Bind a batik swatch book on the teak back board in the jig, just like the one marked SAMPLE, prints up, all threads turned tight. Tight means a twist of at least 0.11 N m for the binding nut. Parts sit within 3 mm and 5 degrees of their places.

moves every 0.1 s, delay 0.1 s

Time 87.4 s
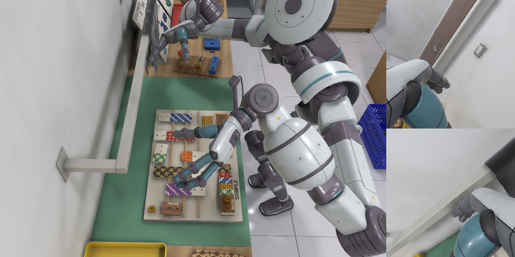C550 R480687490481533408411535531119t521486652i530630654m506630655e499734616 L492670367408540497495498600119t521514652i530370654m506370654e614707332

hold
R500497500e499502496 L500498500
R501492500e498504489 L501492500e491506502
R501485500e499501485 L501484500e485509503
R500479500e500495485 L501480500e482505505
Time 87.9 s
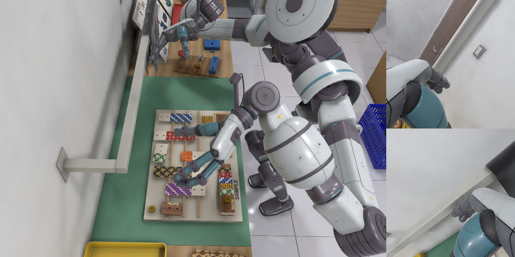C550 R480684490481533408411535531119t521486652i530630654m506630655e498735614 L492667367408540497496498600119t521514652i530370654m506370654e612707332

R500474500500500501500e499490484 L501474500e479502506
R501472500e497487483 L500472500e475503508
R500475499e499487487 L499476500e479500507
R499478499e501486490 L499479500500499501500e484497507
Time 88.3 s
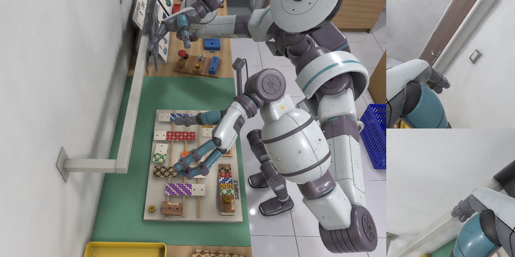C550 R480672490481533408411534531119t521486652i530630654m506630655e498731607 L492656367408540497496498600119t521514652i530370654m506370654e603709335

R500478500e501486491 L500478500e484497508
R500479501e502486492 L500479500500500500500e485497508
R500479500e501486491 L500479500e483497509
R500480499e501487490 L500480500e482498510
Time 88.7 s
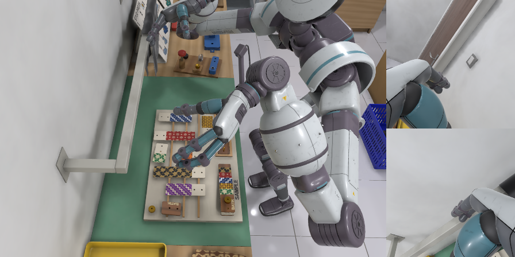C550 R480663490481533408411534531119t521486652i530630654m506630655e498725603 L492646367408540497496498600119t521514652i530370654m506370654e596707338

R500481499e502488491 L499482500e481499512
R499482500e503490490 L498483499e480502514
R499487500e506495491 L498487500e480506516
R499494500e505502490 Le479513519
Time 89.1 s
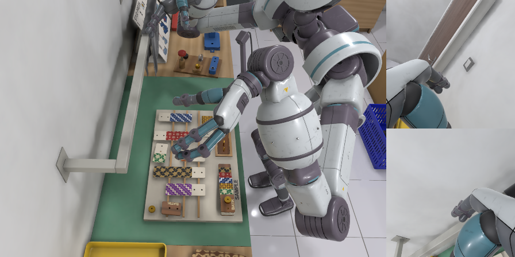C550 R480654490481533408411534531119t521486652i530630654m506630655e499720599 L492638367408540497496498600119t521514652i530370654m506370654e588707344

R499499500500500499500e502505491 L499500500e482514514
Le490507507
R500499499
L501499500
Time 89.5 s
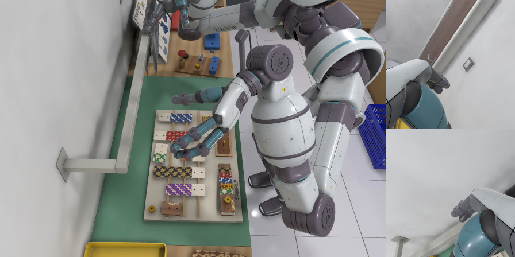C550 R479654490481533408412535531119t521486652i530630654m506630655e500721596 L491638367408540497496498600119t521514652i530370654m506370654e581712349

hold
Rm500499500 L500500500500500499500
Ri497500500m500482500
Ri494500500m500450485
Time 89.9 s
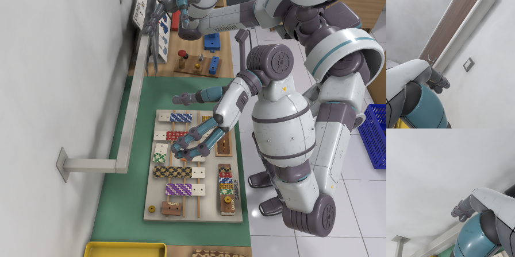C550 R480654490481533408411535531119t521486652i530630654m506630655e500721596 L492638367409540497496498600119t521514652i530370654m506370654e581712349

Ri493500499m502433457
Ri494500499m503445442
Rm503473454
hold
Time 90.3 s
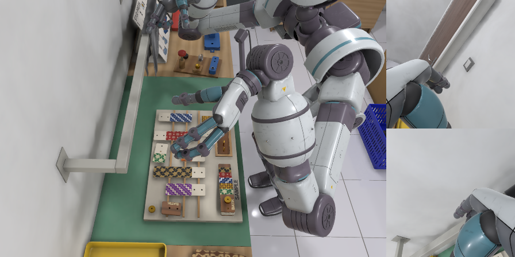C550 R480654490481533408411535531087t521486652i522629653m508558606e500721596 L492638367409540497496498600119t521514652i530370654m506370654e581711349

Rm500498493
hold
Rm500500499
hold
B500501500
B499503499
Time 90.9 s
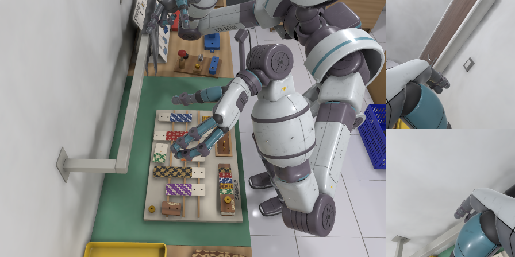C550 R480654490481533408411535531085t521486652i521629653m509554593e500721596 L492638367409540497496498600119t521514652i530370654m506370654e581711349

B498506498
B497510497
B496513496
B495515495
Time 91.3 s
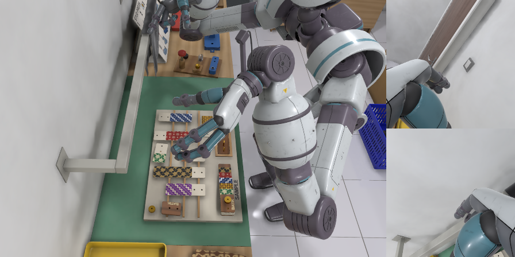C550 R481654488480533408412535531085t521486652i521629653m509554593e502721594 L492638365409540497496498600119t521514652i530370654m506370654e582711347

B494518494
B493521494
B493523493
B492525492
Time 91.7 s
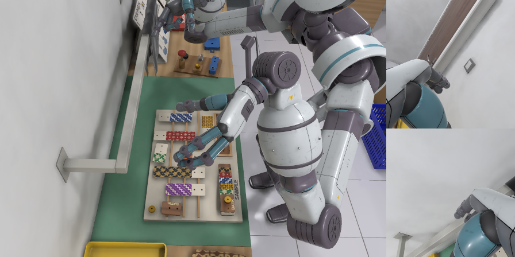C550 R485654483479533408412535533085t521486652i521629653m509554593e507721589 L494638360409540499498498600119t521514652i530370654m506370654e583711341

B491528491
B491530491
B490532490
B489533490
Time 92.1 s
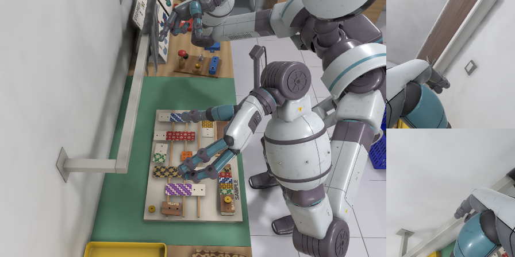C550 R491654476476533409413535535085t521486652i521629653m509554593e516721582 L497638353409540501501498600119t521514652i530370654m506370654e585711332

B489535489
B489536489
B488537488
B488538488
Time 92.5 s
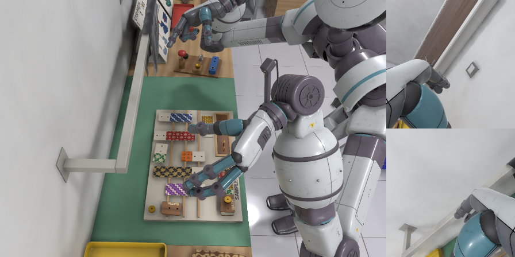C550 R498654467473533410414535538085t521486652i521629653m509554593e526721572 L500638343409540504504498600119t521514652i530370654m506370654e587711319

B488539488
B488540488
B488540488
B488539488
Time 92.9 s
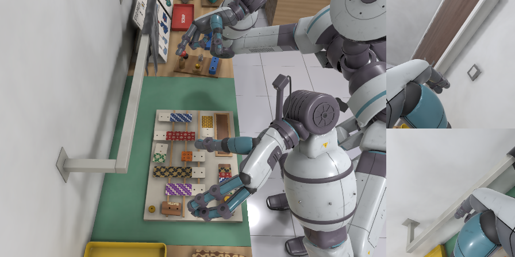C550 R506654456470533411416535541085t521486652i521629653m509554593e538721560 L503638332409540508508498600119t521514652i530370654m506370654e589711306

B488539488
B488539488
B488538488
B488536489
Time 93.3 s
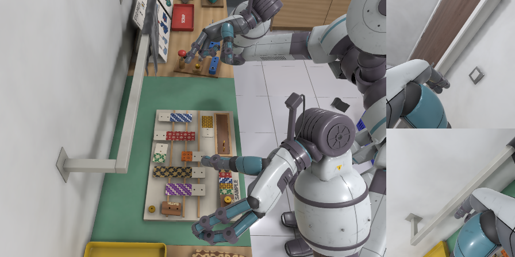C550 R513654445467533412417535544085t521486652i521629653m509554593e549721548 L505638322409540511511498599119t521514652i530370654m506370654e591711292

B489535489
B489534489
B490533490
B491531491
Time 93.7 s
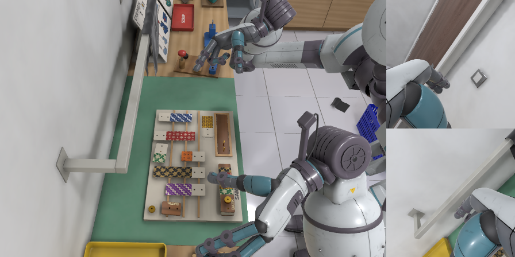C550 R519654435464533413419535547085t521486652i521629653m509554593e558721537 L507638312410540514515498599119t521514652i530370654m506370654e592711279

B491528491
B491526491
B492524492
B493522494
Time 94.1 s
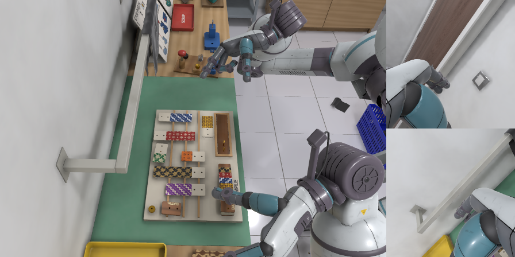C550 R524654427461533414420535549085t521486652i521629653m509554593e566721527 L509638305410540517518498598119t521514652i530370654m506370654e592711269

B494519495
B495516495
B496513495
B497511496
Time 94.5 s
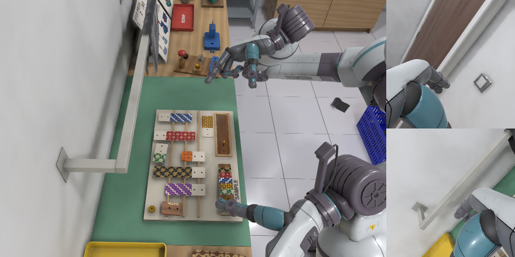C550 R527654421460533415421535551085t521486652i521629653m509554593e572721520 L510638299410540518519498598119t521514652i530370654m506370654e592711261

B498508498
B499504499
hold
hold
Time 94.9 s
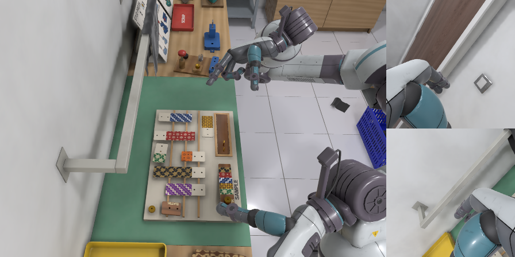C550 R527654420459533415421535551085t521486652i521629653m509554593e573721518 L510638297410540519520498598119t521514652i530370654m506370654e592711259

hold
hold
hold
hold
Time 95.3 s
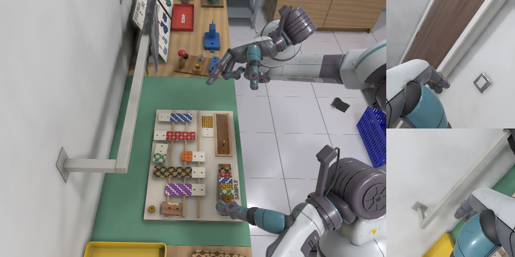C550 R527654420459533415421535551085t521486652i521629653m509554593e573721518 L509638298410540519520498598119t521514652i530370654m506370654e592711259

hold
hold
hold
hold
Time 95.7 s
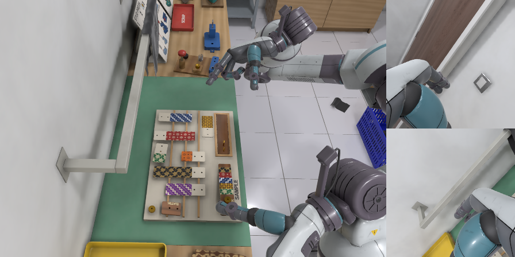C550 R527654420459533415421535551085t521486652i521629653m509554593e573721518 L509638298410540519520498598119t521514652i530370654m506370654e592711259

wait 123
R500501500i500498501
R497505500501498499500t500504501i500489502e506496512
R494511500502496499500t500507501i500486502e513493523
R491517502505491498500t500510501i500485501e516497522
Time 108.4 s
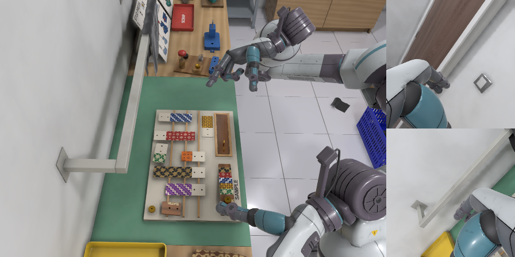C550 R526656420461534415421535550080t522488652i521622654m509554593e574720520 L509638298410540519520498598119t521514652i530370654m506370654e592711259

R489521502508486497500t500510501i500489500e515503516
R487522501509484496500t500510500i500490500
R487523501509484496500t500511500i500489500
R488523500510484497500t500511500i500489500
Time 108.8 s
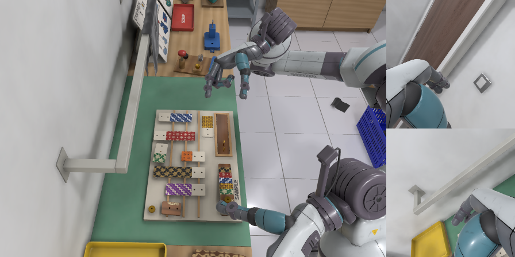C550 R522665420481546413414534537060t522501653i521607655m509554593e579720527 L510638298410540519520498598119t521514652i530370654m506370654e592711259

R488522500510484499500t500511500i500496500
R488521500510484499500t500511500i500496500
R488522500510484499500t500510500i500497500
R488522499510484500500t500505500i501490499m500500499
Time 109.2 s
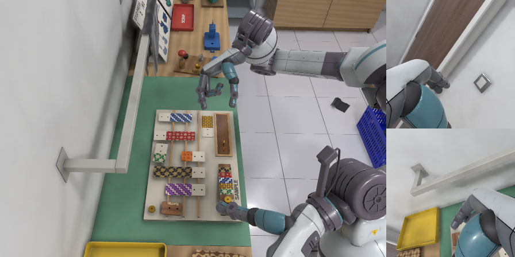C550 R518677420505561421407531518041t522516653i521599655m509554593e580719528 L510638298410540519520498598119t521514652i530370654m506370654e592711259

R488522499510484501500t500499500i500499500m500500501
R489522499510484501500t499500500i500501500m500500501
R489522499510485502500t500502500m500500501
R489522499510485503500t500503500i500501500
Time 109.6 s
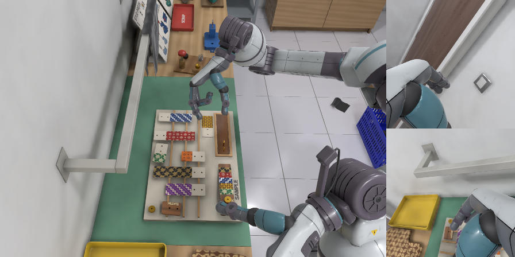C550 R514686420521571433404529501039t521516653i522596655m509554593e579718527 L510638298410540519520498598119t521514652i530370654m506370654e592711259

R489522498510484503500
R490522498509484503500
R490523498509485504500
R490523498509485505500
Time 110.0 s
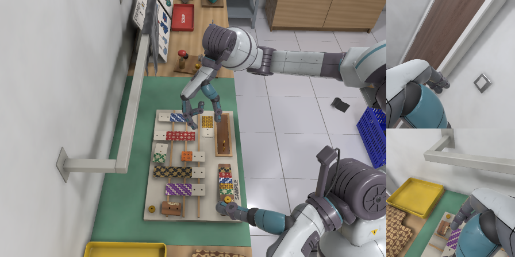C550 R510696420532581450405526482036t522519653i522597655m509554593e575717524 L509638298410540519520498598119t521514652i530370654m506370654e592711259

R490522498509484506500
R491522498508484506500
R491523498508485506500
R491523498508485507500
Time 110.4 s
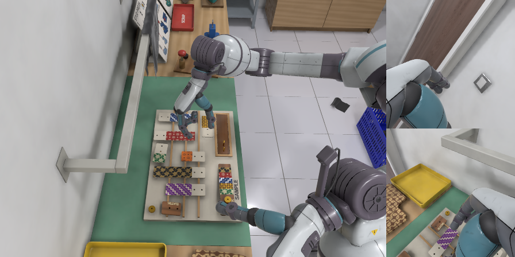C550 R506707420534589470410522462036t522519653i522597655m509554593e573717521 L510638298410540519520498598119t521514652i530370654m506370654e592711259

R491522498507484507500
R492522498507484508500
R492523498507484508500
R492523498506484508500
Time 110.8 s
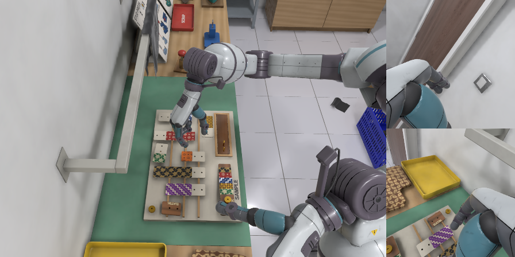C550 R502717420529595488419518444036t522519653i522597655m509554593e571717518 L509638298410540519520498598119t521514652i530370654m506370654e592711259

R492523499505485509500
R493523499505485510500
R493523499504484510500e503512496
R493524499504484509500e504513496
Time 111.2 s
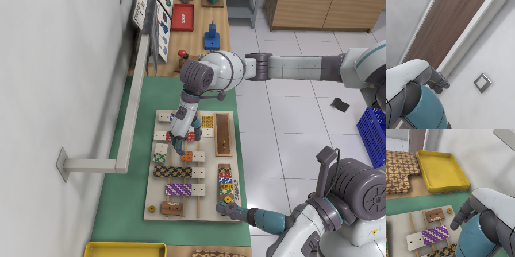C550 R498727420517598502433513427036t521519653i522597655m509554593e571719517 L510638298410540519520498598119t521514652i530370654m506370654e592711259

R493524499503484509500
R493523500503484510500
R493524500502484510500
R493523500501484510500
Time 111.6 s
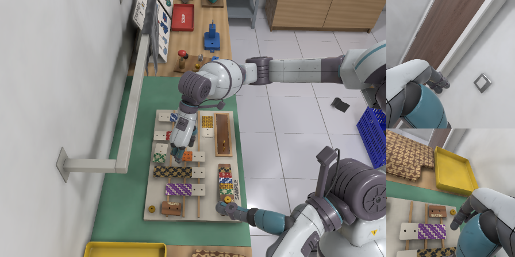C550 R494738420502600510451509413036t522519653i522597655m509554593e573724516 L509638298410540519520498598119t521514652i530370654m506370654e592711259

R493523501501484511500
R493524501500485511500
R493524501499485510500
R494524501499484510500
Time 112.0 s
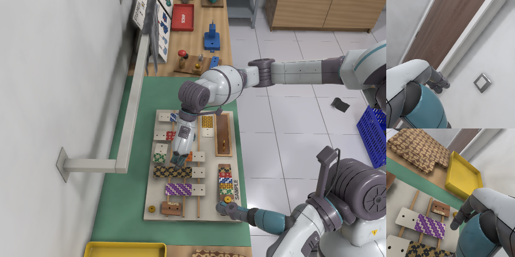C550 R489749421481598508475504403036t522519653i522597655m509554593e578729518 L510638298410540519520498598119t521514652i530370654m506370654e592711259

R493523501499484510500
R494521501498486509500
R495518501498489507500
R496515501499494504500
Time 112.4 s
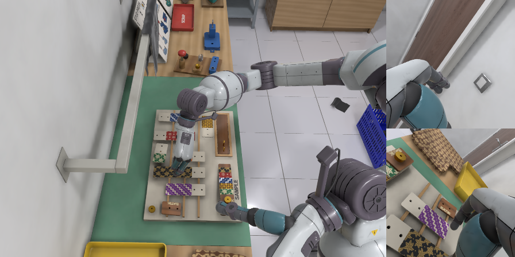C550 R486757421469595502495500400036t521519653i522597655m509554593e581732519 L509638298410540519520498598119t521514652i530370654m506370654e592711259

R498511500499497502500
R499506500
hold
hold
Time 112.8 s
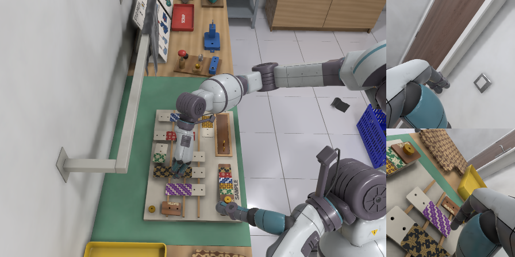C550 R485761421466594499499499400036t522519653i522597655m509554593e583735519 L510638298410540519520498598119t521514652i530370654m506370654e592711259

hold
R501504502
R503509504
R505514507500501500500
R505517508
R505515507500501499500
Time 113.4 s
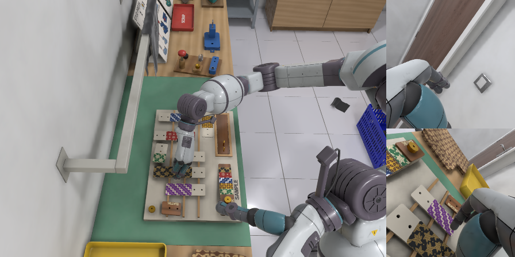C550 R486765422466594500498499400036t522519653i522597655m509554593e585736520 L509638298410540519520498598119t521514652i530370654m506370654e592711259

R504512505
R502509502
R501509500
R500509500
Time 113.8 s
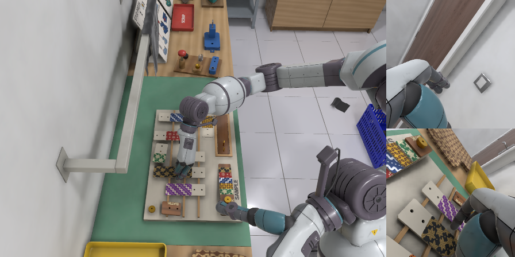C550 R488771425467594500497499400036t522519653i522597655m509554593e588738522 L510638298410540519520498598119t521514652i530370654m506370654e592711259

R500508500
R500505500
R500503500
hold
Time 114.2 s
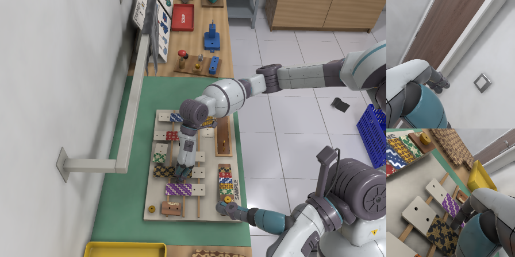C550 R488774425467594500497499400036t521519653i522597655m509554593e589739521 L510638298410540519520498598119t521514652i530370654m506370654e592711259

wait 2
Rt500503500i500497500
Rt500505500i500495500
hold
Ri500495500
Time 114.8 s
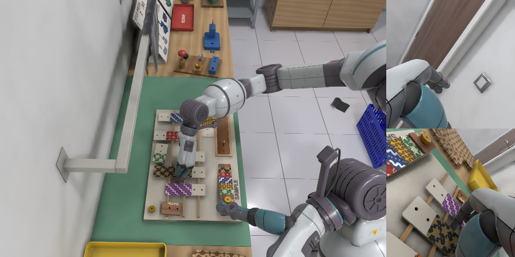C550 R488774425467594500497500400035t521520653i522595655m509554593e589739521 L510638298410540519520498598119t521514652i530370654m506370654e592711259

Rt500505500i500495500
Ri501495500
Rt501505500i501495500
Rt501501500i500498500
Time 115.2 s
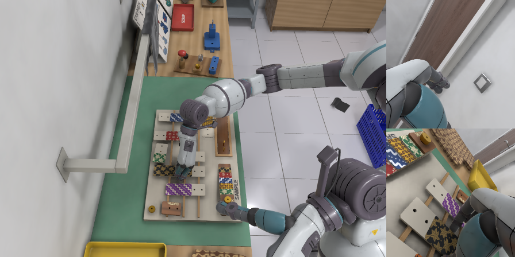C550 R488774425467594500497499400030t520522654i522590655m509554593e589739521 L510638298410540519520498598119t521514652i530370654m506370654e592711259

Rt501504499i500496499m500500499
Rt501508499i501493499m500500496
Rt501511498i501490498
Rm500500496
R500497500t501511498i501490498m500500496
R500487500m500500496
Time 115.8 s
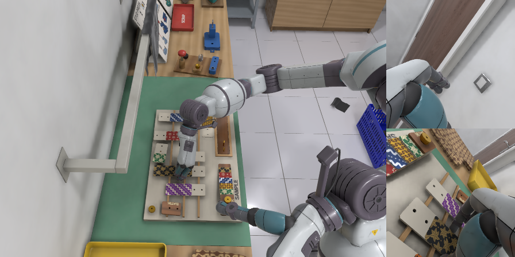C550 R488774425467594500497499400028t520523653i522589655m509554589e589739521 L510638298410540519520498598119t521514652i530370654m506370654e592711259

R503477503500504500500m500500496
R509473508500511500500
R514475513500516500500m500500496
R517482517500518500500e515494521
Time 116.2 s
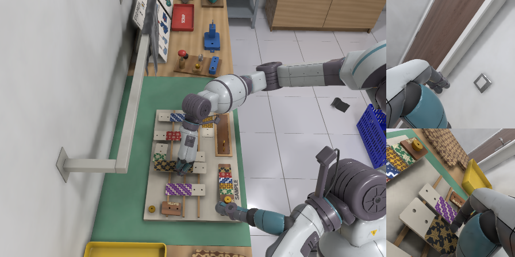C550 R490766426467594503490499401028t521524653i522589654m509554585e589737524 L509638298410540519520498598119t521514652i530370654m506370654e592711259

R518489519500519500500m500500496
R518492519500519500500
R519495519500519499500m500501497
R520497520500519499500
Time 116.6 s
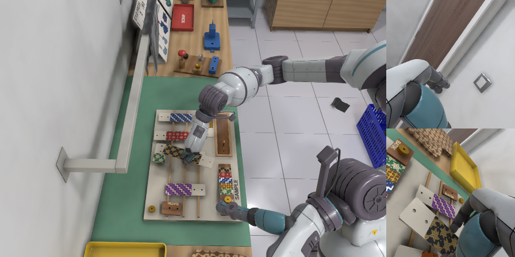C550 R497760435469594512462499408028t521524653i522589654m509554580e597736533 L510638298410540519520498598119t521514652i530370654m506370654e592712259

R520498521500519500500
R520499521501519500500
R520500520501519500500
R519500520500519500500
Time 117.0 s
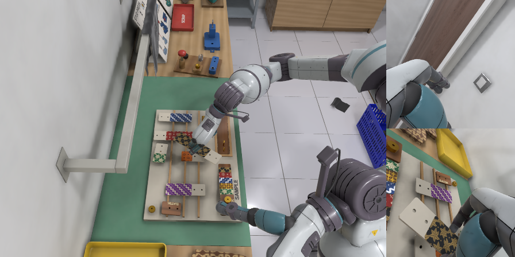C550 R507759444474595520437499423028t521524653i522589654m509555579e606737539 L510638298410540519520498598119t521514652i530370654m506370654e592712259

R519500520500519499500
R519500521501519499500
R519501520501519500500
R519501520501519500500
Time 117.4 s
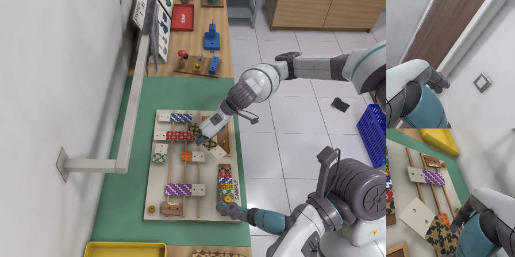C550 R515759453481595526417499444028t521524653i522589654m509555579e614738542 L510638298410540519520498598119t521514652i530370654m506370654e592712259

R519501521501519499500
R519502521501519499500
R519502521501519499500
R519502521501518499500
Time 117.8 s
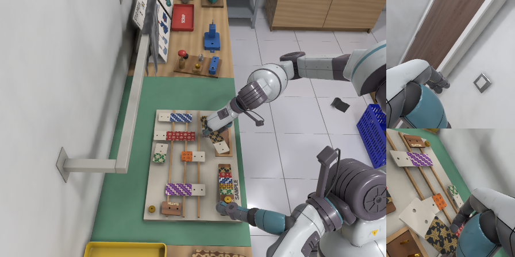C550 R524759463490595529404499470028t521524653i522589654m509555579e620740544 L510638298410540519520498598119t521514652i530370654m506370654e592712259

R517504519501517499500
R515505516501515500500
R511506512501511499500
R507506509501507499500e504499502
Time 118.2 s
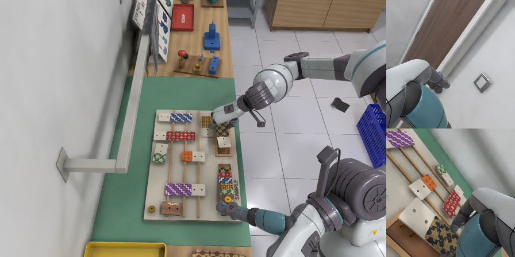C550 R532760471497595531400498496028t521524653i522589654m509555579e625741546 L510638298410540519520498598119t521514652i530370654m506370654e592712259

R504505505
R502503502501501499500
hold
Rt502510499
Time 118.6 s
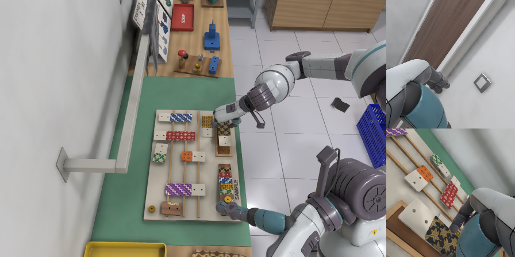C550 R535763474500595531400499502028t521524653i522589654m509555579e627741546 L510638298410540519520498598119t521514652i530370654m506370654e592711259

hold
R499501499
R499503498500501501500
R499505499
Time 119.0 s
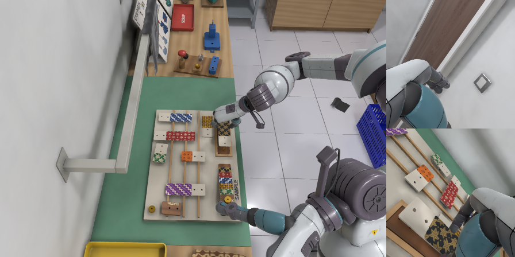C550 R534763474501595532400500503028t522523653i522589654m509555579e626741546 L510638298410540519520498598119t521514652i530370654m506370654e592711259

R500506500
R500505500
R500504500
R500503500
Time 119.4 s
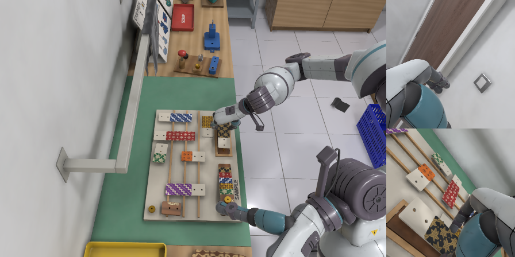C550 R534765473500595532400499503028t522523653i522589654m509555579e627742545 L510638298410540519520498598119t521514652i530370654m506370654e592711259

R500503500
R500503500
R500503500
hold
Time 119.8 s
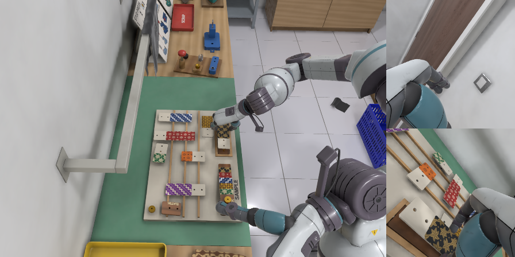C550 R534766473500595532400499503028t522523653i522589654m509555579e628742545 L510638298410540519520498598119t521514652i530370654m506370654e592711259

hold
hold
R500498500
R500496500
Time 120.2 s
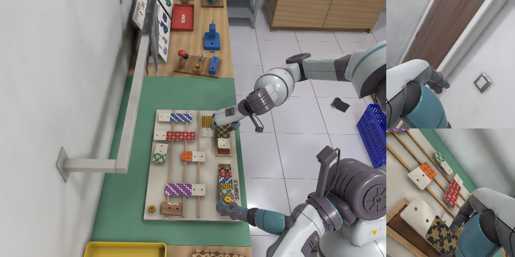C550 R534767473500595532400499503028t522523653i522589654m509555579e628743545 L510638298410540519520498598119t521514652i530370654m506370654e592711259

R500495500
R500495500
hold
R500499500t499510499
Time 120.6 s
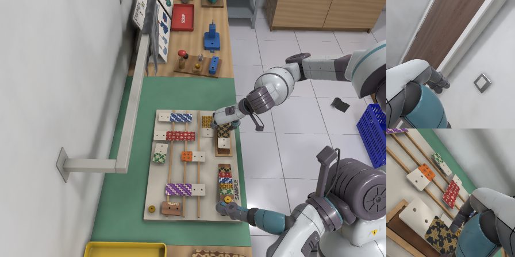C550 R534765473500595532400499503028t522523653i522589654m509555579e627742545 L510638298410540519520498598119t521514652i530370654m506370654e592711259

hold
hold
R500500500501499499500
R500500501502498498500
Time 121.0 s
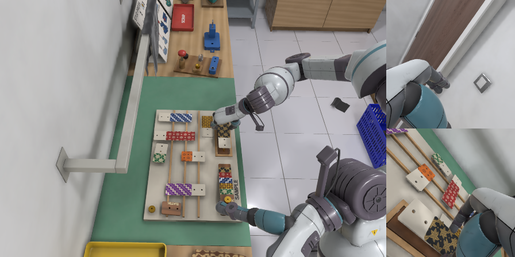C550 R534765473500595532400499503028t520523653i522588654m509555579e627742545 L510638298410540519520498598119t521514652i530370654m506370654e592711259

hold
R500501500
R500502500
R500502500
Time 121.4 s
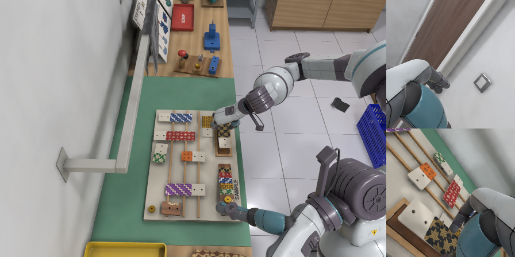C550 R534765473501594533400501502028t520523653i522588654m509555579e626742545 L509638298410540519520498598119t521514652i530370654m506370654e592711259

R500503500
R500503500
R500502500t502510499
R500502500
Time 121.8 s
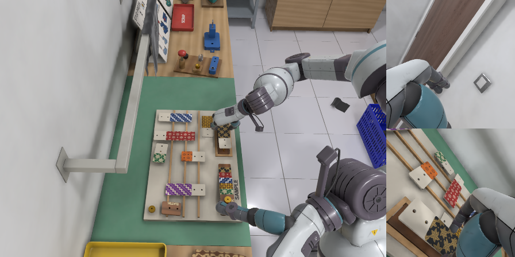C550 R534766474501594533400501502028t520523653i522588654m509555579e627742545 L510638298410540519520498598119t521514652i530370654m506370654e592711259

hold
hold
hold
R500498500
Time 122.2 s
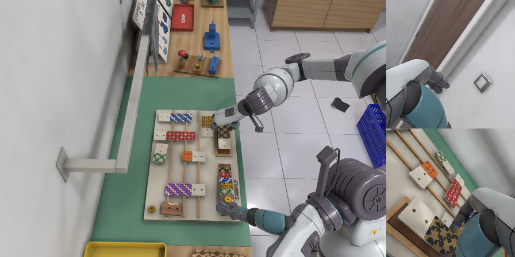C550 R534767474501594533400501502028t521523654i522588654m509555579e627742545 L510638298410540519520498598119t521514652i530370654m506370654e592711259

R500496500
R500495500
R500495500
R500496500
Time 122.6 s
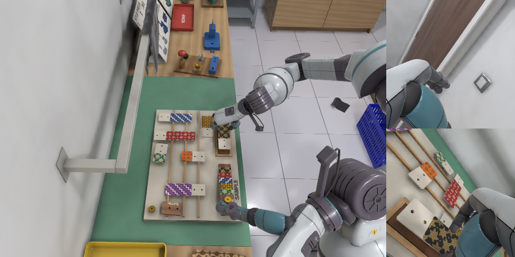C550 R534765474501594533400501502028t521523654i522588654m509555579e627742545 L510638298410540519520498598119t521514652i530370654m506370654e592711259

hold
hold
hold
R500502500500500499500
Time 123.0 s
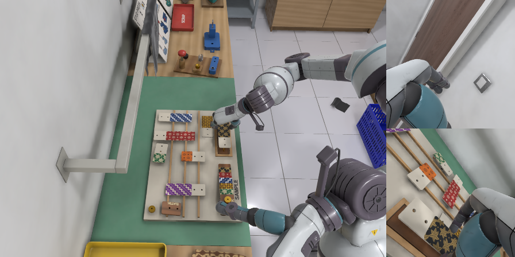C550 R534764474501594533400501502028t521523654i522588654m509555579e626742545 L510638298410540519520498598119t521514652i530370654m506370654e592711259

R499503499499501499500
R499503499
R500502500
R501502500
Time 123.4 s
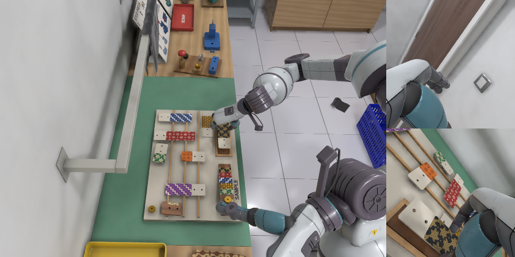C550 R534765473502595532400502503028t521523654i522588654m509555579e626742545 L509638298410540519520498598119t521514652i530370654m506370654e592711259

R500503500
R500503500t500510498
R500502500
hold
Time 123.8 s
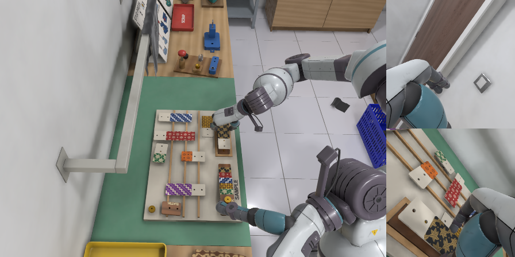C550 R534766473502595532400502503028t521523653i522588654m509555579e627743545 L510638298410540519520498598119t521514652i530370654m506370654e592711259

hold
hold
R500502500
R501504500
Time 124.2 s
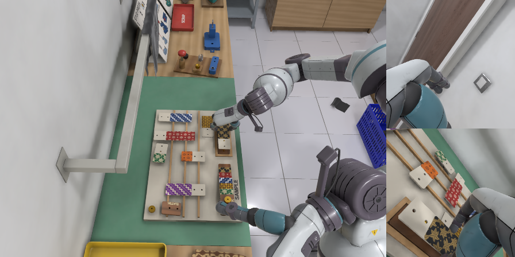C550 R534767473502595532400502502028t521523653i522589654m509555579e627743545 L510638298410540519520498598119t521514652i530370654m506370654e592711259

R501506500500500501500
R500506500
R500507499502500500500
R500507499503500500500
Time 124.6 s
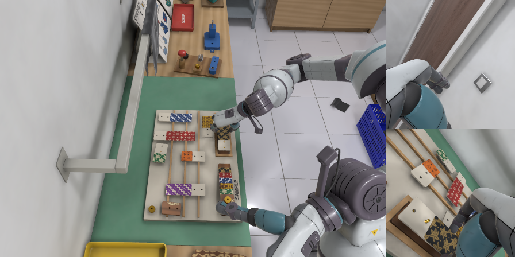C550 R534769473502594533400501503028t521523653i522589654m509555579e628743545 L510638298410540519520498598119t521514652i530370654m506370654e592711259

R500508499503500500500
R500508499503500500500e497501498
R500505499503500500500
R500502500
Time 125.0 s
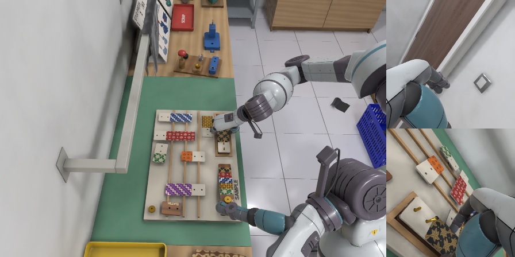C550 R534772473502593537400501503028t521523653i522589654m509555579e627744544 L510638298410540519520498598119t521514652i530370654m506370654e592711259

hold
R500501500
hold
hold
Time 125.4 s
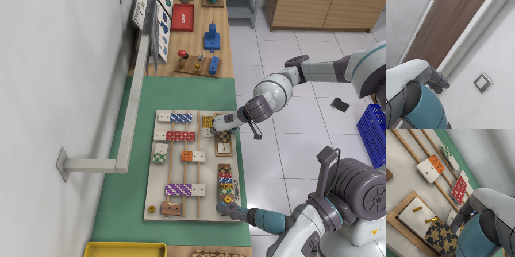C550 R534773473502592538400501503028t521523653i522588654m509555579e627745543 L510638298410540519520498598119t521514652i530370654m506370654e592711259

Rt500505499i501495499
Rt500501500i500499500
Rt500499500i500501500
hold
Rt500499500i500502500
hold
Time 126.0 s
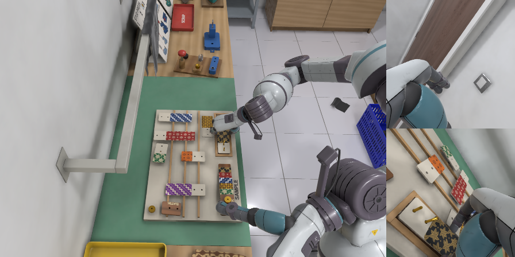C550 R534773473501592538400501503031t521521653i522589654m509555579e627745543 L510638298410540519520498598119t521514652i530370654m506370654e592711259

Rt500496500i499506500m500500501
Ri499508500m500499507
Rt500498500i499508500
Rt501501500i500503500m500500507
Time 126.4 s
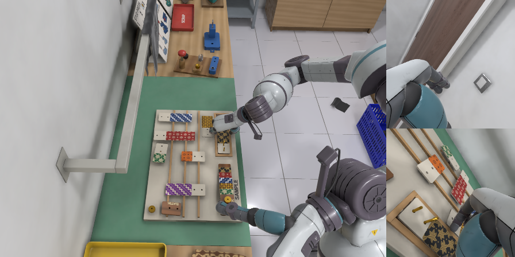C550 R534773473502592538400501503036t521518653i521594654m509555580e627745543 L510638298410540519520498598119t521514652i530370654m506370654e592711259

R500494500m500500507
R500485500m500500507
R496479500499504500500i500499500
R487477500496510500500
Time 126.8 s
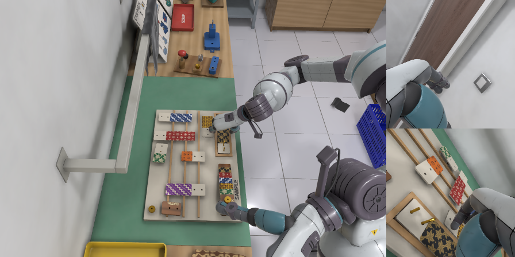C550 R534770473502593538400501502036t522519653i521597654m509554590e626744543 L510638298410540519520498598119t521514652i530370654m506370654e592711259

R481480500493515501500
R480487500492517501500
R481493500493517502500
R480495501493518503500e485509481
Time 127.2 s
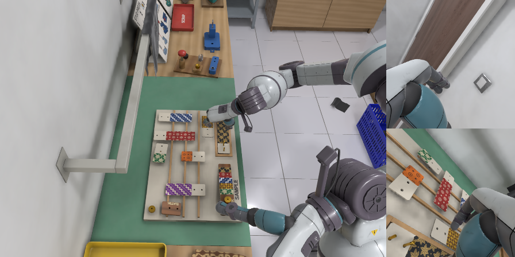C550 R528762473507596528402501522036t522519653i521597654m509554592e618748536 L509638298410540519520498598119t521514652i530370654m506370654e592711259

R480497501493518503500
R481498500493517503500
R481499500494517504500
R481498500494517505500
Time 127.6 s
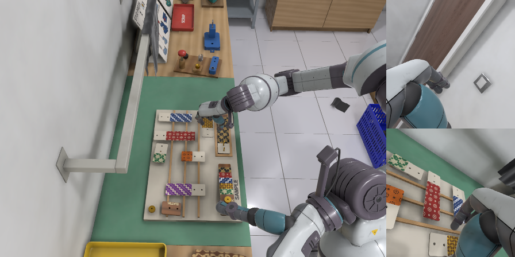C550 R519761472509599514412502547036t522519653i521597654m509554592e612752528 L510638298410540519520498598119t521514652i530370654m506370654e592711259

R481499500494517506500e487502489
R481500500495518506500e484486504
R482500500495518506500e482477512
R482499501495517507500e482476512
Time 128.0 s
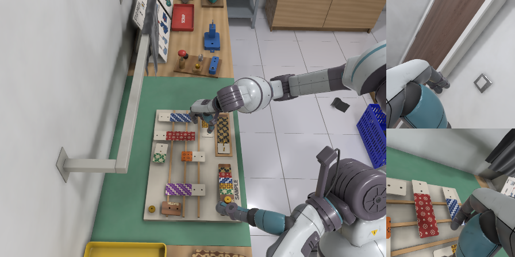C550 R510760472503600502430500571036t522519653i521597654m509554592e604750525 L510638298410540519520498598119t521514652i530370654m506370654e592711259

R482501500495517507500e483478510
R482501499495517507500e482478507
R482501499496517507500e482478505
R482502499496517507500e482478503
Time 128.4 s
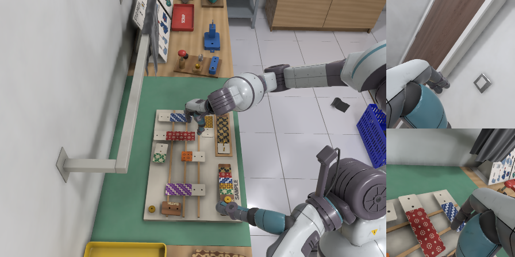C550 R502760472493600496448500586036t522519653i521597654m509554592e598742528 L510638298410540519520498598119t521514652i530370654m506370654e592711259

R482502499496517508500e482478502
R483503499497517508500e481479501
R483503499498517508500e480478499
R483504499499518508500e479478496
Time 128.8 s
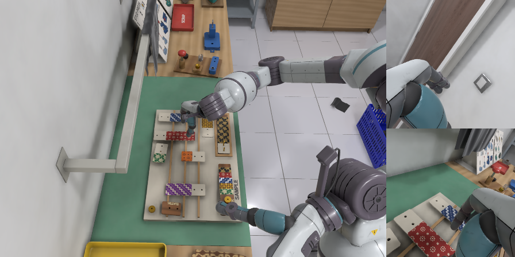C550 R494761471480598495472500596036t522519653i521597654m509554592e590733529 L510638298410540519520498598119t521514652i530370654m506370654e592711259

R485506498499516507500e481481494
R488508498499513506500e484485494
R491507499499510505500e489491495
R495507499500506503500e494499495
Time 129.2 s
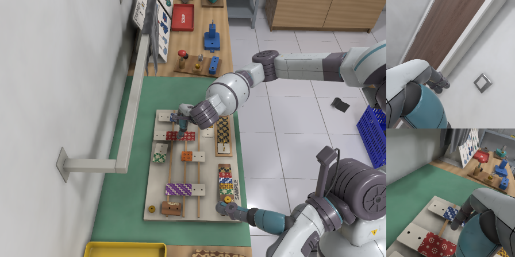C550 R487764471469595500496499600036t522519653i521597654m509554592e582725527 L509638298410540519520498598119t521514652i530370654m506370654e592711259

R498506499500503501500e498502496
hold
hold
hold
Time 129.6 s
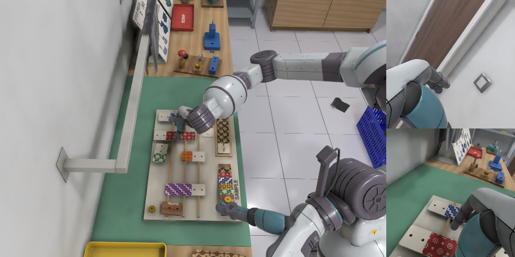C550 R485766470466594501503499600036t522519653i521597654m509554592e580725525 L509638298410540519520498598119t521514652i530370654m506370654e592711259

R499506499
R499512498
R500514499
R500513500
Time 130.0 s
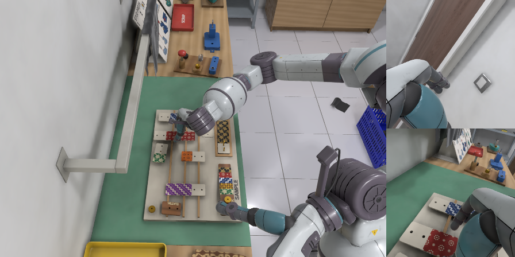C550 R485769470466594501503499600036t522519653i521597654m509554592e581726524 L510638298410540519520498598119t521514652i530370654m506370654e592711259

R500511500
R500508500
R500504500
R500503500
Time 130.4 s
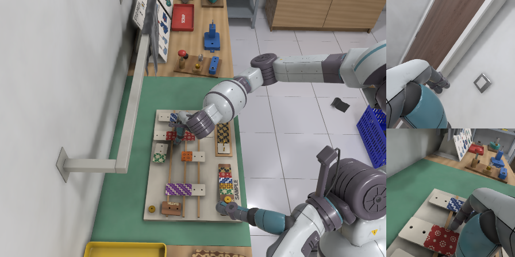C550 R485774470466594501503499600036t522519653i521597654m509554592e582728524 L510638298410540519520498598119t521514652i530370654m506370654e592711259

hold
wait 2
Rt499503500i500497500
Rt499504500i500495500
hold
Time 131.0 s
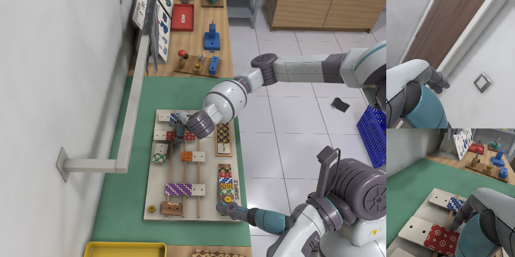C550 R485774470466594501502500600035t522520653i521596654m509554592e582728524 L510638298410540519520498598119t521514652i530370654m506370654e592711259

Rt499505500i500496500
Ri500496500
Ri500496500
Rt500505500i501496501
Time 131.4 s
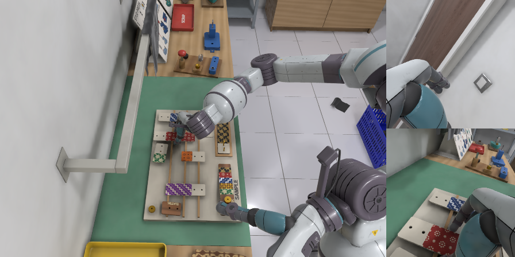C550 R485774470466594501502500600031t522521653i522591654m509554592e582728524 L510638298410540519520498598119t521514652i530370654m506370654e592711259

Rt500506500i500501500
Rt500504499i500498499
Rt500508499i500495499m500500498
Rt500511498i501490498m500499496
Ri501492499
R500496501t500512499i501492499m500500496
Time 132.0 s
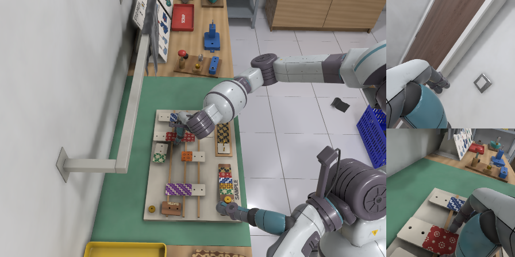C550 R485774470466594501502500600029t522522653i522588654m509554591e582728524 L510638298410540519520498598119t521514652i530370654m506370654e592711259

R500487501m500500496
R503479500501495500500t500510499m500500496e500488510
R510475501500488501500i501490498m500500496e507483521
R515478502500484501500e516483529
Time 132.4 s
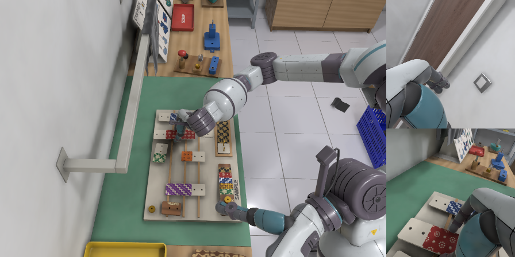C550 R485769470466594501499499600027t522524654i522589655m509554586e582726525 L509638298410540519520498598119t521514652i530370654m506370654e592711259

R518484503500482500500m500500496
R520489503499481500500
R521493502499480500500
R521495502499481500500m500501498
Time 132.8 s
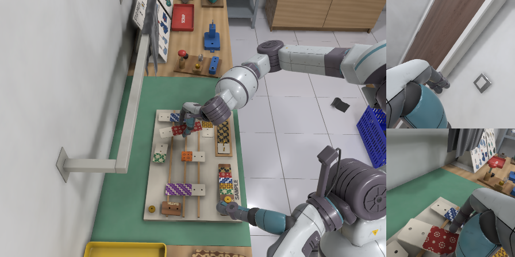C550 R493761471466594492473499596027t521524654i522589654m509554581e590719538 L510638298410540519520498598119t521514652i530370654m506370654e592711259

R522496502499481500500
R522497502499481500500e530482530
R521498502499481500500
R521498502499480500500
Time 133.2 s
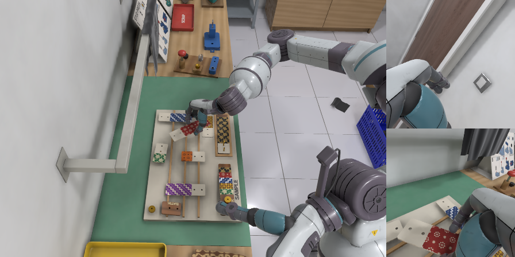C550 R502760471470594483447499585028t521524654i522589654m509555579e602713550 L510638298410540519520498598119t521514652i530370654m506370654e592712259

R522499502499480500500
R522500503498481500500
R521501503498481500500
R521500502498481500500
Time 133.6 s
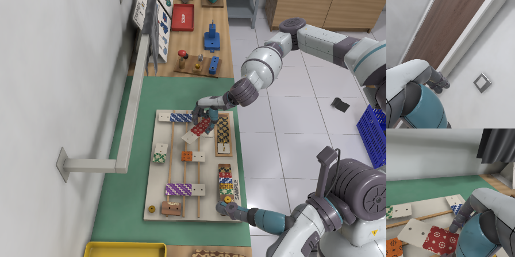C550 R512759471476594474425499566028t521524653i522589654m509555579e615706560 L510638298410540519520498598119t521514652i530370654m506370654e592712259

R521501502499481500500
R521501502499481500500
R521502502498480500500
R521502502498480500500
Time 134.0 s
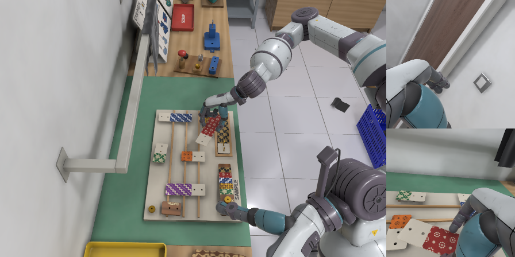C550 R523759471485594468408499538028t521524653i522589654m509555579e631695568 L509638298410540519520498598119t521514652i530370654m506370654e592711259

R520503502498481500500
R518504502498483500500t502509499m500501499
R515506502499485500500
R511507502499489500500
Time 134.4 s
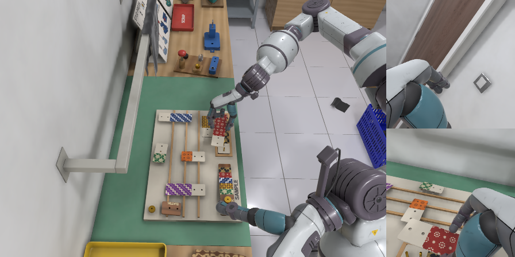C550 R531761472494593464401499515028t521524654i522589654m509555579e639690571 L510638298410540519520498598119t521514652i530370654m506370654e592711259

R507507501499493499500
R504506501499496499500
R501503500
hold
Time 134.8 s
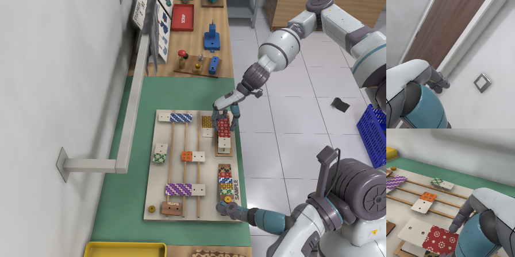C550 R534764472498593463400499502029t522523654i522589654m509556578e642688572 L510638298410540519520498598119t521514652i530370654m506370654e592711259

hold
hold
R499501501501499500500
R498502502
R498502502501499499500
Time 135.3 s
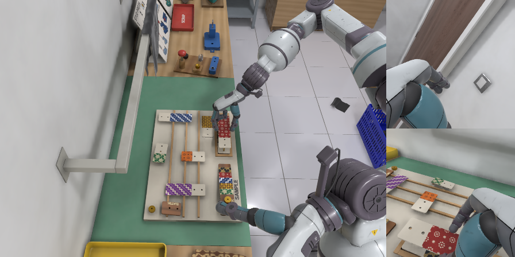C550 R534764472499593463400499502029t522523654i522589654m509556578e642688572 L510638298410540519520498598119t521514652i530370654m506370654e592711259

R499502501
R500502500500500500500
R500502500
R500502500
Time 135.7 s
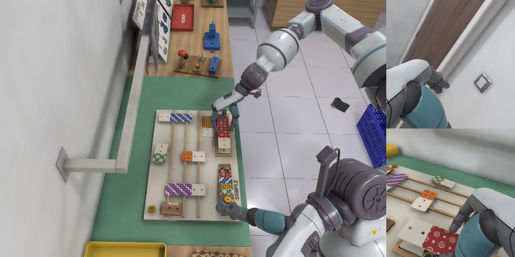C550 R534765473500593464400500501029t522523654i522589654m509556578e641688572 L509638298410540519520498598119t521514652i530370654m506370654e592711259

R500503500
R500503500
R500502500
hold
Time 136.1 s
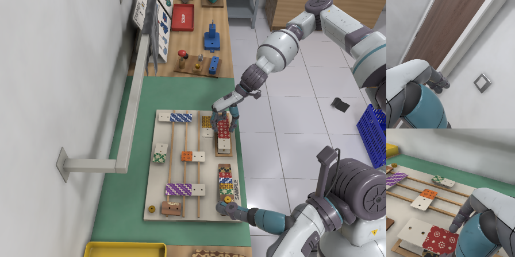C550 R534766473500593464400500501029t522523654i522589654m509556578e641689572 L510638298410540519520498598119t521514652i530370654m506370654e592711259

hold
R501502500t500510498
R501504500501500501500
R500506500e498499500
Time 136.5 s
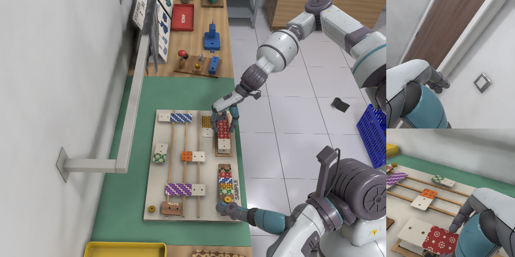C550 R534767473500593464400500501029t522523654i522589654m509556578e641689572 L510638298410540519520498598119t521514652i530370654m506370654e592711259

R500506500
R500506500501500500500
R501508500
R500508500501500500500
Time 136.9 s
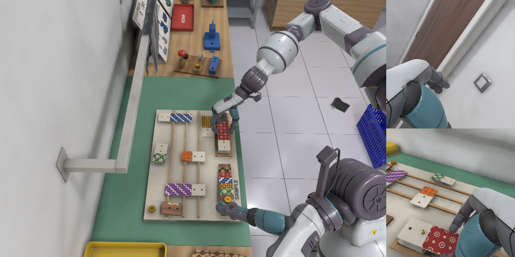C550 R534769473499594465400499501029t522523653i522589654m509556578e640689572 L509638298410540519520498598119t521514652i530370654m506370654e592711259

R500507500502500500500
R500505500
R500503499
hold
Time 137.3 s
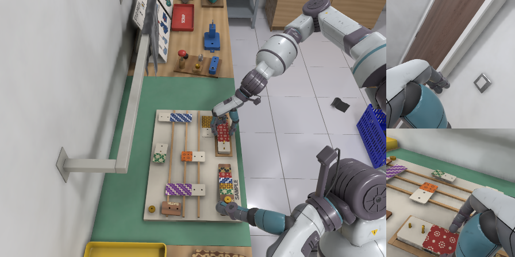C550 R534772473499594467400499501028t522523653i522589654m509556578e639691571 L509638298410540519520498598119t521514652i530370654m506370654e592711259

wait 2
Rt500505499i500496499
Rt499500500i500499500
Rt500499500i500501500
hold
Rt501499500i500501500
Rt500499500i500501500
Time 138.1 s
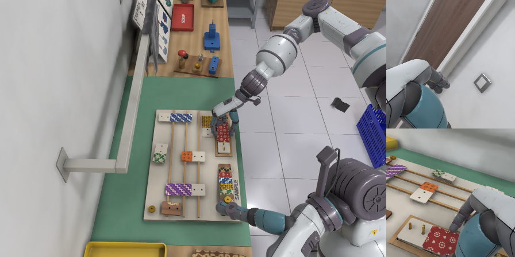C550 R534773473499594467400499501031t522522653i522590655m509556578e639691571 L510638298410540519520498598119t521514652i530370654m506370654e592711259

Rt500495500i499505500m500500501
Rt500496500i500506500m500499506
R500501500t500498500m500500507
Ri500502500m500500507
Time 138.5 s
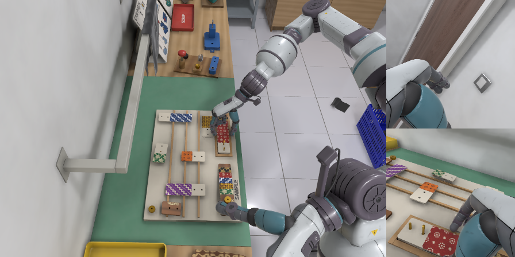C550 R534773473499594467400499501036t522518653i521594655m509556580e639691571 L510638298410540519520498598119t521514652i530370654m506370654e592711259

R500495500t500501500m500500507
R500486500m500499506
R496479502500503500500m500499506
R490477506500509499500
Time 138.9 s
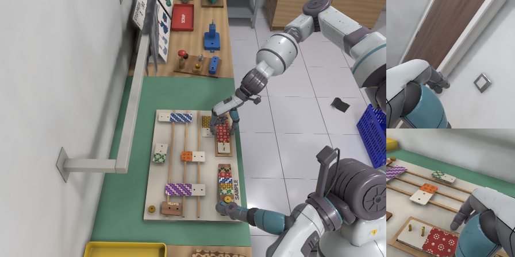C550 R534770473499594467400499501037t522519653i521596655m509555589e639690571 L509638298410540519520498598119t521514652i530370654m506370654e592711259

R485480509500514500500
R483488509500517500500
R482494509500518500500
R482496509501518500500
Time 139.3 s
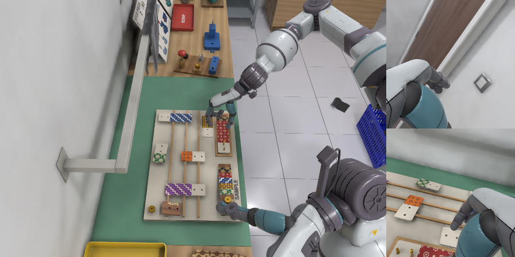C550 R528762476493594467402500520036t522519653i521596655m509554593e638690571 L510638298410540519520498598119t521514652i530370654m506370654e592711259

R482497509501518500500
R481498509500519500500e482509494
R481500509501519500500
R481499509501518501500
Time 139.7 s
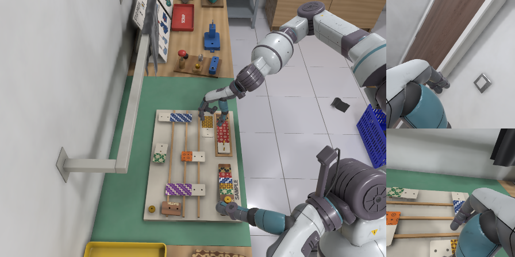C550 R520760480485594470411500546036t522519653i521596655m509554593e631694569 L510638298410540519520498598119t521514652i530370654m506370654e592711259

R482500509501518500500
R481500509501519500500
R481501508501519500500
R481501508501518500500
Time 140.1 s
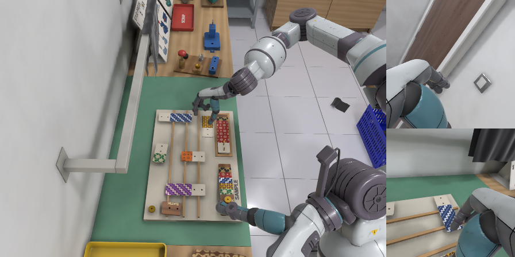C550 R512760485477594475427500569036t522519653i521596655m509554593e623700565 L510638298410540519520498598119t521514652i530370654m506370654e592711259

R481501508501518500500
R481501509501518500500
R481502509501519501500e475512484
R480503509501519501500
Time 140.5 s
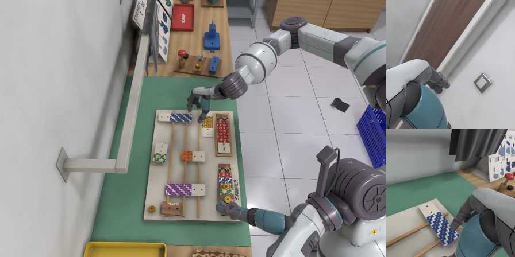C550 R503760489471594482448500586036t522519653i521596655m509554593e613706559 L510638298410540519520498598119t521514652i530370654m506370654e592711259

R480503508501518500500
R481503508501518500500
R481504508501519500500
R481506508501519500500
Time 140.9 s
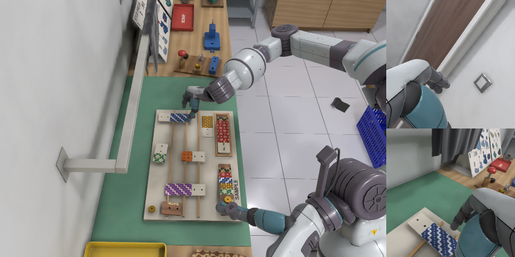C550 R495761493467594491474500597036t522519653i521596655m509554593e603711552 L509638298410540519520498598119t521514652i530370654m506370654e592711259

R483507507501517500500e478508480
R486508505501514500500
R490508504501511500500
R494509502501507500500
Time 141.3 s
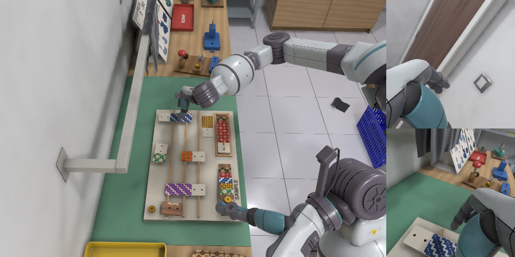C550 R487763497465594500499500600036t522519653i521596655m509554593e594716543 L509638298410540519520498598119t521514652i530370654m506370654e592711259

R497506501
hold
hold
hold
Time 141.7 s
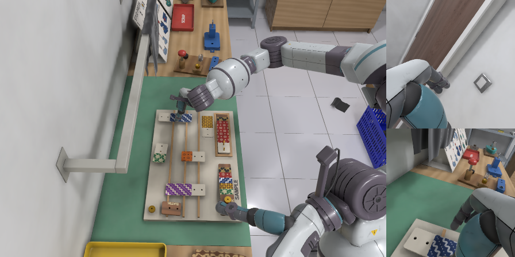C550 R486766498466594503506499600036t522519653i521596655m509554593e592718541 L509638298410540519520498598119t521514652i530370654m506370654e592711259

hold
R500504499
R499508498
R499509498
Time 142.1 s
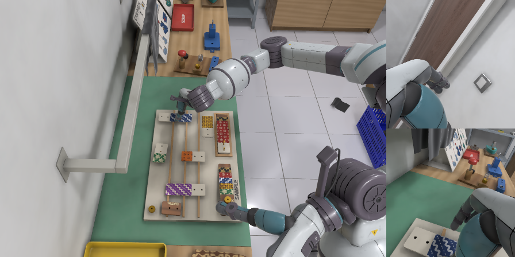C550 R486767498466594503505499600036t522519653i521596655m509554593e592718541 L510638298410540519520498598119t521514652i530370654m506370654e592711259

R500509498
R500509499
R500509500
R500508500
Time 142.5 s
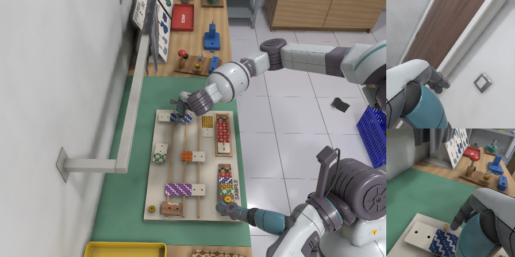C550 R485771497466594503505499600036t522519653i521596655m509554593e592720539 L510638298410540519520498598119t521514652i530370654m506370654e592711259

R500507500
R500505500
R500504500
hold
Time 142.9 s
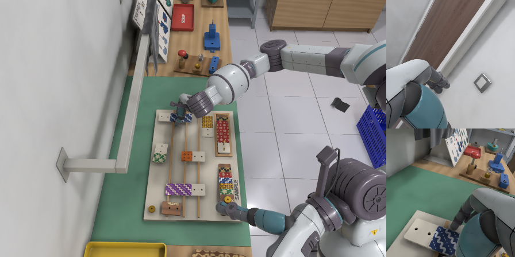C550 R485774497465594503505499600036t522519653i521596655m509554593e592721539 L510638298410540519520498598119t521514652i530370654m506370654e592711259

hold
Rt499500500
hold
Rt499502500i500498500
Rt499505500i500495500
hold
Rt500505500i501495500
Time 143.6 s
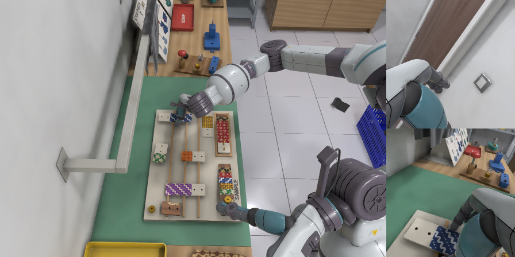C550 R485774497465594502505499600033t522520653i522593655m509554593e592721539 L510638298410540519520498598119t521514652i530370654m506370654e592711259

Rt500505500i501495500
Ri501495500
Rt499505500i500495500
Rt500504499i500498499
Rt500508499i500495499m500500497
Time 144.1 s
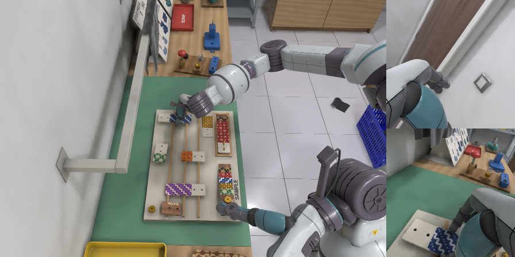C550 R485774497465594502505500600030t522521654i522588655m509554593e592721539 L510638298410540519520498598119t521514652i530370654m506370654e592711259

Rt500511498i501492498m500499496
R500500501e498496501
R500491501t500511499i501492499m500500496
R501482500500499500500m500500496
R507476497500492500500m500500496
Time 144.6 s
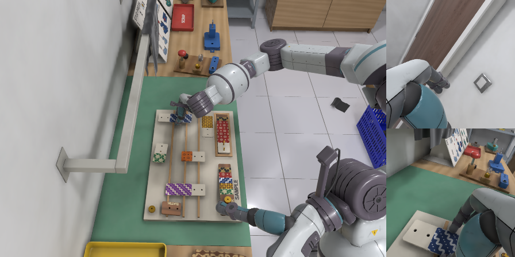C550 R485771497465594503505499600028t521523653i522588654m509554588e592719540 L509638298410540519520498598119t521514652i530370654m506370654e592711259

R513475494500485500500i501491499m500500496
R517480492500482500500
R519487491499481501500m500500496e523484524
R520492490499480500500e525484524
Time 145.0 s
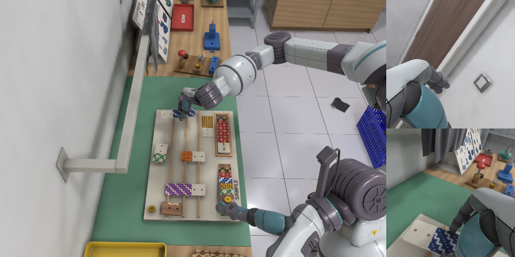C550 R490762494465594497487499599027t521524653i522589655m509554583e597715546 L510638298410540519520498598119t521514652i530370654m506370654e592711259

R520494490499480500500m500501497e525485522
R521496489499480500500e526486520
R522497489499480500500e527486519
R521497490499481501500m500501498e526485518
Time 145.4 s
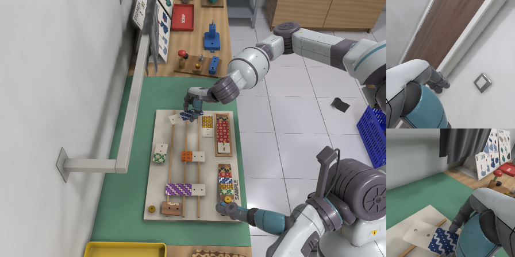C550 R499760489468594486458499591028t521524653i522589655m509555580e608708555 L509638298411540519520498598119t521514652i530370654m506370654e592712259

R521499490498481500500
R521500489498480500500
R521500489499480500500
R521500489499480500500
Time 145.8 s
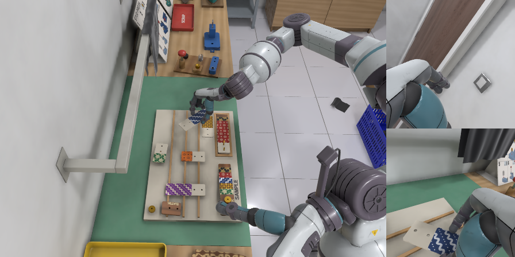C550 R508759484472593477434499575028t521524653i522589655m509556578e619702563 L510638298410540519520498598119t521514652i530370654m506370654e592711259

R520500490498480500500
R521501490498481500500
R521501490498481500500
R520501489498480500500
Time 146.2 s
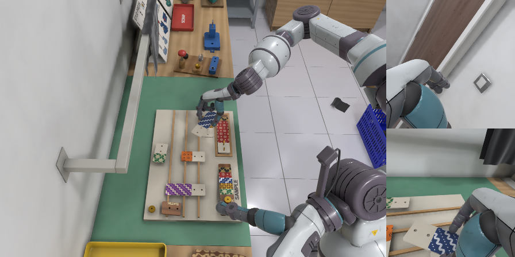C550 R518759479480593470415499552028t521524653i522589655m509556578e629696568 L510638298410540519520498598119t521514652i530370654m506370654e592711259

R520502489499480500500
R520503489499480500500
R519504490498481500500
R516505491498484500500
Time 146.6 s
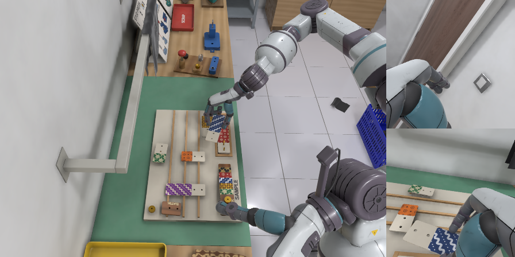C550 R527760474490593465403499525028t521524653i522589655m509556578e637691571 L510638298410540519520498598119t521514652i530370654m506370654e592711259

R512506493498486500500
R508507495499491500500
R505507497499495500500
R503505499
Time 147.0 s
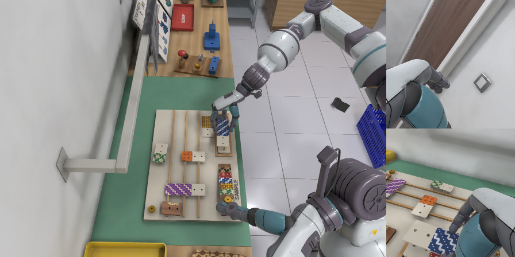C550 R533762470497593462400499505028t521524653i522589655m509556578e640689572 L510638298410540519520498598119t521514652i530370654m506370654e592711259

hold
hold
hold
R500502500500499501500
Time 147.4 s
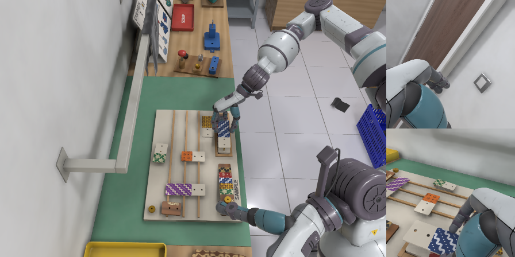C550 R534764470498592462400499503028t521524653i522589655m509556578e640689572 L510638298410540519520498598119t521514652i530370654m506370654e592711259

R500503501501498502500
R500503501
R500503500
R500503500
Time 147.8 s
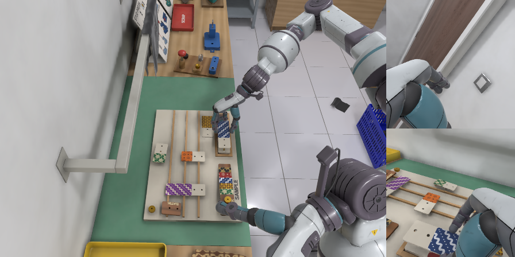C550 R534765470497593463400497501028t521524653i522589655m509556578e641689572 L510638298410540519520498598119t521514652i530370654m506370654e592711259

R500503500
R500502500
R500502500
hold
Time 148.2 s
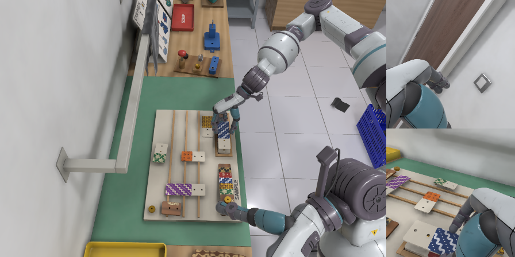C550 R534766470497593463400497501028t521524653i522589655m509556578e641689572 L509638298410540519520498598119t521514652i530370654m506370654e592711259

hold
hold
R500502500
R500504500
R500505500500500501500
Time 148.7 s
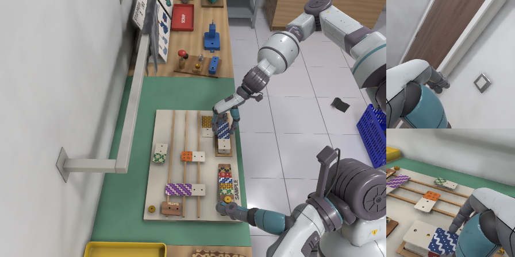C550 R534767470497593463400497501028t521524653i522589655m509556578e640690572 L510638298410540519520498598119t521514652i530370654m506370654e592711259

R500506500
R500507500e498499500
R500507500
R500507500
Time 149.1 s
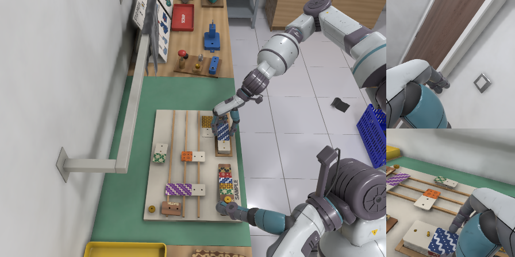C550 R534769470496593463400496501028t521524653i522589655m509556578e640690571 L510638298410540519520498598119t521514652i530370654m506370654e592711259

R501508500
R500505500
R500503500
hold
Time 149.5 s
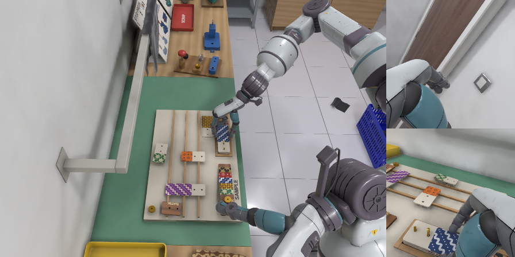C550 R534772470496593463400496501028t521524653i522589655m509556578e640691571 L510638298410540519520498598119t521514652i530370654m506370654e592711259

hold
Rt501506499i501492498
Rt500502500i500497500
Rt500499500i500501500
hold
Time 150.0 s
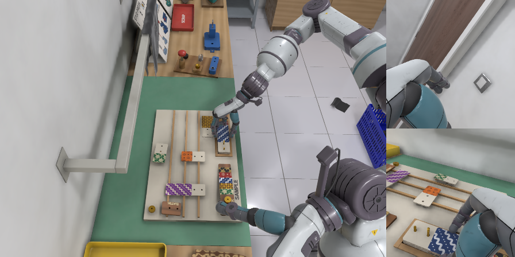C550 R534772470496593463400496501029t521523653i522589655m509556578e640691571 L510638298410540519520498598119t521514652i530370654m506370654e592711259

Ri500501500
Rt500499500i500501500
Rt500497500i499503500
Rt500494500i499508500m500499504
Rt500495500i499506500m500498508
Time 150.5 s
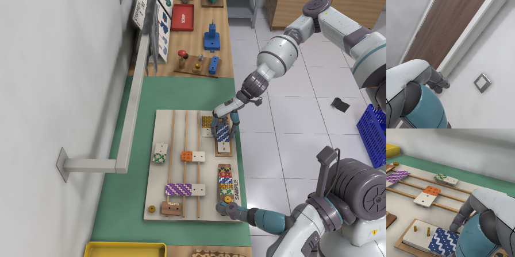C550 R534772470496593463400496501033t521521653i522592655m509556578e640691571 L510638298410540519520498598119t521514652i530370654m506370654e592711259

Rt500499500m500499511
Rm500499509
Rt500502500i500499500m500500507
R500499500
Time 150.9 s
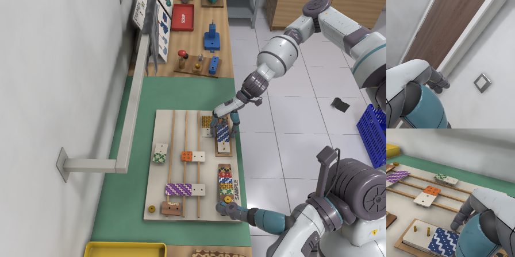C550 R534772470496593463400496501037t521518653i521597655m509554590e640691571 L510638298410540519520498598119t521514652i530370654m506370654e592711259

R500492500
R498483499501501500500
R490481498506501502500
R481484496512502504500
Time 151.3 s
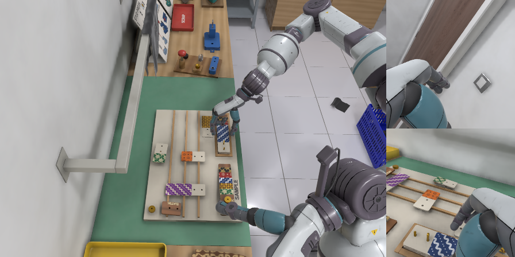C550 R533767470495593464400496502036t521519653i521597655m509554592e640690571 L510638298410540519520498598119t521514652i530370654m506370654e592711259

R476490494515502506500
R476496494517502506500
R478500494517503506500
R479500494517503507500e467519484
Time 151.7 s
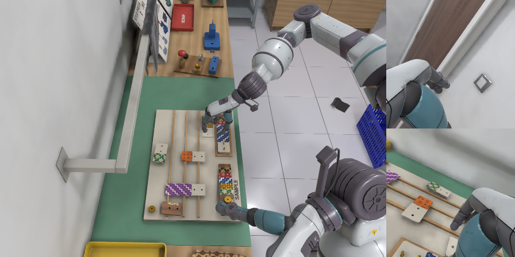C550 R523764469487598486401487503036t521519653i521597655m509554592e629696568 L509638298410540519520498598119t521514652i530370654m506370654e592711259

R479501494517502507500
R478502495517502506500
R481505495515503505500
R485506496513502505500
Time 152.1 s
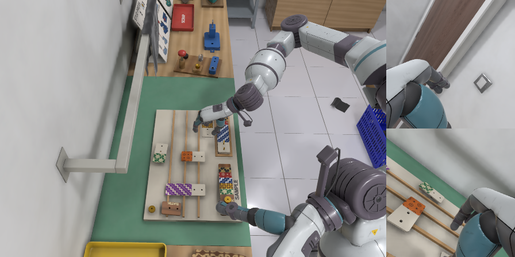C550 R513764468478597510402478503036t521519653i521597655m509554592e616705561 L510638298410540519520498598119t521514652i530370654m506370654e592711259

R490507497509501504500
R494507499505501502500
hold
hold
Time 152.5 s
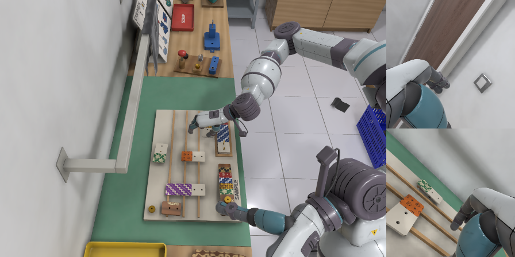C550 R509767467475595521404474502036t521519653i521597655m509554592e609710555 L510638298410540519520498598119t521514652i530370654m506370654e592711259

R500501500
hold
hold
hold
R499504499503500497500
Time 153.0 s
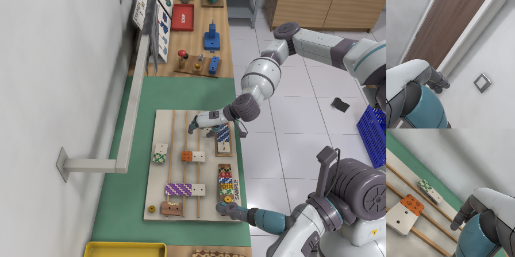C550 R509767467475594521404474502036t521519653i521597655m509554592e609711555 L510638298410540519520498598119t521514652i530370654m506370654e592711259

R498509499505501493500
R497511498505501492500
R497510498505501493500
R498508499504501495500
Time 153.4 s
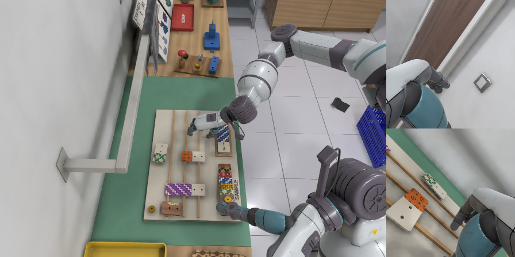C550 R509770467482595526402481502036t521519653i521597655m509554592e605712552 L510638298410540519520498598119t521514652i530370654m506370654e592711259

R500505501
R500503503e500496502
R500502505
R500502509
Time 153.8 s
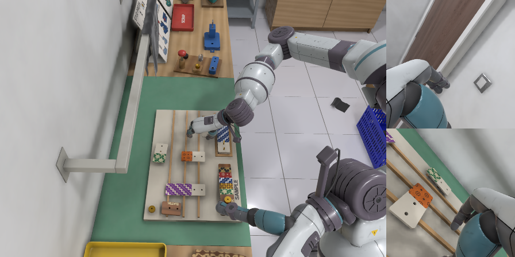C550 R509772467487595530401486502035t522520653i521597655m509554592e602712550 L510638298410540519520498598119t521514652i530370654m506370654e592711259

R500502513
R500502518
R500502523
R500502525
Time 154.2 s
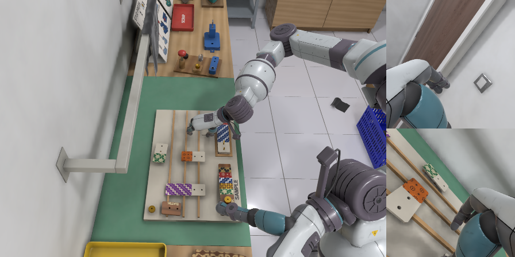C550 R509772472487595530401486502035t522520653i521597655m509554592e605710553 L510638298410540519520498598119t521514652i530370654m506370654e592711259

R500502525
R500502525
R500502524t498499499
R500502523e514488511
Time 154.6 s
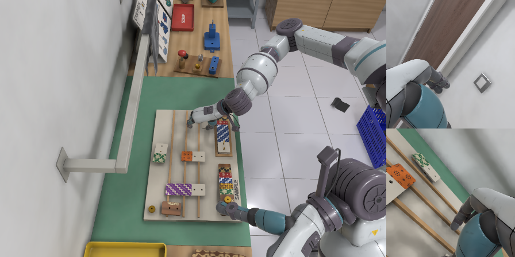C550 R509772482487595530401486502035t522520653i521597655m509554592e611707558 L510638298410540519520498598119t521514652i530370654m506370654e592711259

R500502520
R500502514t499498500
R501501508
hold
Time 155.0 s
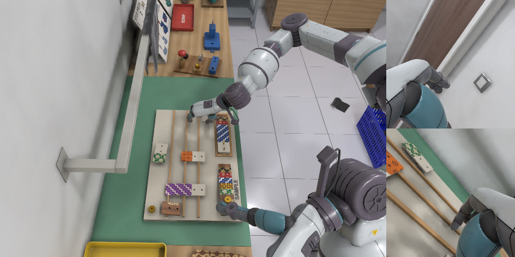C550 R509773490487595530401486502035t520520652i521597655m509554592e616703561 L510638298410540519520498598119t521514652i530370654m506370654e592711259

R500501502t500499501
R500498500t501499501
R500495500
R502490503
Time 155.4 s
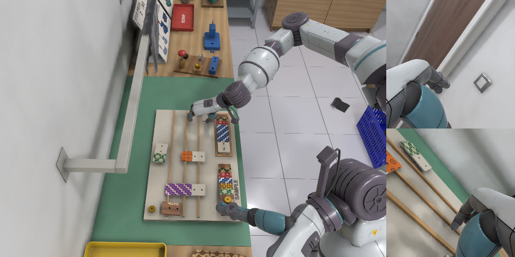C550 R509772491487595530401486502036t520518653i521597655m509554592e617702562 L510638298410540519520498598119t521514652i530370654m506370654e592711259

R505488510500500499500t500501500
R511491527501500496500t500501500
R515495541501500493500
R516498542501500492500
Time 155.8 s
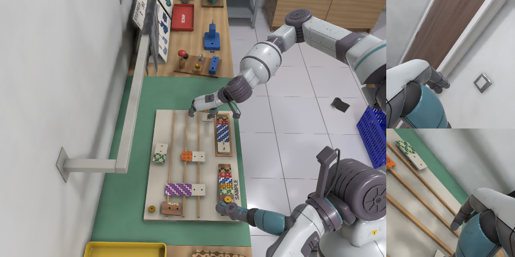C550 R512768496489595531401488502036t521518653i521597655m509554592e621698565 L509638298410540519520498598119t521514652i530370654m506370654e592711259

R514500535502500492500
R509500524
R505499514500500498500
R503500507
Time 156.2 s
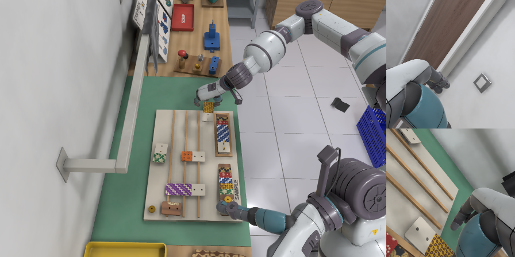C550 R518768512499595532400498501036t521519653i521597655m509554592e631692569 L510638298410540519520498598119t521514652i530370654m506370654e592711259

hold
hold
hold
R501504500501503499500
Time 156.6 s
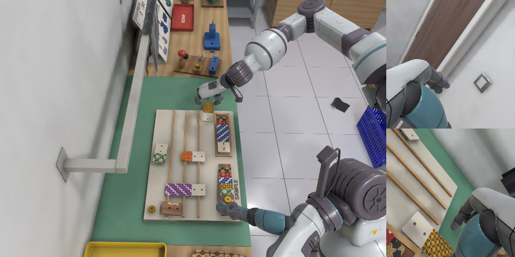C550 R519768513499595532400499501036t521519653i521597655m509554592e632691570 L510638298410540519520498598119t521514652i530370654m506370654e592711259

R503508501501505500500
R503510502500506500500e496501499
R503510501500506500500
R502509500
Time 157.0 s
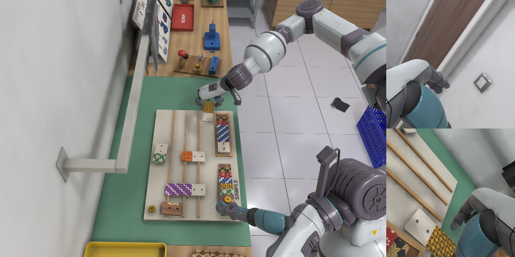C550 R520771514502595532400499509036t521519653i521597655m509554592e631692569 L510638298410540519520498598119t521514652i530370654m506370654e592711259

R501510500
R500509501
R500508500
R500505500
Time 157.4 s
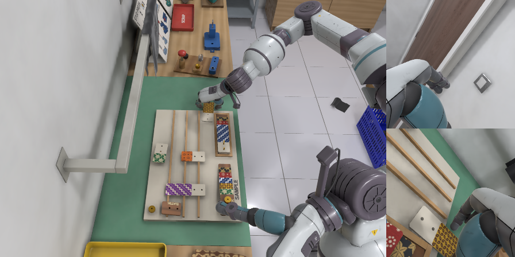C550 R520775514503594533401499511036t521519653i521597655m509554592e630693568 L510638298410540519520498598119t521514652i530370654m506370654e592711259

R500503500
hold
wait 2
Rt501504500i501495500
Rt500505500i501493500
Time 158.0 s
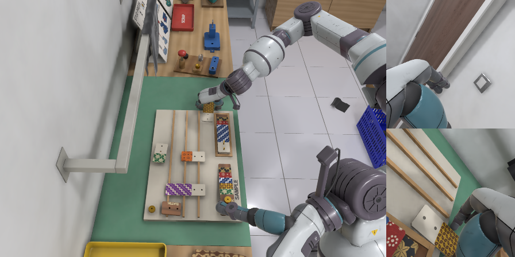C550 R520776514503594533401499510036t521519653i521596655m509554592e629694568 L510638298410540519520498598119t521514652i530370654m506370654e592711259

Rt500505500i501493500
Rt500505500i501493500
Rt500500499i500497500
Rt501504499i501494499m500501499
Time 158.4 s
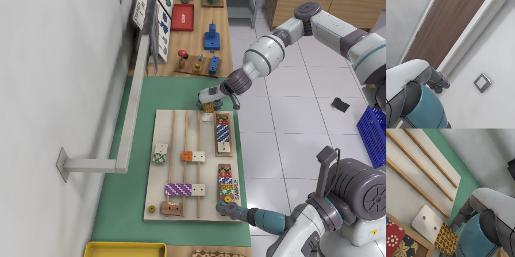C550 R520776514503594533401499510029t521523654i522590655m509554592e629694568 L510638298410540519520498598119t521514652i530370654m506370654e592711259

Rt501508499i501491498m500500496
Rt501510499i501490498
R500496500m500500496
R500487500t500511499i501490498m500500496
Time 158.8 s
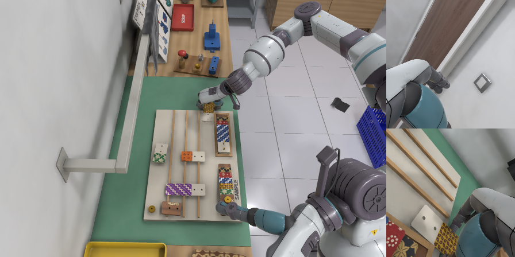C550 R520776514503594533401499511028t521523653i522589655m509554589e629694568 L509638298410540519520498598119t521514652i530370654m506370654e592711259

R502475495499500500500m500500496
R505465485499499500500m500500496
R508465473499498500500
R511475462498498499500t501510498m500500496
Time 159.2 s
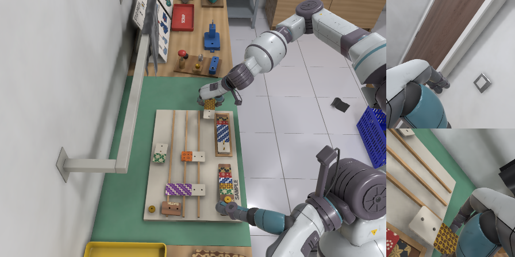C550 R521766511502595532400499510028t521523653i522588655m509554585e630691569 L509638298410540519520498598119t521514652i530370654m506370654e592711259

R513486454498498499500e481506493
R514494452498498500500e478509491
R514498451498497500500t501510499m500501498e477514489
R515501451e474518487
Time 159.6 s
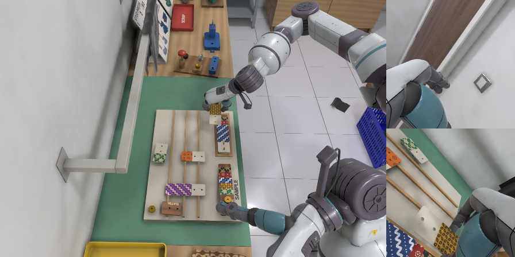C550 R527759492501596529400499507028t521523653i522588655m509554581e624693567 L510638298410540519520498598119t521514652i530370654m506370654e592711259

R514503455499498499500e474517486
R512506462498498499500e478515486
R508507472
R505508484
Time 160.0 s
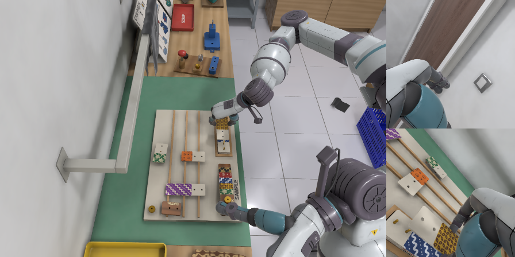C550 R533760473500596527400499503029t521523653i522588655m509555579e613700561 L509638298410540519520498598119t521514652i530370654m506370654e592711259

R503507493500499500500
hold
hold
hold
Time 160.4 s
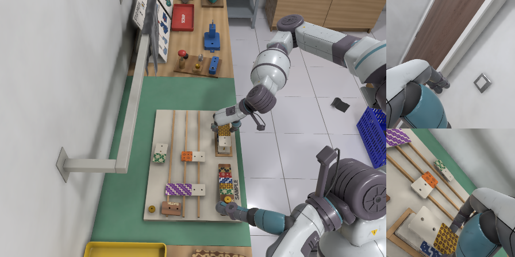C550 R534763468500596527400499502028t521523653i522588655m509555579e611703559 L509638298410540519520498598119t521514652i530370654m506370654e592711259

hold
R499502501
R499505502500501500500
R499506501
R500506500
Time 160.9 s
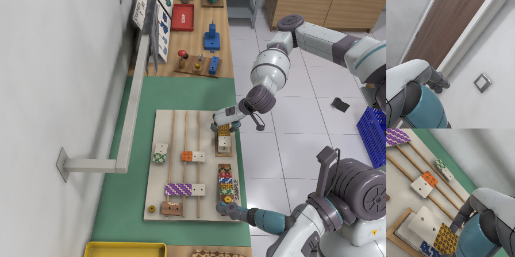C550 R534764469500596527400499503028t521523653i522588655m509555579e611704559 L510638298410540519520498598119t521514652i530370654m506370654e592711259

R500505500
R500503500
R500502500
R500503500
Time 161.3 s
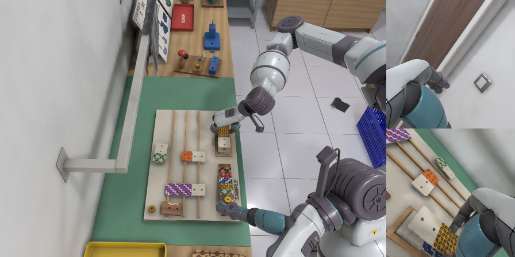C550 R534766469500596527400499503028t521523653i522588655m509555579e611705558 L510638298410540519520498598119t521514652i530370654m506370654e592711259

R500503500
R500502500
hold
hold
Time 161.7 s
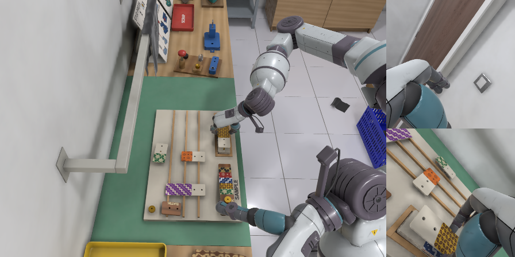C550 R534767469500596527400499503029t521523653i522588655m509555579e611705558 L510638298410540519520498598119t521514652i530370654m506370654e592711259

hold
R500498500
R500496500
R500495500
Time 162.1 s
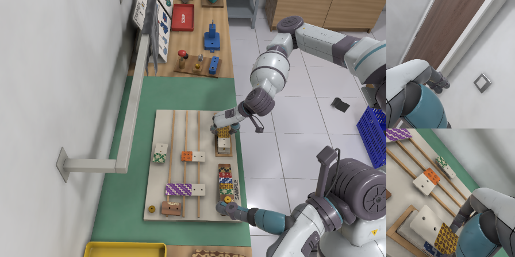C550 R534767469500596527400499503028t521523653i522588655m509555579e611705558 L510638298410540519520498598119t521514652i530370654m506370654e592711259

R500495500
R500497500
R500499500
hold
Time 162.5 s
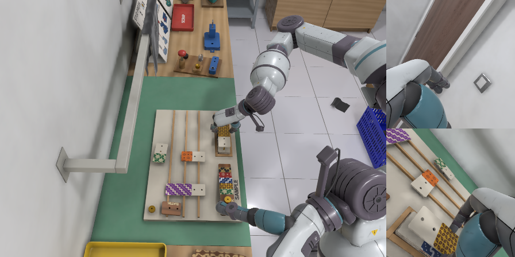C550 R534765469500596526400499503029t521523653i522588655m509555579e611704559 L510638298410540519520498598119t521514652i530370654m506370654e592711259

Rt502511498m500501499
hold
R500501498
R500501497501499500500
R500502498
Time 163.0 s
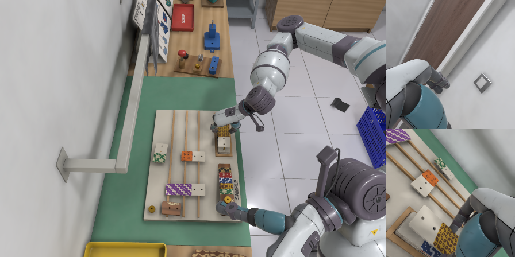C550 R534765469500596526400499503029t522523653i522589655m509556579e611705558 L510638298410540519520498598119t521514652i530370654m506370654e592711259

R500502499
R500502500
R500502500
R500503500
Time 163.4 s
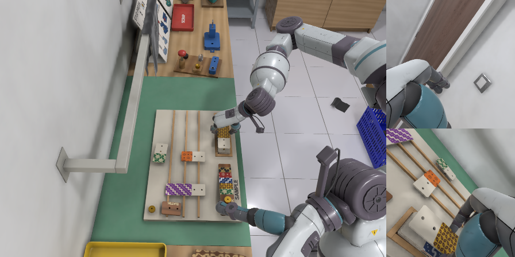C550 R534766468500596527400499502029t522523653i522589655m509556579e610705558 L509638298410540519520498598119t521514652i530370654m506370654e592711259

R500503500
R500502500
R500502500
hold
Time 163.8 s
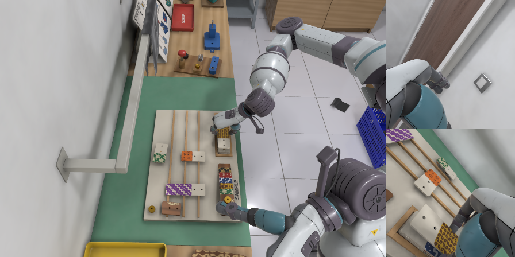C550 R534767468500596527400499502029t522523653i522589655m509556579e610706558 L509638298410540519520498598119t521514652i530370654m506370654e592711259

hold
hold
R500498500
R500496500
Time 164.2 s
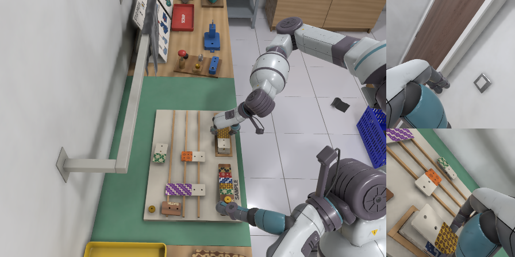C550 R534767468500596527400499502029t522523653i522589655m509556579e610706558 L510638298410540519520498598119t521514652i530370654m506370654e592711259

R500495500
R500495500t500510499
R500497500
hold
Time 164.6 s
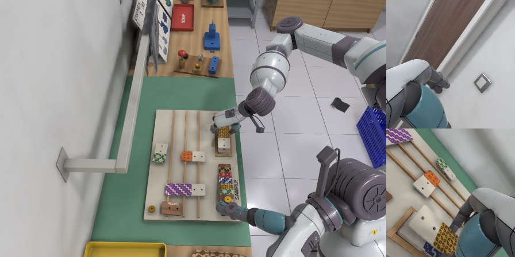C550 R534765468500596527400499502029t522523653i522589655m509556579e610705558 L510638298410540519520498598119t521514652i530370654m506370654e592711259

hold
R500501501
R501502501499499500500
R501502500
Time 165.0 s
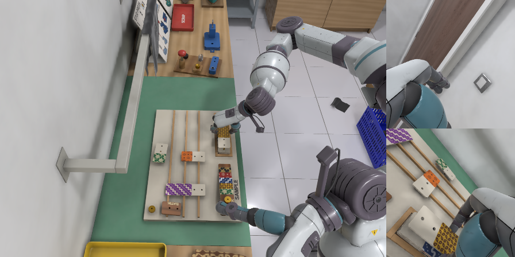C550 R534765468500596527400499502029t522523653i522589655m509556579e610705558 L509638298410540519520498598119t521514652i530370654m506370654e592711259

R500502500
R500503500
R500503500
R500502500e498497500
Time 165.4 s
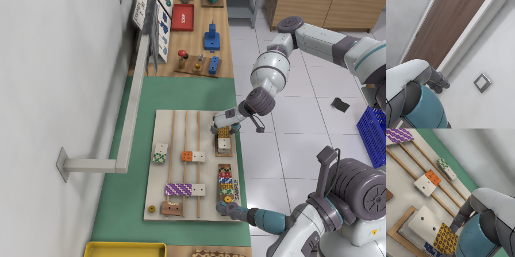C550 R534766468500596527400499501029t522523653i522589655m509556579e611705558 L510638298410540519520498598119t521514652i530370654m506370654e592711259

R500502500
hold
hold
hold
R500502500
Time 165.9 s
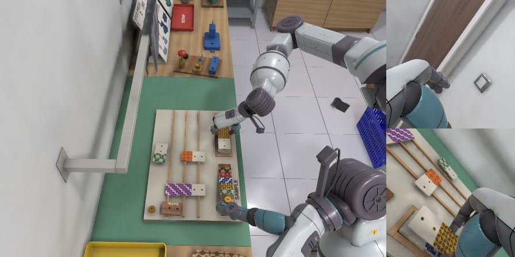C550 R534767468500596527400499501029t522523653i522589655m509556579e611705558 L510638298410540519520498598119t521514652i530370654m506370654e592711259

R500504499501500500500
R500505499
R500505500
R500506500
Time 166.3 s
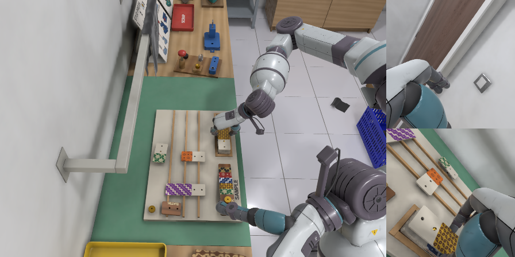C550 R534769468500596527400499501029t522523653i522589655m509556579e611706558 L509638298410540519520498598119t521514652i530370654m506370654e592711259

R501506500
R500505500
R500505500
R500504500
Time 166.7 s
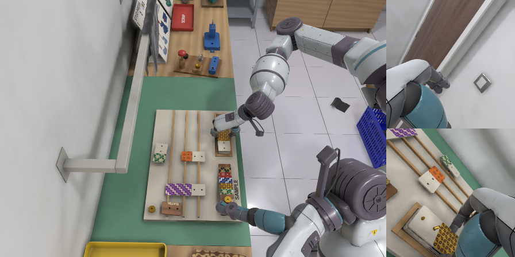C550 R534771468500596527400499501029t522523653i522589655m509556579e611707558 L510638298410540519520498598119t521514652i530370654m506370654e592711259

R500503500
hold
hold
Rt500508499i501492499
Rt500503500i500497500
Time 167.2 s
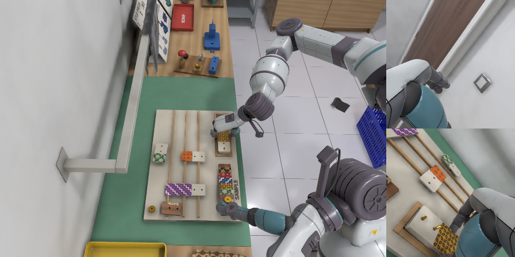C550 R534772468500596527400499501031t521522653i522590655m509556579e611707558 L510638298410540519520498598119t521514652i530370654m506370654e592711259

Rt500499500i500501500
hold
Rt500499500i500501500
Rt500499500i500501500
Rt500497500i499503500
Rt500495500i499507500m500499504
Rm500498508
Rt501499500i500504500m500498509
R500499500t500502500m500499509
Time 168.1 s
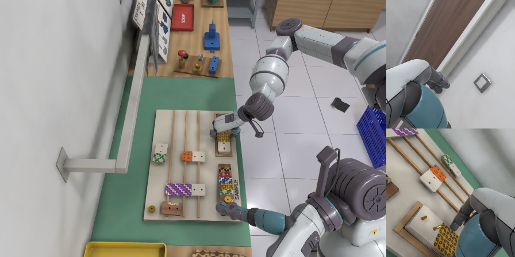C550 R534772468500596527400499501038t521517653i521597655m509554584e611707558 L510638298410540519520498598119t521514652i530370654m506370654e592711259

R500491500m500500506
R497481500m499501504
R482475497498501500500m499501502
R466474494496502500500e482492493
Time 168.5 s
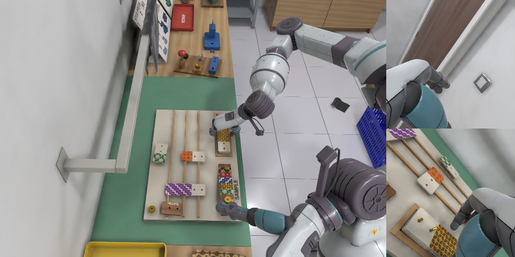C550 R533768468500596527400499501036t521519653i521597655m509554591e611706558 L509638298410540519520498598119t521514652i530370654m506370654e592711259

R454482493494502500500m500500501e479496489
R447490492493502500500e477501486
R446497492493502500500e476505483
R446499491494502501500e476506482
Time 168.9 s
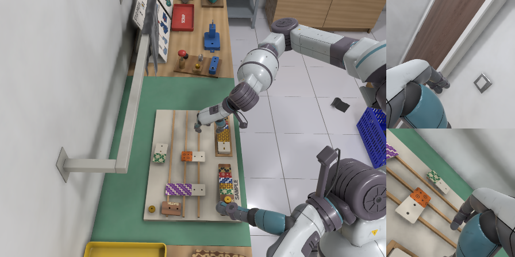C550 R515760465501598520400500504036t521519653i522597655m508554592e602704553 L510638298410540519520498598119t521514652i530370654m506370654e592711259

R446500491494502502500e477506481
R447502491493502502500e477507479
R447503492493502502500e478507479
R448505492493502502500e478508478
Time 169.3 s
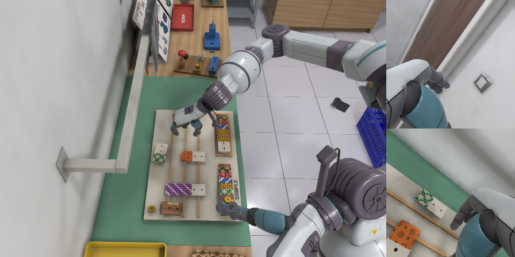C550 R492760461501599510400500508036t521519653i522597655m508554593e591707545 L510638298410540519520498598119t521514652i530370654m506370654e592711259

R454509493494502502500e481508479
R464512495495502502500
R478512497
R490511499
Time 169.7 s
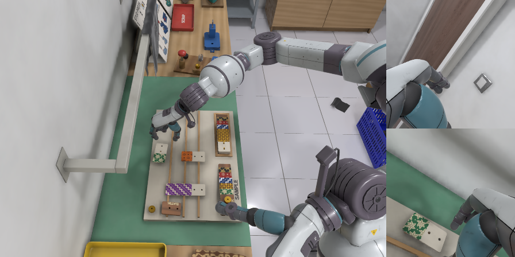C550 R472763457501600501401501511036t521519653i522597655m508554593e582710535 L509638298410540519520498598119t521514652i530370654m506370654e592711259

R497507500
R500503500499500501500
hold
R500500500
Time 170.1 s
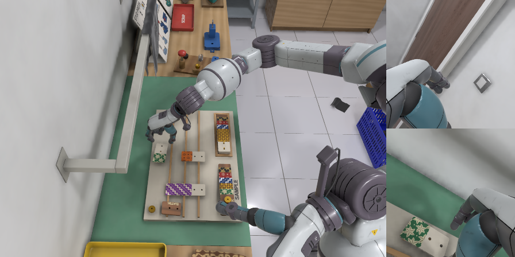C550 R469766457500600500401500511036t521519653i522597655m508554593e581712534 L510638298410540519520498598119t521514652i530370654m506370654e592711259

R500500499
R499501495501500502500
R499502490501500504500
R498503484501500506500
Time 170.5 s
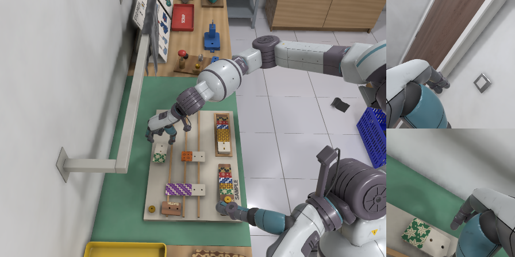C550 R469766456497600500401497511036t521519653i522597655m508554593e581712534 L510638298410540519520498598119t521514652i530370654m506370654e592711259

R497504481501501508500
R497505482501501508500e497507493
R498504487500500506500
R499505494
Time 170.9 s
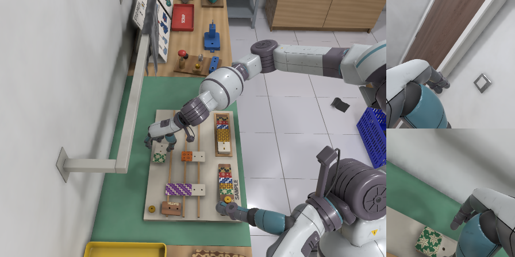C550 R467768448487599502402487512036t521519653i522597655m508554593e580716530 L509638298410540519520498598119t521514652i530370654m506370654e592711259

R500508498
R500506500
R500504500
R498502500
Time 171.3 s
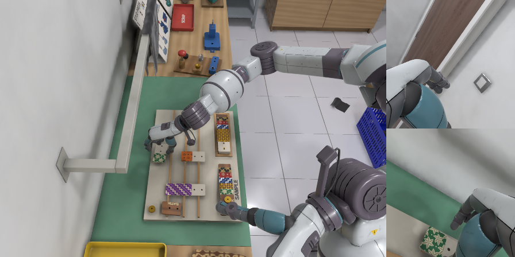C550 R467770447485599501402485512036t521519653i522597655m508554593e580717530 L509638298410540519520498598119t521514652i530370654m506370654e592711259

R495501500
R494500501
R495500501
R497500500
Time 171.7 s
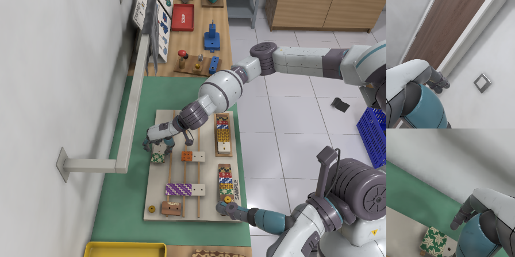C550 R465771448486599501402486512036t521519653i522597655m508554593e579718529 L509638298410540519520498598119t521514652i530370654m506370654e592711259

R498499500
R500497500
R501495500
R502496503497500499500
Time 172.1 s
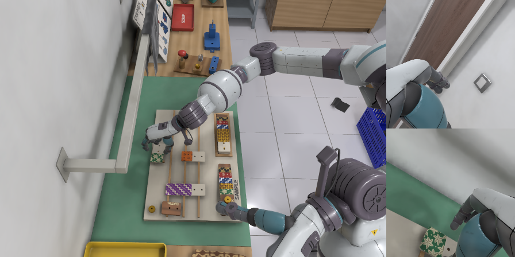C550 R464770448486599501402486511036t521519653i522597655m508554593e579717529 L509638298410540519520498598119t521514652i530370654m506370654e592711259

R502497508493500498500
R502498513488499497500
R502499516484499496500
R502499518483499496500e518495520
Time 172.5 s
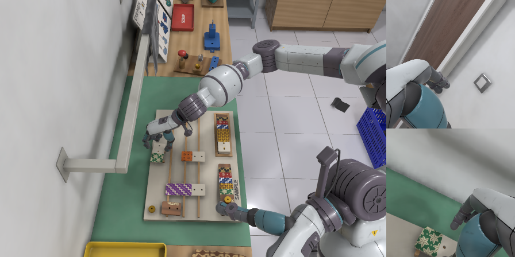C550 R465769451489599488401490512036t521519653i522597655m508554593e582717532 L509638298410540519520498598119t521514652i530370654m506370654e592711259

R502498517483499496500
R502498514486499497500
R502499510490499498500
R501499506494500499500
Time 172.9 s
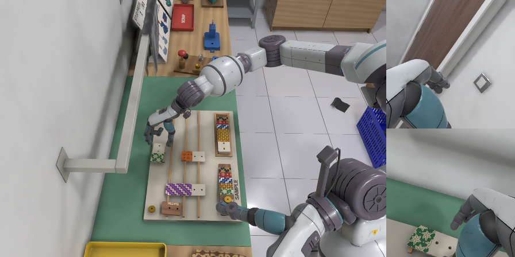C550 R467768456494594467401498512036t521519653i522597655m508554593e590715540 L510638298410540519520498598119t521514652i530370654m506370654e592711259

R500500502498500499500
hold
hold
R499501495
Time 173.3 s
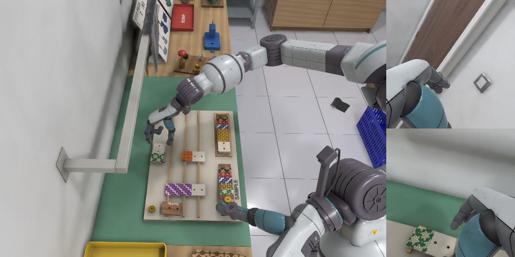C550 R467768457495593464401500512036t521519653i522597655m508554593e591715541 L509638298410540519520498598119t521514652i530370654m506370654e592711259

R499502489
R498503482500499500500
R497504478
R497504481500499500500
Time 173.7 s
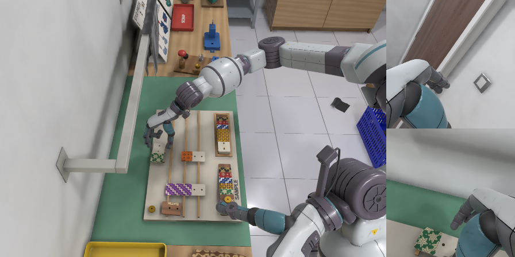C550 R466769451496593464401500511036t521519653i522597655m508554593e589717539 L510638298410540519520498598119t521514652i530370654m506370654e592711259

R498503486
R499505494
R500508498
R501509500e500501500
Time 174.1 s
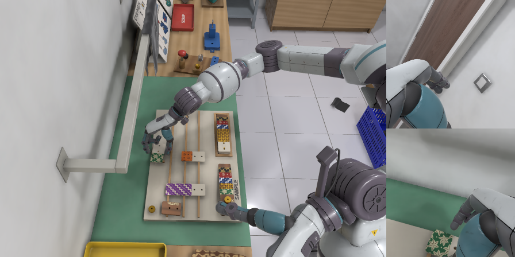C550 R465771447496593464401500510036t521519653i522597655m508554593e586719535 L510638298410540519520498598119t521514652i530370654m506370654e592711259

R500508500
R500506500
R500504499
hold
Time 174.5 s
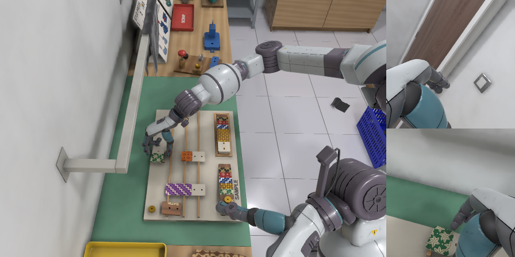C550 R465774447496593464401500510036t521519653i522597655m508554593e586720535 L510638298410540519520498598119t521514652i530370654m506370654e592711259

Rt501500500
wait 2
Rt501503500i500496500
Rt500505500i500495500
Ri500494500
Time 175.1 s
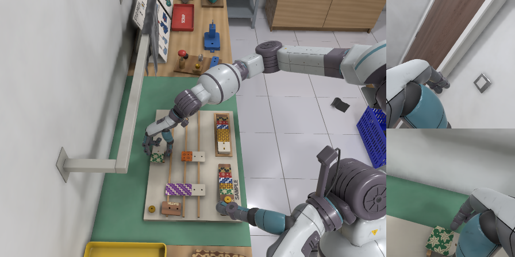C550 R465774447496593464400500510035t521519653i522596655m508554593e586720534 L510638298410540519520498598119t521514652i530370654m506370654e592711259

Ri500494500
Rt501505500i501494500
Ri501493500
Ri500497500
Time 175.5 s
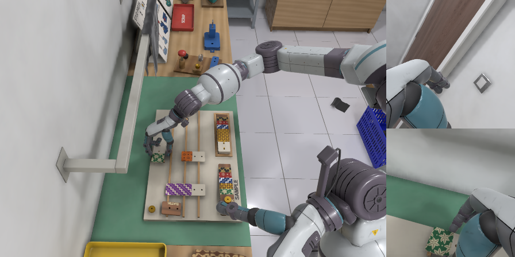C550 R465774446496593464400500510031t521521653i522589655m508554593e586720534 L510638298410540519520498598119t521514652i530370654m506370654e592711259

Rt500504499i500496499
Rt501508499i501493498m500500497
Rt501511499i501490498m500499496
R500497500
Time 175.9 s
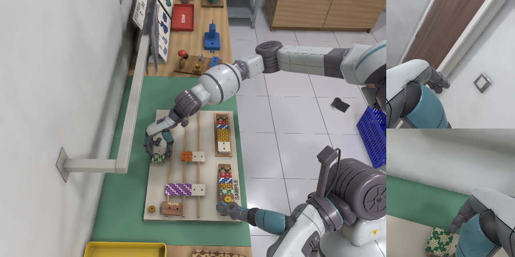C550 R465774446496593464400500510030t521521653i523587655m508555591e586720534 L510638298410540519520498598119t521514652i530370654m506370654e592711259

R500488500m500500496
R501480501500495501500t500511498m500500496
R506477501500488500500m500500496
R509480502500483500500m500500496
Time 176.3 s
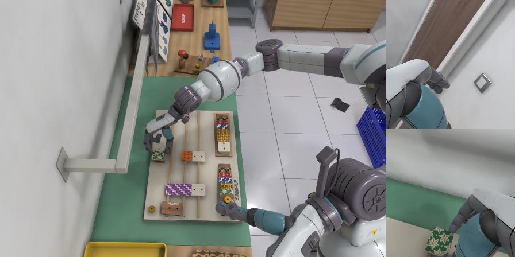C550 R466768447498593464400499505028t521522653i522587655m508554586e586718536 L509638298410540519520498598119t521514652i530370654m506370654e592711259

R510486503500481500500
R510491504499480500500t501510499i501490498m500500496
R511492503499480500500
R512494504500480499500m500501497e500492504
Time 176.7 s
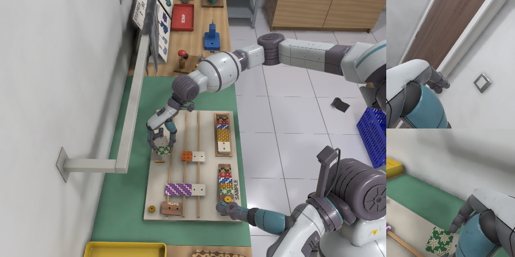C550 R472762448509593465404499473028t521522653i522587655m508554581e587712540 L509638298410540519520498598119t521514652i530370654m506370654e592711259

R513495503500480499500e499494502
R513496503499481499500
R513496503499481499500m500501499
R513497503500480500500
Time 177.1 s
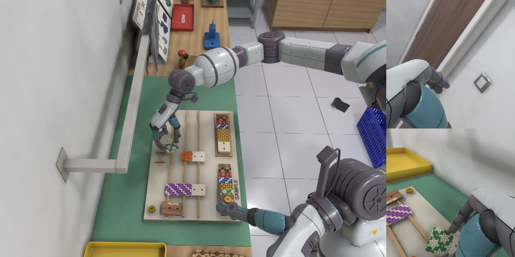C550 R477760449517593469414499449029t521522653i522587655m508555580e587711540 L510638298410540519520498598119t521514652i530370654m506370654e592711259

R513497502500480500500
R514499502500480499500
R514499503500480499500
R514499502500480499500
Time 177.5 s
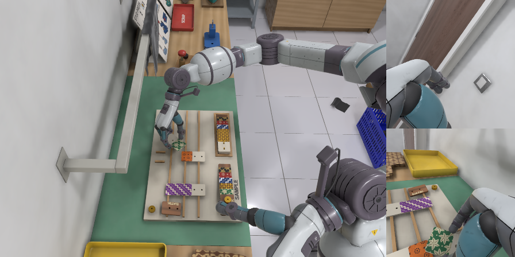C550 R484759450525594475433499426029t521522653i522587655m508556579e586712538 L510638298410540519520498598119t521514652i530370654m506370654e592711259

R514499502500481499500e491498492
R514499502500481499500e491497492
R514499502500480499500e490498491
R515501502500480499500
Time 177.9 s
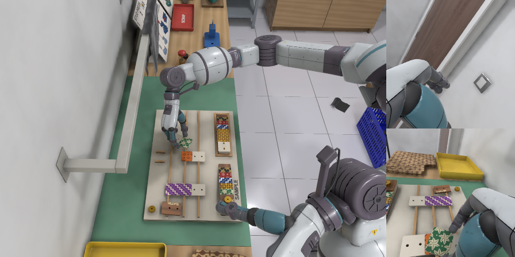C550 R490759452531594483456498410029t521522653i522587655m508556579e583712535 L510638298410540519520498598119t521514652i530370654m506370654e592711259

R515500502501480499500
R514499502501480499500
R514500502501480499500
R515500502500480499500
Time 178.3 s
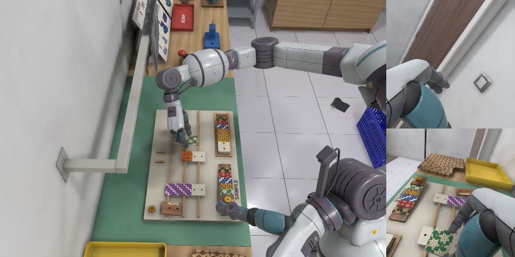C550 R497759453535594494485499401029t521522653i522587655m508556579e579712532 L510638298410540519520498598119t521514652i530370654m506370654e592711259

R515500502500480499500
R515500502501480499500e493496492
R515500502501481500500e492495493
R515500502500481500500e493497493
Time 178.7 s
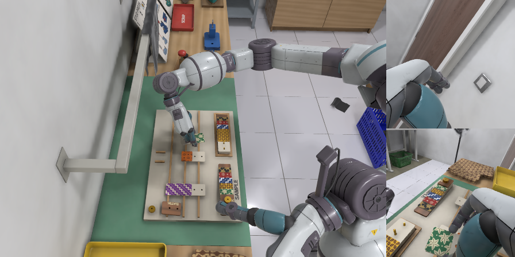C550 R503759454535594504514499401029t521522653i522587655m508556579e576711528 L509638298410540519520498598119t521514652i530370654m506370654e592711259

R516500502500480499500e493498492
R516500502501480499500
R515500502501480499500
R515500502501480499500e493493495
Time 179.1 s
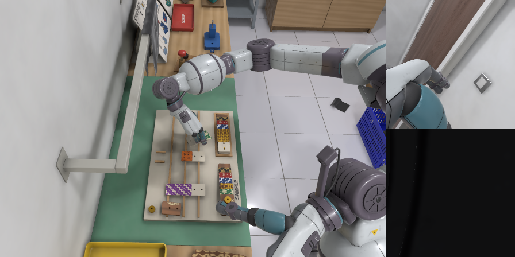C550 R510759455532594514542499409029t521522653i522587655m508556579e574710526 L510638298410540519520498598119t521514652i530370654m506370654e592711259

R516500502501480499500e492483499
R516500502500481500500e491477501
R516500502500481500500e492474502
R516500503500480499500e491472500
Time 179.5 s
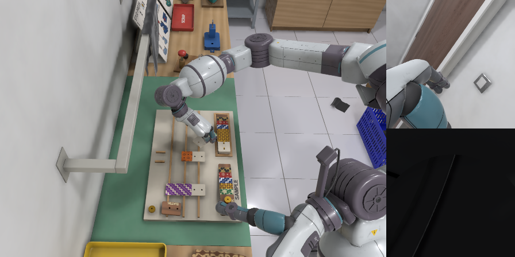C550 R517759457526594523567499426029t521522653i522587655m508556579e571704525 L509638298410540519520498598119t521514652i530370654m506370654e592711259

R516500502500480499500e492473499
R516500502500481500500t502510499e492473499
R516501502500481500500e492472498
R516501503500481499500e494477498
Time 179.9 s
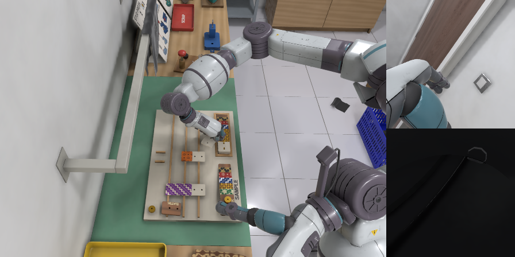C550 R523760458518594530586500449029t521522653i522587655m508556579e568693526 L509638298410540519520498598119t521514652i530370654m506370654e592711259

R516501503500481499500e494477497
R517502502500481500500e494475496
R516501502500481500500e494476495
R515502502500483499500e495480495
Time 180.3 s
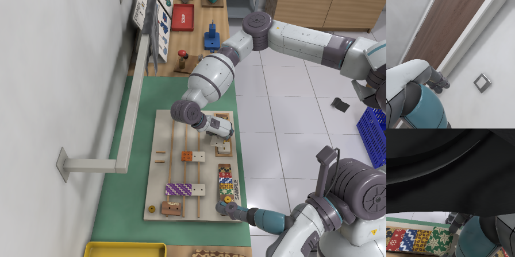C550 R530760459508594533597500476029t522522653i522587655m508556579e565682525 L509638298410540519520498598119t521514652i530370654m506370654e592711259

R513503502500485499500e496482496
R509503502500489500500e496485495
R507504502500493500500
R504504501
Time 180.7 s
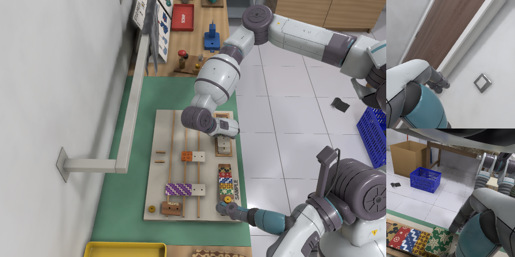C550 R535762460502594535600499496029t522522653i522587655m508556579e563674523 L510638298410540519520498598119t521514652i530370654m506370654e592711259

hold
hold
hold
R500504501500501501500
R500508501500502502500
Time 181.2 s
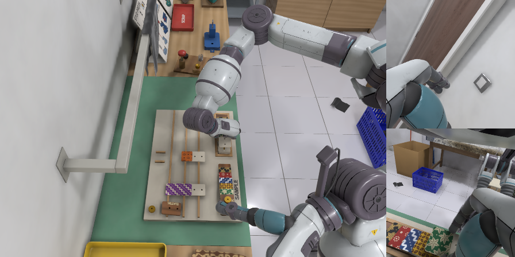C550 R535763460501594535600499497029t522522653i522587655m508556579e564674523 L509638298410540519520498598119t521514652i530370654m506370654e592711259

R501507501500501502500
R500504501
R500502500
R500502500
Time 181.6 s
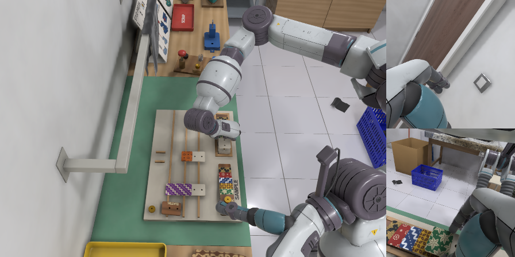C550 R535765461500594535600502496029t522522653i522587655m508556579e564675524 L509638298410540519520498598119t521514652i530370654m506370654e592711259

R500502500
R500503500
hold
hold
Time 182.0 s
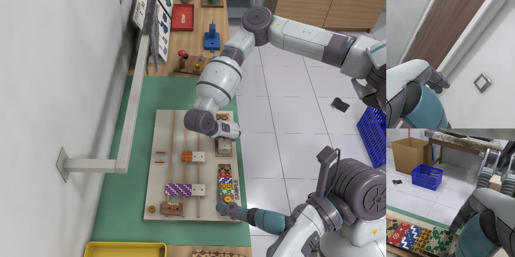C550 R535766461500594535600502496029t522522653i522587655m508556579e564676524 L510638298410540519520498598119t521514652i530370654m506370654e592711259

hold
R500501500
R500504500
R500505500
R500505500
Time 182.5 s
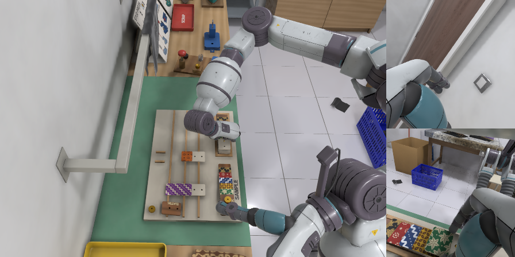C550 R535767461500594535600502496029t522522653i522587655m508556579e564676524 L510638298410540519520498598119t521514652i530370654m506370654e592711259

R500506500
R500506500
R500505500
R500503500
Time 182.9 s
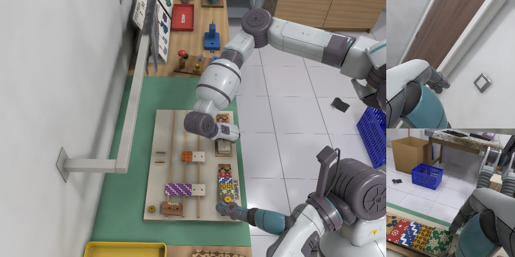C550 R535770461500594535600502496029t522522653i522587655m508556579e564678523 L510638298410540519520498598119t521514652i530370654m506370654e592711259

R500502500t500511498
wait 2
Rt500508499i501493499
Rt500503500i500498500
Rt500499500i500501500
hold
Rt500499500i500501500
Rt500499500i500501500
Rt500497500i499503500
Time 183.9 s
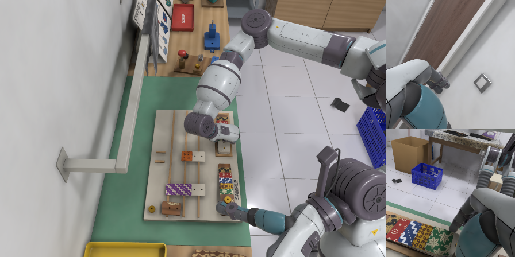C550 R535771461500594535600502496032t522520653i522589655m508556579e564678523 L510638298410540519520498598119t521514652i530370654m506370654e592711259

Rt500495500i499508500m500499504
Rt500496500m500500507
Rt500499500i500505500m500500507
R500498500t500502500m500500508
R499490500500501500500t500503500m500499506e500492501
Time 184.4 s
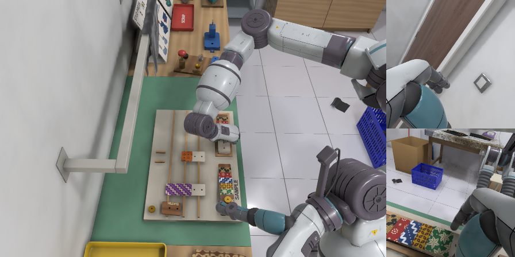C550 R535771461500594535600502496040t522516653i521597655m508555585e564678523 L510638298410540519520498598119t521514652i530370654m506370654e592711259

R498482497499502500500m500499506e500488501
R491479488496507500500
R483480479494513500500
R480486474493516500500
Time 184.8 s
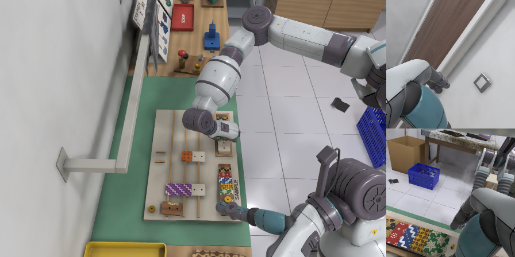C550 R534764458501595532600502491037t522519653i522597655m508554592e564675524 L510638298410540519520498598119t521514652i530370654m506370654e592711259

R479493472492517501500e496503494
R479497472492517502500e496504494
R479497472492517503500e497505495
R479498472492518504500e499506498
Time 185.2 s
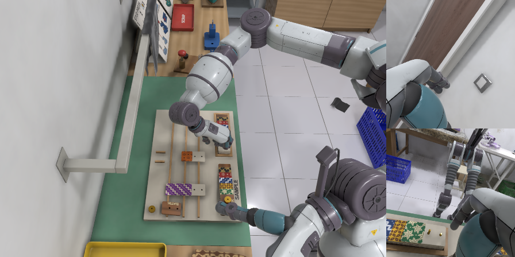C550 R524760444507598519593501463036t522519653i522597655m508554593e561677520 L509638298410540519520498598119t521514652i530370654m506370654e592711259

R479500472492518505500e499507498
R480501472492517505500e499508498
R480500471492517505500e500507499
R481500471493517505500e501506501
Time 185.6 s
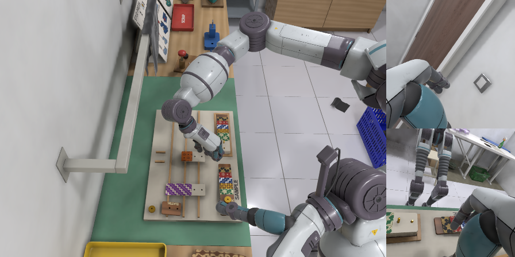C550 R516760433505599509582501443036t522519653i522597655m508554593e561679519 L510638298410540519520498598119t521514652i530370654m506370654e592711259

R481501471493517506500e501506501
R480501472493518507500e501506501
R480500472494518507500e501504501
R481501471494517508500e500503500
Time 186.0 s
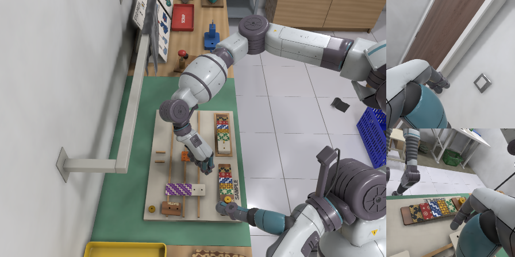C550 R507759420498600499564500423036t522519653i522597655m508554593e560681518 L509638298410540519520498598119t521514652i530370654m506370654e592711259

R482501470494517508500e500502500
R482500470495517508500e499500498
R482501471496517508500e498499496
R481502470496518509500e497496495
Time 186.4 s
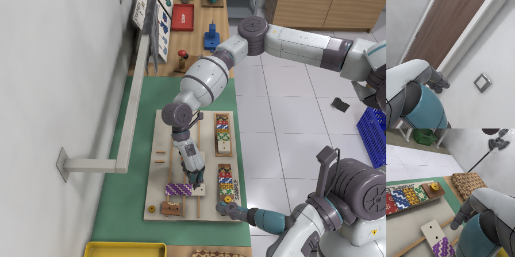C550 R498760407487599494542500409036t522519653i522597655m508554593e559682516 L509638298410540519520498598119t521514652i530370654m506370654e592711259

R481503470496518509500e494493491
R482504470497517509500e492488487
R483506470498516509500
R485508474499515509500
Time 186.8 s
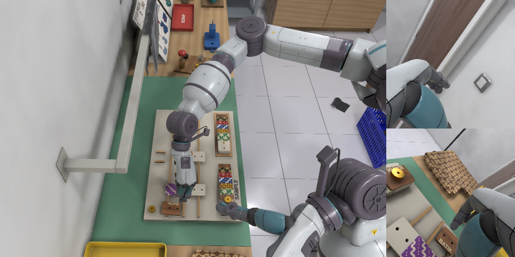C550 R489761394475597496517500401036t522519653i522597655m508554593e556678511 L510638298410540519520498598119t521514652i530370654m506370654e592711259

R489510479499512507500
R493509486499507505500
R497509494499504503500e497495493
R499505498e498497496
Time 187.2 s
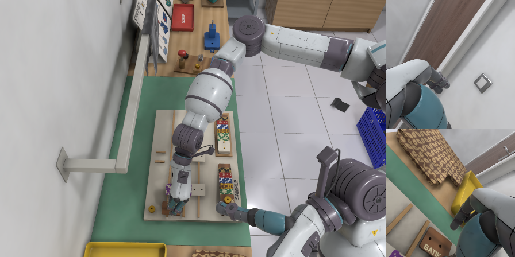C550 R483764385466594500499500400036t522519653i522597655m508554593e552673503 L510638298410540519520498598119t521514652i530370654m506370654e592711259

Re499499498
hold
hold
R500508501
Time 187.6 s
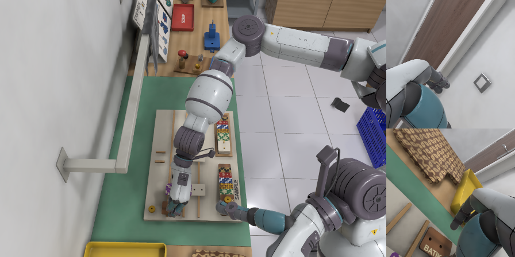C550 R482765384464593500498499400036t522519653i522597655m508554593e552672502 L510638298410540519520498598119t521514652i530370654m506370654e592711259

R500514501
R500516501
R500513500
R501511500
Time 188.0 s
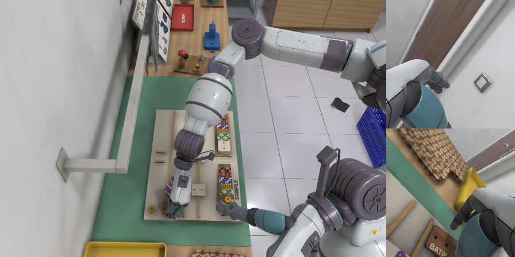C550 R482770385464593500498499400036t522519653i522597655m508554593e551675501 L509638298410540519520498598119t521514652i530370654m506370654e592711259

R500508500
R500505500e499500498
R500504500
hold
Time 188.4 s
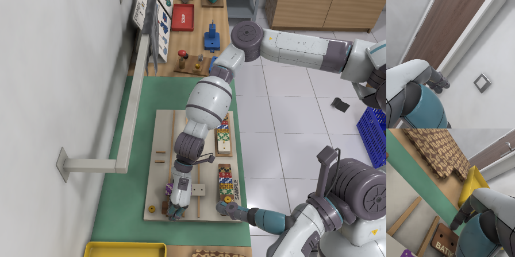C550 R483774385464593500498499400037t521519653i522597655m508554593e551677501 L510638298410540519520498598119t521514652i530370654m506370654e592711259

hold
hold
Rt500503500i500496499
Rt500504500i500495500
Ri500495500
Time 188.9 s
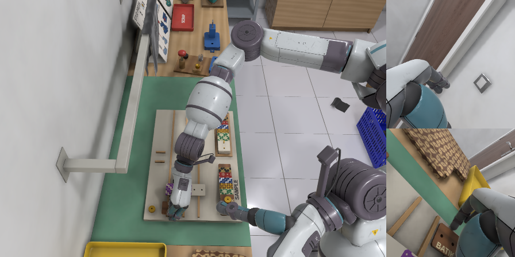C550 R483774385464593501497500400036t521519653i522596655m508554593e551676500 L510638298410540519520498598119t521514652i530370654m506370654e592711259

Rt501505500i500501500
hold
Rt501505500
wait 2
Rt501505500
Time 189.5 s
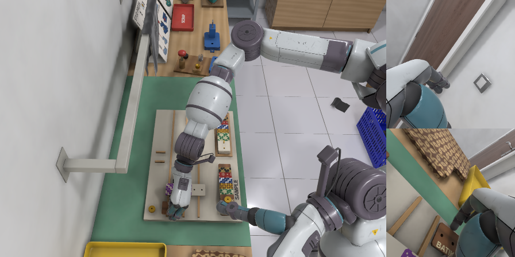C550 R483774385464593501497500400034t521521653i522596654m508554593e551676500 L510638298410540519520498598119t521514652i530370654m506370654e592711259

hold
hold
Rt500505500
hold
Rt500505500
Rt501506500
hold
hold
Rt500506499
hold
hold
Rt501505500
hold
hold
Rt501506500
hold
hold
Rt501507499
Rt501507499
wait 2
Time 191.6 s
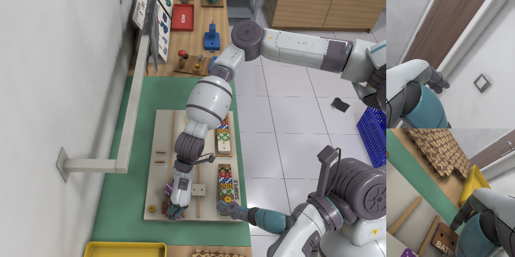C550 R482774385464593501497500400031t520524653i522595654m508554593e551676500 L510637298410540519520498598119t521514652i530370654m506370654e592711259

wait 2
Rt501502499
Rt501506499i500497500m500500499
Rt501510499i500493500m500500496
Rt502513498i501491499
R500499499m500500496
R500490499t502513498i501492499m500500496
R502479503499503500500t501510499m500500496
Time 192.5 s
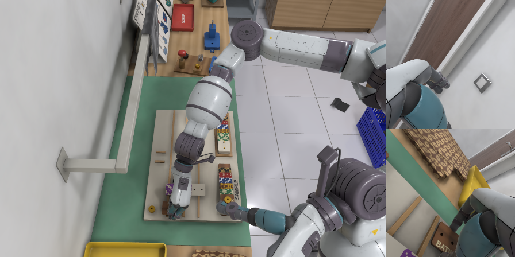C550 R482773385464593500498500400026t521527653i522593654m509554588e551676501 L510638298410540519520498598119t521514652i530370654m506370654e592711259

R508471510500509499500t500509499m500500496e505471512
R513472518500514498500i501490499m500500496
R517480522500516498500m500500496
R519489525500517498500
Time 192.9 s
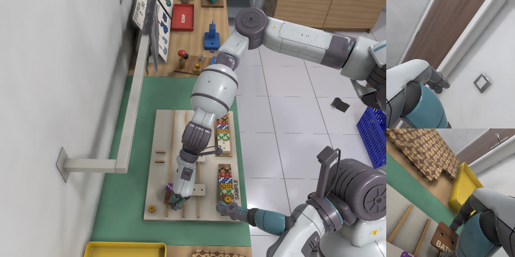C550 R487762390466594505482499402026t521528653i522593655m509554583e553667506 L510638298410540519520498598119t521514652i530370654m506370654e592711259

R519493526499518498500m500501497
R519495527499518498500
R519497527500518498500e515507525
R519498527500518498500e514506521
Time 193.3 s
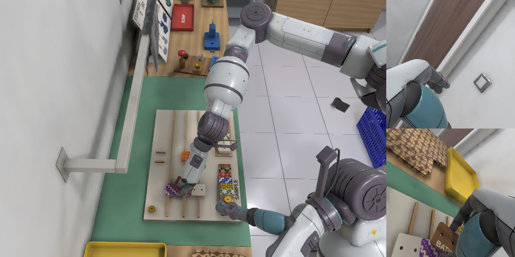C550 R496759404472595514453499412026t521527653i522593655m509555579e562669521 L509638298410540519520498598119t521514652i530370654m506370654e592712259

R519499527499517498500e516508523
R520501527499517498500e516509522
R520501528500518498500e515507520
R519500528500518498500
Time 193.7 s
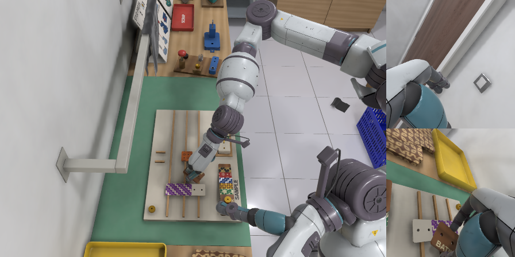C550 R504759415478596518434498425026t521527653i522593655m509555579e568672529 L510638298410540519520498598119t521514652i530370654m506370654e592711259

R519500527499517498500
R519501527499517498500
R519500528500517499500e514503515
R519500528500518499500e514502515
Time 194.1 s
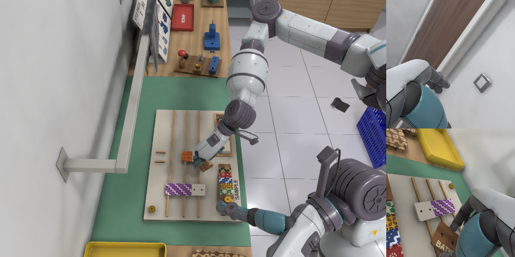C550 R513759427485597520417499445026t521527653i522593655m509555579e575676537 L510638298410540519520498598119t521514652i530370654m506370654e592711259

R519501528499518499500e515502515
R519501528499517498500
R520502528500517498500
R520502528500518499500
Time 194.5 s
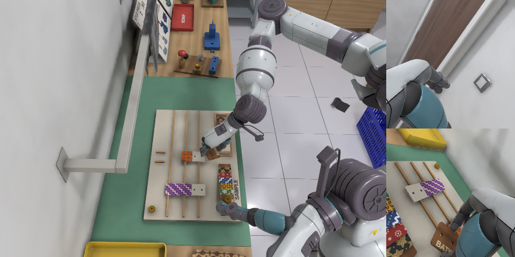C550 R522759440492598521405499469026t521527653i522593655m509555579e582677545 L510638298410540519520498598119t521514652i530370654m506370654e592711259

R519503528499518499500
R518503526499516499500e515502512
R516504522500513499500e511501508
R511504516500510499500e508502506
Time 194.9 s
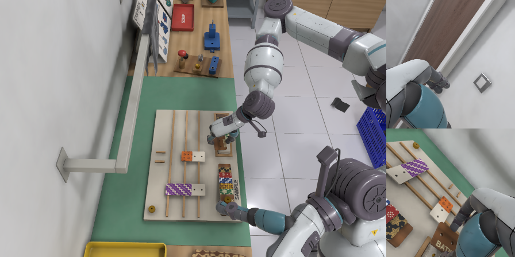C550 R530760451498598519400499494026t521527653i522593655m509555579e590679551 L510638298410540519520498598119t521514652i530370654m506370654e592711259

R507506511500506499500e506503504
R504505506
R502503502501501500500
hold
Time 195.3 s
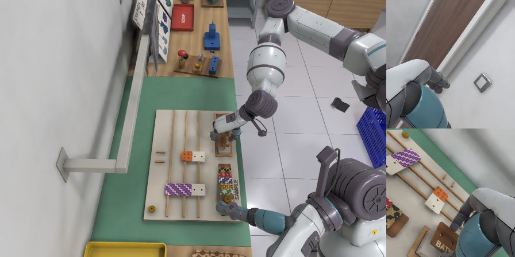C550 R533762456499598519400499502026t521527653i522593655m509555579e593681553 L510638298410540519520498598119t521514652i530370654m506370654e592711259

hold
hold
R503502500500500499500
R505504500500500498500
R504505500
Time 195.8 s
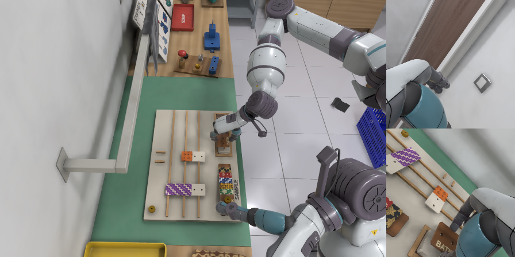C550 R534762455500598520400500502026t521527653i522593655m509555579e593681553 L509638298410540519520498598119t521514652i530370654m506370654e592711259

R502504499
R500503499
R500503500
R500503500
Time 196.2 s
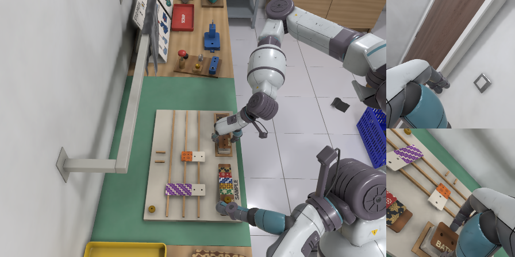C550 R535764455501598520400501502026t521527653i522593655m509555579e593682553 L510638298410540519520498598119t521514652i530370654m506370654e592711259

R500502500
R500502500
R500502500
hold
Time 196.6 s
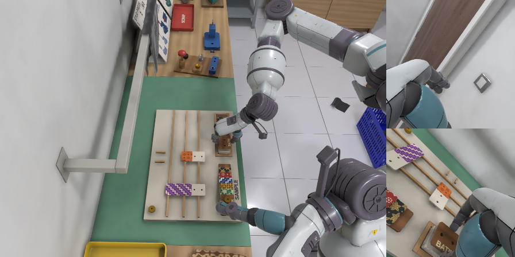C550 R535765455501598520400501502026t521527653i522593655m509555579e593682553 L510638298410540519520498598119t521514652i530370654m506370654e592711259

R500501500
hold
hold
R500502501498500501500t499509498m500500499
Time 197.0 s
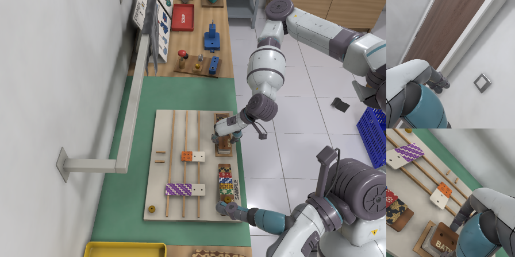C550 R535765455501598520400501502026t521528653i522593655m509555579e593683552 L510638298410540519520498598119t521514652i530370654m506370654e592711259

R500504502496500502500
R500505501
R500505501498500500500
R500504500499500500500
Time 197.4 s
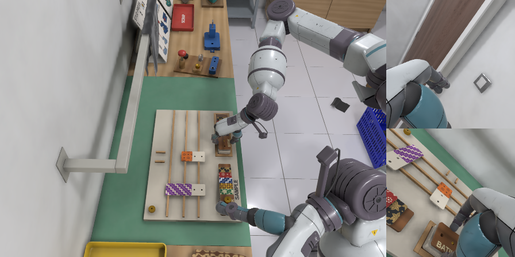C550 R535767456500599516400499502026t519527653i522593655m509555579e595684554 L510638298410540519520498598119t521514652i530370654m506370654e592711259

R500503500
R500503499
R500503500
Rt502509499
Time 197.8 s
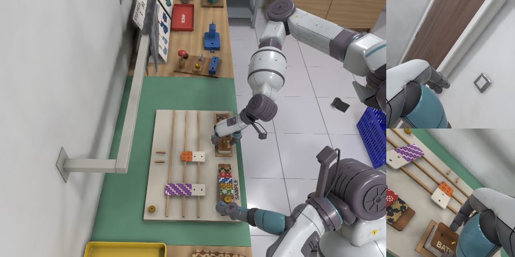C550 R535768455500599515400499502026t519527653i522593655m509555578e596684554 L509638298410540519520498598119t521514652i530370654m506370654e592711259

hold
hold
Rt501505499i501495499
Rt499500500i500501500
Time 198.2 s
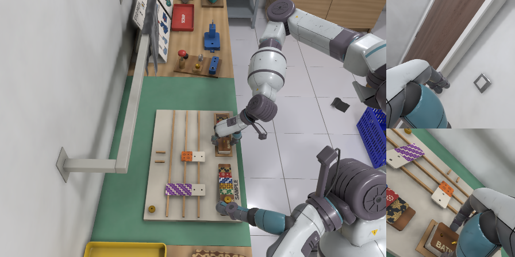C550 R535769456500599515400499502027t520527653i522593655m509555578e596685554 L510638298410540519520498598119t521514652i530370654m506370654e592711259

hold
Rt500499500i500501500
Rt500499500i500501500
Rt500499500i500501500
Rt500495500i500505500m500500501
Rt501494500i500504500m500499507
Ri500502500m500498509
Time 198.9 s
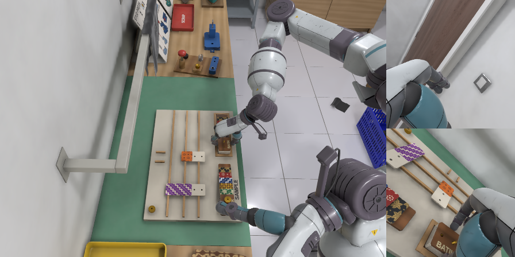C550 R535769456500599515400499502033t519523653i522597655m509555579e596685554 L510638298410540519520498598119t521514652i530370654m506370654e592711259

Ri500499500m500498509
R500495500t501499500i500498500m500500507
R500486500m500501505e500491501
R494480493500498500500m500501504e495488499
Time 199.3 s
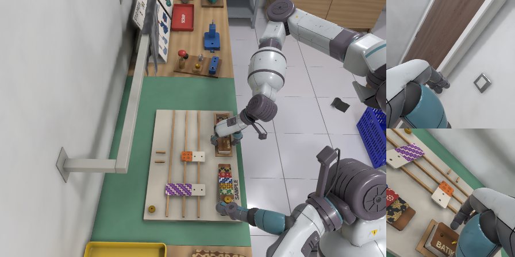C550 R535768456500599515400499502035t521520653i522598655m509553589e596684554 L509638298410540519520498598119t521514652i530370654m506370654e592711259

R482479482499494500500e486489491
R472484472499490500500e478491485
R468490468498488499500e476494482
R466495466498487499500e475496480
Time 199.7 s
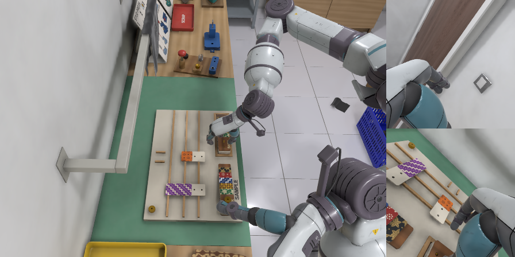C550 R528760449498599514400499494036t521520653i522597655m509554593e590680551 L510637298410540519520498598119t521514652i530370654m506370654e592711259

R466498467497487500500e477498480
R466499467497486500500e478500479
R466500466497486500500e478499479
R466500465497486500500e478497478
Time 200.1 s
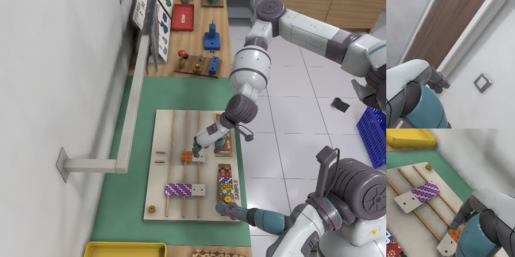C550 R513759434498599512403501474036t521520653i522597655m509554593e579678542 L510638298410540519520498598119t521514652i530370654m506370654e592711259

R466501466497486500500e478499475
R466500466497487500500e479499475
R466500466497487500500e478499472
R465500466497486500500e479498472
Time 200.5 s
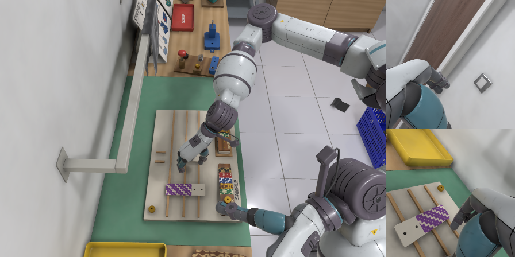C550 R498759418497600508411501455036t521520653i522597655m509554593e569677530 L509638298410540519520498598119t521514652i530370654m506370654e592711259

R465501467497486499500
R465501466497487499500
R465501466497487499500
R466504466497486499500
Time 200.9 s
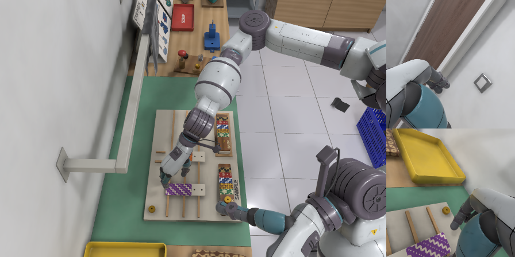C550 R483759403498600504422501437036t521520653i522597655m509554593e559676516 L509638298410540519520498598119t521514652i530370654m506370654e592711259

R466506467498486500500e482509460
R469510470498488500500e485514462
R474513475498490499500e488519465
R483516483499493499500e493519474
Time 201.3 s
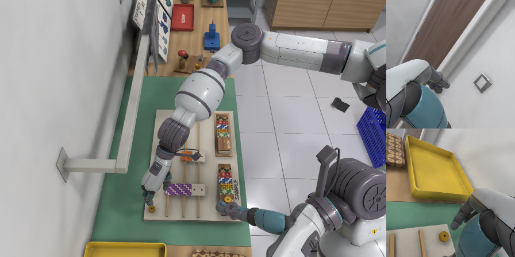C550 R469761389499600501437501423036t521520653i522597655m509554593e551680499 L510638298410540519519498598119t521514652i530370654m506370654e592711259

R491513492499496501500e497513487
R496509498499498501500e500507496
Re500503499
hold
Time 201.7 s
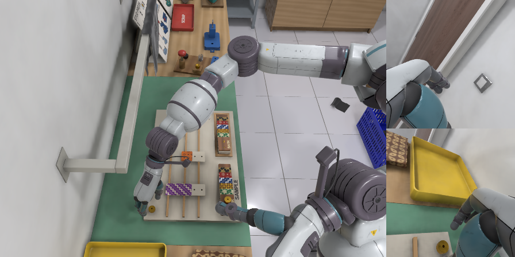C550 R464767384501600500443500418036t521520653i522597655m509554593e549686491 L509638298411540519520498598119t521514652i530370654m506370654e592711259

hold
hold
R500503501t500503500i500497500
R500506501t500507500i500493500
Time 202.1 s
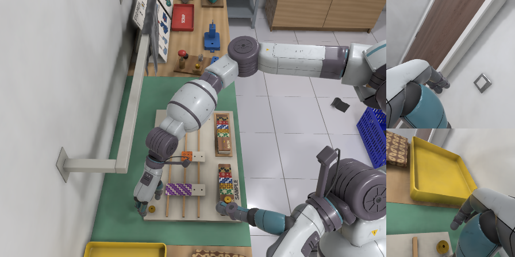C550 R464767384500600500443500418036t521520653i522597655m509554593e549686491 L509638298410540519520498598119t521514652i530370654m506370654e592711259

R500508501t500505500i501490500
R500508500t500504500i500495500
R500509500t500504500i500495500
R501509500i500498500
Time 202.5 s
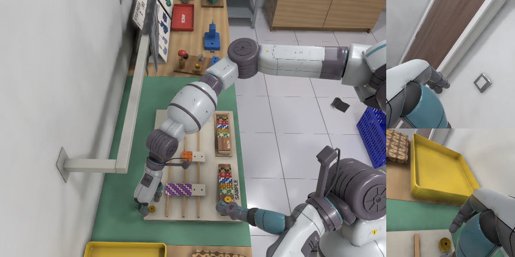C550 R463770384500600500443500418026t521525653i522589655m509554593e549688491 L510638298410540519520498598119t521514652i530370654m506370654e592711259

R501508500t501500500i500499500
R500507500t501503499i501496499m500500499
R500505500t500501500i500499500m500501500
R500504500t500503500i500498500m500501500
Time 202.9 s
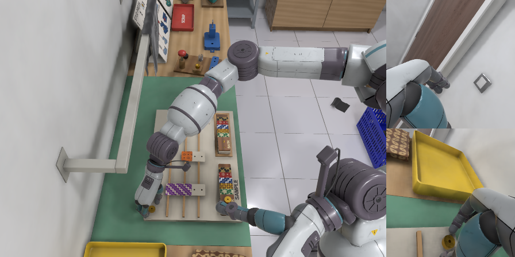C550 R464773384500600500443500418021t522528653i523586654m509554592e549691490 L510638298410540519520498598119t521514652i530370654m506370654e592711259

Rt500505499i500496499m500500498
Rt500509498i501492498m500499496
Ri501493499
Rt500505499i500497500m500500496
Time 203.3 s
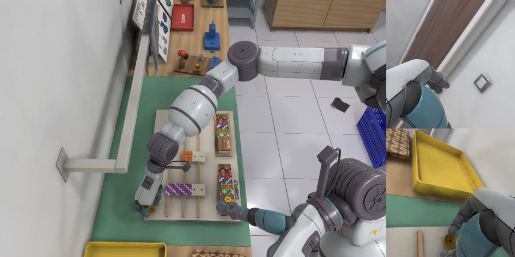C550 R464774384500600500443500418014t522533652i523580653m509554590e549691490 L510638298410540519520498598119t521514652i530370654m506370654e592711259

Rt500495502i499508502m500500503
Ri499506502m500500505
Rt500499501i500502501m500500504
Rt500506499i501494499m500500498
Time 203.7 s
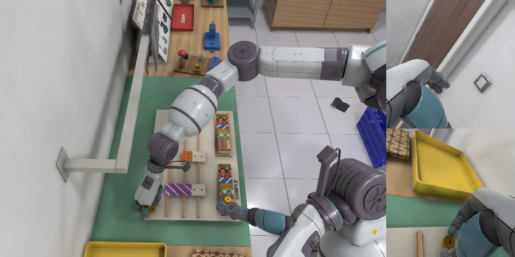C550 R464774384500600500443500418015t522532653i523582654m509554592e549691490 L510638298410540519520498598119t521514652i530370654m506370654e592711259

Rt500510498i501490498m500499496
R500501500m500500496
R500493500m500500496
R501483501500499500500t501507499m500500496
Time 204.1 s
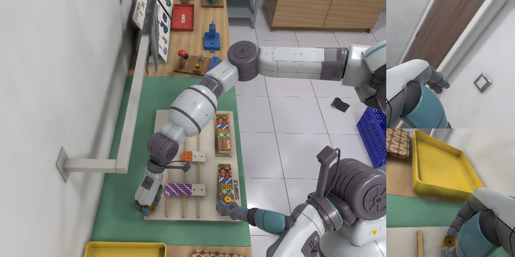C550 R464774384500600500443500418008t522537652i524577654m509554588e549691490 L510638298410540519520498598119t521514652i530370654m506370654e592711259

R506472507500494500500i501495499m500500496e502486512
R512468514500488500500i501494499m500500496e505487520
R518473519500484500500t500507498m500500496e508494524
R523484524500482499500i501492498m500500496e510501526
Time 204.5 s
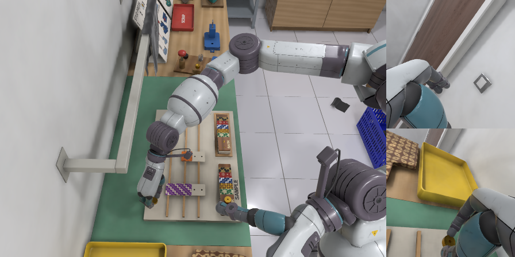C550 R467762388499600500453500412007t522538653i524577654m509554583e550686495 L510638298410540519520498598119t521514652i530370654m506370654e592711259

R524489526500482499500t500507498m500501497
R525494527500482499500
R526497526500482499500
R526499527500482499500m500501499
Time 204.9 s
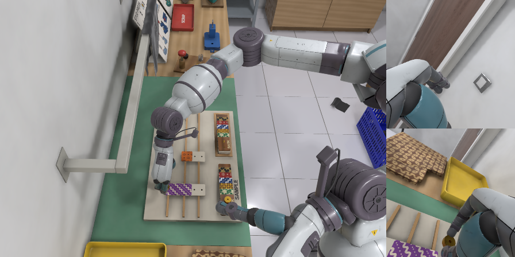C550 R478758399499600500479500402008t521538652i524577654m509555580e555687507 L509638298410540519520498598119t521514652i530370654m506370654e592711259

R526499527500482499500e512503521
R526500527500482498500
R526500527500482498500
R526501527500482499500
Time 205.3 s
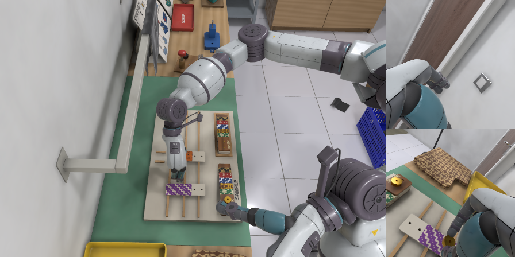C550 R490758411499600500505500400008t521538652i524577654m509556579e561689517 L510638298410540519520498598119t521514652i530370654m506370654e592711259

R526500527500482499500
R526500527501482498500e510500514
R526500527501482499500e510496515
R526500527500482499500
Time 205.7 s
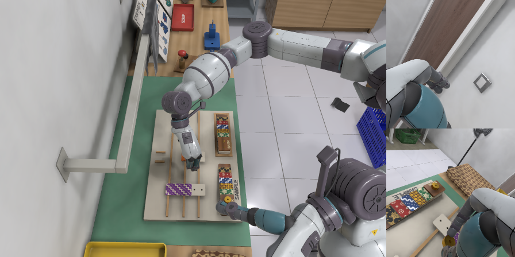C550 R501758423499600500532500405008t521538652i524577654m509556579e566691525 L510638298410540519520498598119t521514652i530370654m506370654e592711259

R527500527500482498500
R526500528501482499500
R526500527501482499500
R526500527501482499500e510496512
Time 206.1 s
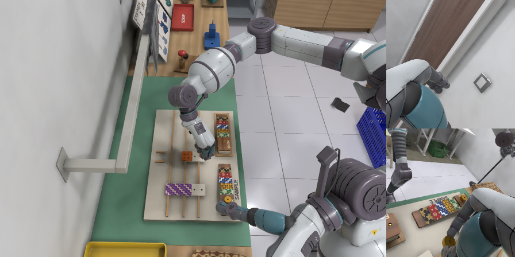C550 R512758435499600500556500417008t521538652i524577654m509556579e572691532 L509638298410540519520498598119t521514652i530370654m506370654e592711259

R526500527501482499500e510495512
R526500527500482499500e510496512
R526501527500482499500
R525500526501483499500
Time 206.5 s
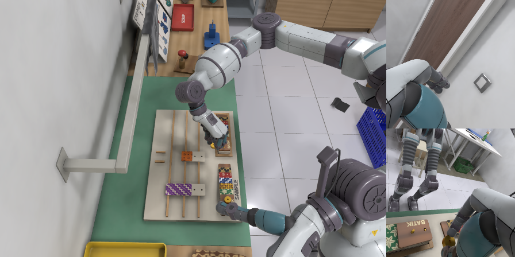C550 R524758446499600499576500435008t521538652i524577654m509556579e577690538 L510638298410540519520498598119t521514652i530370654m506370654e592711259

R522500523501485499500
R519501520501487499500
R514502514501491499500
R509502509501492499500
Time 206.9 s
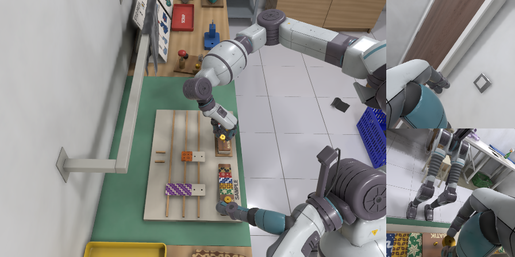C550 R534758456499600499588501453008t521538652i524577654m509556579e584689544 L510638298410540519520498598119t521514652i530370654m506370654e592711259

R505501505501475499500e487495489
R501501501500456499500e474495476
R499500498500447500500
R499500498501445500500e475496474
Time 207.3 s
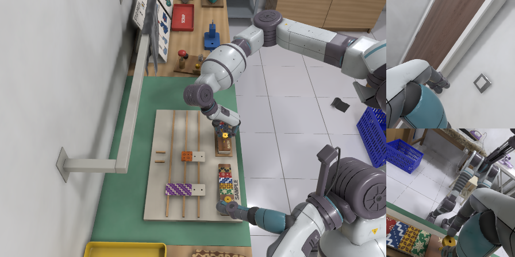C550 R535758458500600498600500496008t521538652i524577654m509556579e579688540 L510638298410540519520498598119t521514652i530370654m506370654e592711259

R500499499502445500500
R501499500502448500500e485490484
R501500500501468500500
R500499499501489501500
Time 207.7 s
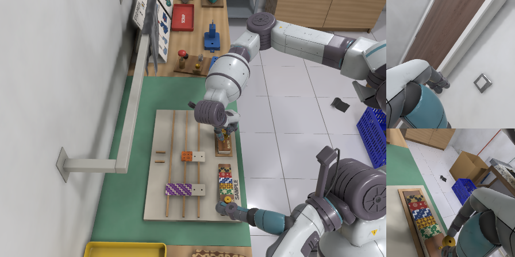C550 R535758458501600499574500567008t521538652i524577654m509556579e570686531 L510638298410540519520498598119t521514652i530370654m506370654e592711259

Rt502507499
hold
R500501500
R499504500e499497500
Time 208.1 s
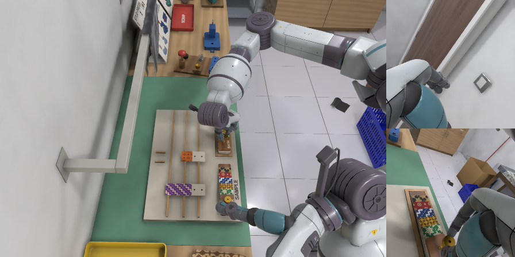C550 R535758458500600500572500569008t522538653i524577654m509556579e570685530 L509638298410540519520498598119t521514652i530370654m506370654e592711259

R498508501e497496497
R499509501e497494497
R500508500e497493497
R500506500e497493497
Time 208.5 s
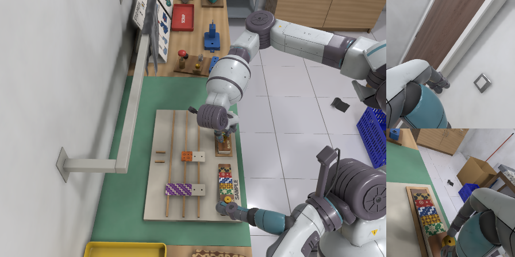C550 R534762458500600500572500569008t522538653i524577654m509556579e569683530 L509638298410540519520498598119t521514652i530370654m506370654e592711259

R500505500500498500500e498492499
R500504500500492500500e495486495
R500504500500485500500e494480494
R500504500500482500500e494477494
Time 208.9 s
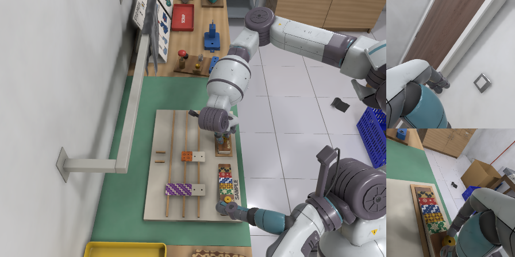C550 R534764458500600500566500575008t522538653i524577654m509556579e567679528 L509638298410540519520498598119t521514652i530370654m506370654e592711259

R500504500500483500500e494479493
R500502500500490500500t500508498i501491498e497487496
hold
hold
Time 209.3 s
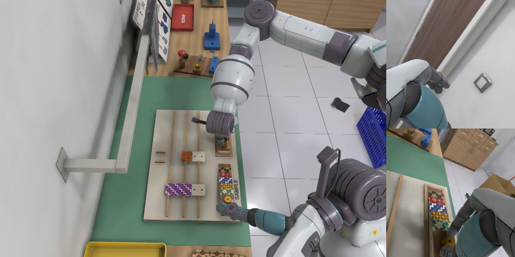C550 R534765458500600500550500587008t523538653i524577654m509556579e565671526 L510637298410540519520498598119t521514652i530370654m506370654e592711259

hold
R500501500500523500500e498491497
R500501500500546500500e502494503
R499501500500555500500
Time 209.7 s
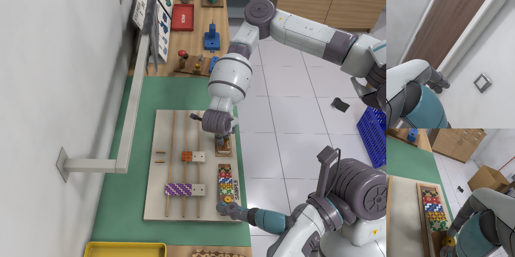C550 R534765458499600500569500573008t522538653i524576654m509556579e565669525 L510638298410540519520498598119t521514652i530370654m506370654e592711259

R500501500500556499500e514511519
R500501500499555499500
R500501500499555500500
R500501501499556500500
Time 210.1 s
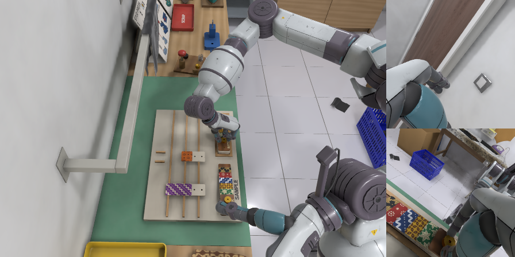C550 R534765458499600501600501499008t522538653i524576654m509556579e570672532 L509638298411540519520498598119t521514652i530370654m506370654e592712259

R500501501499556499500e536508536
R500501501499556500500
R500500501499556500500e544500537
R500500501498556501500
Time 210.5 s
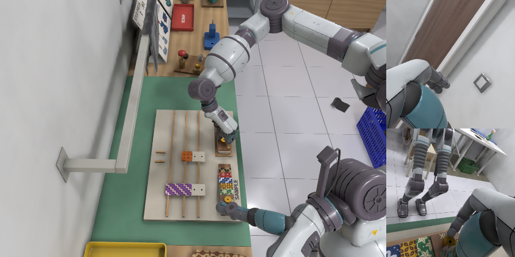C550 R534765458500600502566502425008t521538653i524576654m509556579e585676547 L509638298410540519520498598119t521514652i530370654m506370654e592711259

R500500501498554501500e548497533
R501500501498547501500
R501501501498539501500e531492518
R501501500499535501500
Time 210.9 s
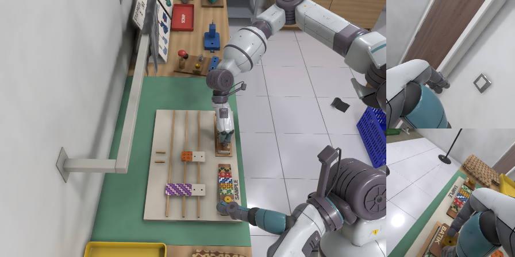C550 R534765458500600501498502400008t521538653i524576654m509556579e602674559 L510637298410540519520498598119t521514652i530370654m506370654e592711259

R501500500499532501500
R501500500499528500500
R501500500499526500500e510492505
R501501500500525501500
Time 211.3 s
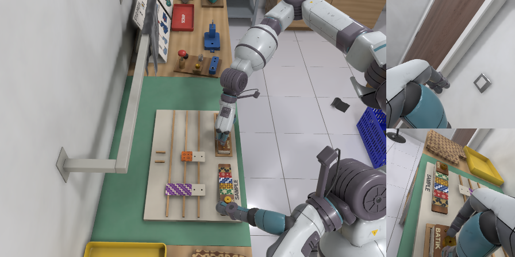C550 R534765458501600501454501411008t521537653i524576654m509556579e610671563 L510638298410540519520498598119t521514652i530370654m506370654e592711259

R501500499500525501500
R501500499500526500500
R501501500500527500500
R501501500500527501500e502510501
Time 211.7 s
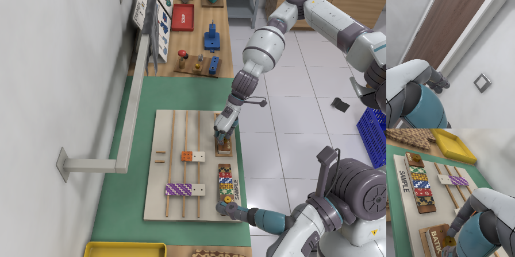C550 R534765458501600500424501435008t520538653i524576654m509556579e613671565 L510638298410540519520498598119t521514652i530370654m506370654e592712259

R501501500500529501500
R500501500501534500500
R500501500501539500500e479512490
R500501500501543501500
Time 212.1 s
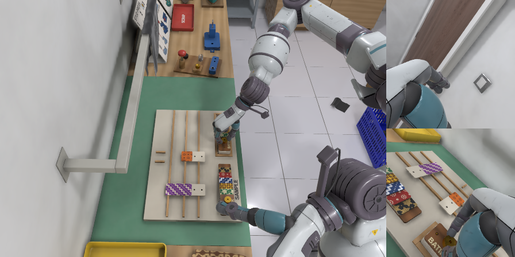C550 R534765458501600500403501476008t521538653i524576654m509556579e612676564 L510638298410540519520498598119t521514652i530370654m506370654e592711259

R500501500501548500500e459514476
R500501500501552500500
R500501500502554500500t503508498i501492498e447517461
R499501500503556499500
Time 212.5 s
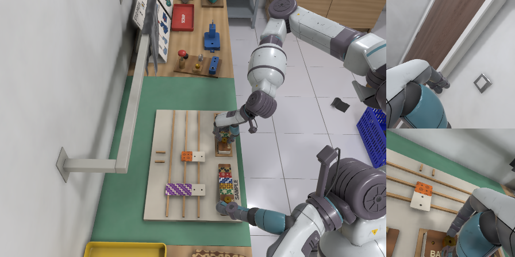C550 R534765458500600498417501556008t521537653i524576654m509556579e591684551 L510638298410540519520498598119t521514652i530370654m506370654e592711259

R499501499503556499500e454521458
R500501499503555499500e462519461
R500501499502554499500e465501463
R499501499502545499500e472487473
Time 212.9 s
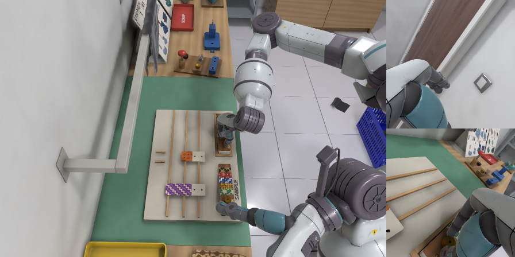C550 R534766458499600498485502599008t522537653i524576655m509556579e575689536 L510638298410540519520498598119t521514652i530370654m506370654e592711259

R499500499502524499500
R499500500502508498500
hold
hold
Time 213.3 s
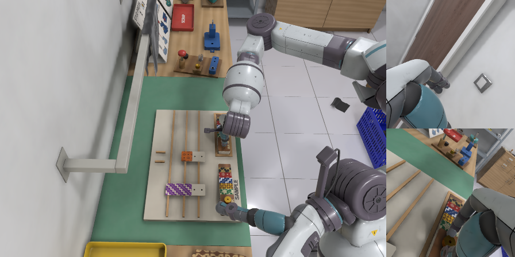C550 R534765458500600500507500600008t522537653i524576655m509556579e571687532 L510638298410540519520498598119t521514652i530370654m506370654e592711259

R500501500500500500500
Rt501505499i501495499
Rt500501500i500499500
Rt500499500i500501500
hold
Rt500499500i500501500
Rt500499500i500501500
Rt500496500i499504500
Rt500495500i499504500
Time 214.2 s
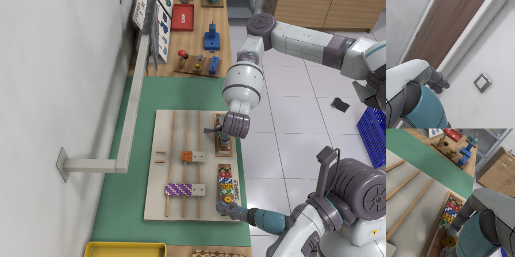C550 R534766458500600500507500600011t522535653i524578655m509556579e571688532 L509638298410540519520498598119t521514652i530370654m506370654e592711259

Rt500497500i499505500m500500502
Rm500499507
Rm500500507
Ri500501500m500500507
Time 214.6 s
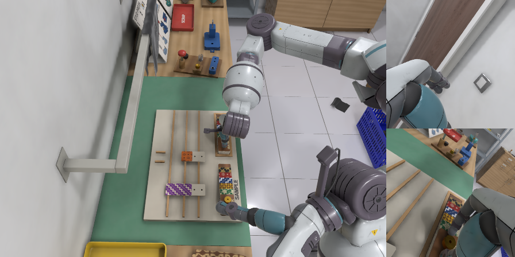C550 R534766458500600500507500600018t521531653i523583655m509555581e571688532 L510638298410540519520498598119t521514652i530370654m506370654e592711259

R500498500m500501505
R500495500m500500503e499493501
R500491500m500500503e499488502
R500486500m499500503e499485502
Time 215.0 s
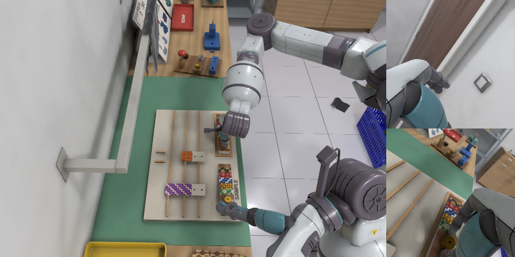C550 R534765458500600500507500600018t521531653i523584655m509555589e571686532 L509638298410540519520498598119t521514652i530370654m506370654e592711259

R500485500e499486501
Rm500500502
R500498500m500499502
hold
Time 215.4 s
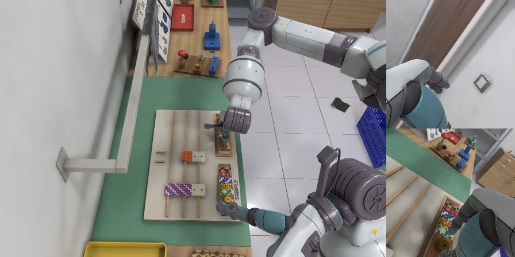C550 R534760458500600500507500600018t521531653i523584655m508555591e571681532 L510638298410540519520498598119t521514652i530370654m506370654e592711259

hold
Ri500501500
Rt500492502i501511502m500502507
Rt499477503i502522502m498513536
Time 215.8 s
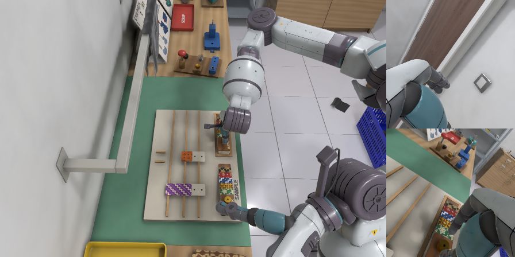C550 R534760458500600500507500600018t521531653i523585655m508554593e571681532 L510638298410540519520498598119t521514652i530370654m506370654e592711259

Rt500463500i505536500m497546557
Rt500464497i509534497m500571551
Rt501475496i507523497m502555527
Ri506511498m503532504
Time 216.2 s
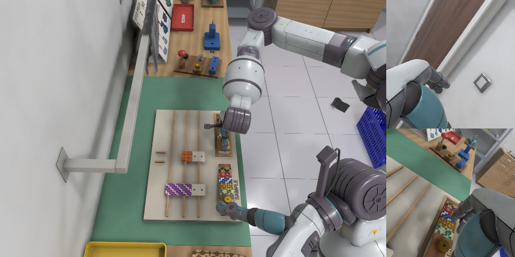C550 R534760458500600500507500600101t521494654i530623655m506607654e571681532 L509638298410540519520498598119t521514652i530370654m506370654e592711259

Rm502514499
hold
hold
R500500499499477500500t500503501i500497501m500494501
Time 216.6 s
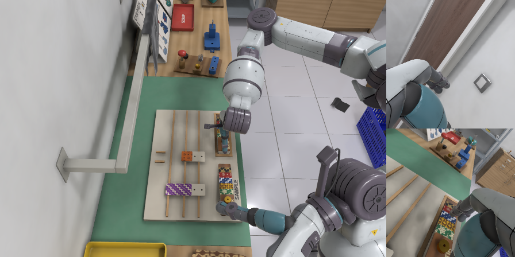C550 R534760458500600500507500600119t522486652i533628654m509629654e571681532 L510638298410540519520498598119t521514652i530370654m506370654e592711259

R500500499499454500500t500506501i500494500m500489500e515481520
R502499500499445500500t500509501i500491500m500487500
R503499499499444501500t500510501i500490500m500489500e532481533
R503499500499445501500t499510500i500491499m500490500
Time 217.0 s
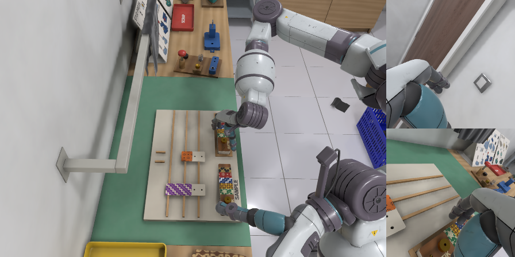C550 R534760457501600500445501583105t522494653i533620655m509618654e576676539 L510638298410540519520498598119t521514652i530370654m506370654e592711259

R502499501499445501500t499511500i500490500m500489500e551487543
R502500501498446501500t500511500i500489500m500489500
R502499501497447501500t500511500i500489500m500489500e558490538
R501499502497452501500t500511500i500489500m500489500
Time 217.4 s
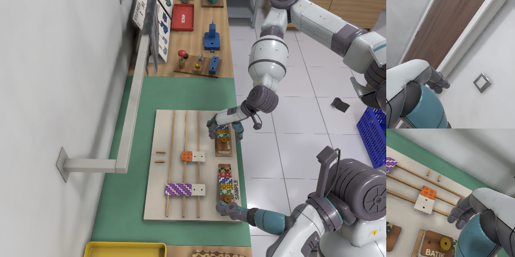C550 R535760457501600502401501517079t521507653i533607655m509605654e595670555 L509638298410540519520498598119t521514652i530370654m506370654e592711259

R500499502497458501500t500510500i500489500m500489500
R500500502498462500500t500510500i500489500m500489500e529492515
R499499501498467500500t500510500i500489500m500489500
R499499501498472500500t500510500i500489500m500495500
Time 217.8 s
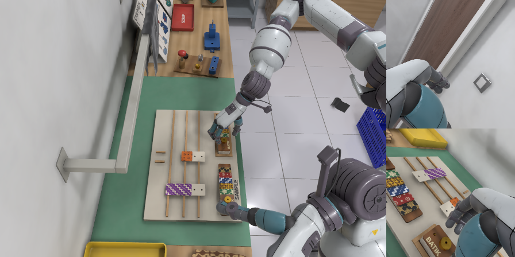C550 R535760458500600502410501456053t521519653i533593655m509591654e611666564 L510638298410540519520498598119t521514652i530370654m506370654e592712259

R500500501498474500500t500510500i500495500m500495500
R499500501498475500500t500509500i500495500m500497500e497485498 Le500500501
R498499501499476500500t500501500i500498500m500496500
R498499500499477500500t500499500i500499500m500499500e494496497
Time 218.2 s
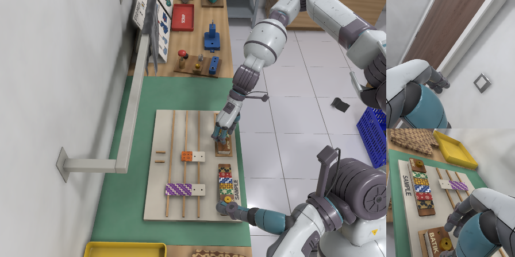C550 R535760458500600501434500425035t521530653i533585655m509585654e613661564 L510637298410540519520498598119t521514652i530370654m506370654e592712259

R499500500499477499500t500502500i500499500m500499500e496509499
R499501501500477499500t500505499i500498499e496517499
R499501501500477499500t500502500i500499500e495522499
R499500501499472500500t500501500
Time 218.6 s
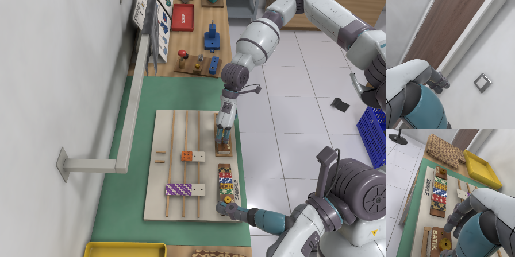C550 R535760458500600501464501407031t521532653i533583654m509584654e611664563 L510638298410540519520498598119t521514652i530370654m506370654e592712259

R499500501499466500500
R498500500500463499500
R498501499500456499500e462507478
R498502499500449499500
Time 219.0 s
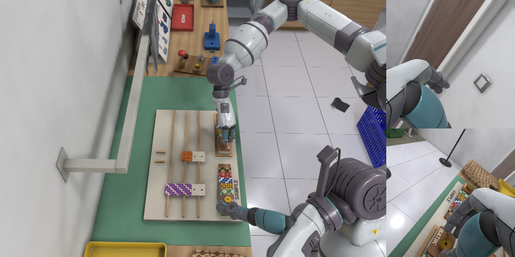C550 R534760459499600500516500401031t521532653i533583655m509584654e604670560 L510638298410540519520498598119t521514652i530370654m506370654e593711259

R498502499501446499500e452504466
R498501499501445500500e452498462
R499501498501445500500
R500501498502445499500e458496460
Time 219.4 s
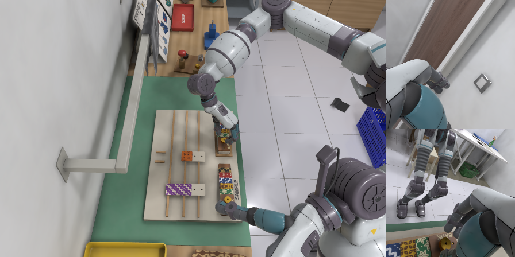C550 R534760458499600498583500444031t521532653i533583655m509583654e585672547 L509638298410540519520498598119t521514652i530370654m506370654e592711259

R499501498503445500500e461487459
R499501499502445501500e467484462
R500501499502445501500
R501502499502445501500e480489474
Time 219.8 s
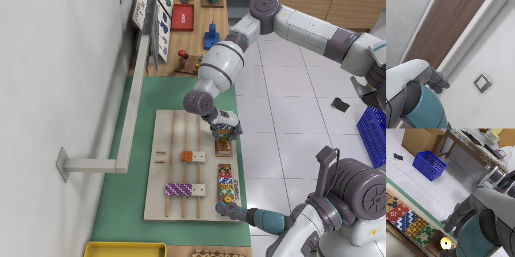C550 R534761458500600498597501524031t521532653i533583655m509583654e570668532 L509638298410540519520498598119t521514652i530370654m506370654e592711259

R500501499502445501500
R500501500502449501500e491488486
R500503500502468501500
R500506500
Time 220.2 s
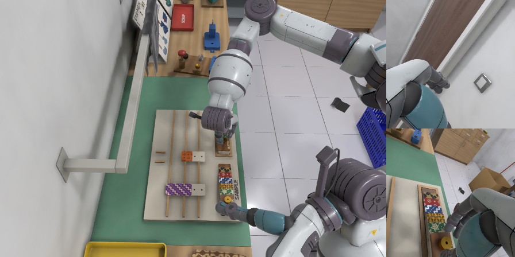C550 R534762457501600499551500586031t521532653i533583655m509583654e564663524 L510637298410540519520498598119t521514652i530370654m506370654e592711259

R500509501501498501500
R499507501
R499504500
R500501500
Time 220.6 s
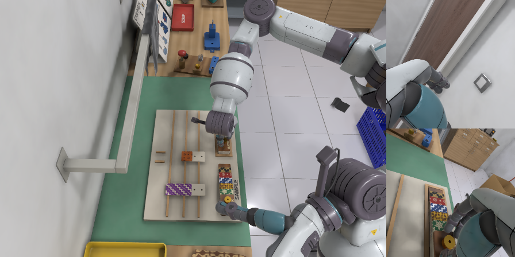C550 R534765457500600500550500587031t521532653i533583655m509583654e564665523 L509638298410540519520498598119t521514652i530370654m506370654e592712259

hold
hold
Rt500502500i500498500m500498500
Rt500505500i500495500m500495500
Rt500505500i500495500
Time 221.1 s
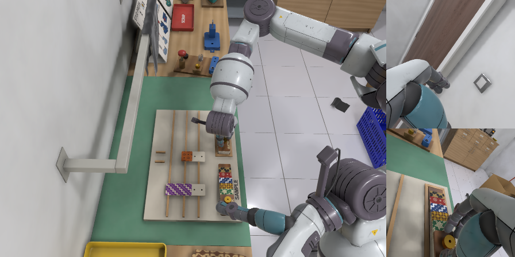C550 R534765457500600500550500587031t521532653i533583655m509583654e564665523 L510638298410540519520498598119t521514652i530370654m506370654e592712259

Rt500505500i500495500m500495500
Rt500505500i500495500m500495500
Rt500505500i500495500m500495500
Rt500499500i500494500m500498500
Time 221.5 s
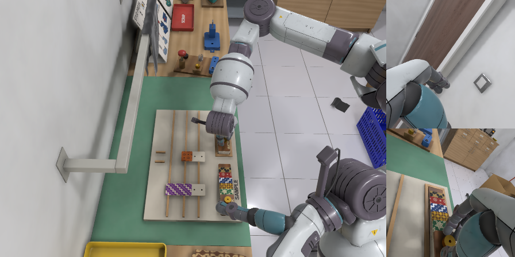C550 R534765457500600500550500587019t522538653i533577655m509577655e564665523 L510638298410540519520498598119t521514652i530370654m506370654e592712259

Rt500503499i500498499m500498499
Rt501510497i499496498m500496498
Rt501517495i499494497m499493497
R500500499500504500500
R499500500500523500500t501514496e501504502
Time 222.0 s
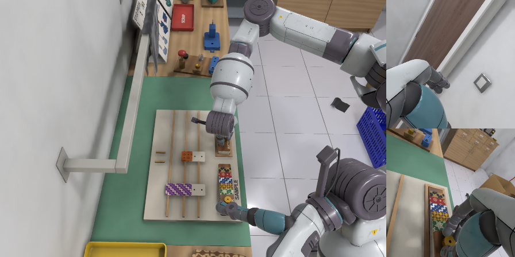C550 R534765457500600500550500587016t522539653i534574654m509576654e564665523 L510638298410540519520498598119t521514652i530370654m506370654e592712259

R498500501500544500500t501514496
R498500501500553500500t503514496i498493498m500493497e510512515
R499501501500555500500t503515496i498492498e513510518
R499500501500555500500
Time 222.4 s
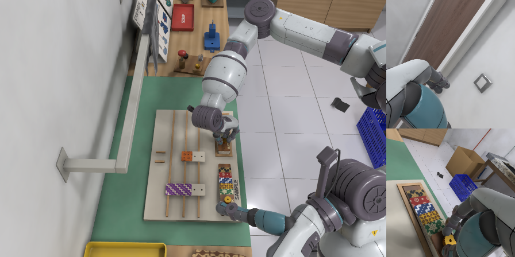C550 R533765457499600500592500539013t520541653i534575654m508575654e567669528 L509638298411540519520498598119t521514652i530370654m506370654e592712259

R500500502499555499500e525509530
R500500502499556500500
R500500502499556500500e537504538
R501501502499555500500
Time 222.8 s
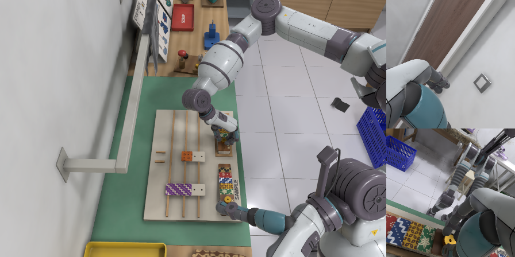C550 R533765458500600502595501468013t521541653i534575655m508575654e575672538 L509638298410540519520498598119t521514652i530370654m506370654e592711259

R501500502499555501500e544500538
R501500502498556501500
R501500501498554501500e547495533
R501500501498546501500
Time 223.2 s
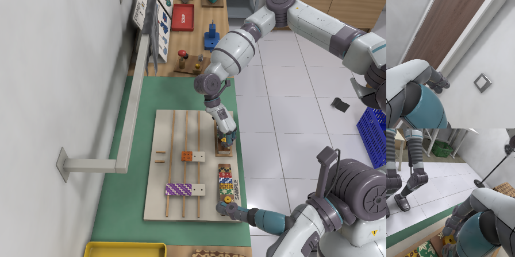C550 R534765458500600502540501408013t521541653i534575655m508575654e593672553 L510638298411540519520498598119t521514652i530370654m506370654e592712259

R501500501499538501500
R501500500499534501500e525491514
R501500500499531501500
R501500499499528501500
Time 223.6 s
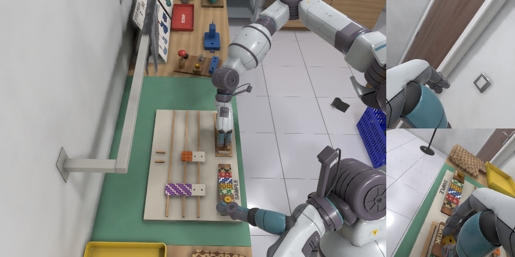C550 R534765458501600501479501402013t521541653i534575655m508575654e606668561 L510638298410540519520498598119t521514652i530370654m506370654e592712259

R502500499500526501500e515506507
R502500499500525501500e516513508
R501500500500525500500
R501500499500526500500
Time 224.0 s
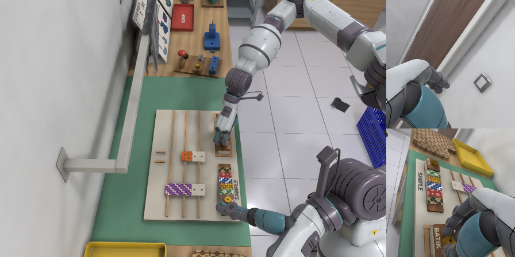C550 R534765458501600501442501419013t520541653i534574655m508575654e613670564 L509638298410540519520498598119t521514652i530370654m506370654e592712259

R501500499500527501500
R501500499500527501500
R501500499501528501500
R501500499501533500500
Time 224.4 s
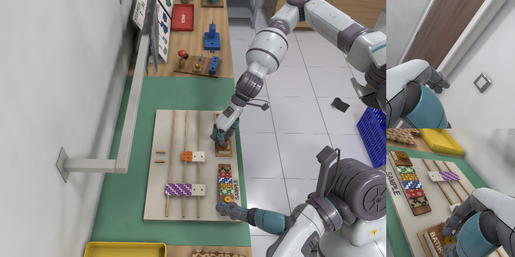C550 R535765458501600499415501448013t520541653i534574655m508575654e615674565 L510638298410540519520498598119t521514652i530370654m506370654e592712259

R500500499501538500500t504514496i498491497e478510489
R500500499501542501500
R500501498502547500500e455514473
R499501498502552500500
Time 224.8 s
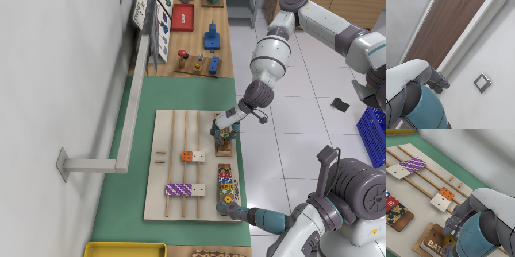C550 R535765458500600498400500501013t521541653i534574655m508575654e607679561 L510638298410540519520498598119t521514652i530370654m506370654e592711259

R499500499503554500500e445518460
R499501499503555499500
R498501498503555499500e454522457
R499500498503553498500e461516460
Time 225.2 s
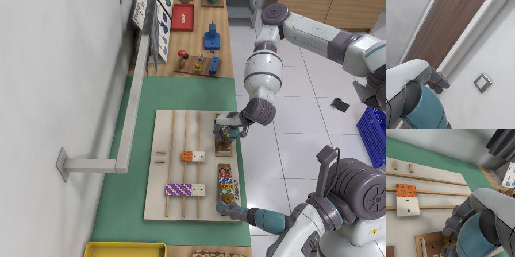C550 R534765457499600498439501580013t521541653i534574655m508574654e582690542 L509638298410541519520498598119t521514652i530370654m506370654e592711259

R499501499502550498500e465495465
R499501499502544498500e471483472
R499500499502526498500
Re493496492
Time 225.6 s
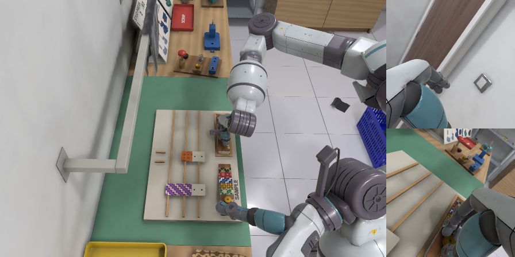C550 R534765457499600499499501600013t521541653i534574655m508574654e572688533 L510638298410540519520498598119t521514652i530370654m506370654e592711259

R500500500501501499500
hold
hold
Rt503510497i499494498m500496499
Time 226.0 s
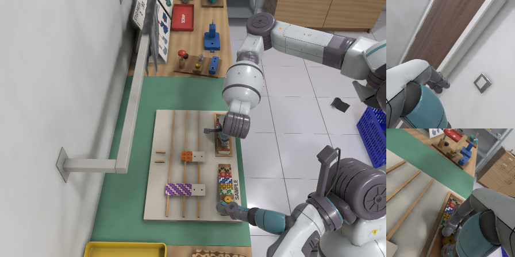C550 R534765457500600500507500600013t521541653i534574655m508575654e571686531 L510638298410540519520498598119t521514652i530370654m506370654e592712259

Rt501503499i500498499m500499499
Rt500499500i500501500m500501500
hold
Rt500499500i499501500m500501500
Ri500501500m500501500
Rt500497500i500503500m500503500
Rt501493500i500509500m500508500
Rm501509500
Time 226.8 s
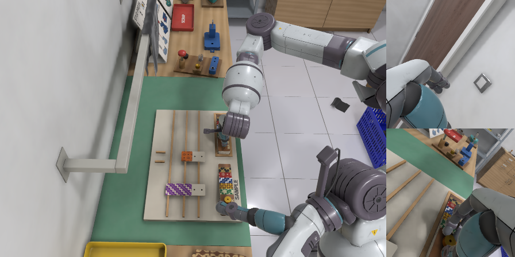C550 R534765457500600500507500600019t521538653i534577655m508577654e571686531 L510638298410540519520498598119t521514652i530370654m506370654e592712259

Ri500505500m501505500
Rt500499500
Ri500499500m500499500
R500500500500495500500
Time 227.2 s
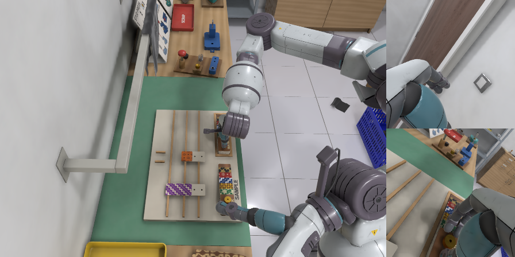C550 R534765457500600500507500600032t522532653i534584655m509585654e571686531 L510638298410540519520498598119t521514652i530370654m506370654e592712259

R500500500499475500500
R501499500499455500500e514480519
R502497500499446501500
R503497500499445501500e532478535
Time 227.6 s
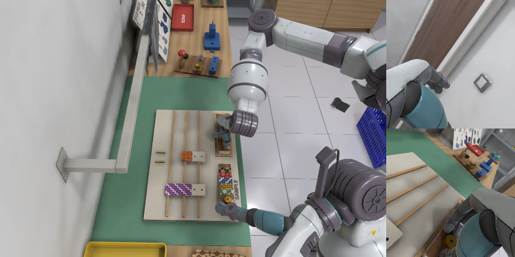C550 R534765457501600500471500596031t522532653i534584655m509584654e573682535 L509638298411540519520498598119t521514652i530370654m506370654e592712259

R503498501499445501500e541479540
R502498501498445501500
R502499501498446501500e556487543
R502499502498448501500
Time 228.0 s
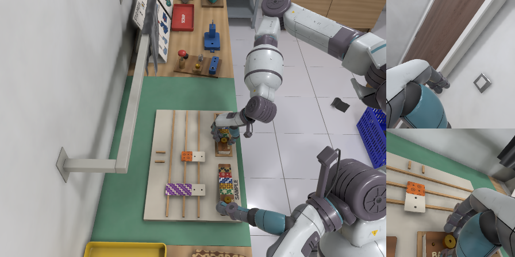C550 R534765457501600501410500543031t521532653i534584655m509584654e589674550 L509638298410540519520498598119t521514652i530370654m506370654e592712259

R501498502498452500500e548490529
R500499502497457500500
R499499501497461500500e526488513
R500500501497467500500
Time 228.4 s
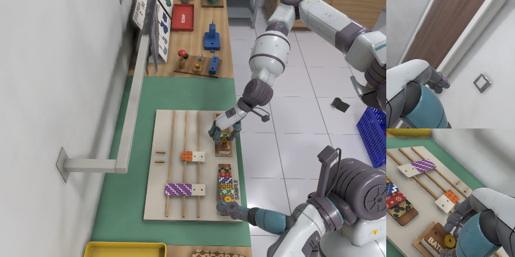C550 R535764458501600502404501472031t521532653i534584655m509584654e608669562 L510637298410540519520498598119t521514652i530370654m506370654e592712259

R499499501497473500500
R499500501498475500500e499484499
R499500501499475500500
R498499501499477500500
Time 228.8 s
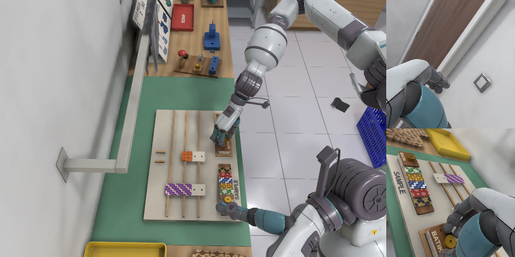C550 R535764458500600501426501433031t521532653i534584655m509584654e611663563 L510638298410540519520498598119t521514652i530370654m506370654e592712259

R498499501499479500500e493493495
R498500501499480499500e495505498
R499501501500480499500e496514500
R499500500500479500500e498520500
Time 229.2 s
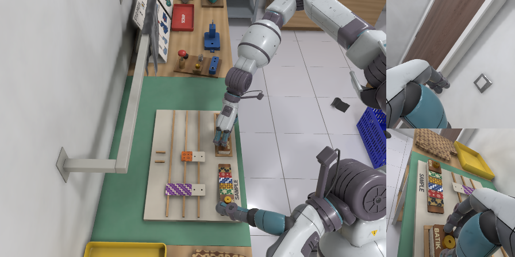C550 R535764458500600501452500412031t521532653i534584655m509584654e608660562 L509638298410540519520498598119t521514652i530370654m506370654e592712259

R499500500500475500500e495523499
R498500501499470499500
R499502500499466499500
R498500500500459500500e471508483
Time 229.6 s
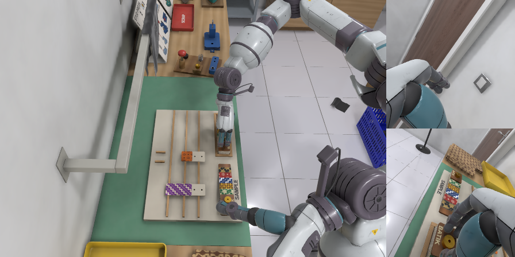C550 R535764458500600500488500401031t521532653i534584655m509584654e606668561 L510638298410540519520498598119t521514652i530370654m506370654e592712259

R498500500501451500500
R498500499501447499500e454503468
R499501498501445499500e452501463
R498501498501445499500e453497460
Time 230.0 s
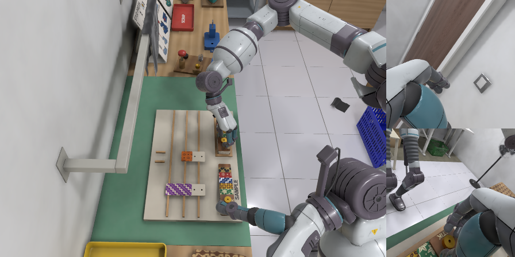C550 R534764458499600499555500417031t521532653i534584655m509584654e591672552 L510638298410540519520498598119t521514652i530370654m506370654e592711259

R498501499502445499500
R499501499502445500500e462494461
R499501499502445501500e467488463
R499501499503445501500e471483464
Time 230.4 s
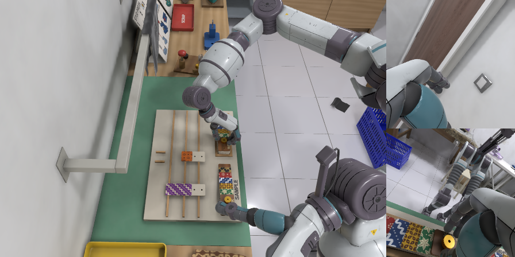C550 R534764458500600497599500485031t521532653i534584655m509584654e574671536 L509638298410541519520498598119t521514652i530370654m506370654e592711259

R500500499503445501500e477483469
R500500499502445501500e484485477
R501502500502445501500e489487483
R500500500502459501500
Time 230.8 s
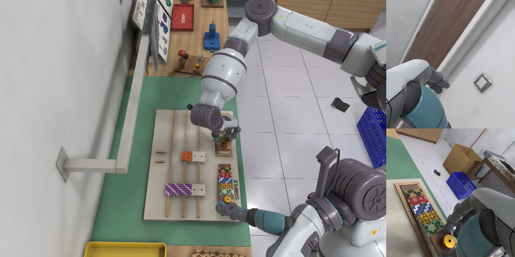C550 R534765457501600498578501563031t521532653i534584655m509584654e564665524 L509638298410540519520498598119t521514652i530370654m506370654e592711259

R499499500501482501500
R499500501501496501500
hold
hold
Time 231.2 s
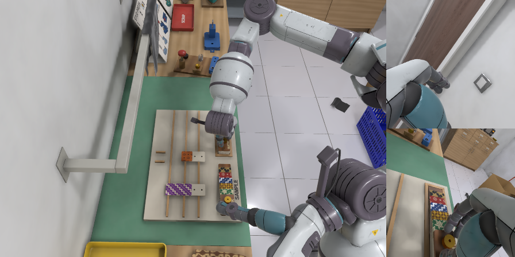C550 R534765457501600499550500587031t521532653i534584655m509584654e563662522 L510638298410540519520498598119t521514652i530370654m506370654e592711259

R500500500
Rt500502500i500497500m500498500
Rt500505500i500495500m500496500
Ri500494500m500496500
Rt500504500i500494500m500496500
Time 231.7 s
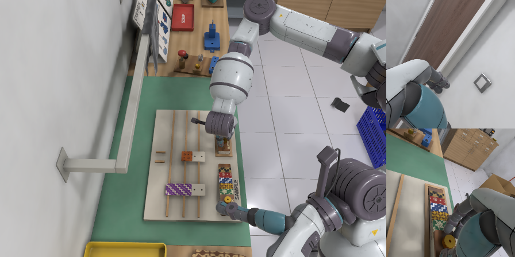C550 R534765457500600500550500587028t522534653i534581655m509582654e563662522 L510638298410540519520498598119t521514652i530370654m506370654e592711259

Rt500504500i500494500m500496500
Ri500494500m500496500
Rt500501500i500499499m500495500
Rt500499500m500495500
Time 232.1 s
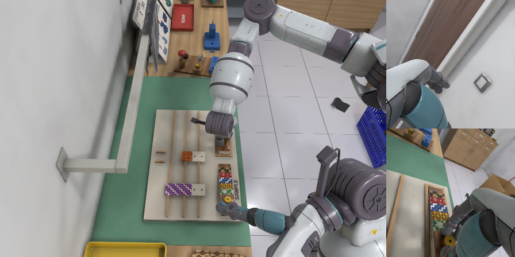C550 R534765457500600500550500587018t522538653i534576656m509577654e563662522 L510638298410540519520498598119t521514652i530370654m506370654e592711259

Rt500505499i499495499m500499500
Rt501511497i499492498m500497498
Rt501517496i498490498m500495497
Rt501514496
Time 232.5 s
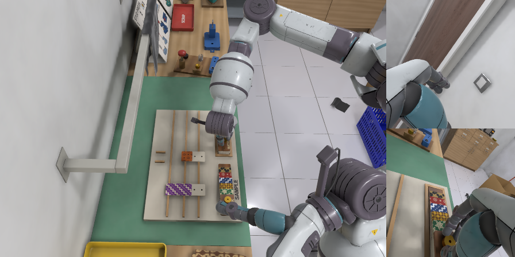C550 R534765457500600500550500587017t522538653i534575655m509576655e563662522 L510638298410540519520498598119t521514652i530370654m506370654e592711259

R500501499500505500500t501511497i498493498m500496498
R499501500500525500500i499492498e502506504
R499501500500545500500t501511497m499495498
R499501500500554500500t501513496i499491497m499494497e509512514
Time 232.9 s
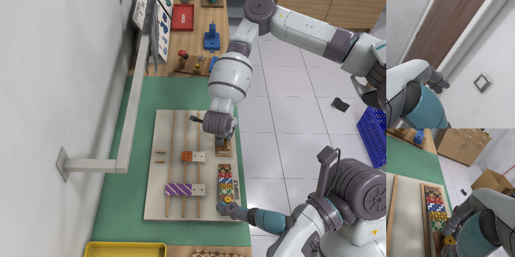C550 R534765457500600500563500578016t521540653i534575655m509577654e563663522 L510638298410540519520498598119t521514652i530370654m506370654e592711259

R499501501500555500500t502514496i498490497m499492497
R499501501499555499500t502515496e520510527
R499501501499556499500
R499501501499556500500e530507534
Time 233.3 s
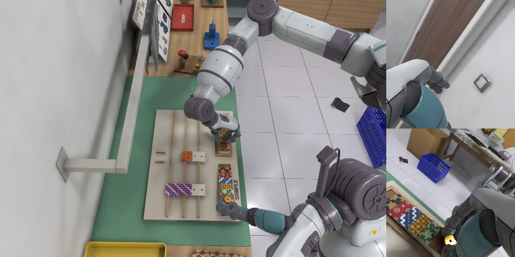C550 R533765458500600501600500507015t521540653i535574655m509577654e569668531 L510638298410540519520498598119t521514652i530370654m506370654e592712259

R500501501499555500500
R500501501499555500500e541502539
R500501501499556500500
R500501501499556501500e546498536
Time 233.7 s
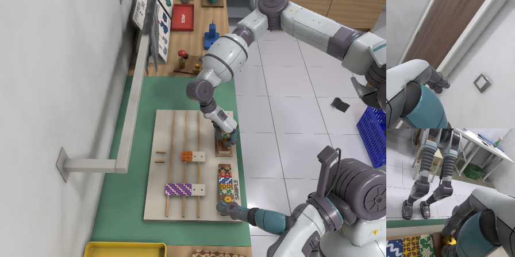C550 R534765458500600502572501431015t521540653i535574655m509576654e583670545 L510638298410540519520498598119t521514652i530370654m506370654e592712259

R501501501499553501500
R500500500498545501500e537493524
R500501500498537501500
R500501500499533501500
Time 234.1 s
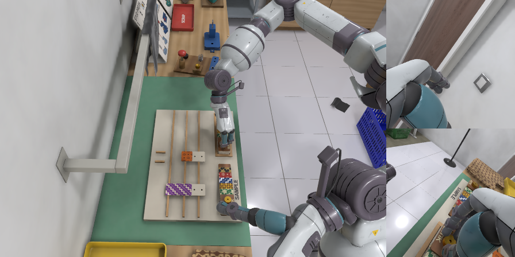C550 R534765458501600501504501400015t521540653i535574655m509576654e600668558 L510637298410540519520498598119t521514652i530370654m506370654e592712259

R500501500499529501500
R501501500499525501500t504515496
R501501500500523501500
R501501500500523501500
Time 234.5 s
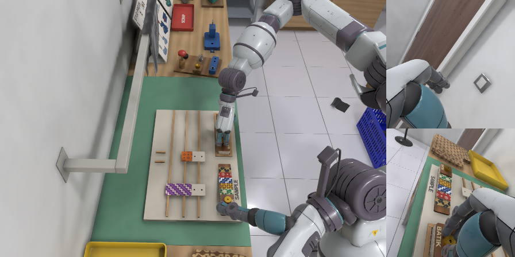C550 R534765458501600500456501410014t521540653i534573655m509576654e609664562 L510638298410540519520498598119t521514652i530370654m506370654e592712259

R501501500500523500500
R501501500500523500500
R501501500500525500500
R501501500500526500500
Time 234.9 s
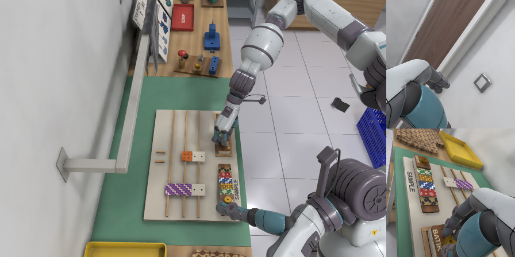C550 R534765458501600500431501427014t522541653i534573655m509576654e612666564 L510638298410540519520498598119t521514652i530370654m506370654e592712259

R501501500501525500500
R501501499501529500500e493511497
R501501499501535501500
R500501499501539501500e475511487
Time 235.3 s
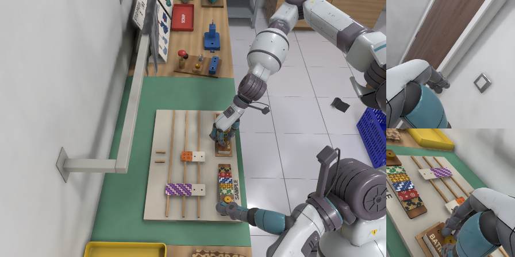C550 R535765458501600499408501461014t522541653i534573655m509576654e612671564 L510638298410540519520498598119t521514652i530370654m506370654e592712259

R500501499501544500500
R500501499502549499500e452512471
R500502499502552499500
R499502498503554499500e444516457
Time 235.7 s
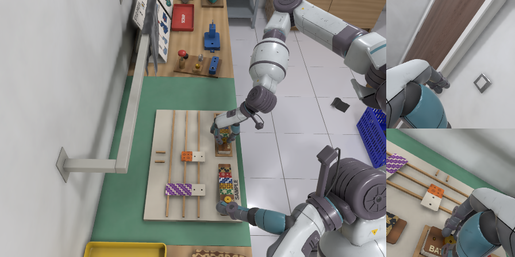C550 R534765457500600498403500526014t522541653i534573655m509576654e598677556 L510638298410540519520498598119t521514652i530370654m506370654e592712259

R499501498503555498500
R499501499503555498500e458521459
R500502499503555498500e465518462
R500502499502554498500t501515495e468498465
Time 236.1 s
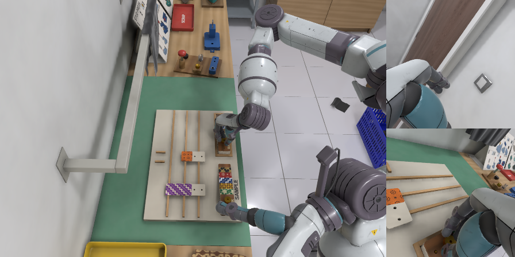C550 R534765457499600498453501588014t522540653i534573655m509576654e579685540 L509638298410541519520498598119t521514652i530370654m506370654e592711259

R500501499502538498500e476487474
R500501498502516498500
hold
hold
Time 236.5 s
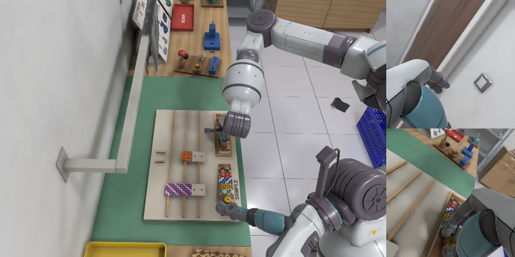C550 R533765457499600500506500600013t521541653i534573655m509577654e570683531 L509638298410540519520498598119t521514652i530370654m506370654e592711259

Rt502509497i499495498m500494497
R501501499t500502500i500499500m500499500
Rt500499500i500501500m500501500
R501501499500500499500
Ri500501500m500501500
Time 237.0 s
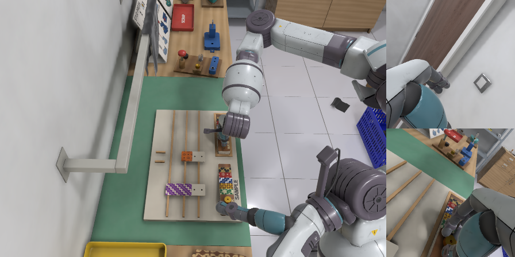C550 R533765457499600500506500600016t521539653i535574655m509578655e570683531 L510638298410540519520498598119t521514652i530370654m506370654e592712259

Rt500499500i500501500m500501500
Rt500496500i500504500m500504500
R501500500t500491500i500510499m500507500
Rt501493500i499511499m500507500
Rt501496501i499507500m500503500
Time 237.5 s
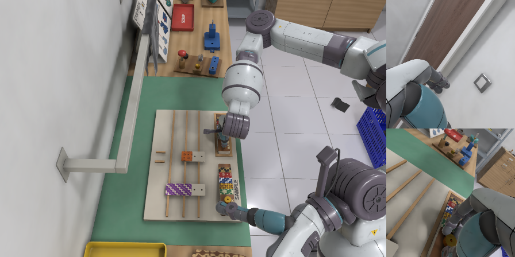C550 R534766457500600500506500600028t521534653i535581655m509584655e570683530 L510638298410540519520498598119t521514652i530370654m506370654e592712259

Rt501500500i499501500m500499500
hold
R500500500500493500500
R500499500500473500500e506487509
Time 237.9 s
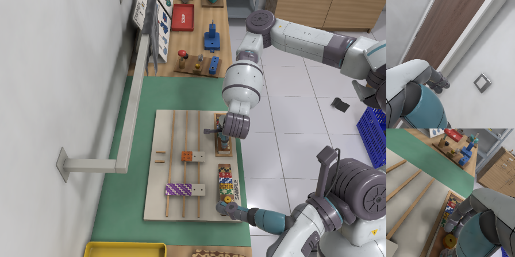C550 R534766457500600500505500600032t521533653i534584655m509585655e570683531 L509638298410540519520498598119t521514652i530370654m506370654e592712259

R501498500499454500500
R502497500499446500500e524478529
R503498501499445501500e532478534
R502498501499445501500
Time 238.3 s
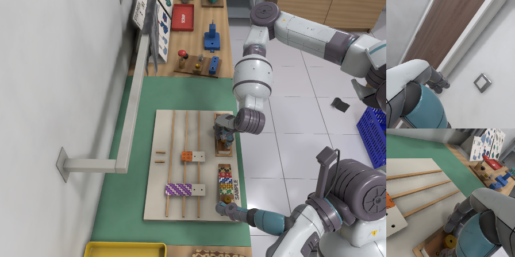C550 R534765457501600500450500587031t522533653i533584655m509584655e575676538 L509638298410540519520498598119t521514652i530370654m506370654e592712259

R502498501498445501500e550484542
R502499501498446501500
R502498501498448501500e555490538
R501499502498452500500
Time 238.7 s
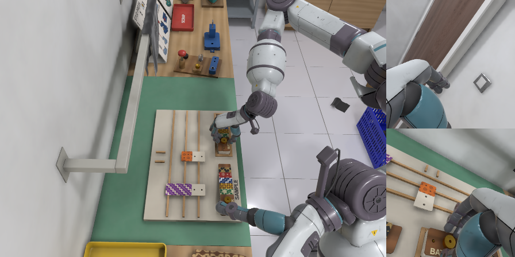C550 R534765457501600502403500523031t522533653i533584655m509584655e594669554 L509638298410540519520498598119t521514652i530370654m506370654e592712259

R500499501497457500500e537489521
R499500501497462500500
R499499501497468500500
R499500501498473500500
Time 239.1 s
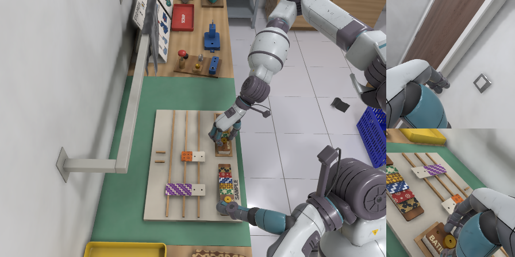C550 R535765458500600502409501458031t522533653i533584655m509584655e608664562 L510637298410540519520498598119t521514652i530370654m506370654e592711259

R499499500498475500500e496478496 Le499500500
R499499500498475500500
R498499501499478500500
R498500501500481500500e489483491
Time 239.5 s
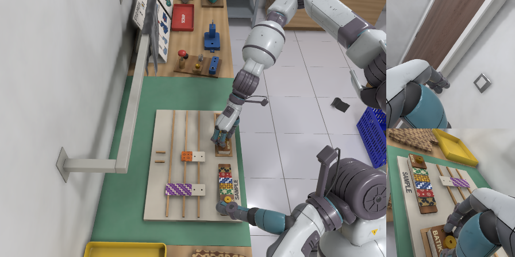C550 R535764458499600500436500423031t522533653i533584655m509584655e607653560 L510638298410540519520498598119t521514652i530370654m506370654e592712259

R498500501500482499500e494501497
R498500501500482499500e499516502
R499500501499482500500e501523504
R500501501500480500500e499527504
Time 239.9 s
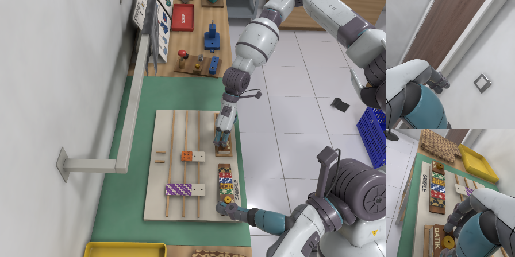C550 R534764458500600501457500410031t522533653i533584655m509584655e605655559 L510637298410540519520498598119t521514652i530370654m506370654e592711259

R498499500500474500500
R500502500500470499500
R498499500499468500500
R499501500500460499500e470509482
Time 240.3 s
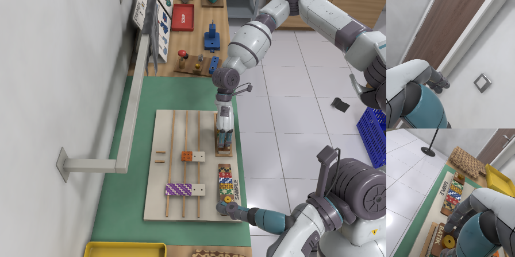C550 R534764458499600500493500400031t522533653i533584654m509584655e603665559 L510638298410540519520498598119t521514652i530370654m506370654e592712259

R498501500500451499500
R497500499501446500500e454504466
R498500499501445500500e454498462
R498500498501445500500
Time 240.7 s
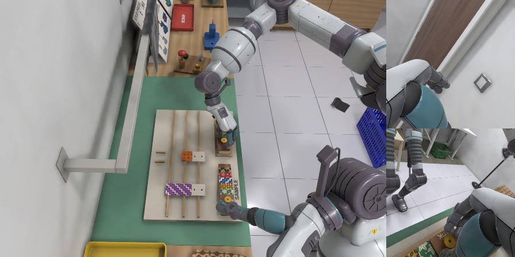C550 R534764458499600499559500419031t522533653i533584654m509584655e589669550 L509638298410540519520498598119t521514652i530370654m506370654e592711259

R500502499502445499500e459497460
R499501499503445500500e462492459
R498501499503445501500e468491462
R499501499502445501500e474489466
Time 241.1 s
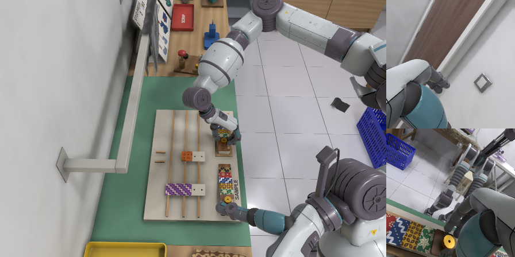C550 R534765458500600498599500489031t522533653i533584654m509584655e572667534 L509638298411541519520498598119t521514652i530370654m506370654e592712259

R500501499502445501500
R500500499502444501500e485488478
R500501500502446501500e489486482
R500500500502464502500
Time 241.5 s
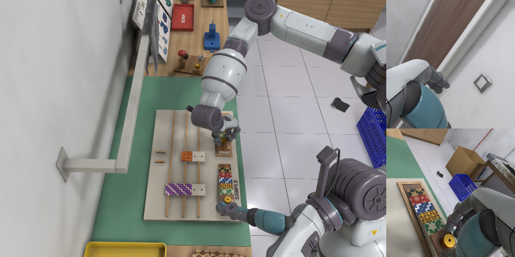C550 R534765457501600498575500566031t522533653i533584654m509584655e564663523 L510638298410540519520498598119t521514652i530370654m506370654e592712259

R499499500501486502500
R500501501501497501500
hold
R499500500
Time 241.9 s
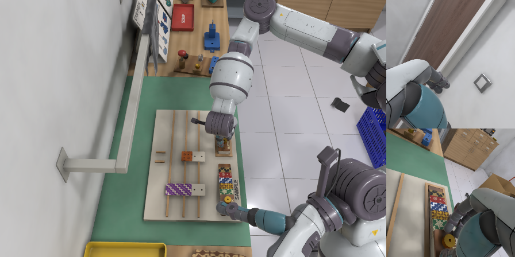C550 R534765457501600500550500587031t522533653i533584654m509584655e562661521 L510638298410540519520498598119t521514652i530370654m506370654e592712259

hold
Rt500502500i500498500m500497500
Rt500504500i500495500m500495500
Rm500495500
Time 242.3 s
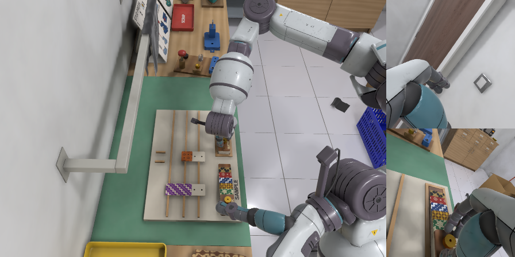C550 R534765457500600500550500587031t522533653i533584654m509584655e562661521 L510638298410540519520498598119t521514652i530370654m506370654e592712259

Rt500503500i500495500m500495500
Rt500503500i500495500m500495500
Rt500503500i500495500m500495500
Ri500499500m500499500
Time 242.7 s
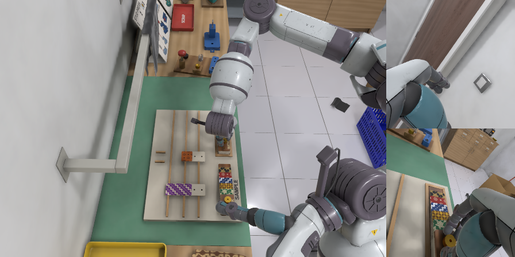C550 R533765457500600500550500587021t522537653i534578655m509578655e562661521 L509638298410540519520498598119t521514652i530370654m506370654e592712259

Rt499503500
Rt500504499i500497499m500496498
Rt501509497i499493498m500493497
Rt501514496i499490497m500490496
hold
R500500500500508500500t501514496
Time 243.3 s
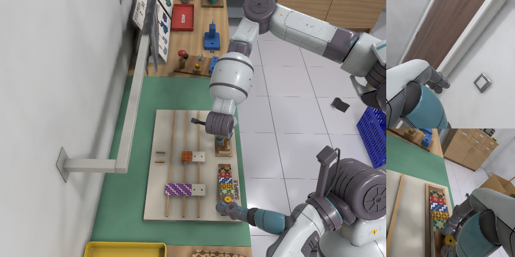C550 R534765457500600500550500587015t522540653i534575654m509576655e562661521 L510638298410540519520498598119t521514652i530370654m506370654e592712259

R499500500500530500500e502507504
R498500500500548500500
R498500500500554500500e510512516
R499501501500555500500
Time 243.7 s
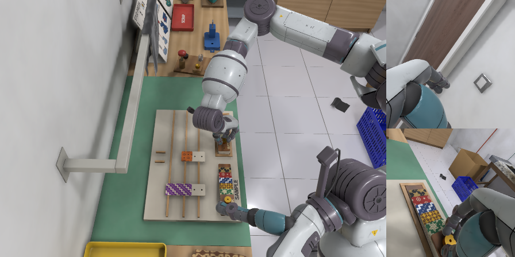C550 R533765457500600501586500552015t522540652i534575654m509576654e564664523 L510638298410540519520498598119t521514652i530370654m506370654e592712259

R499500501499555500500e521510528
R499501501499555500500e526507532
R499500501499555500500e531506535
R500500501499555500500e536504538
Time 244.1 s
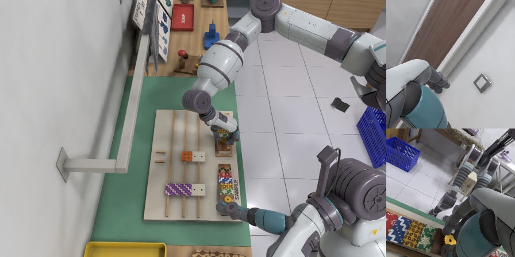C550 R533765458500600501596501472015t522540653i534575654m509575654e572668534 L510638298410540519520498598119t521514652i530370654m506370654e592711259

R500500501499555500500
R501500501499555500500e545503539
R500500501498555501500e547496536
R501500501498552501500
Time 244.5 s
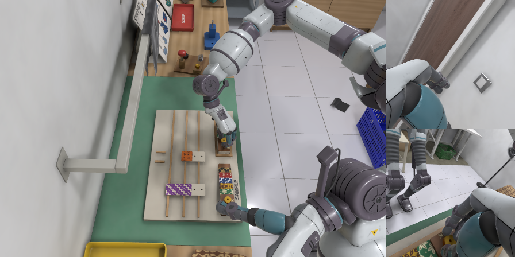C550 R534766458501600502544501410015t522540653i534575654m509575654e588669550 L510638298410540519520498598119t521514652i530370654m506370654e592712259

R501500500499543501500e535492523
R502501500499535501500
R501500500499532502500
R501500500499528501500e515487507
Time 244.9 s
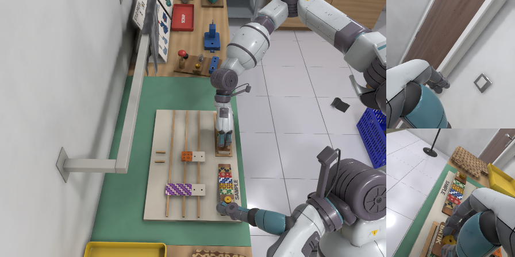C550 R534766458501600501482501402015t522540653i534575654m509575654e603665559 L510638298410540519520498598119t521514652i530370654m506370654e592712259

R501500500499524501500
R501500499500522501500e508494504
R501500499500521501500
R501500499500521500500
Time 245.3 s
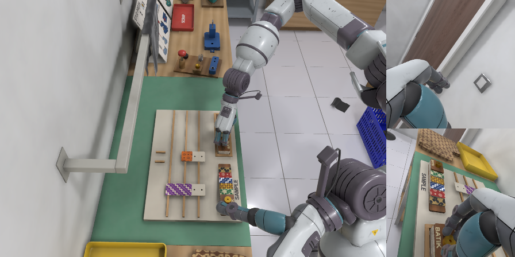C550 R534766458501600500448501415015t522540653i534575654m509575654e608661561 L510638298410540519520498598119t521514652i530370654m506370654e592712259

R501500499500523500500
R501500499500524501500
R501500499501524501500
R501500499501525500500
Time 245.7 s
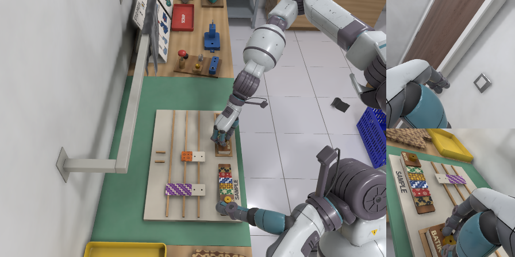C550 R534766458501600500422500438014t522540653i534574654m509575654e611665564 L510638298410540519520498598119t521514652i530370654m506370654e592712259

R501500499501529500500e494511498
R501500499501535501500
R500500498501539501500
R500501498501544500500e463510479
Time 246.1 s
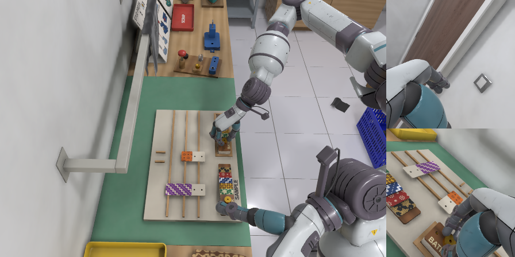C550 R535766458501600499402500481014t522540653i534574654m509575654e609671563 L510638298410540519520498598119t521514652i530370654m506370654e592712259

R500501498502549500500
R499501498502553500500e446513463
R499501498502554499500
R499501498503555499500e449518455
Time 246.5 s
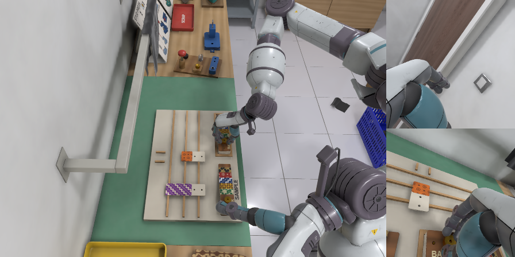C550 R534766457500600497415501553014t522540653i534574654m509575654e592676552 L510638298410540519520498598119t521514652i530370654m506370654e592711259

R499501498503555499500
R498501498503555498500e463512461
R499501499502554498500e465487462
R499500499502538498500e475481472
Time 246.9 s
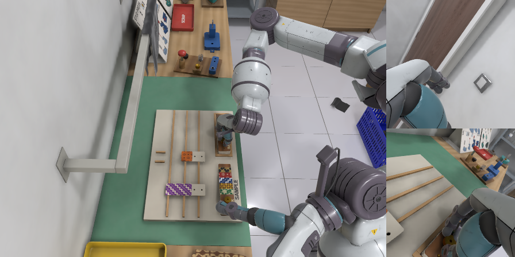C550 R534766457499600498483502598014t522540653i534574654m509575654e575684536 L510638298410540519520498598119t521514652i530370654m506370654e592711259

R499500499502516498500
hold
hold
Rt502513496i498494498m500494498
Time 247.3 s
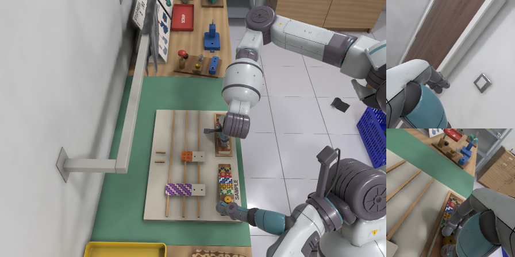C550 R534766457499600500507500600014t522540653i534574654m509575654e569679530 L510638298410540519520498598119t521514652i530370654m506370654e592711259

Rt501506498i499497499m500497499
Rt500499500i501500500m500500499
Ri501500500m500501500
Rt500499500i500501500
Rt500499500m500501500
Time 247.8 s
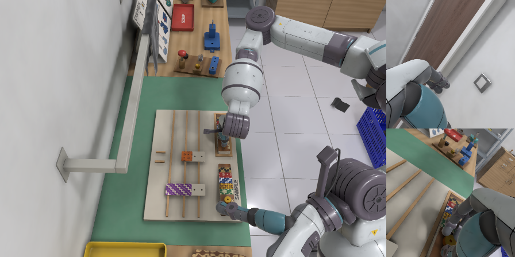C550 R534766457500600500507500600017t522539653i535575654m509577654e568679530 L510638298410540519520498598119t521514652i530370654m506370654e592712259

Rt500498500i499502500m500502500
Rt500494500i500507500m500507500
Ri499509500m500508500
Rm500506500
Ri499503500m500501500
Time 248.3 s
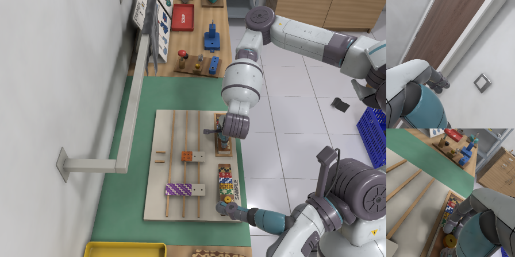C550 R534766457500600500506500600030t522533653i534583654m509584654e568679529 L510638298410540519520498598119t521514652i530370654m506370654e592712259

R500499500500484500500e503491505
R500499500499461500500t500500501i500499500
R501498500499448500500e519479523
R503498501499445501500
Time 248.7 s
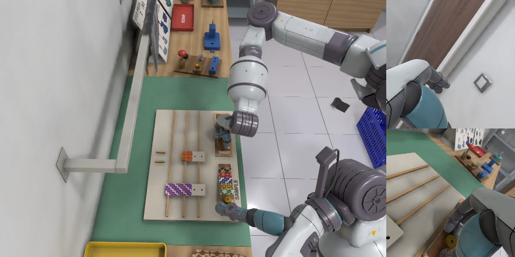C550 R533766457501600500469500595032t522532653i533584654m509584654e570676532 L509638298411540519520498598119t521514652i530370654m506370654e592712259

R503497501499445501500e536481536
R503498501499445501500e545483542
R502498501498445501500e553488543
R502499501498445501500e557489543
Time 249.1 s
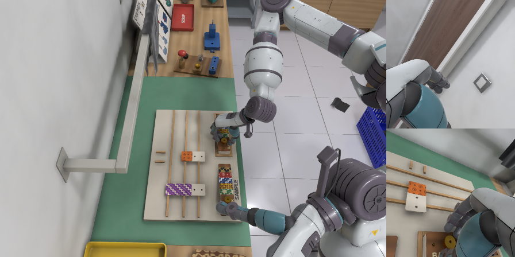C550 R534765457501600501409500542031t522532654i533584654m509584654e584667546 L510638298410540519520498598119t521514652i530370654m506370654e592712259

R501499502497449501500
R501499502497454500500e543492526
R500500502498459500500
R499499500498466500500e516485507 Le499500501
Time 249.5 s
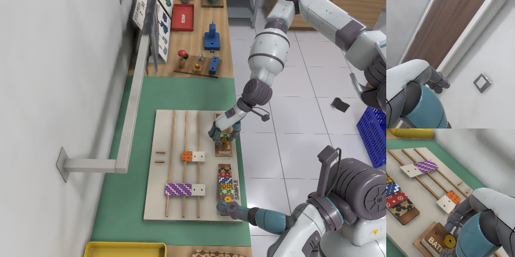C550 R535765458501600502405501469031t522532654i533584654m509584654e604663560 L510638298410540519520498598119t521514652i530370654m506370654e592712259

R499499500497473500500
R499500500498476500500e499478497
R500501501499477500500
R499499501499478500500e490472490
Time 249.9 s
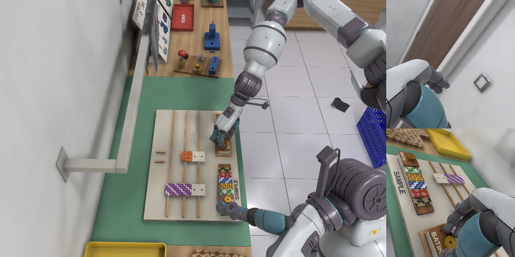C550 R535765458500600501428500430031t522532654i533584654m509584654e606652559 L510638298410540519520498598119t521514652i530370654m506370654e592712260

R498499501499481499500e490482490
R498500501499483499500e492493493
R499501501500484500500e498505500
R499499501500484500500e502516505
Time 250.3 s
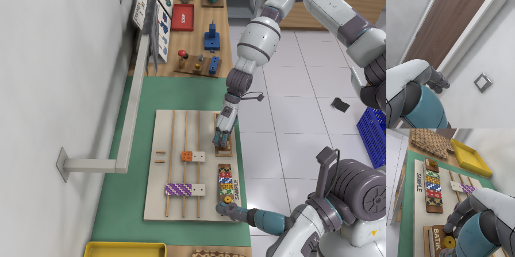C550 R534765458500600500447500415031t522532654i533584654m509584654e603648557 L509638298410540519520498598119t521514652i530370654m506370654e592712260

R500500501500483499500e504525507
R499500500499482500500 Le500499499
R500502501500478500500e498526503
R497498500500472500500
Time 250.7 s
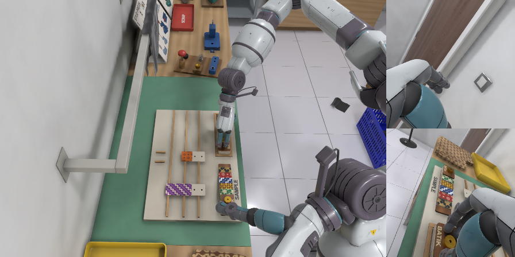C550 R534764458500600500472500404031t522532654i533584654m509584654e604656559 L509637298410540519520498598119t521514652i530370654m506370654e592712259

R500502501500469499500
R498500500499464500500e475511485
R499501500500454500500
R498501499500447500500e457505469
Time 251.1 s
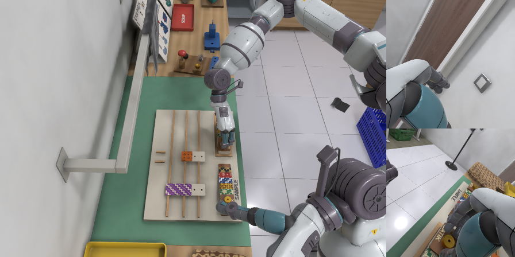C550 R534765458499600499524500403031t522532654i533584654m509584654e598664556 L510638298410540519520498598119t521514652i530370654m506370654e592711259

R498501499501446499500
R498500498502445500500e454497459
R499502498502445500500e456495457
R498500499502445500500
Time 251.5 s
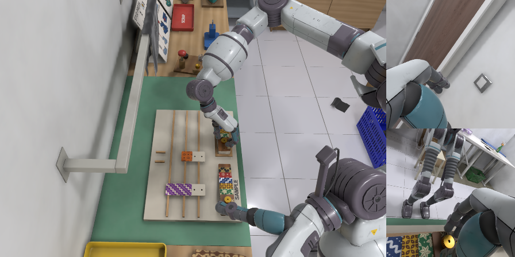C550 R533764458499600498592500461031t522532654i533584654m509584654e576665538 L509638298410540519520498598119t521514652i530370654m506370654e593711259

R499501500502445500500e467492461
R499501499502445501500
R499501499502445501500e477489468
R500502499502445501500
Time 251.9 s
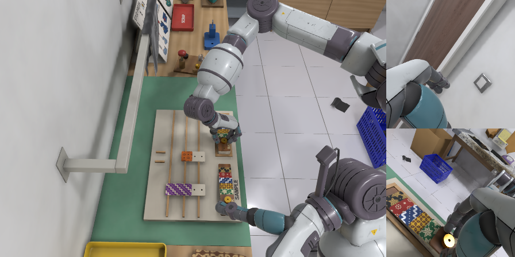C550 R533765457500600497595500532031t522532654i533584654m509584654e567664528 L509638298410540519520498598119t521514652i530370654m506370654e592711259

R500501499502445502500e488485480
R500500500502455502500
R500499500502477501500
R499500500501493501500
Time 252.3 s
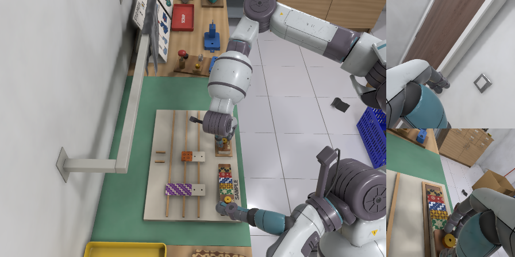C550 R534765457501600499552500586031t522532654i533584654m509584654e562659520 L510638298410540519520498598119t521514652i530370654m506370654e592711259

hold
hold
hold
Rt500502500m500499500
Rt500505500i500496500m500495500
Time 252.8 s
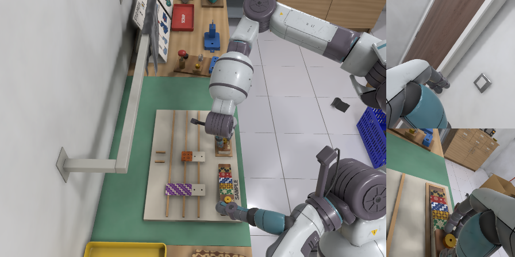C550 R533765457501600500549500587031t522532654i533584654m509584654e562658520 L509638298410540519520498598119t521514652i530370654m506370654e592711259

Rt500505500
Rt499505500m500495500
Rt499505500i500496500m500495500
Rt500505500m500500499
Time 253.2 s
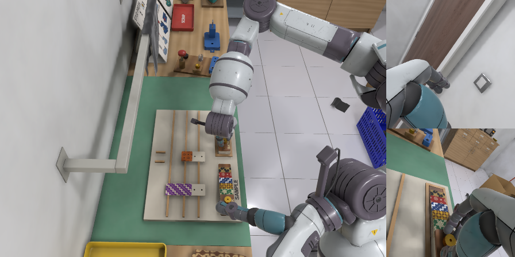C550 R533765457500600500550500587020t521539654i533580654m509579655e562658520 L510638298410540519520498598119t521514652i530370654m506370654e592711259

Rt500505500i500496501m500501500
Rt500500499i500496500
Rt500504499i500499500m500498500
Rt501511497i499496498m500493498
R500500500500503500500t502516496i499494498m500491497
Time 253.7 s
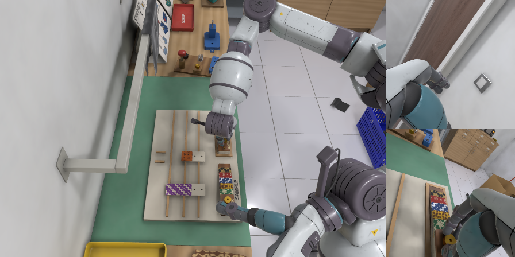C550 R533765457500600500550500587017t521541653i534577655m509580655e562658520 L510638298410540519520498598119t521514652i530370654m506370654e592711259

R500500501500521500500i499494498e501503502
R499501502500541500500t501515495i499493498m499492497
R499501502500551500500t502517494i499492497m499491496e509514516
R499501502500554500500t502518494i498491497m499490496e512512519
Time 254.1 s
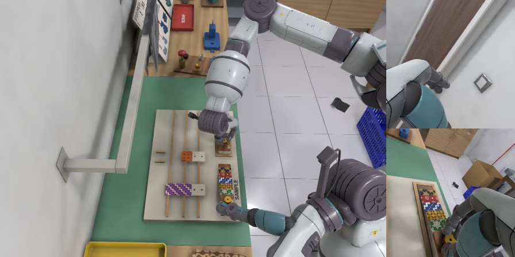C550 R533765457500600500574500567014t521543653i534577655m509578654e563660521 L510638298410540519520498598119t521514652i530370654m506370654e592711259

R500501502500554499500t503519493i498490496m500490496
R500500501499554499500i498490497e523511531
R501500501499554500500e527507533
R501500501499554500500e533504537
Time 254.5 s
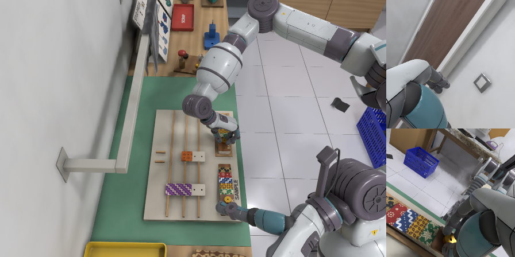C550 R533766458500600501600500493013t521544653i534576654m509577654e570665531 L509638298410540519520498598119t521514652i530370654m506370654e592712259

R501500501499554500500
R501500501499554500500e542503539
R501500500499554500500
R501500500499554501500e545497534
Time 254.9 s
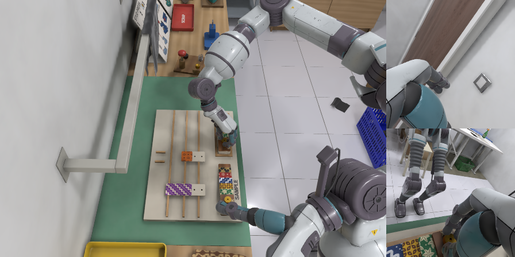C550 R534766458500600502563501423013t522544653i534576654m509577654e585666547 L510638298410540519520498598119t521514652i530370654m506370654e592711259

R501500499498548501500e539493527
R501499499498540501500
R500500499499535501500e523487514
R500500498499529501500
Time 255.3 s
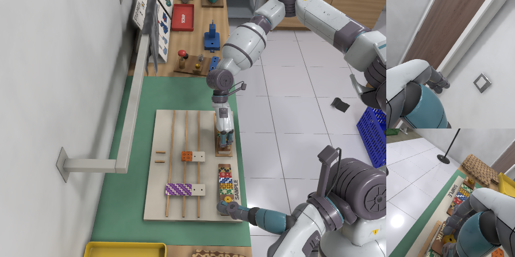C550 R534766459501600501497501400013t521543653i534576654m509576654e601663558 L510638298410540519520498598119t521514652i530370654m506370654e592712259

R500500498499524501500
R501500498500521501500
R501500498500520501500e506494502
R501500498500520500500e510506507
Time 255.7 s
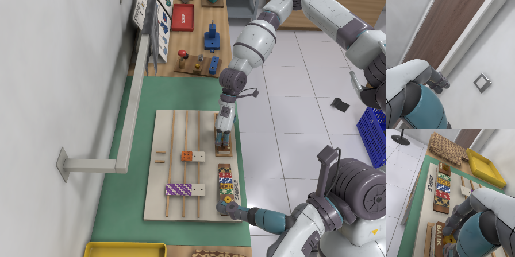C550 R534766458501600500458501409013t520543653i534575654m509576654e605657560 L510638298410540519520498598119t521514652i530370654m506370654e592712259

R501501499500521500500e513519510
R500501498500523501500t506521494e515528510 Le500499500
R501501499501524501500
R499499499501524501500
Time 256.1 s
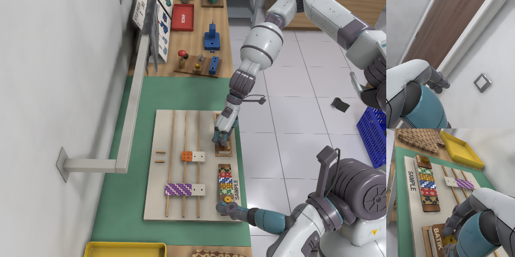C550 R535766458501600500432501427013t519542653i534574654m509576654e611664563 L510638298411541519520498598119t521514652i530370654m506370654e592712259

R499500499500527500500
R500500499500532500500
R500500499501535501500t507522493
R499500499502539501500e474513486
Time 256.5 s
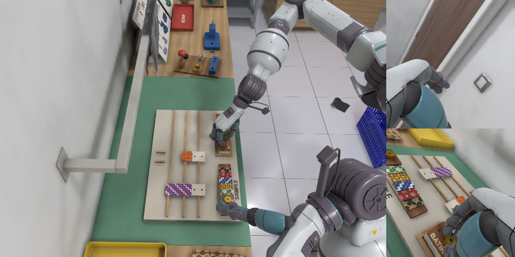C550 R535766458501600499408501461012t519543653i534574654m509577654e612671564 L510638298410540519520498598119t521514652i530370654m506370654e592711259

R499501499502546500500
R499501499502551500500e451513470
R498501499502553500500t509520493
R498501499503553500500e444510457
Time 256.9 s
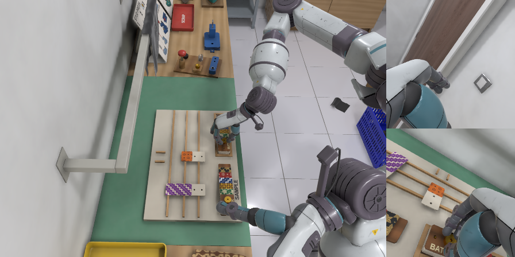C550 R535766457501600498404501526012t518543653i534574654m509578654e598677556 L510638298410540519520498598119t521514652i530370654m506370654e592711259

R498501500503553499500e449509456
R498501500503550499500
R499501500503543498500e471517469
R499501501503535498500t512521493m499488495e476503475
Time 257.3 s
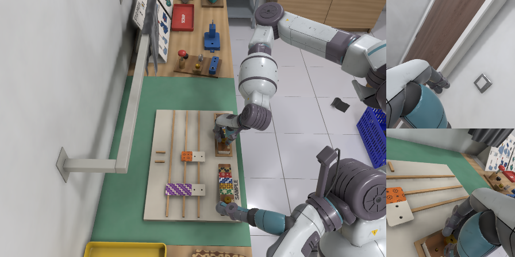C550 R534766457499600498449501586013t517543653i534573654m509579654e579683540 L509638298410540519520498598119t521514652i530370654m506370654e592711259

R500501501502527498500e480489479
R501501501502522498500t504520493i499498499m499486495e483482483
R502501500501517499500t497513495m499486495e487482486
R501501500501513499500t495511496m499487495e490484489
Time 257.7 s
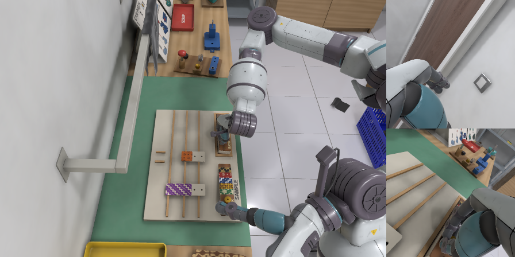C550 R533766457499600500494500600003t530550651i532568652m509579654e569678531 L509638298410540519520498598119t521514652i530370654m506370654e592711259

R501502500501509499500e493488493
R502502500500507498500t495511497e495493494
hold
R502502499500501499500t494511496i500499500m500485495
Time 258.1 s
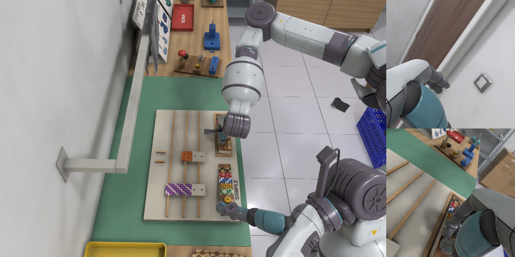C550 R533765457499600500506500600004t528549652i532568652m509580654e567674529 L509638298410540519520498598119t521514652i530370654m506370654e592711259

hold
hold
Rt495507497m499490496
Rt499502500i500500499m499498499
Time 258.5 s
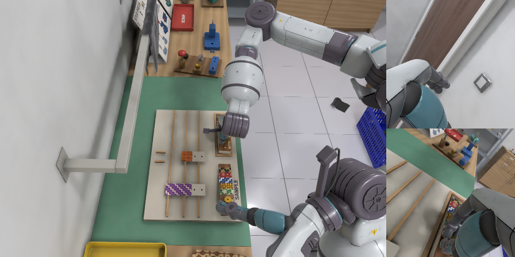C550 R533765457499600500507500600004t528549652i532568652m510580655e567674528 L510638298410540519520498598119t521514652i530370654m506370654e592711259

Rt500499500i500501500m499500500
Rm500501500
Rt499499500i500501500
Rt499498500i500502500m500500499
Rt498495500i500505500m500503499
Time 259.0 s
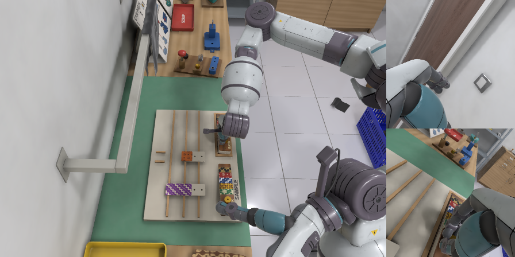C550 R533765457499600500507500600007t529549652i533569652m509582655e567674528 L509638298410540519520498598119t521514652i530370654m506370654e592711259

Rt495485501i500512501m500507499
Rt492481502i500516503m500507500
Rt491482501i501515502m500503500
Rt495492501i501506502m500499501
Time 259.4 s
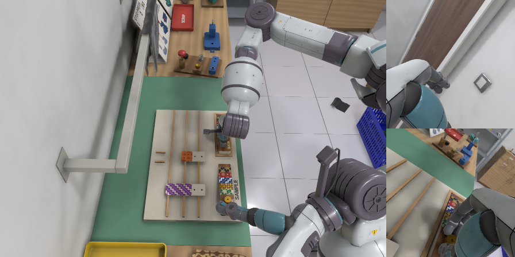C550 R534766457500600500507500600027t525537653i533580653m509588654e567674528 L510638298410540519520498598119t521514652i530370654m506370654e592711259

Rt499500500i501499500m500497500
Rt501504500i500496500m500496500
Ri500498500m500498500
Rt501503500i500499500m500498500
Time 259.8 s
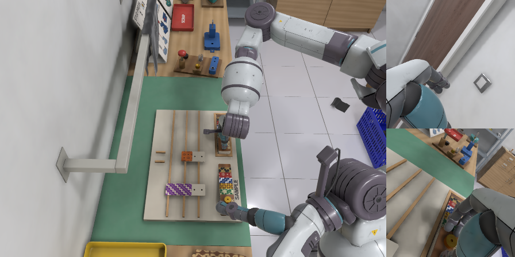C550 R534766457500600500507500600035t521531653i534585654m509586655e567674528 L510638298410540519520498598119t521514652i530370654m506370654e592711259

R500497500t500505499i500499499m500498499
R500490500t500501500i500500499m500500499e499487499
R502482502500499500500t500496500i500503500m500503500e500477499
R506473506501497501500t500493501i500504501m500504501e505471505
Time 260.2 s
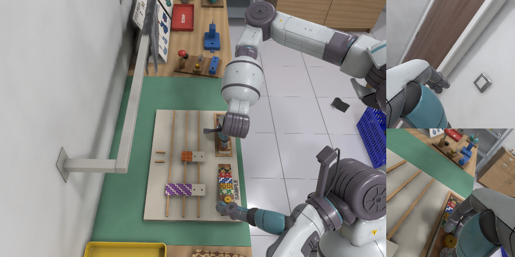C550 R534764457500600500507500600029t522535653i534584654m509584654e567672528 L509638298410540519520498598119t521514652i530370654m506370654e592711259

R511468509501493503500
R513472511502489504500t500497500
R513478511503486505500m500501500
R512480511502485506500
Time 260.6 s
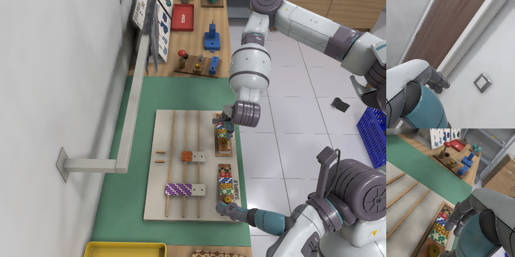C550 R538751461494600502494498600039t521528653i534588655m509588655e573660535 L510638298410540519520498598119t521514652i530370654m506370654e592711259

R512481511502485506500e520487520
R513481511501486506500e523486521
R512481510501487506500e523488520
R511483510501488505500
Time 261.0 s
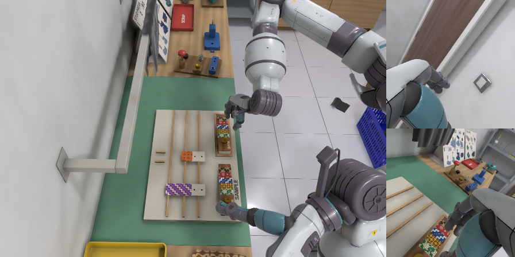C550 R542743465486599502474494596040t521528653i534588655m509588655e580656541 L509638298410540519520498598119t521514652i530370654m506370654e592711259

R509486508501490504500
R506490506500494502500
R503494504500497501500
R501497502
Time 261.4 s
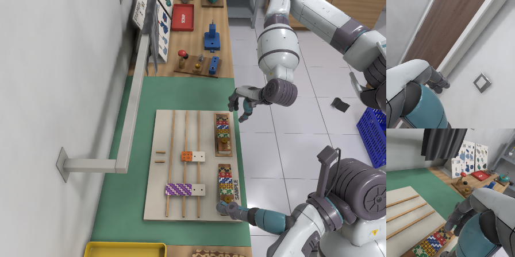C550 R546736469480598500460491591040t521528653i534588655m509588655e590653549 L510638298410540519520498598119t521514652i530370654m506370654e592712259

hold
hold
hold
hold
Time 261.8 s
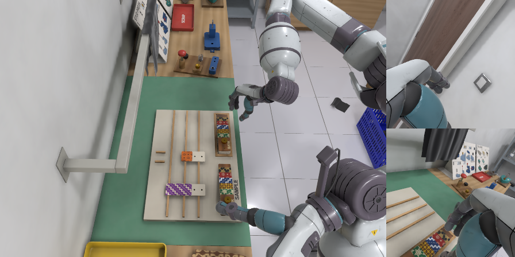C550 R546736469479598501460491591040t521528653i534588655m509588655e591653550 L509638298410540519520498598119t521514652i530370654m506370654e592712259

hold
hold
hold
hold
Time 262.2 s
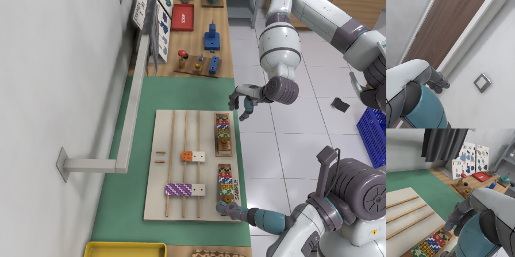C550 R547736469479598501460491591040t521528653i534588655m509588655e591653550 L510638298410540519520498598119t521514652i530370654m506370654e592712259

hold
hold
hold
hold
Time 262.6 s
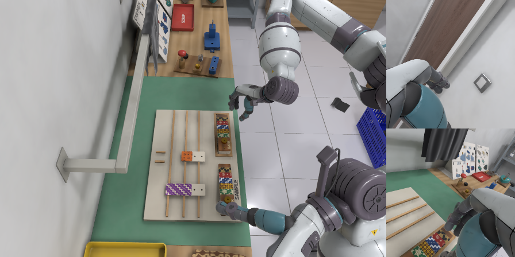C550 R547736469479598501460491591040t521528653i534588655m509588655e591653550 L510638298410540519520498598119t521514652i530370654m506370654e592712259

done
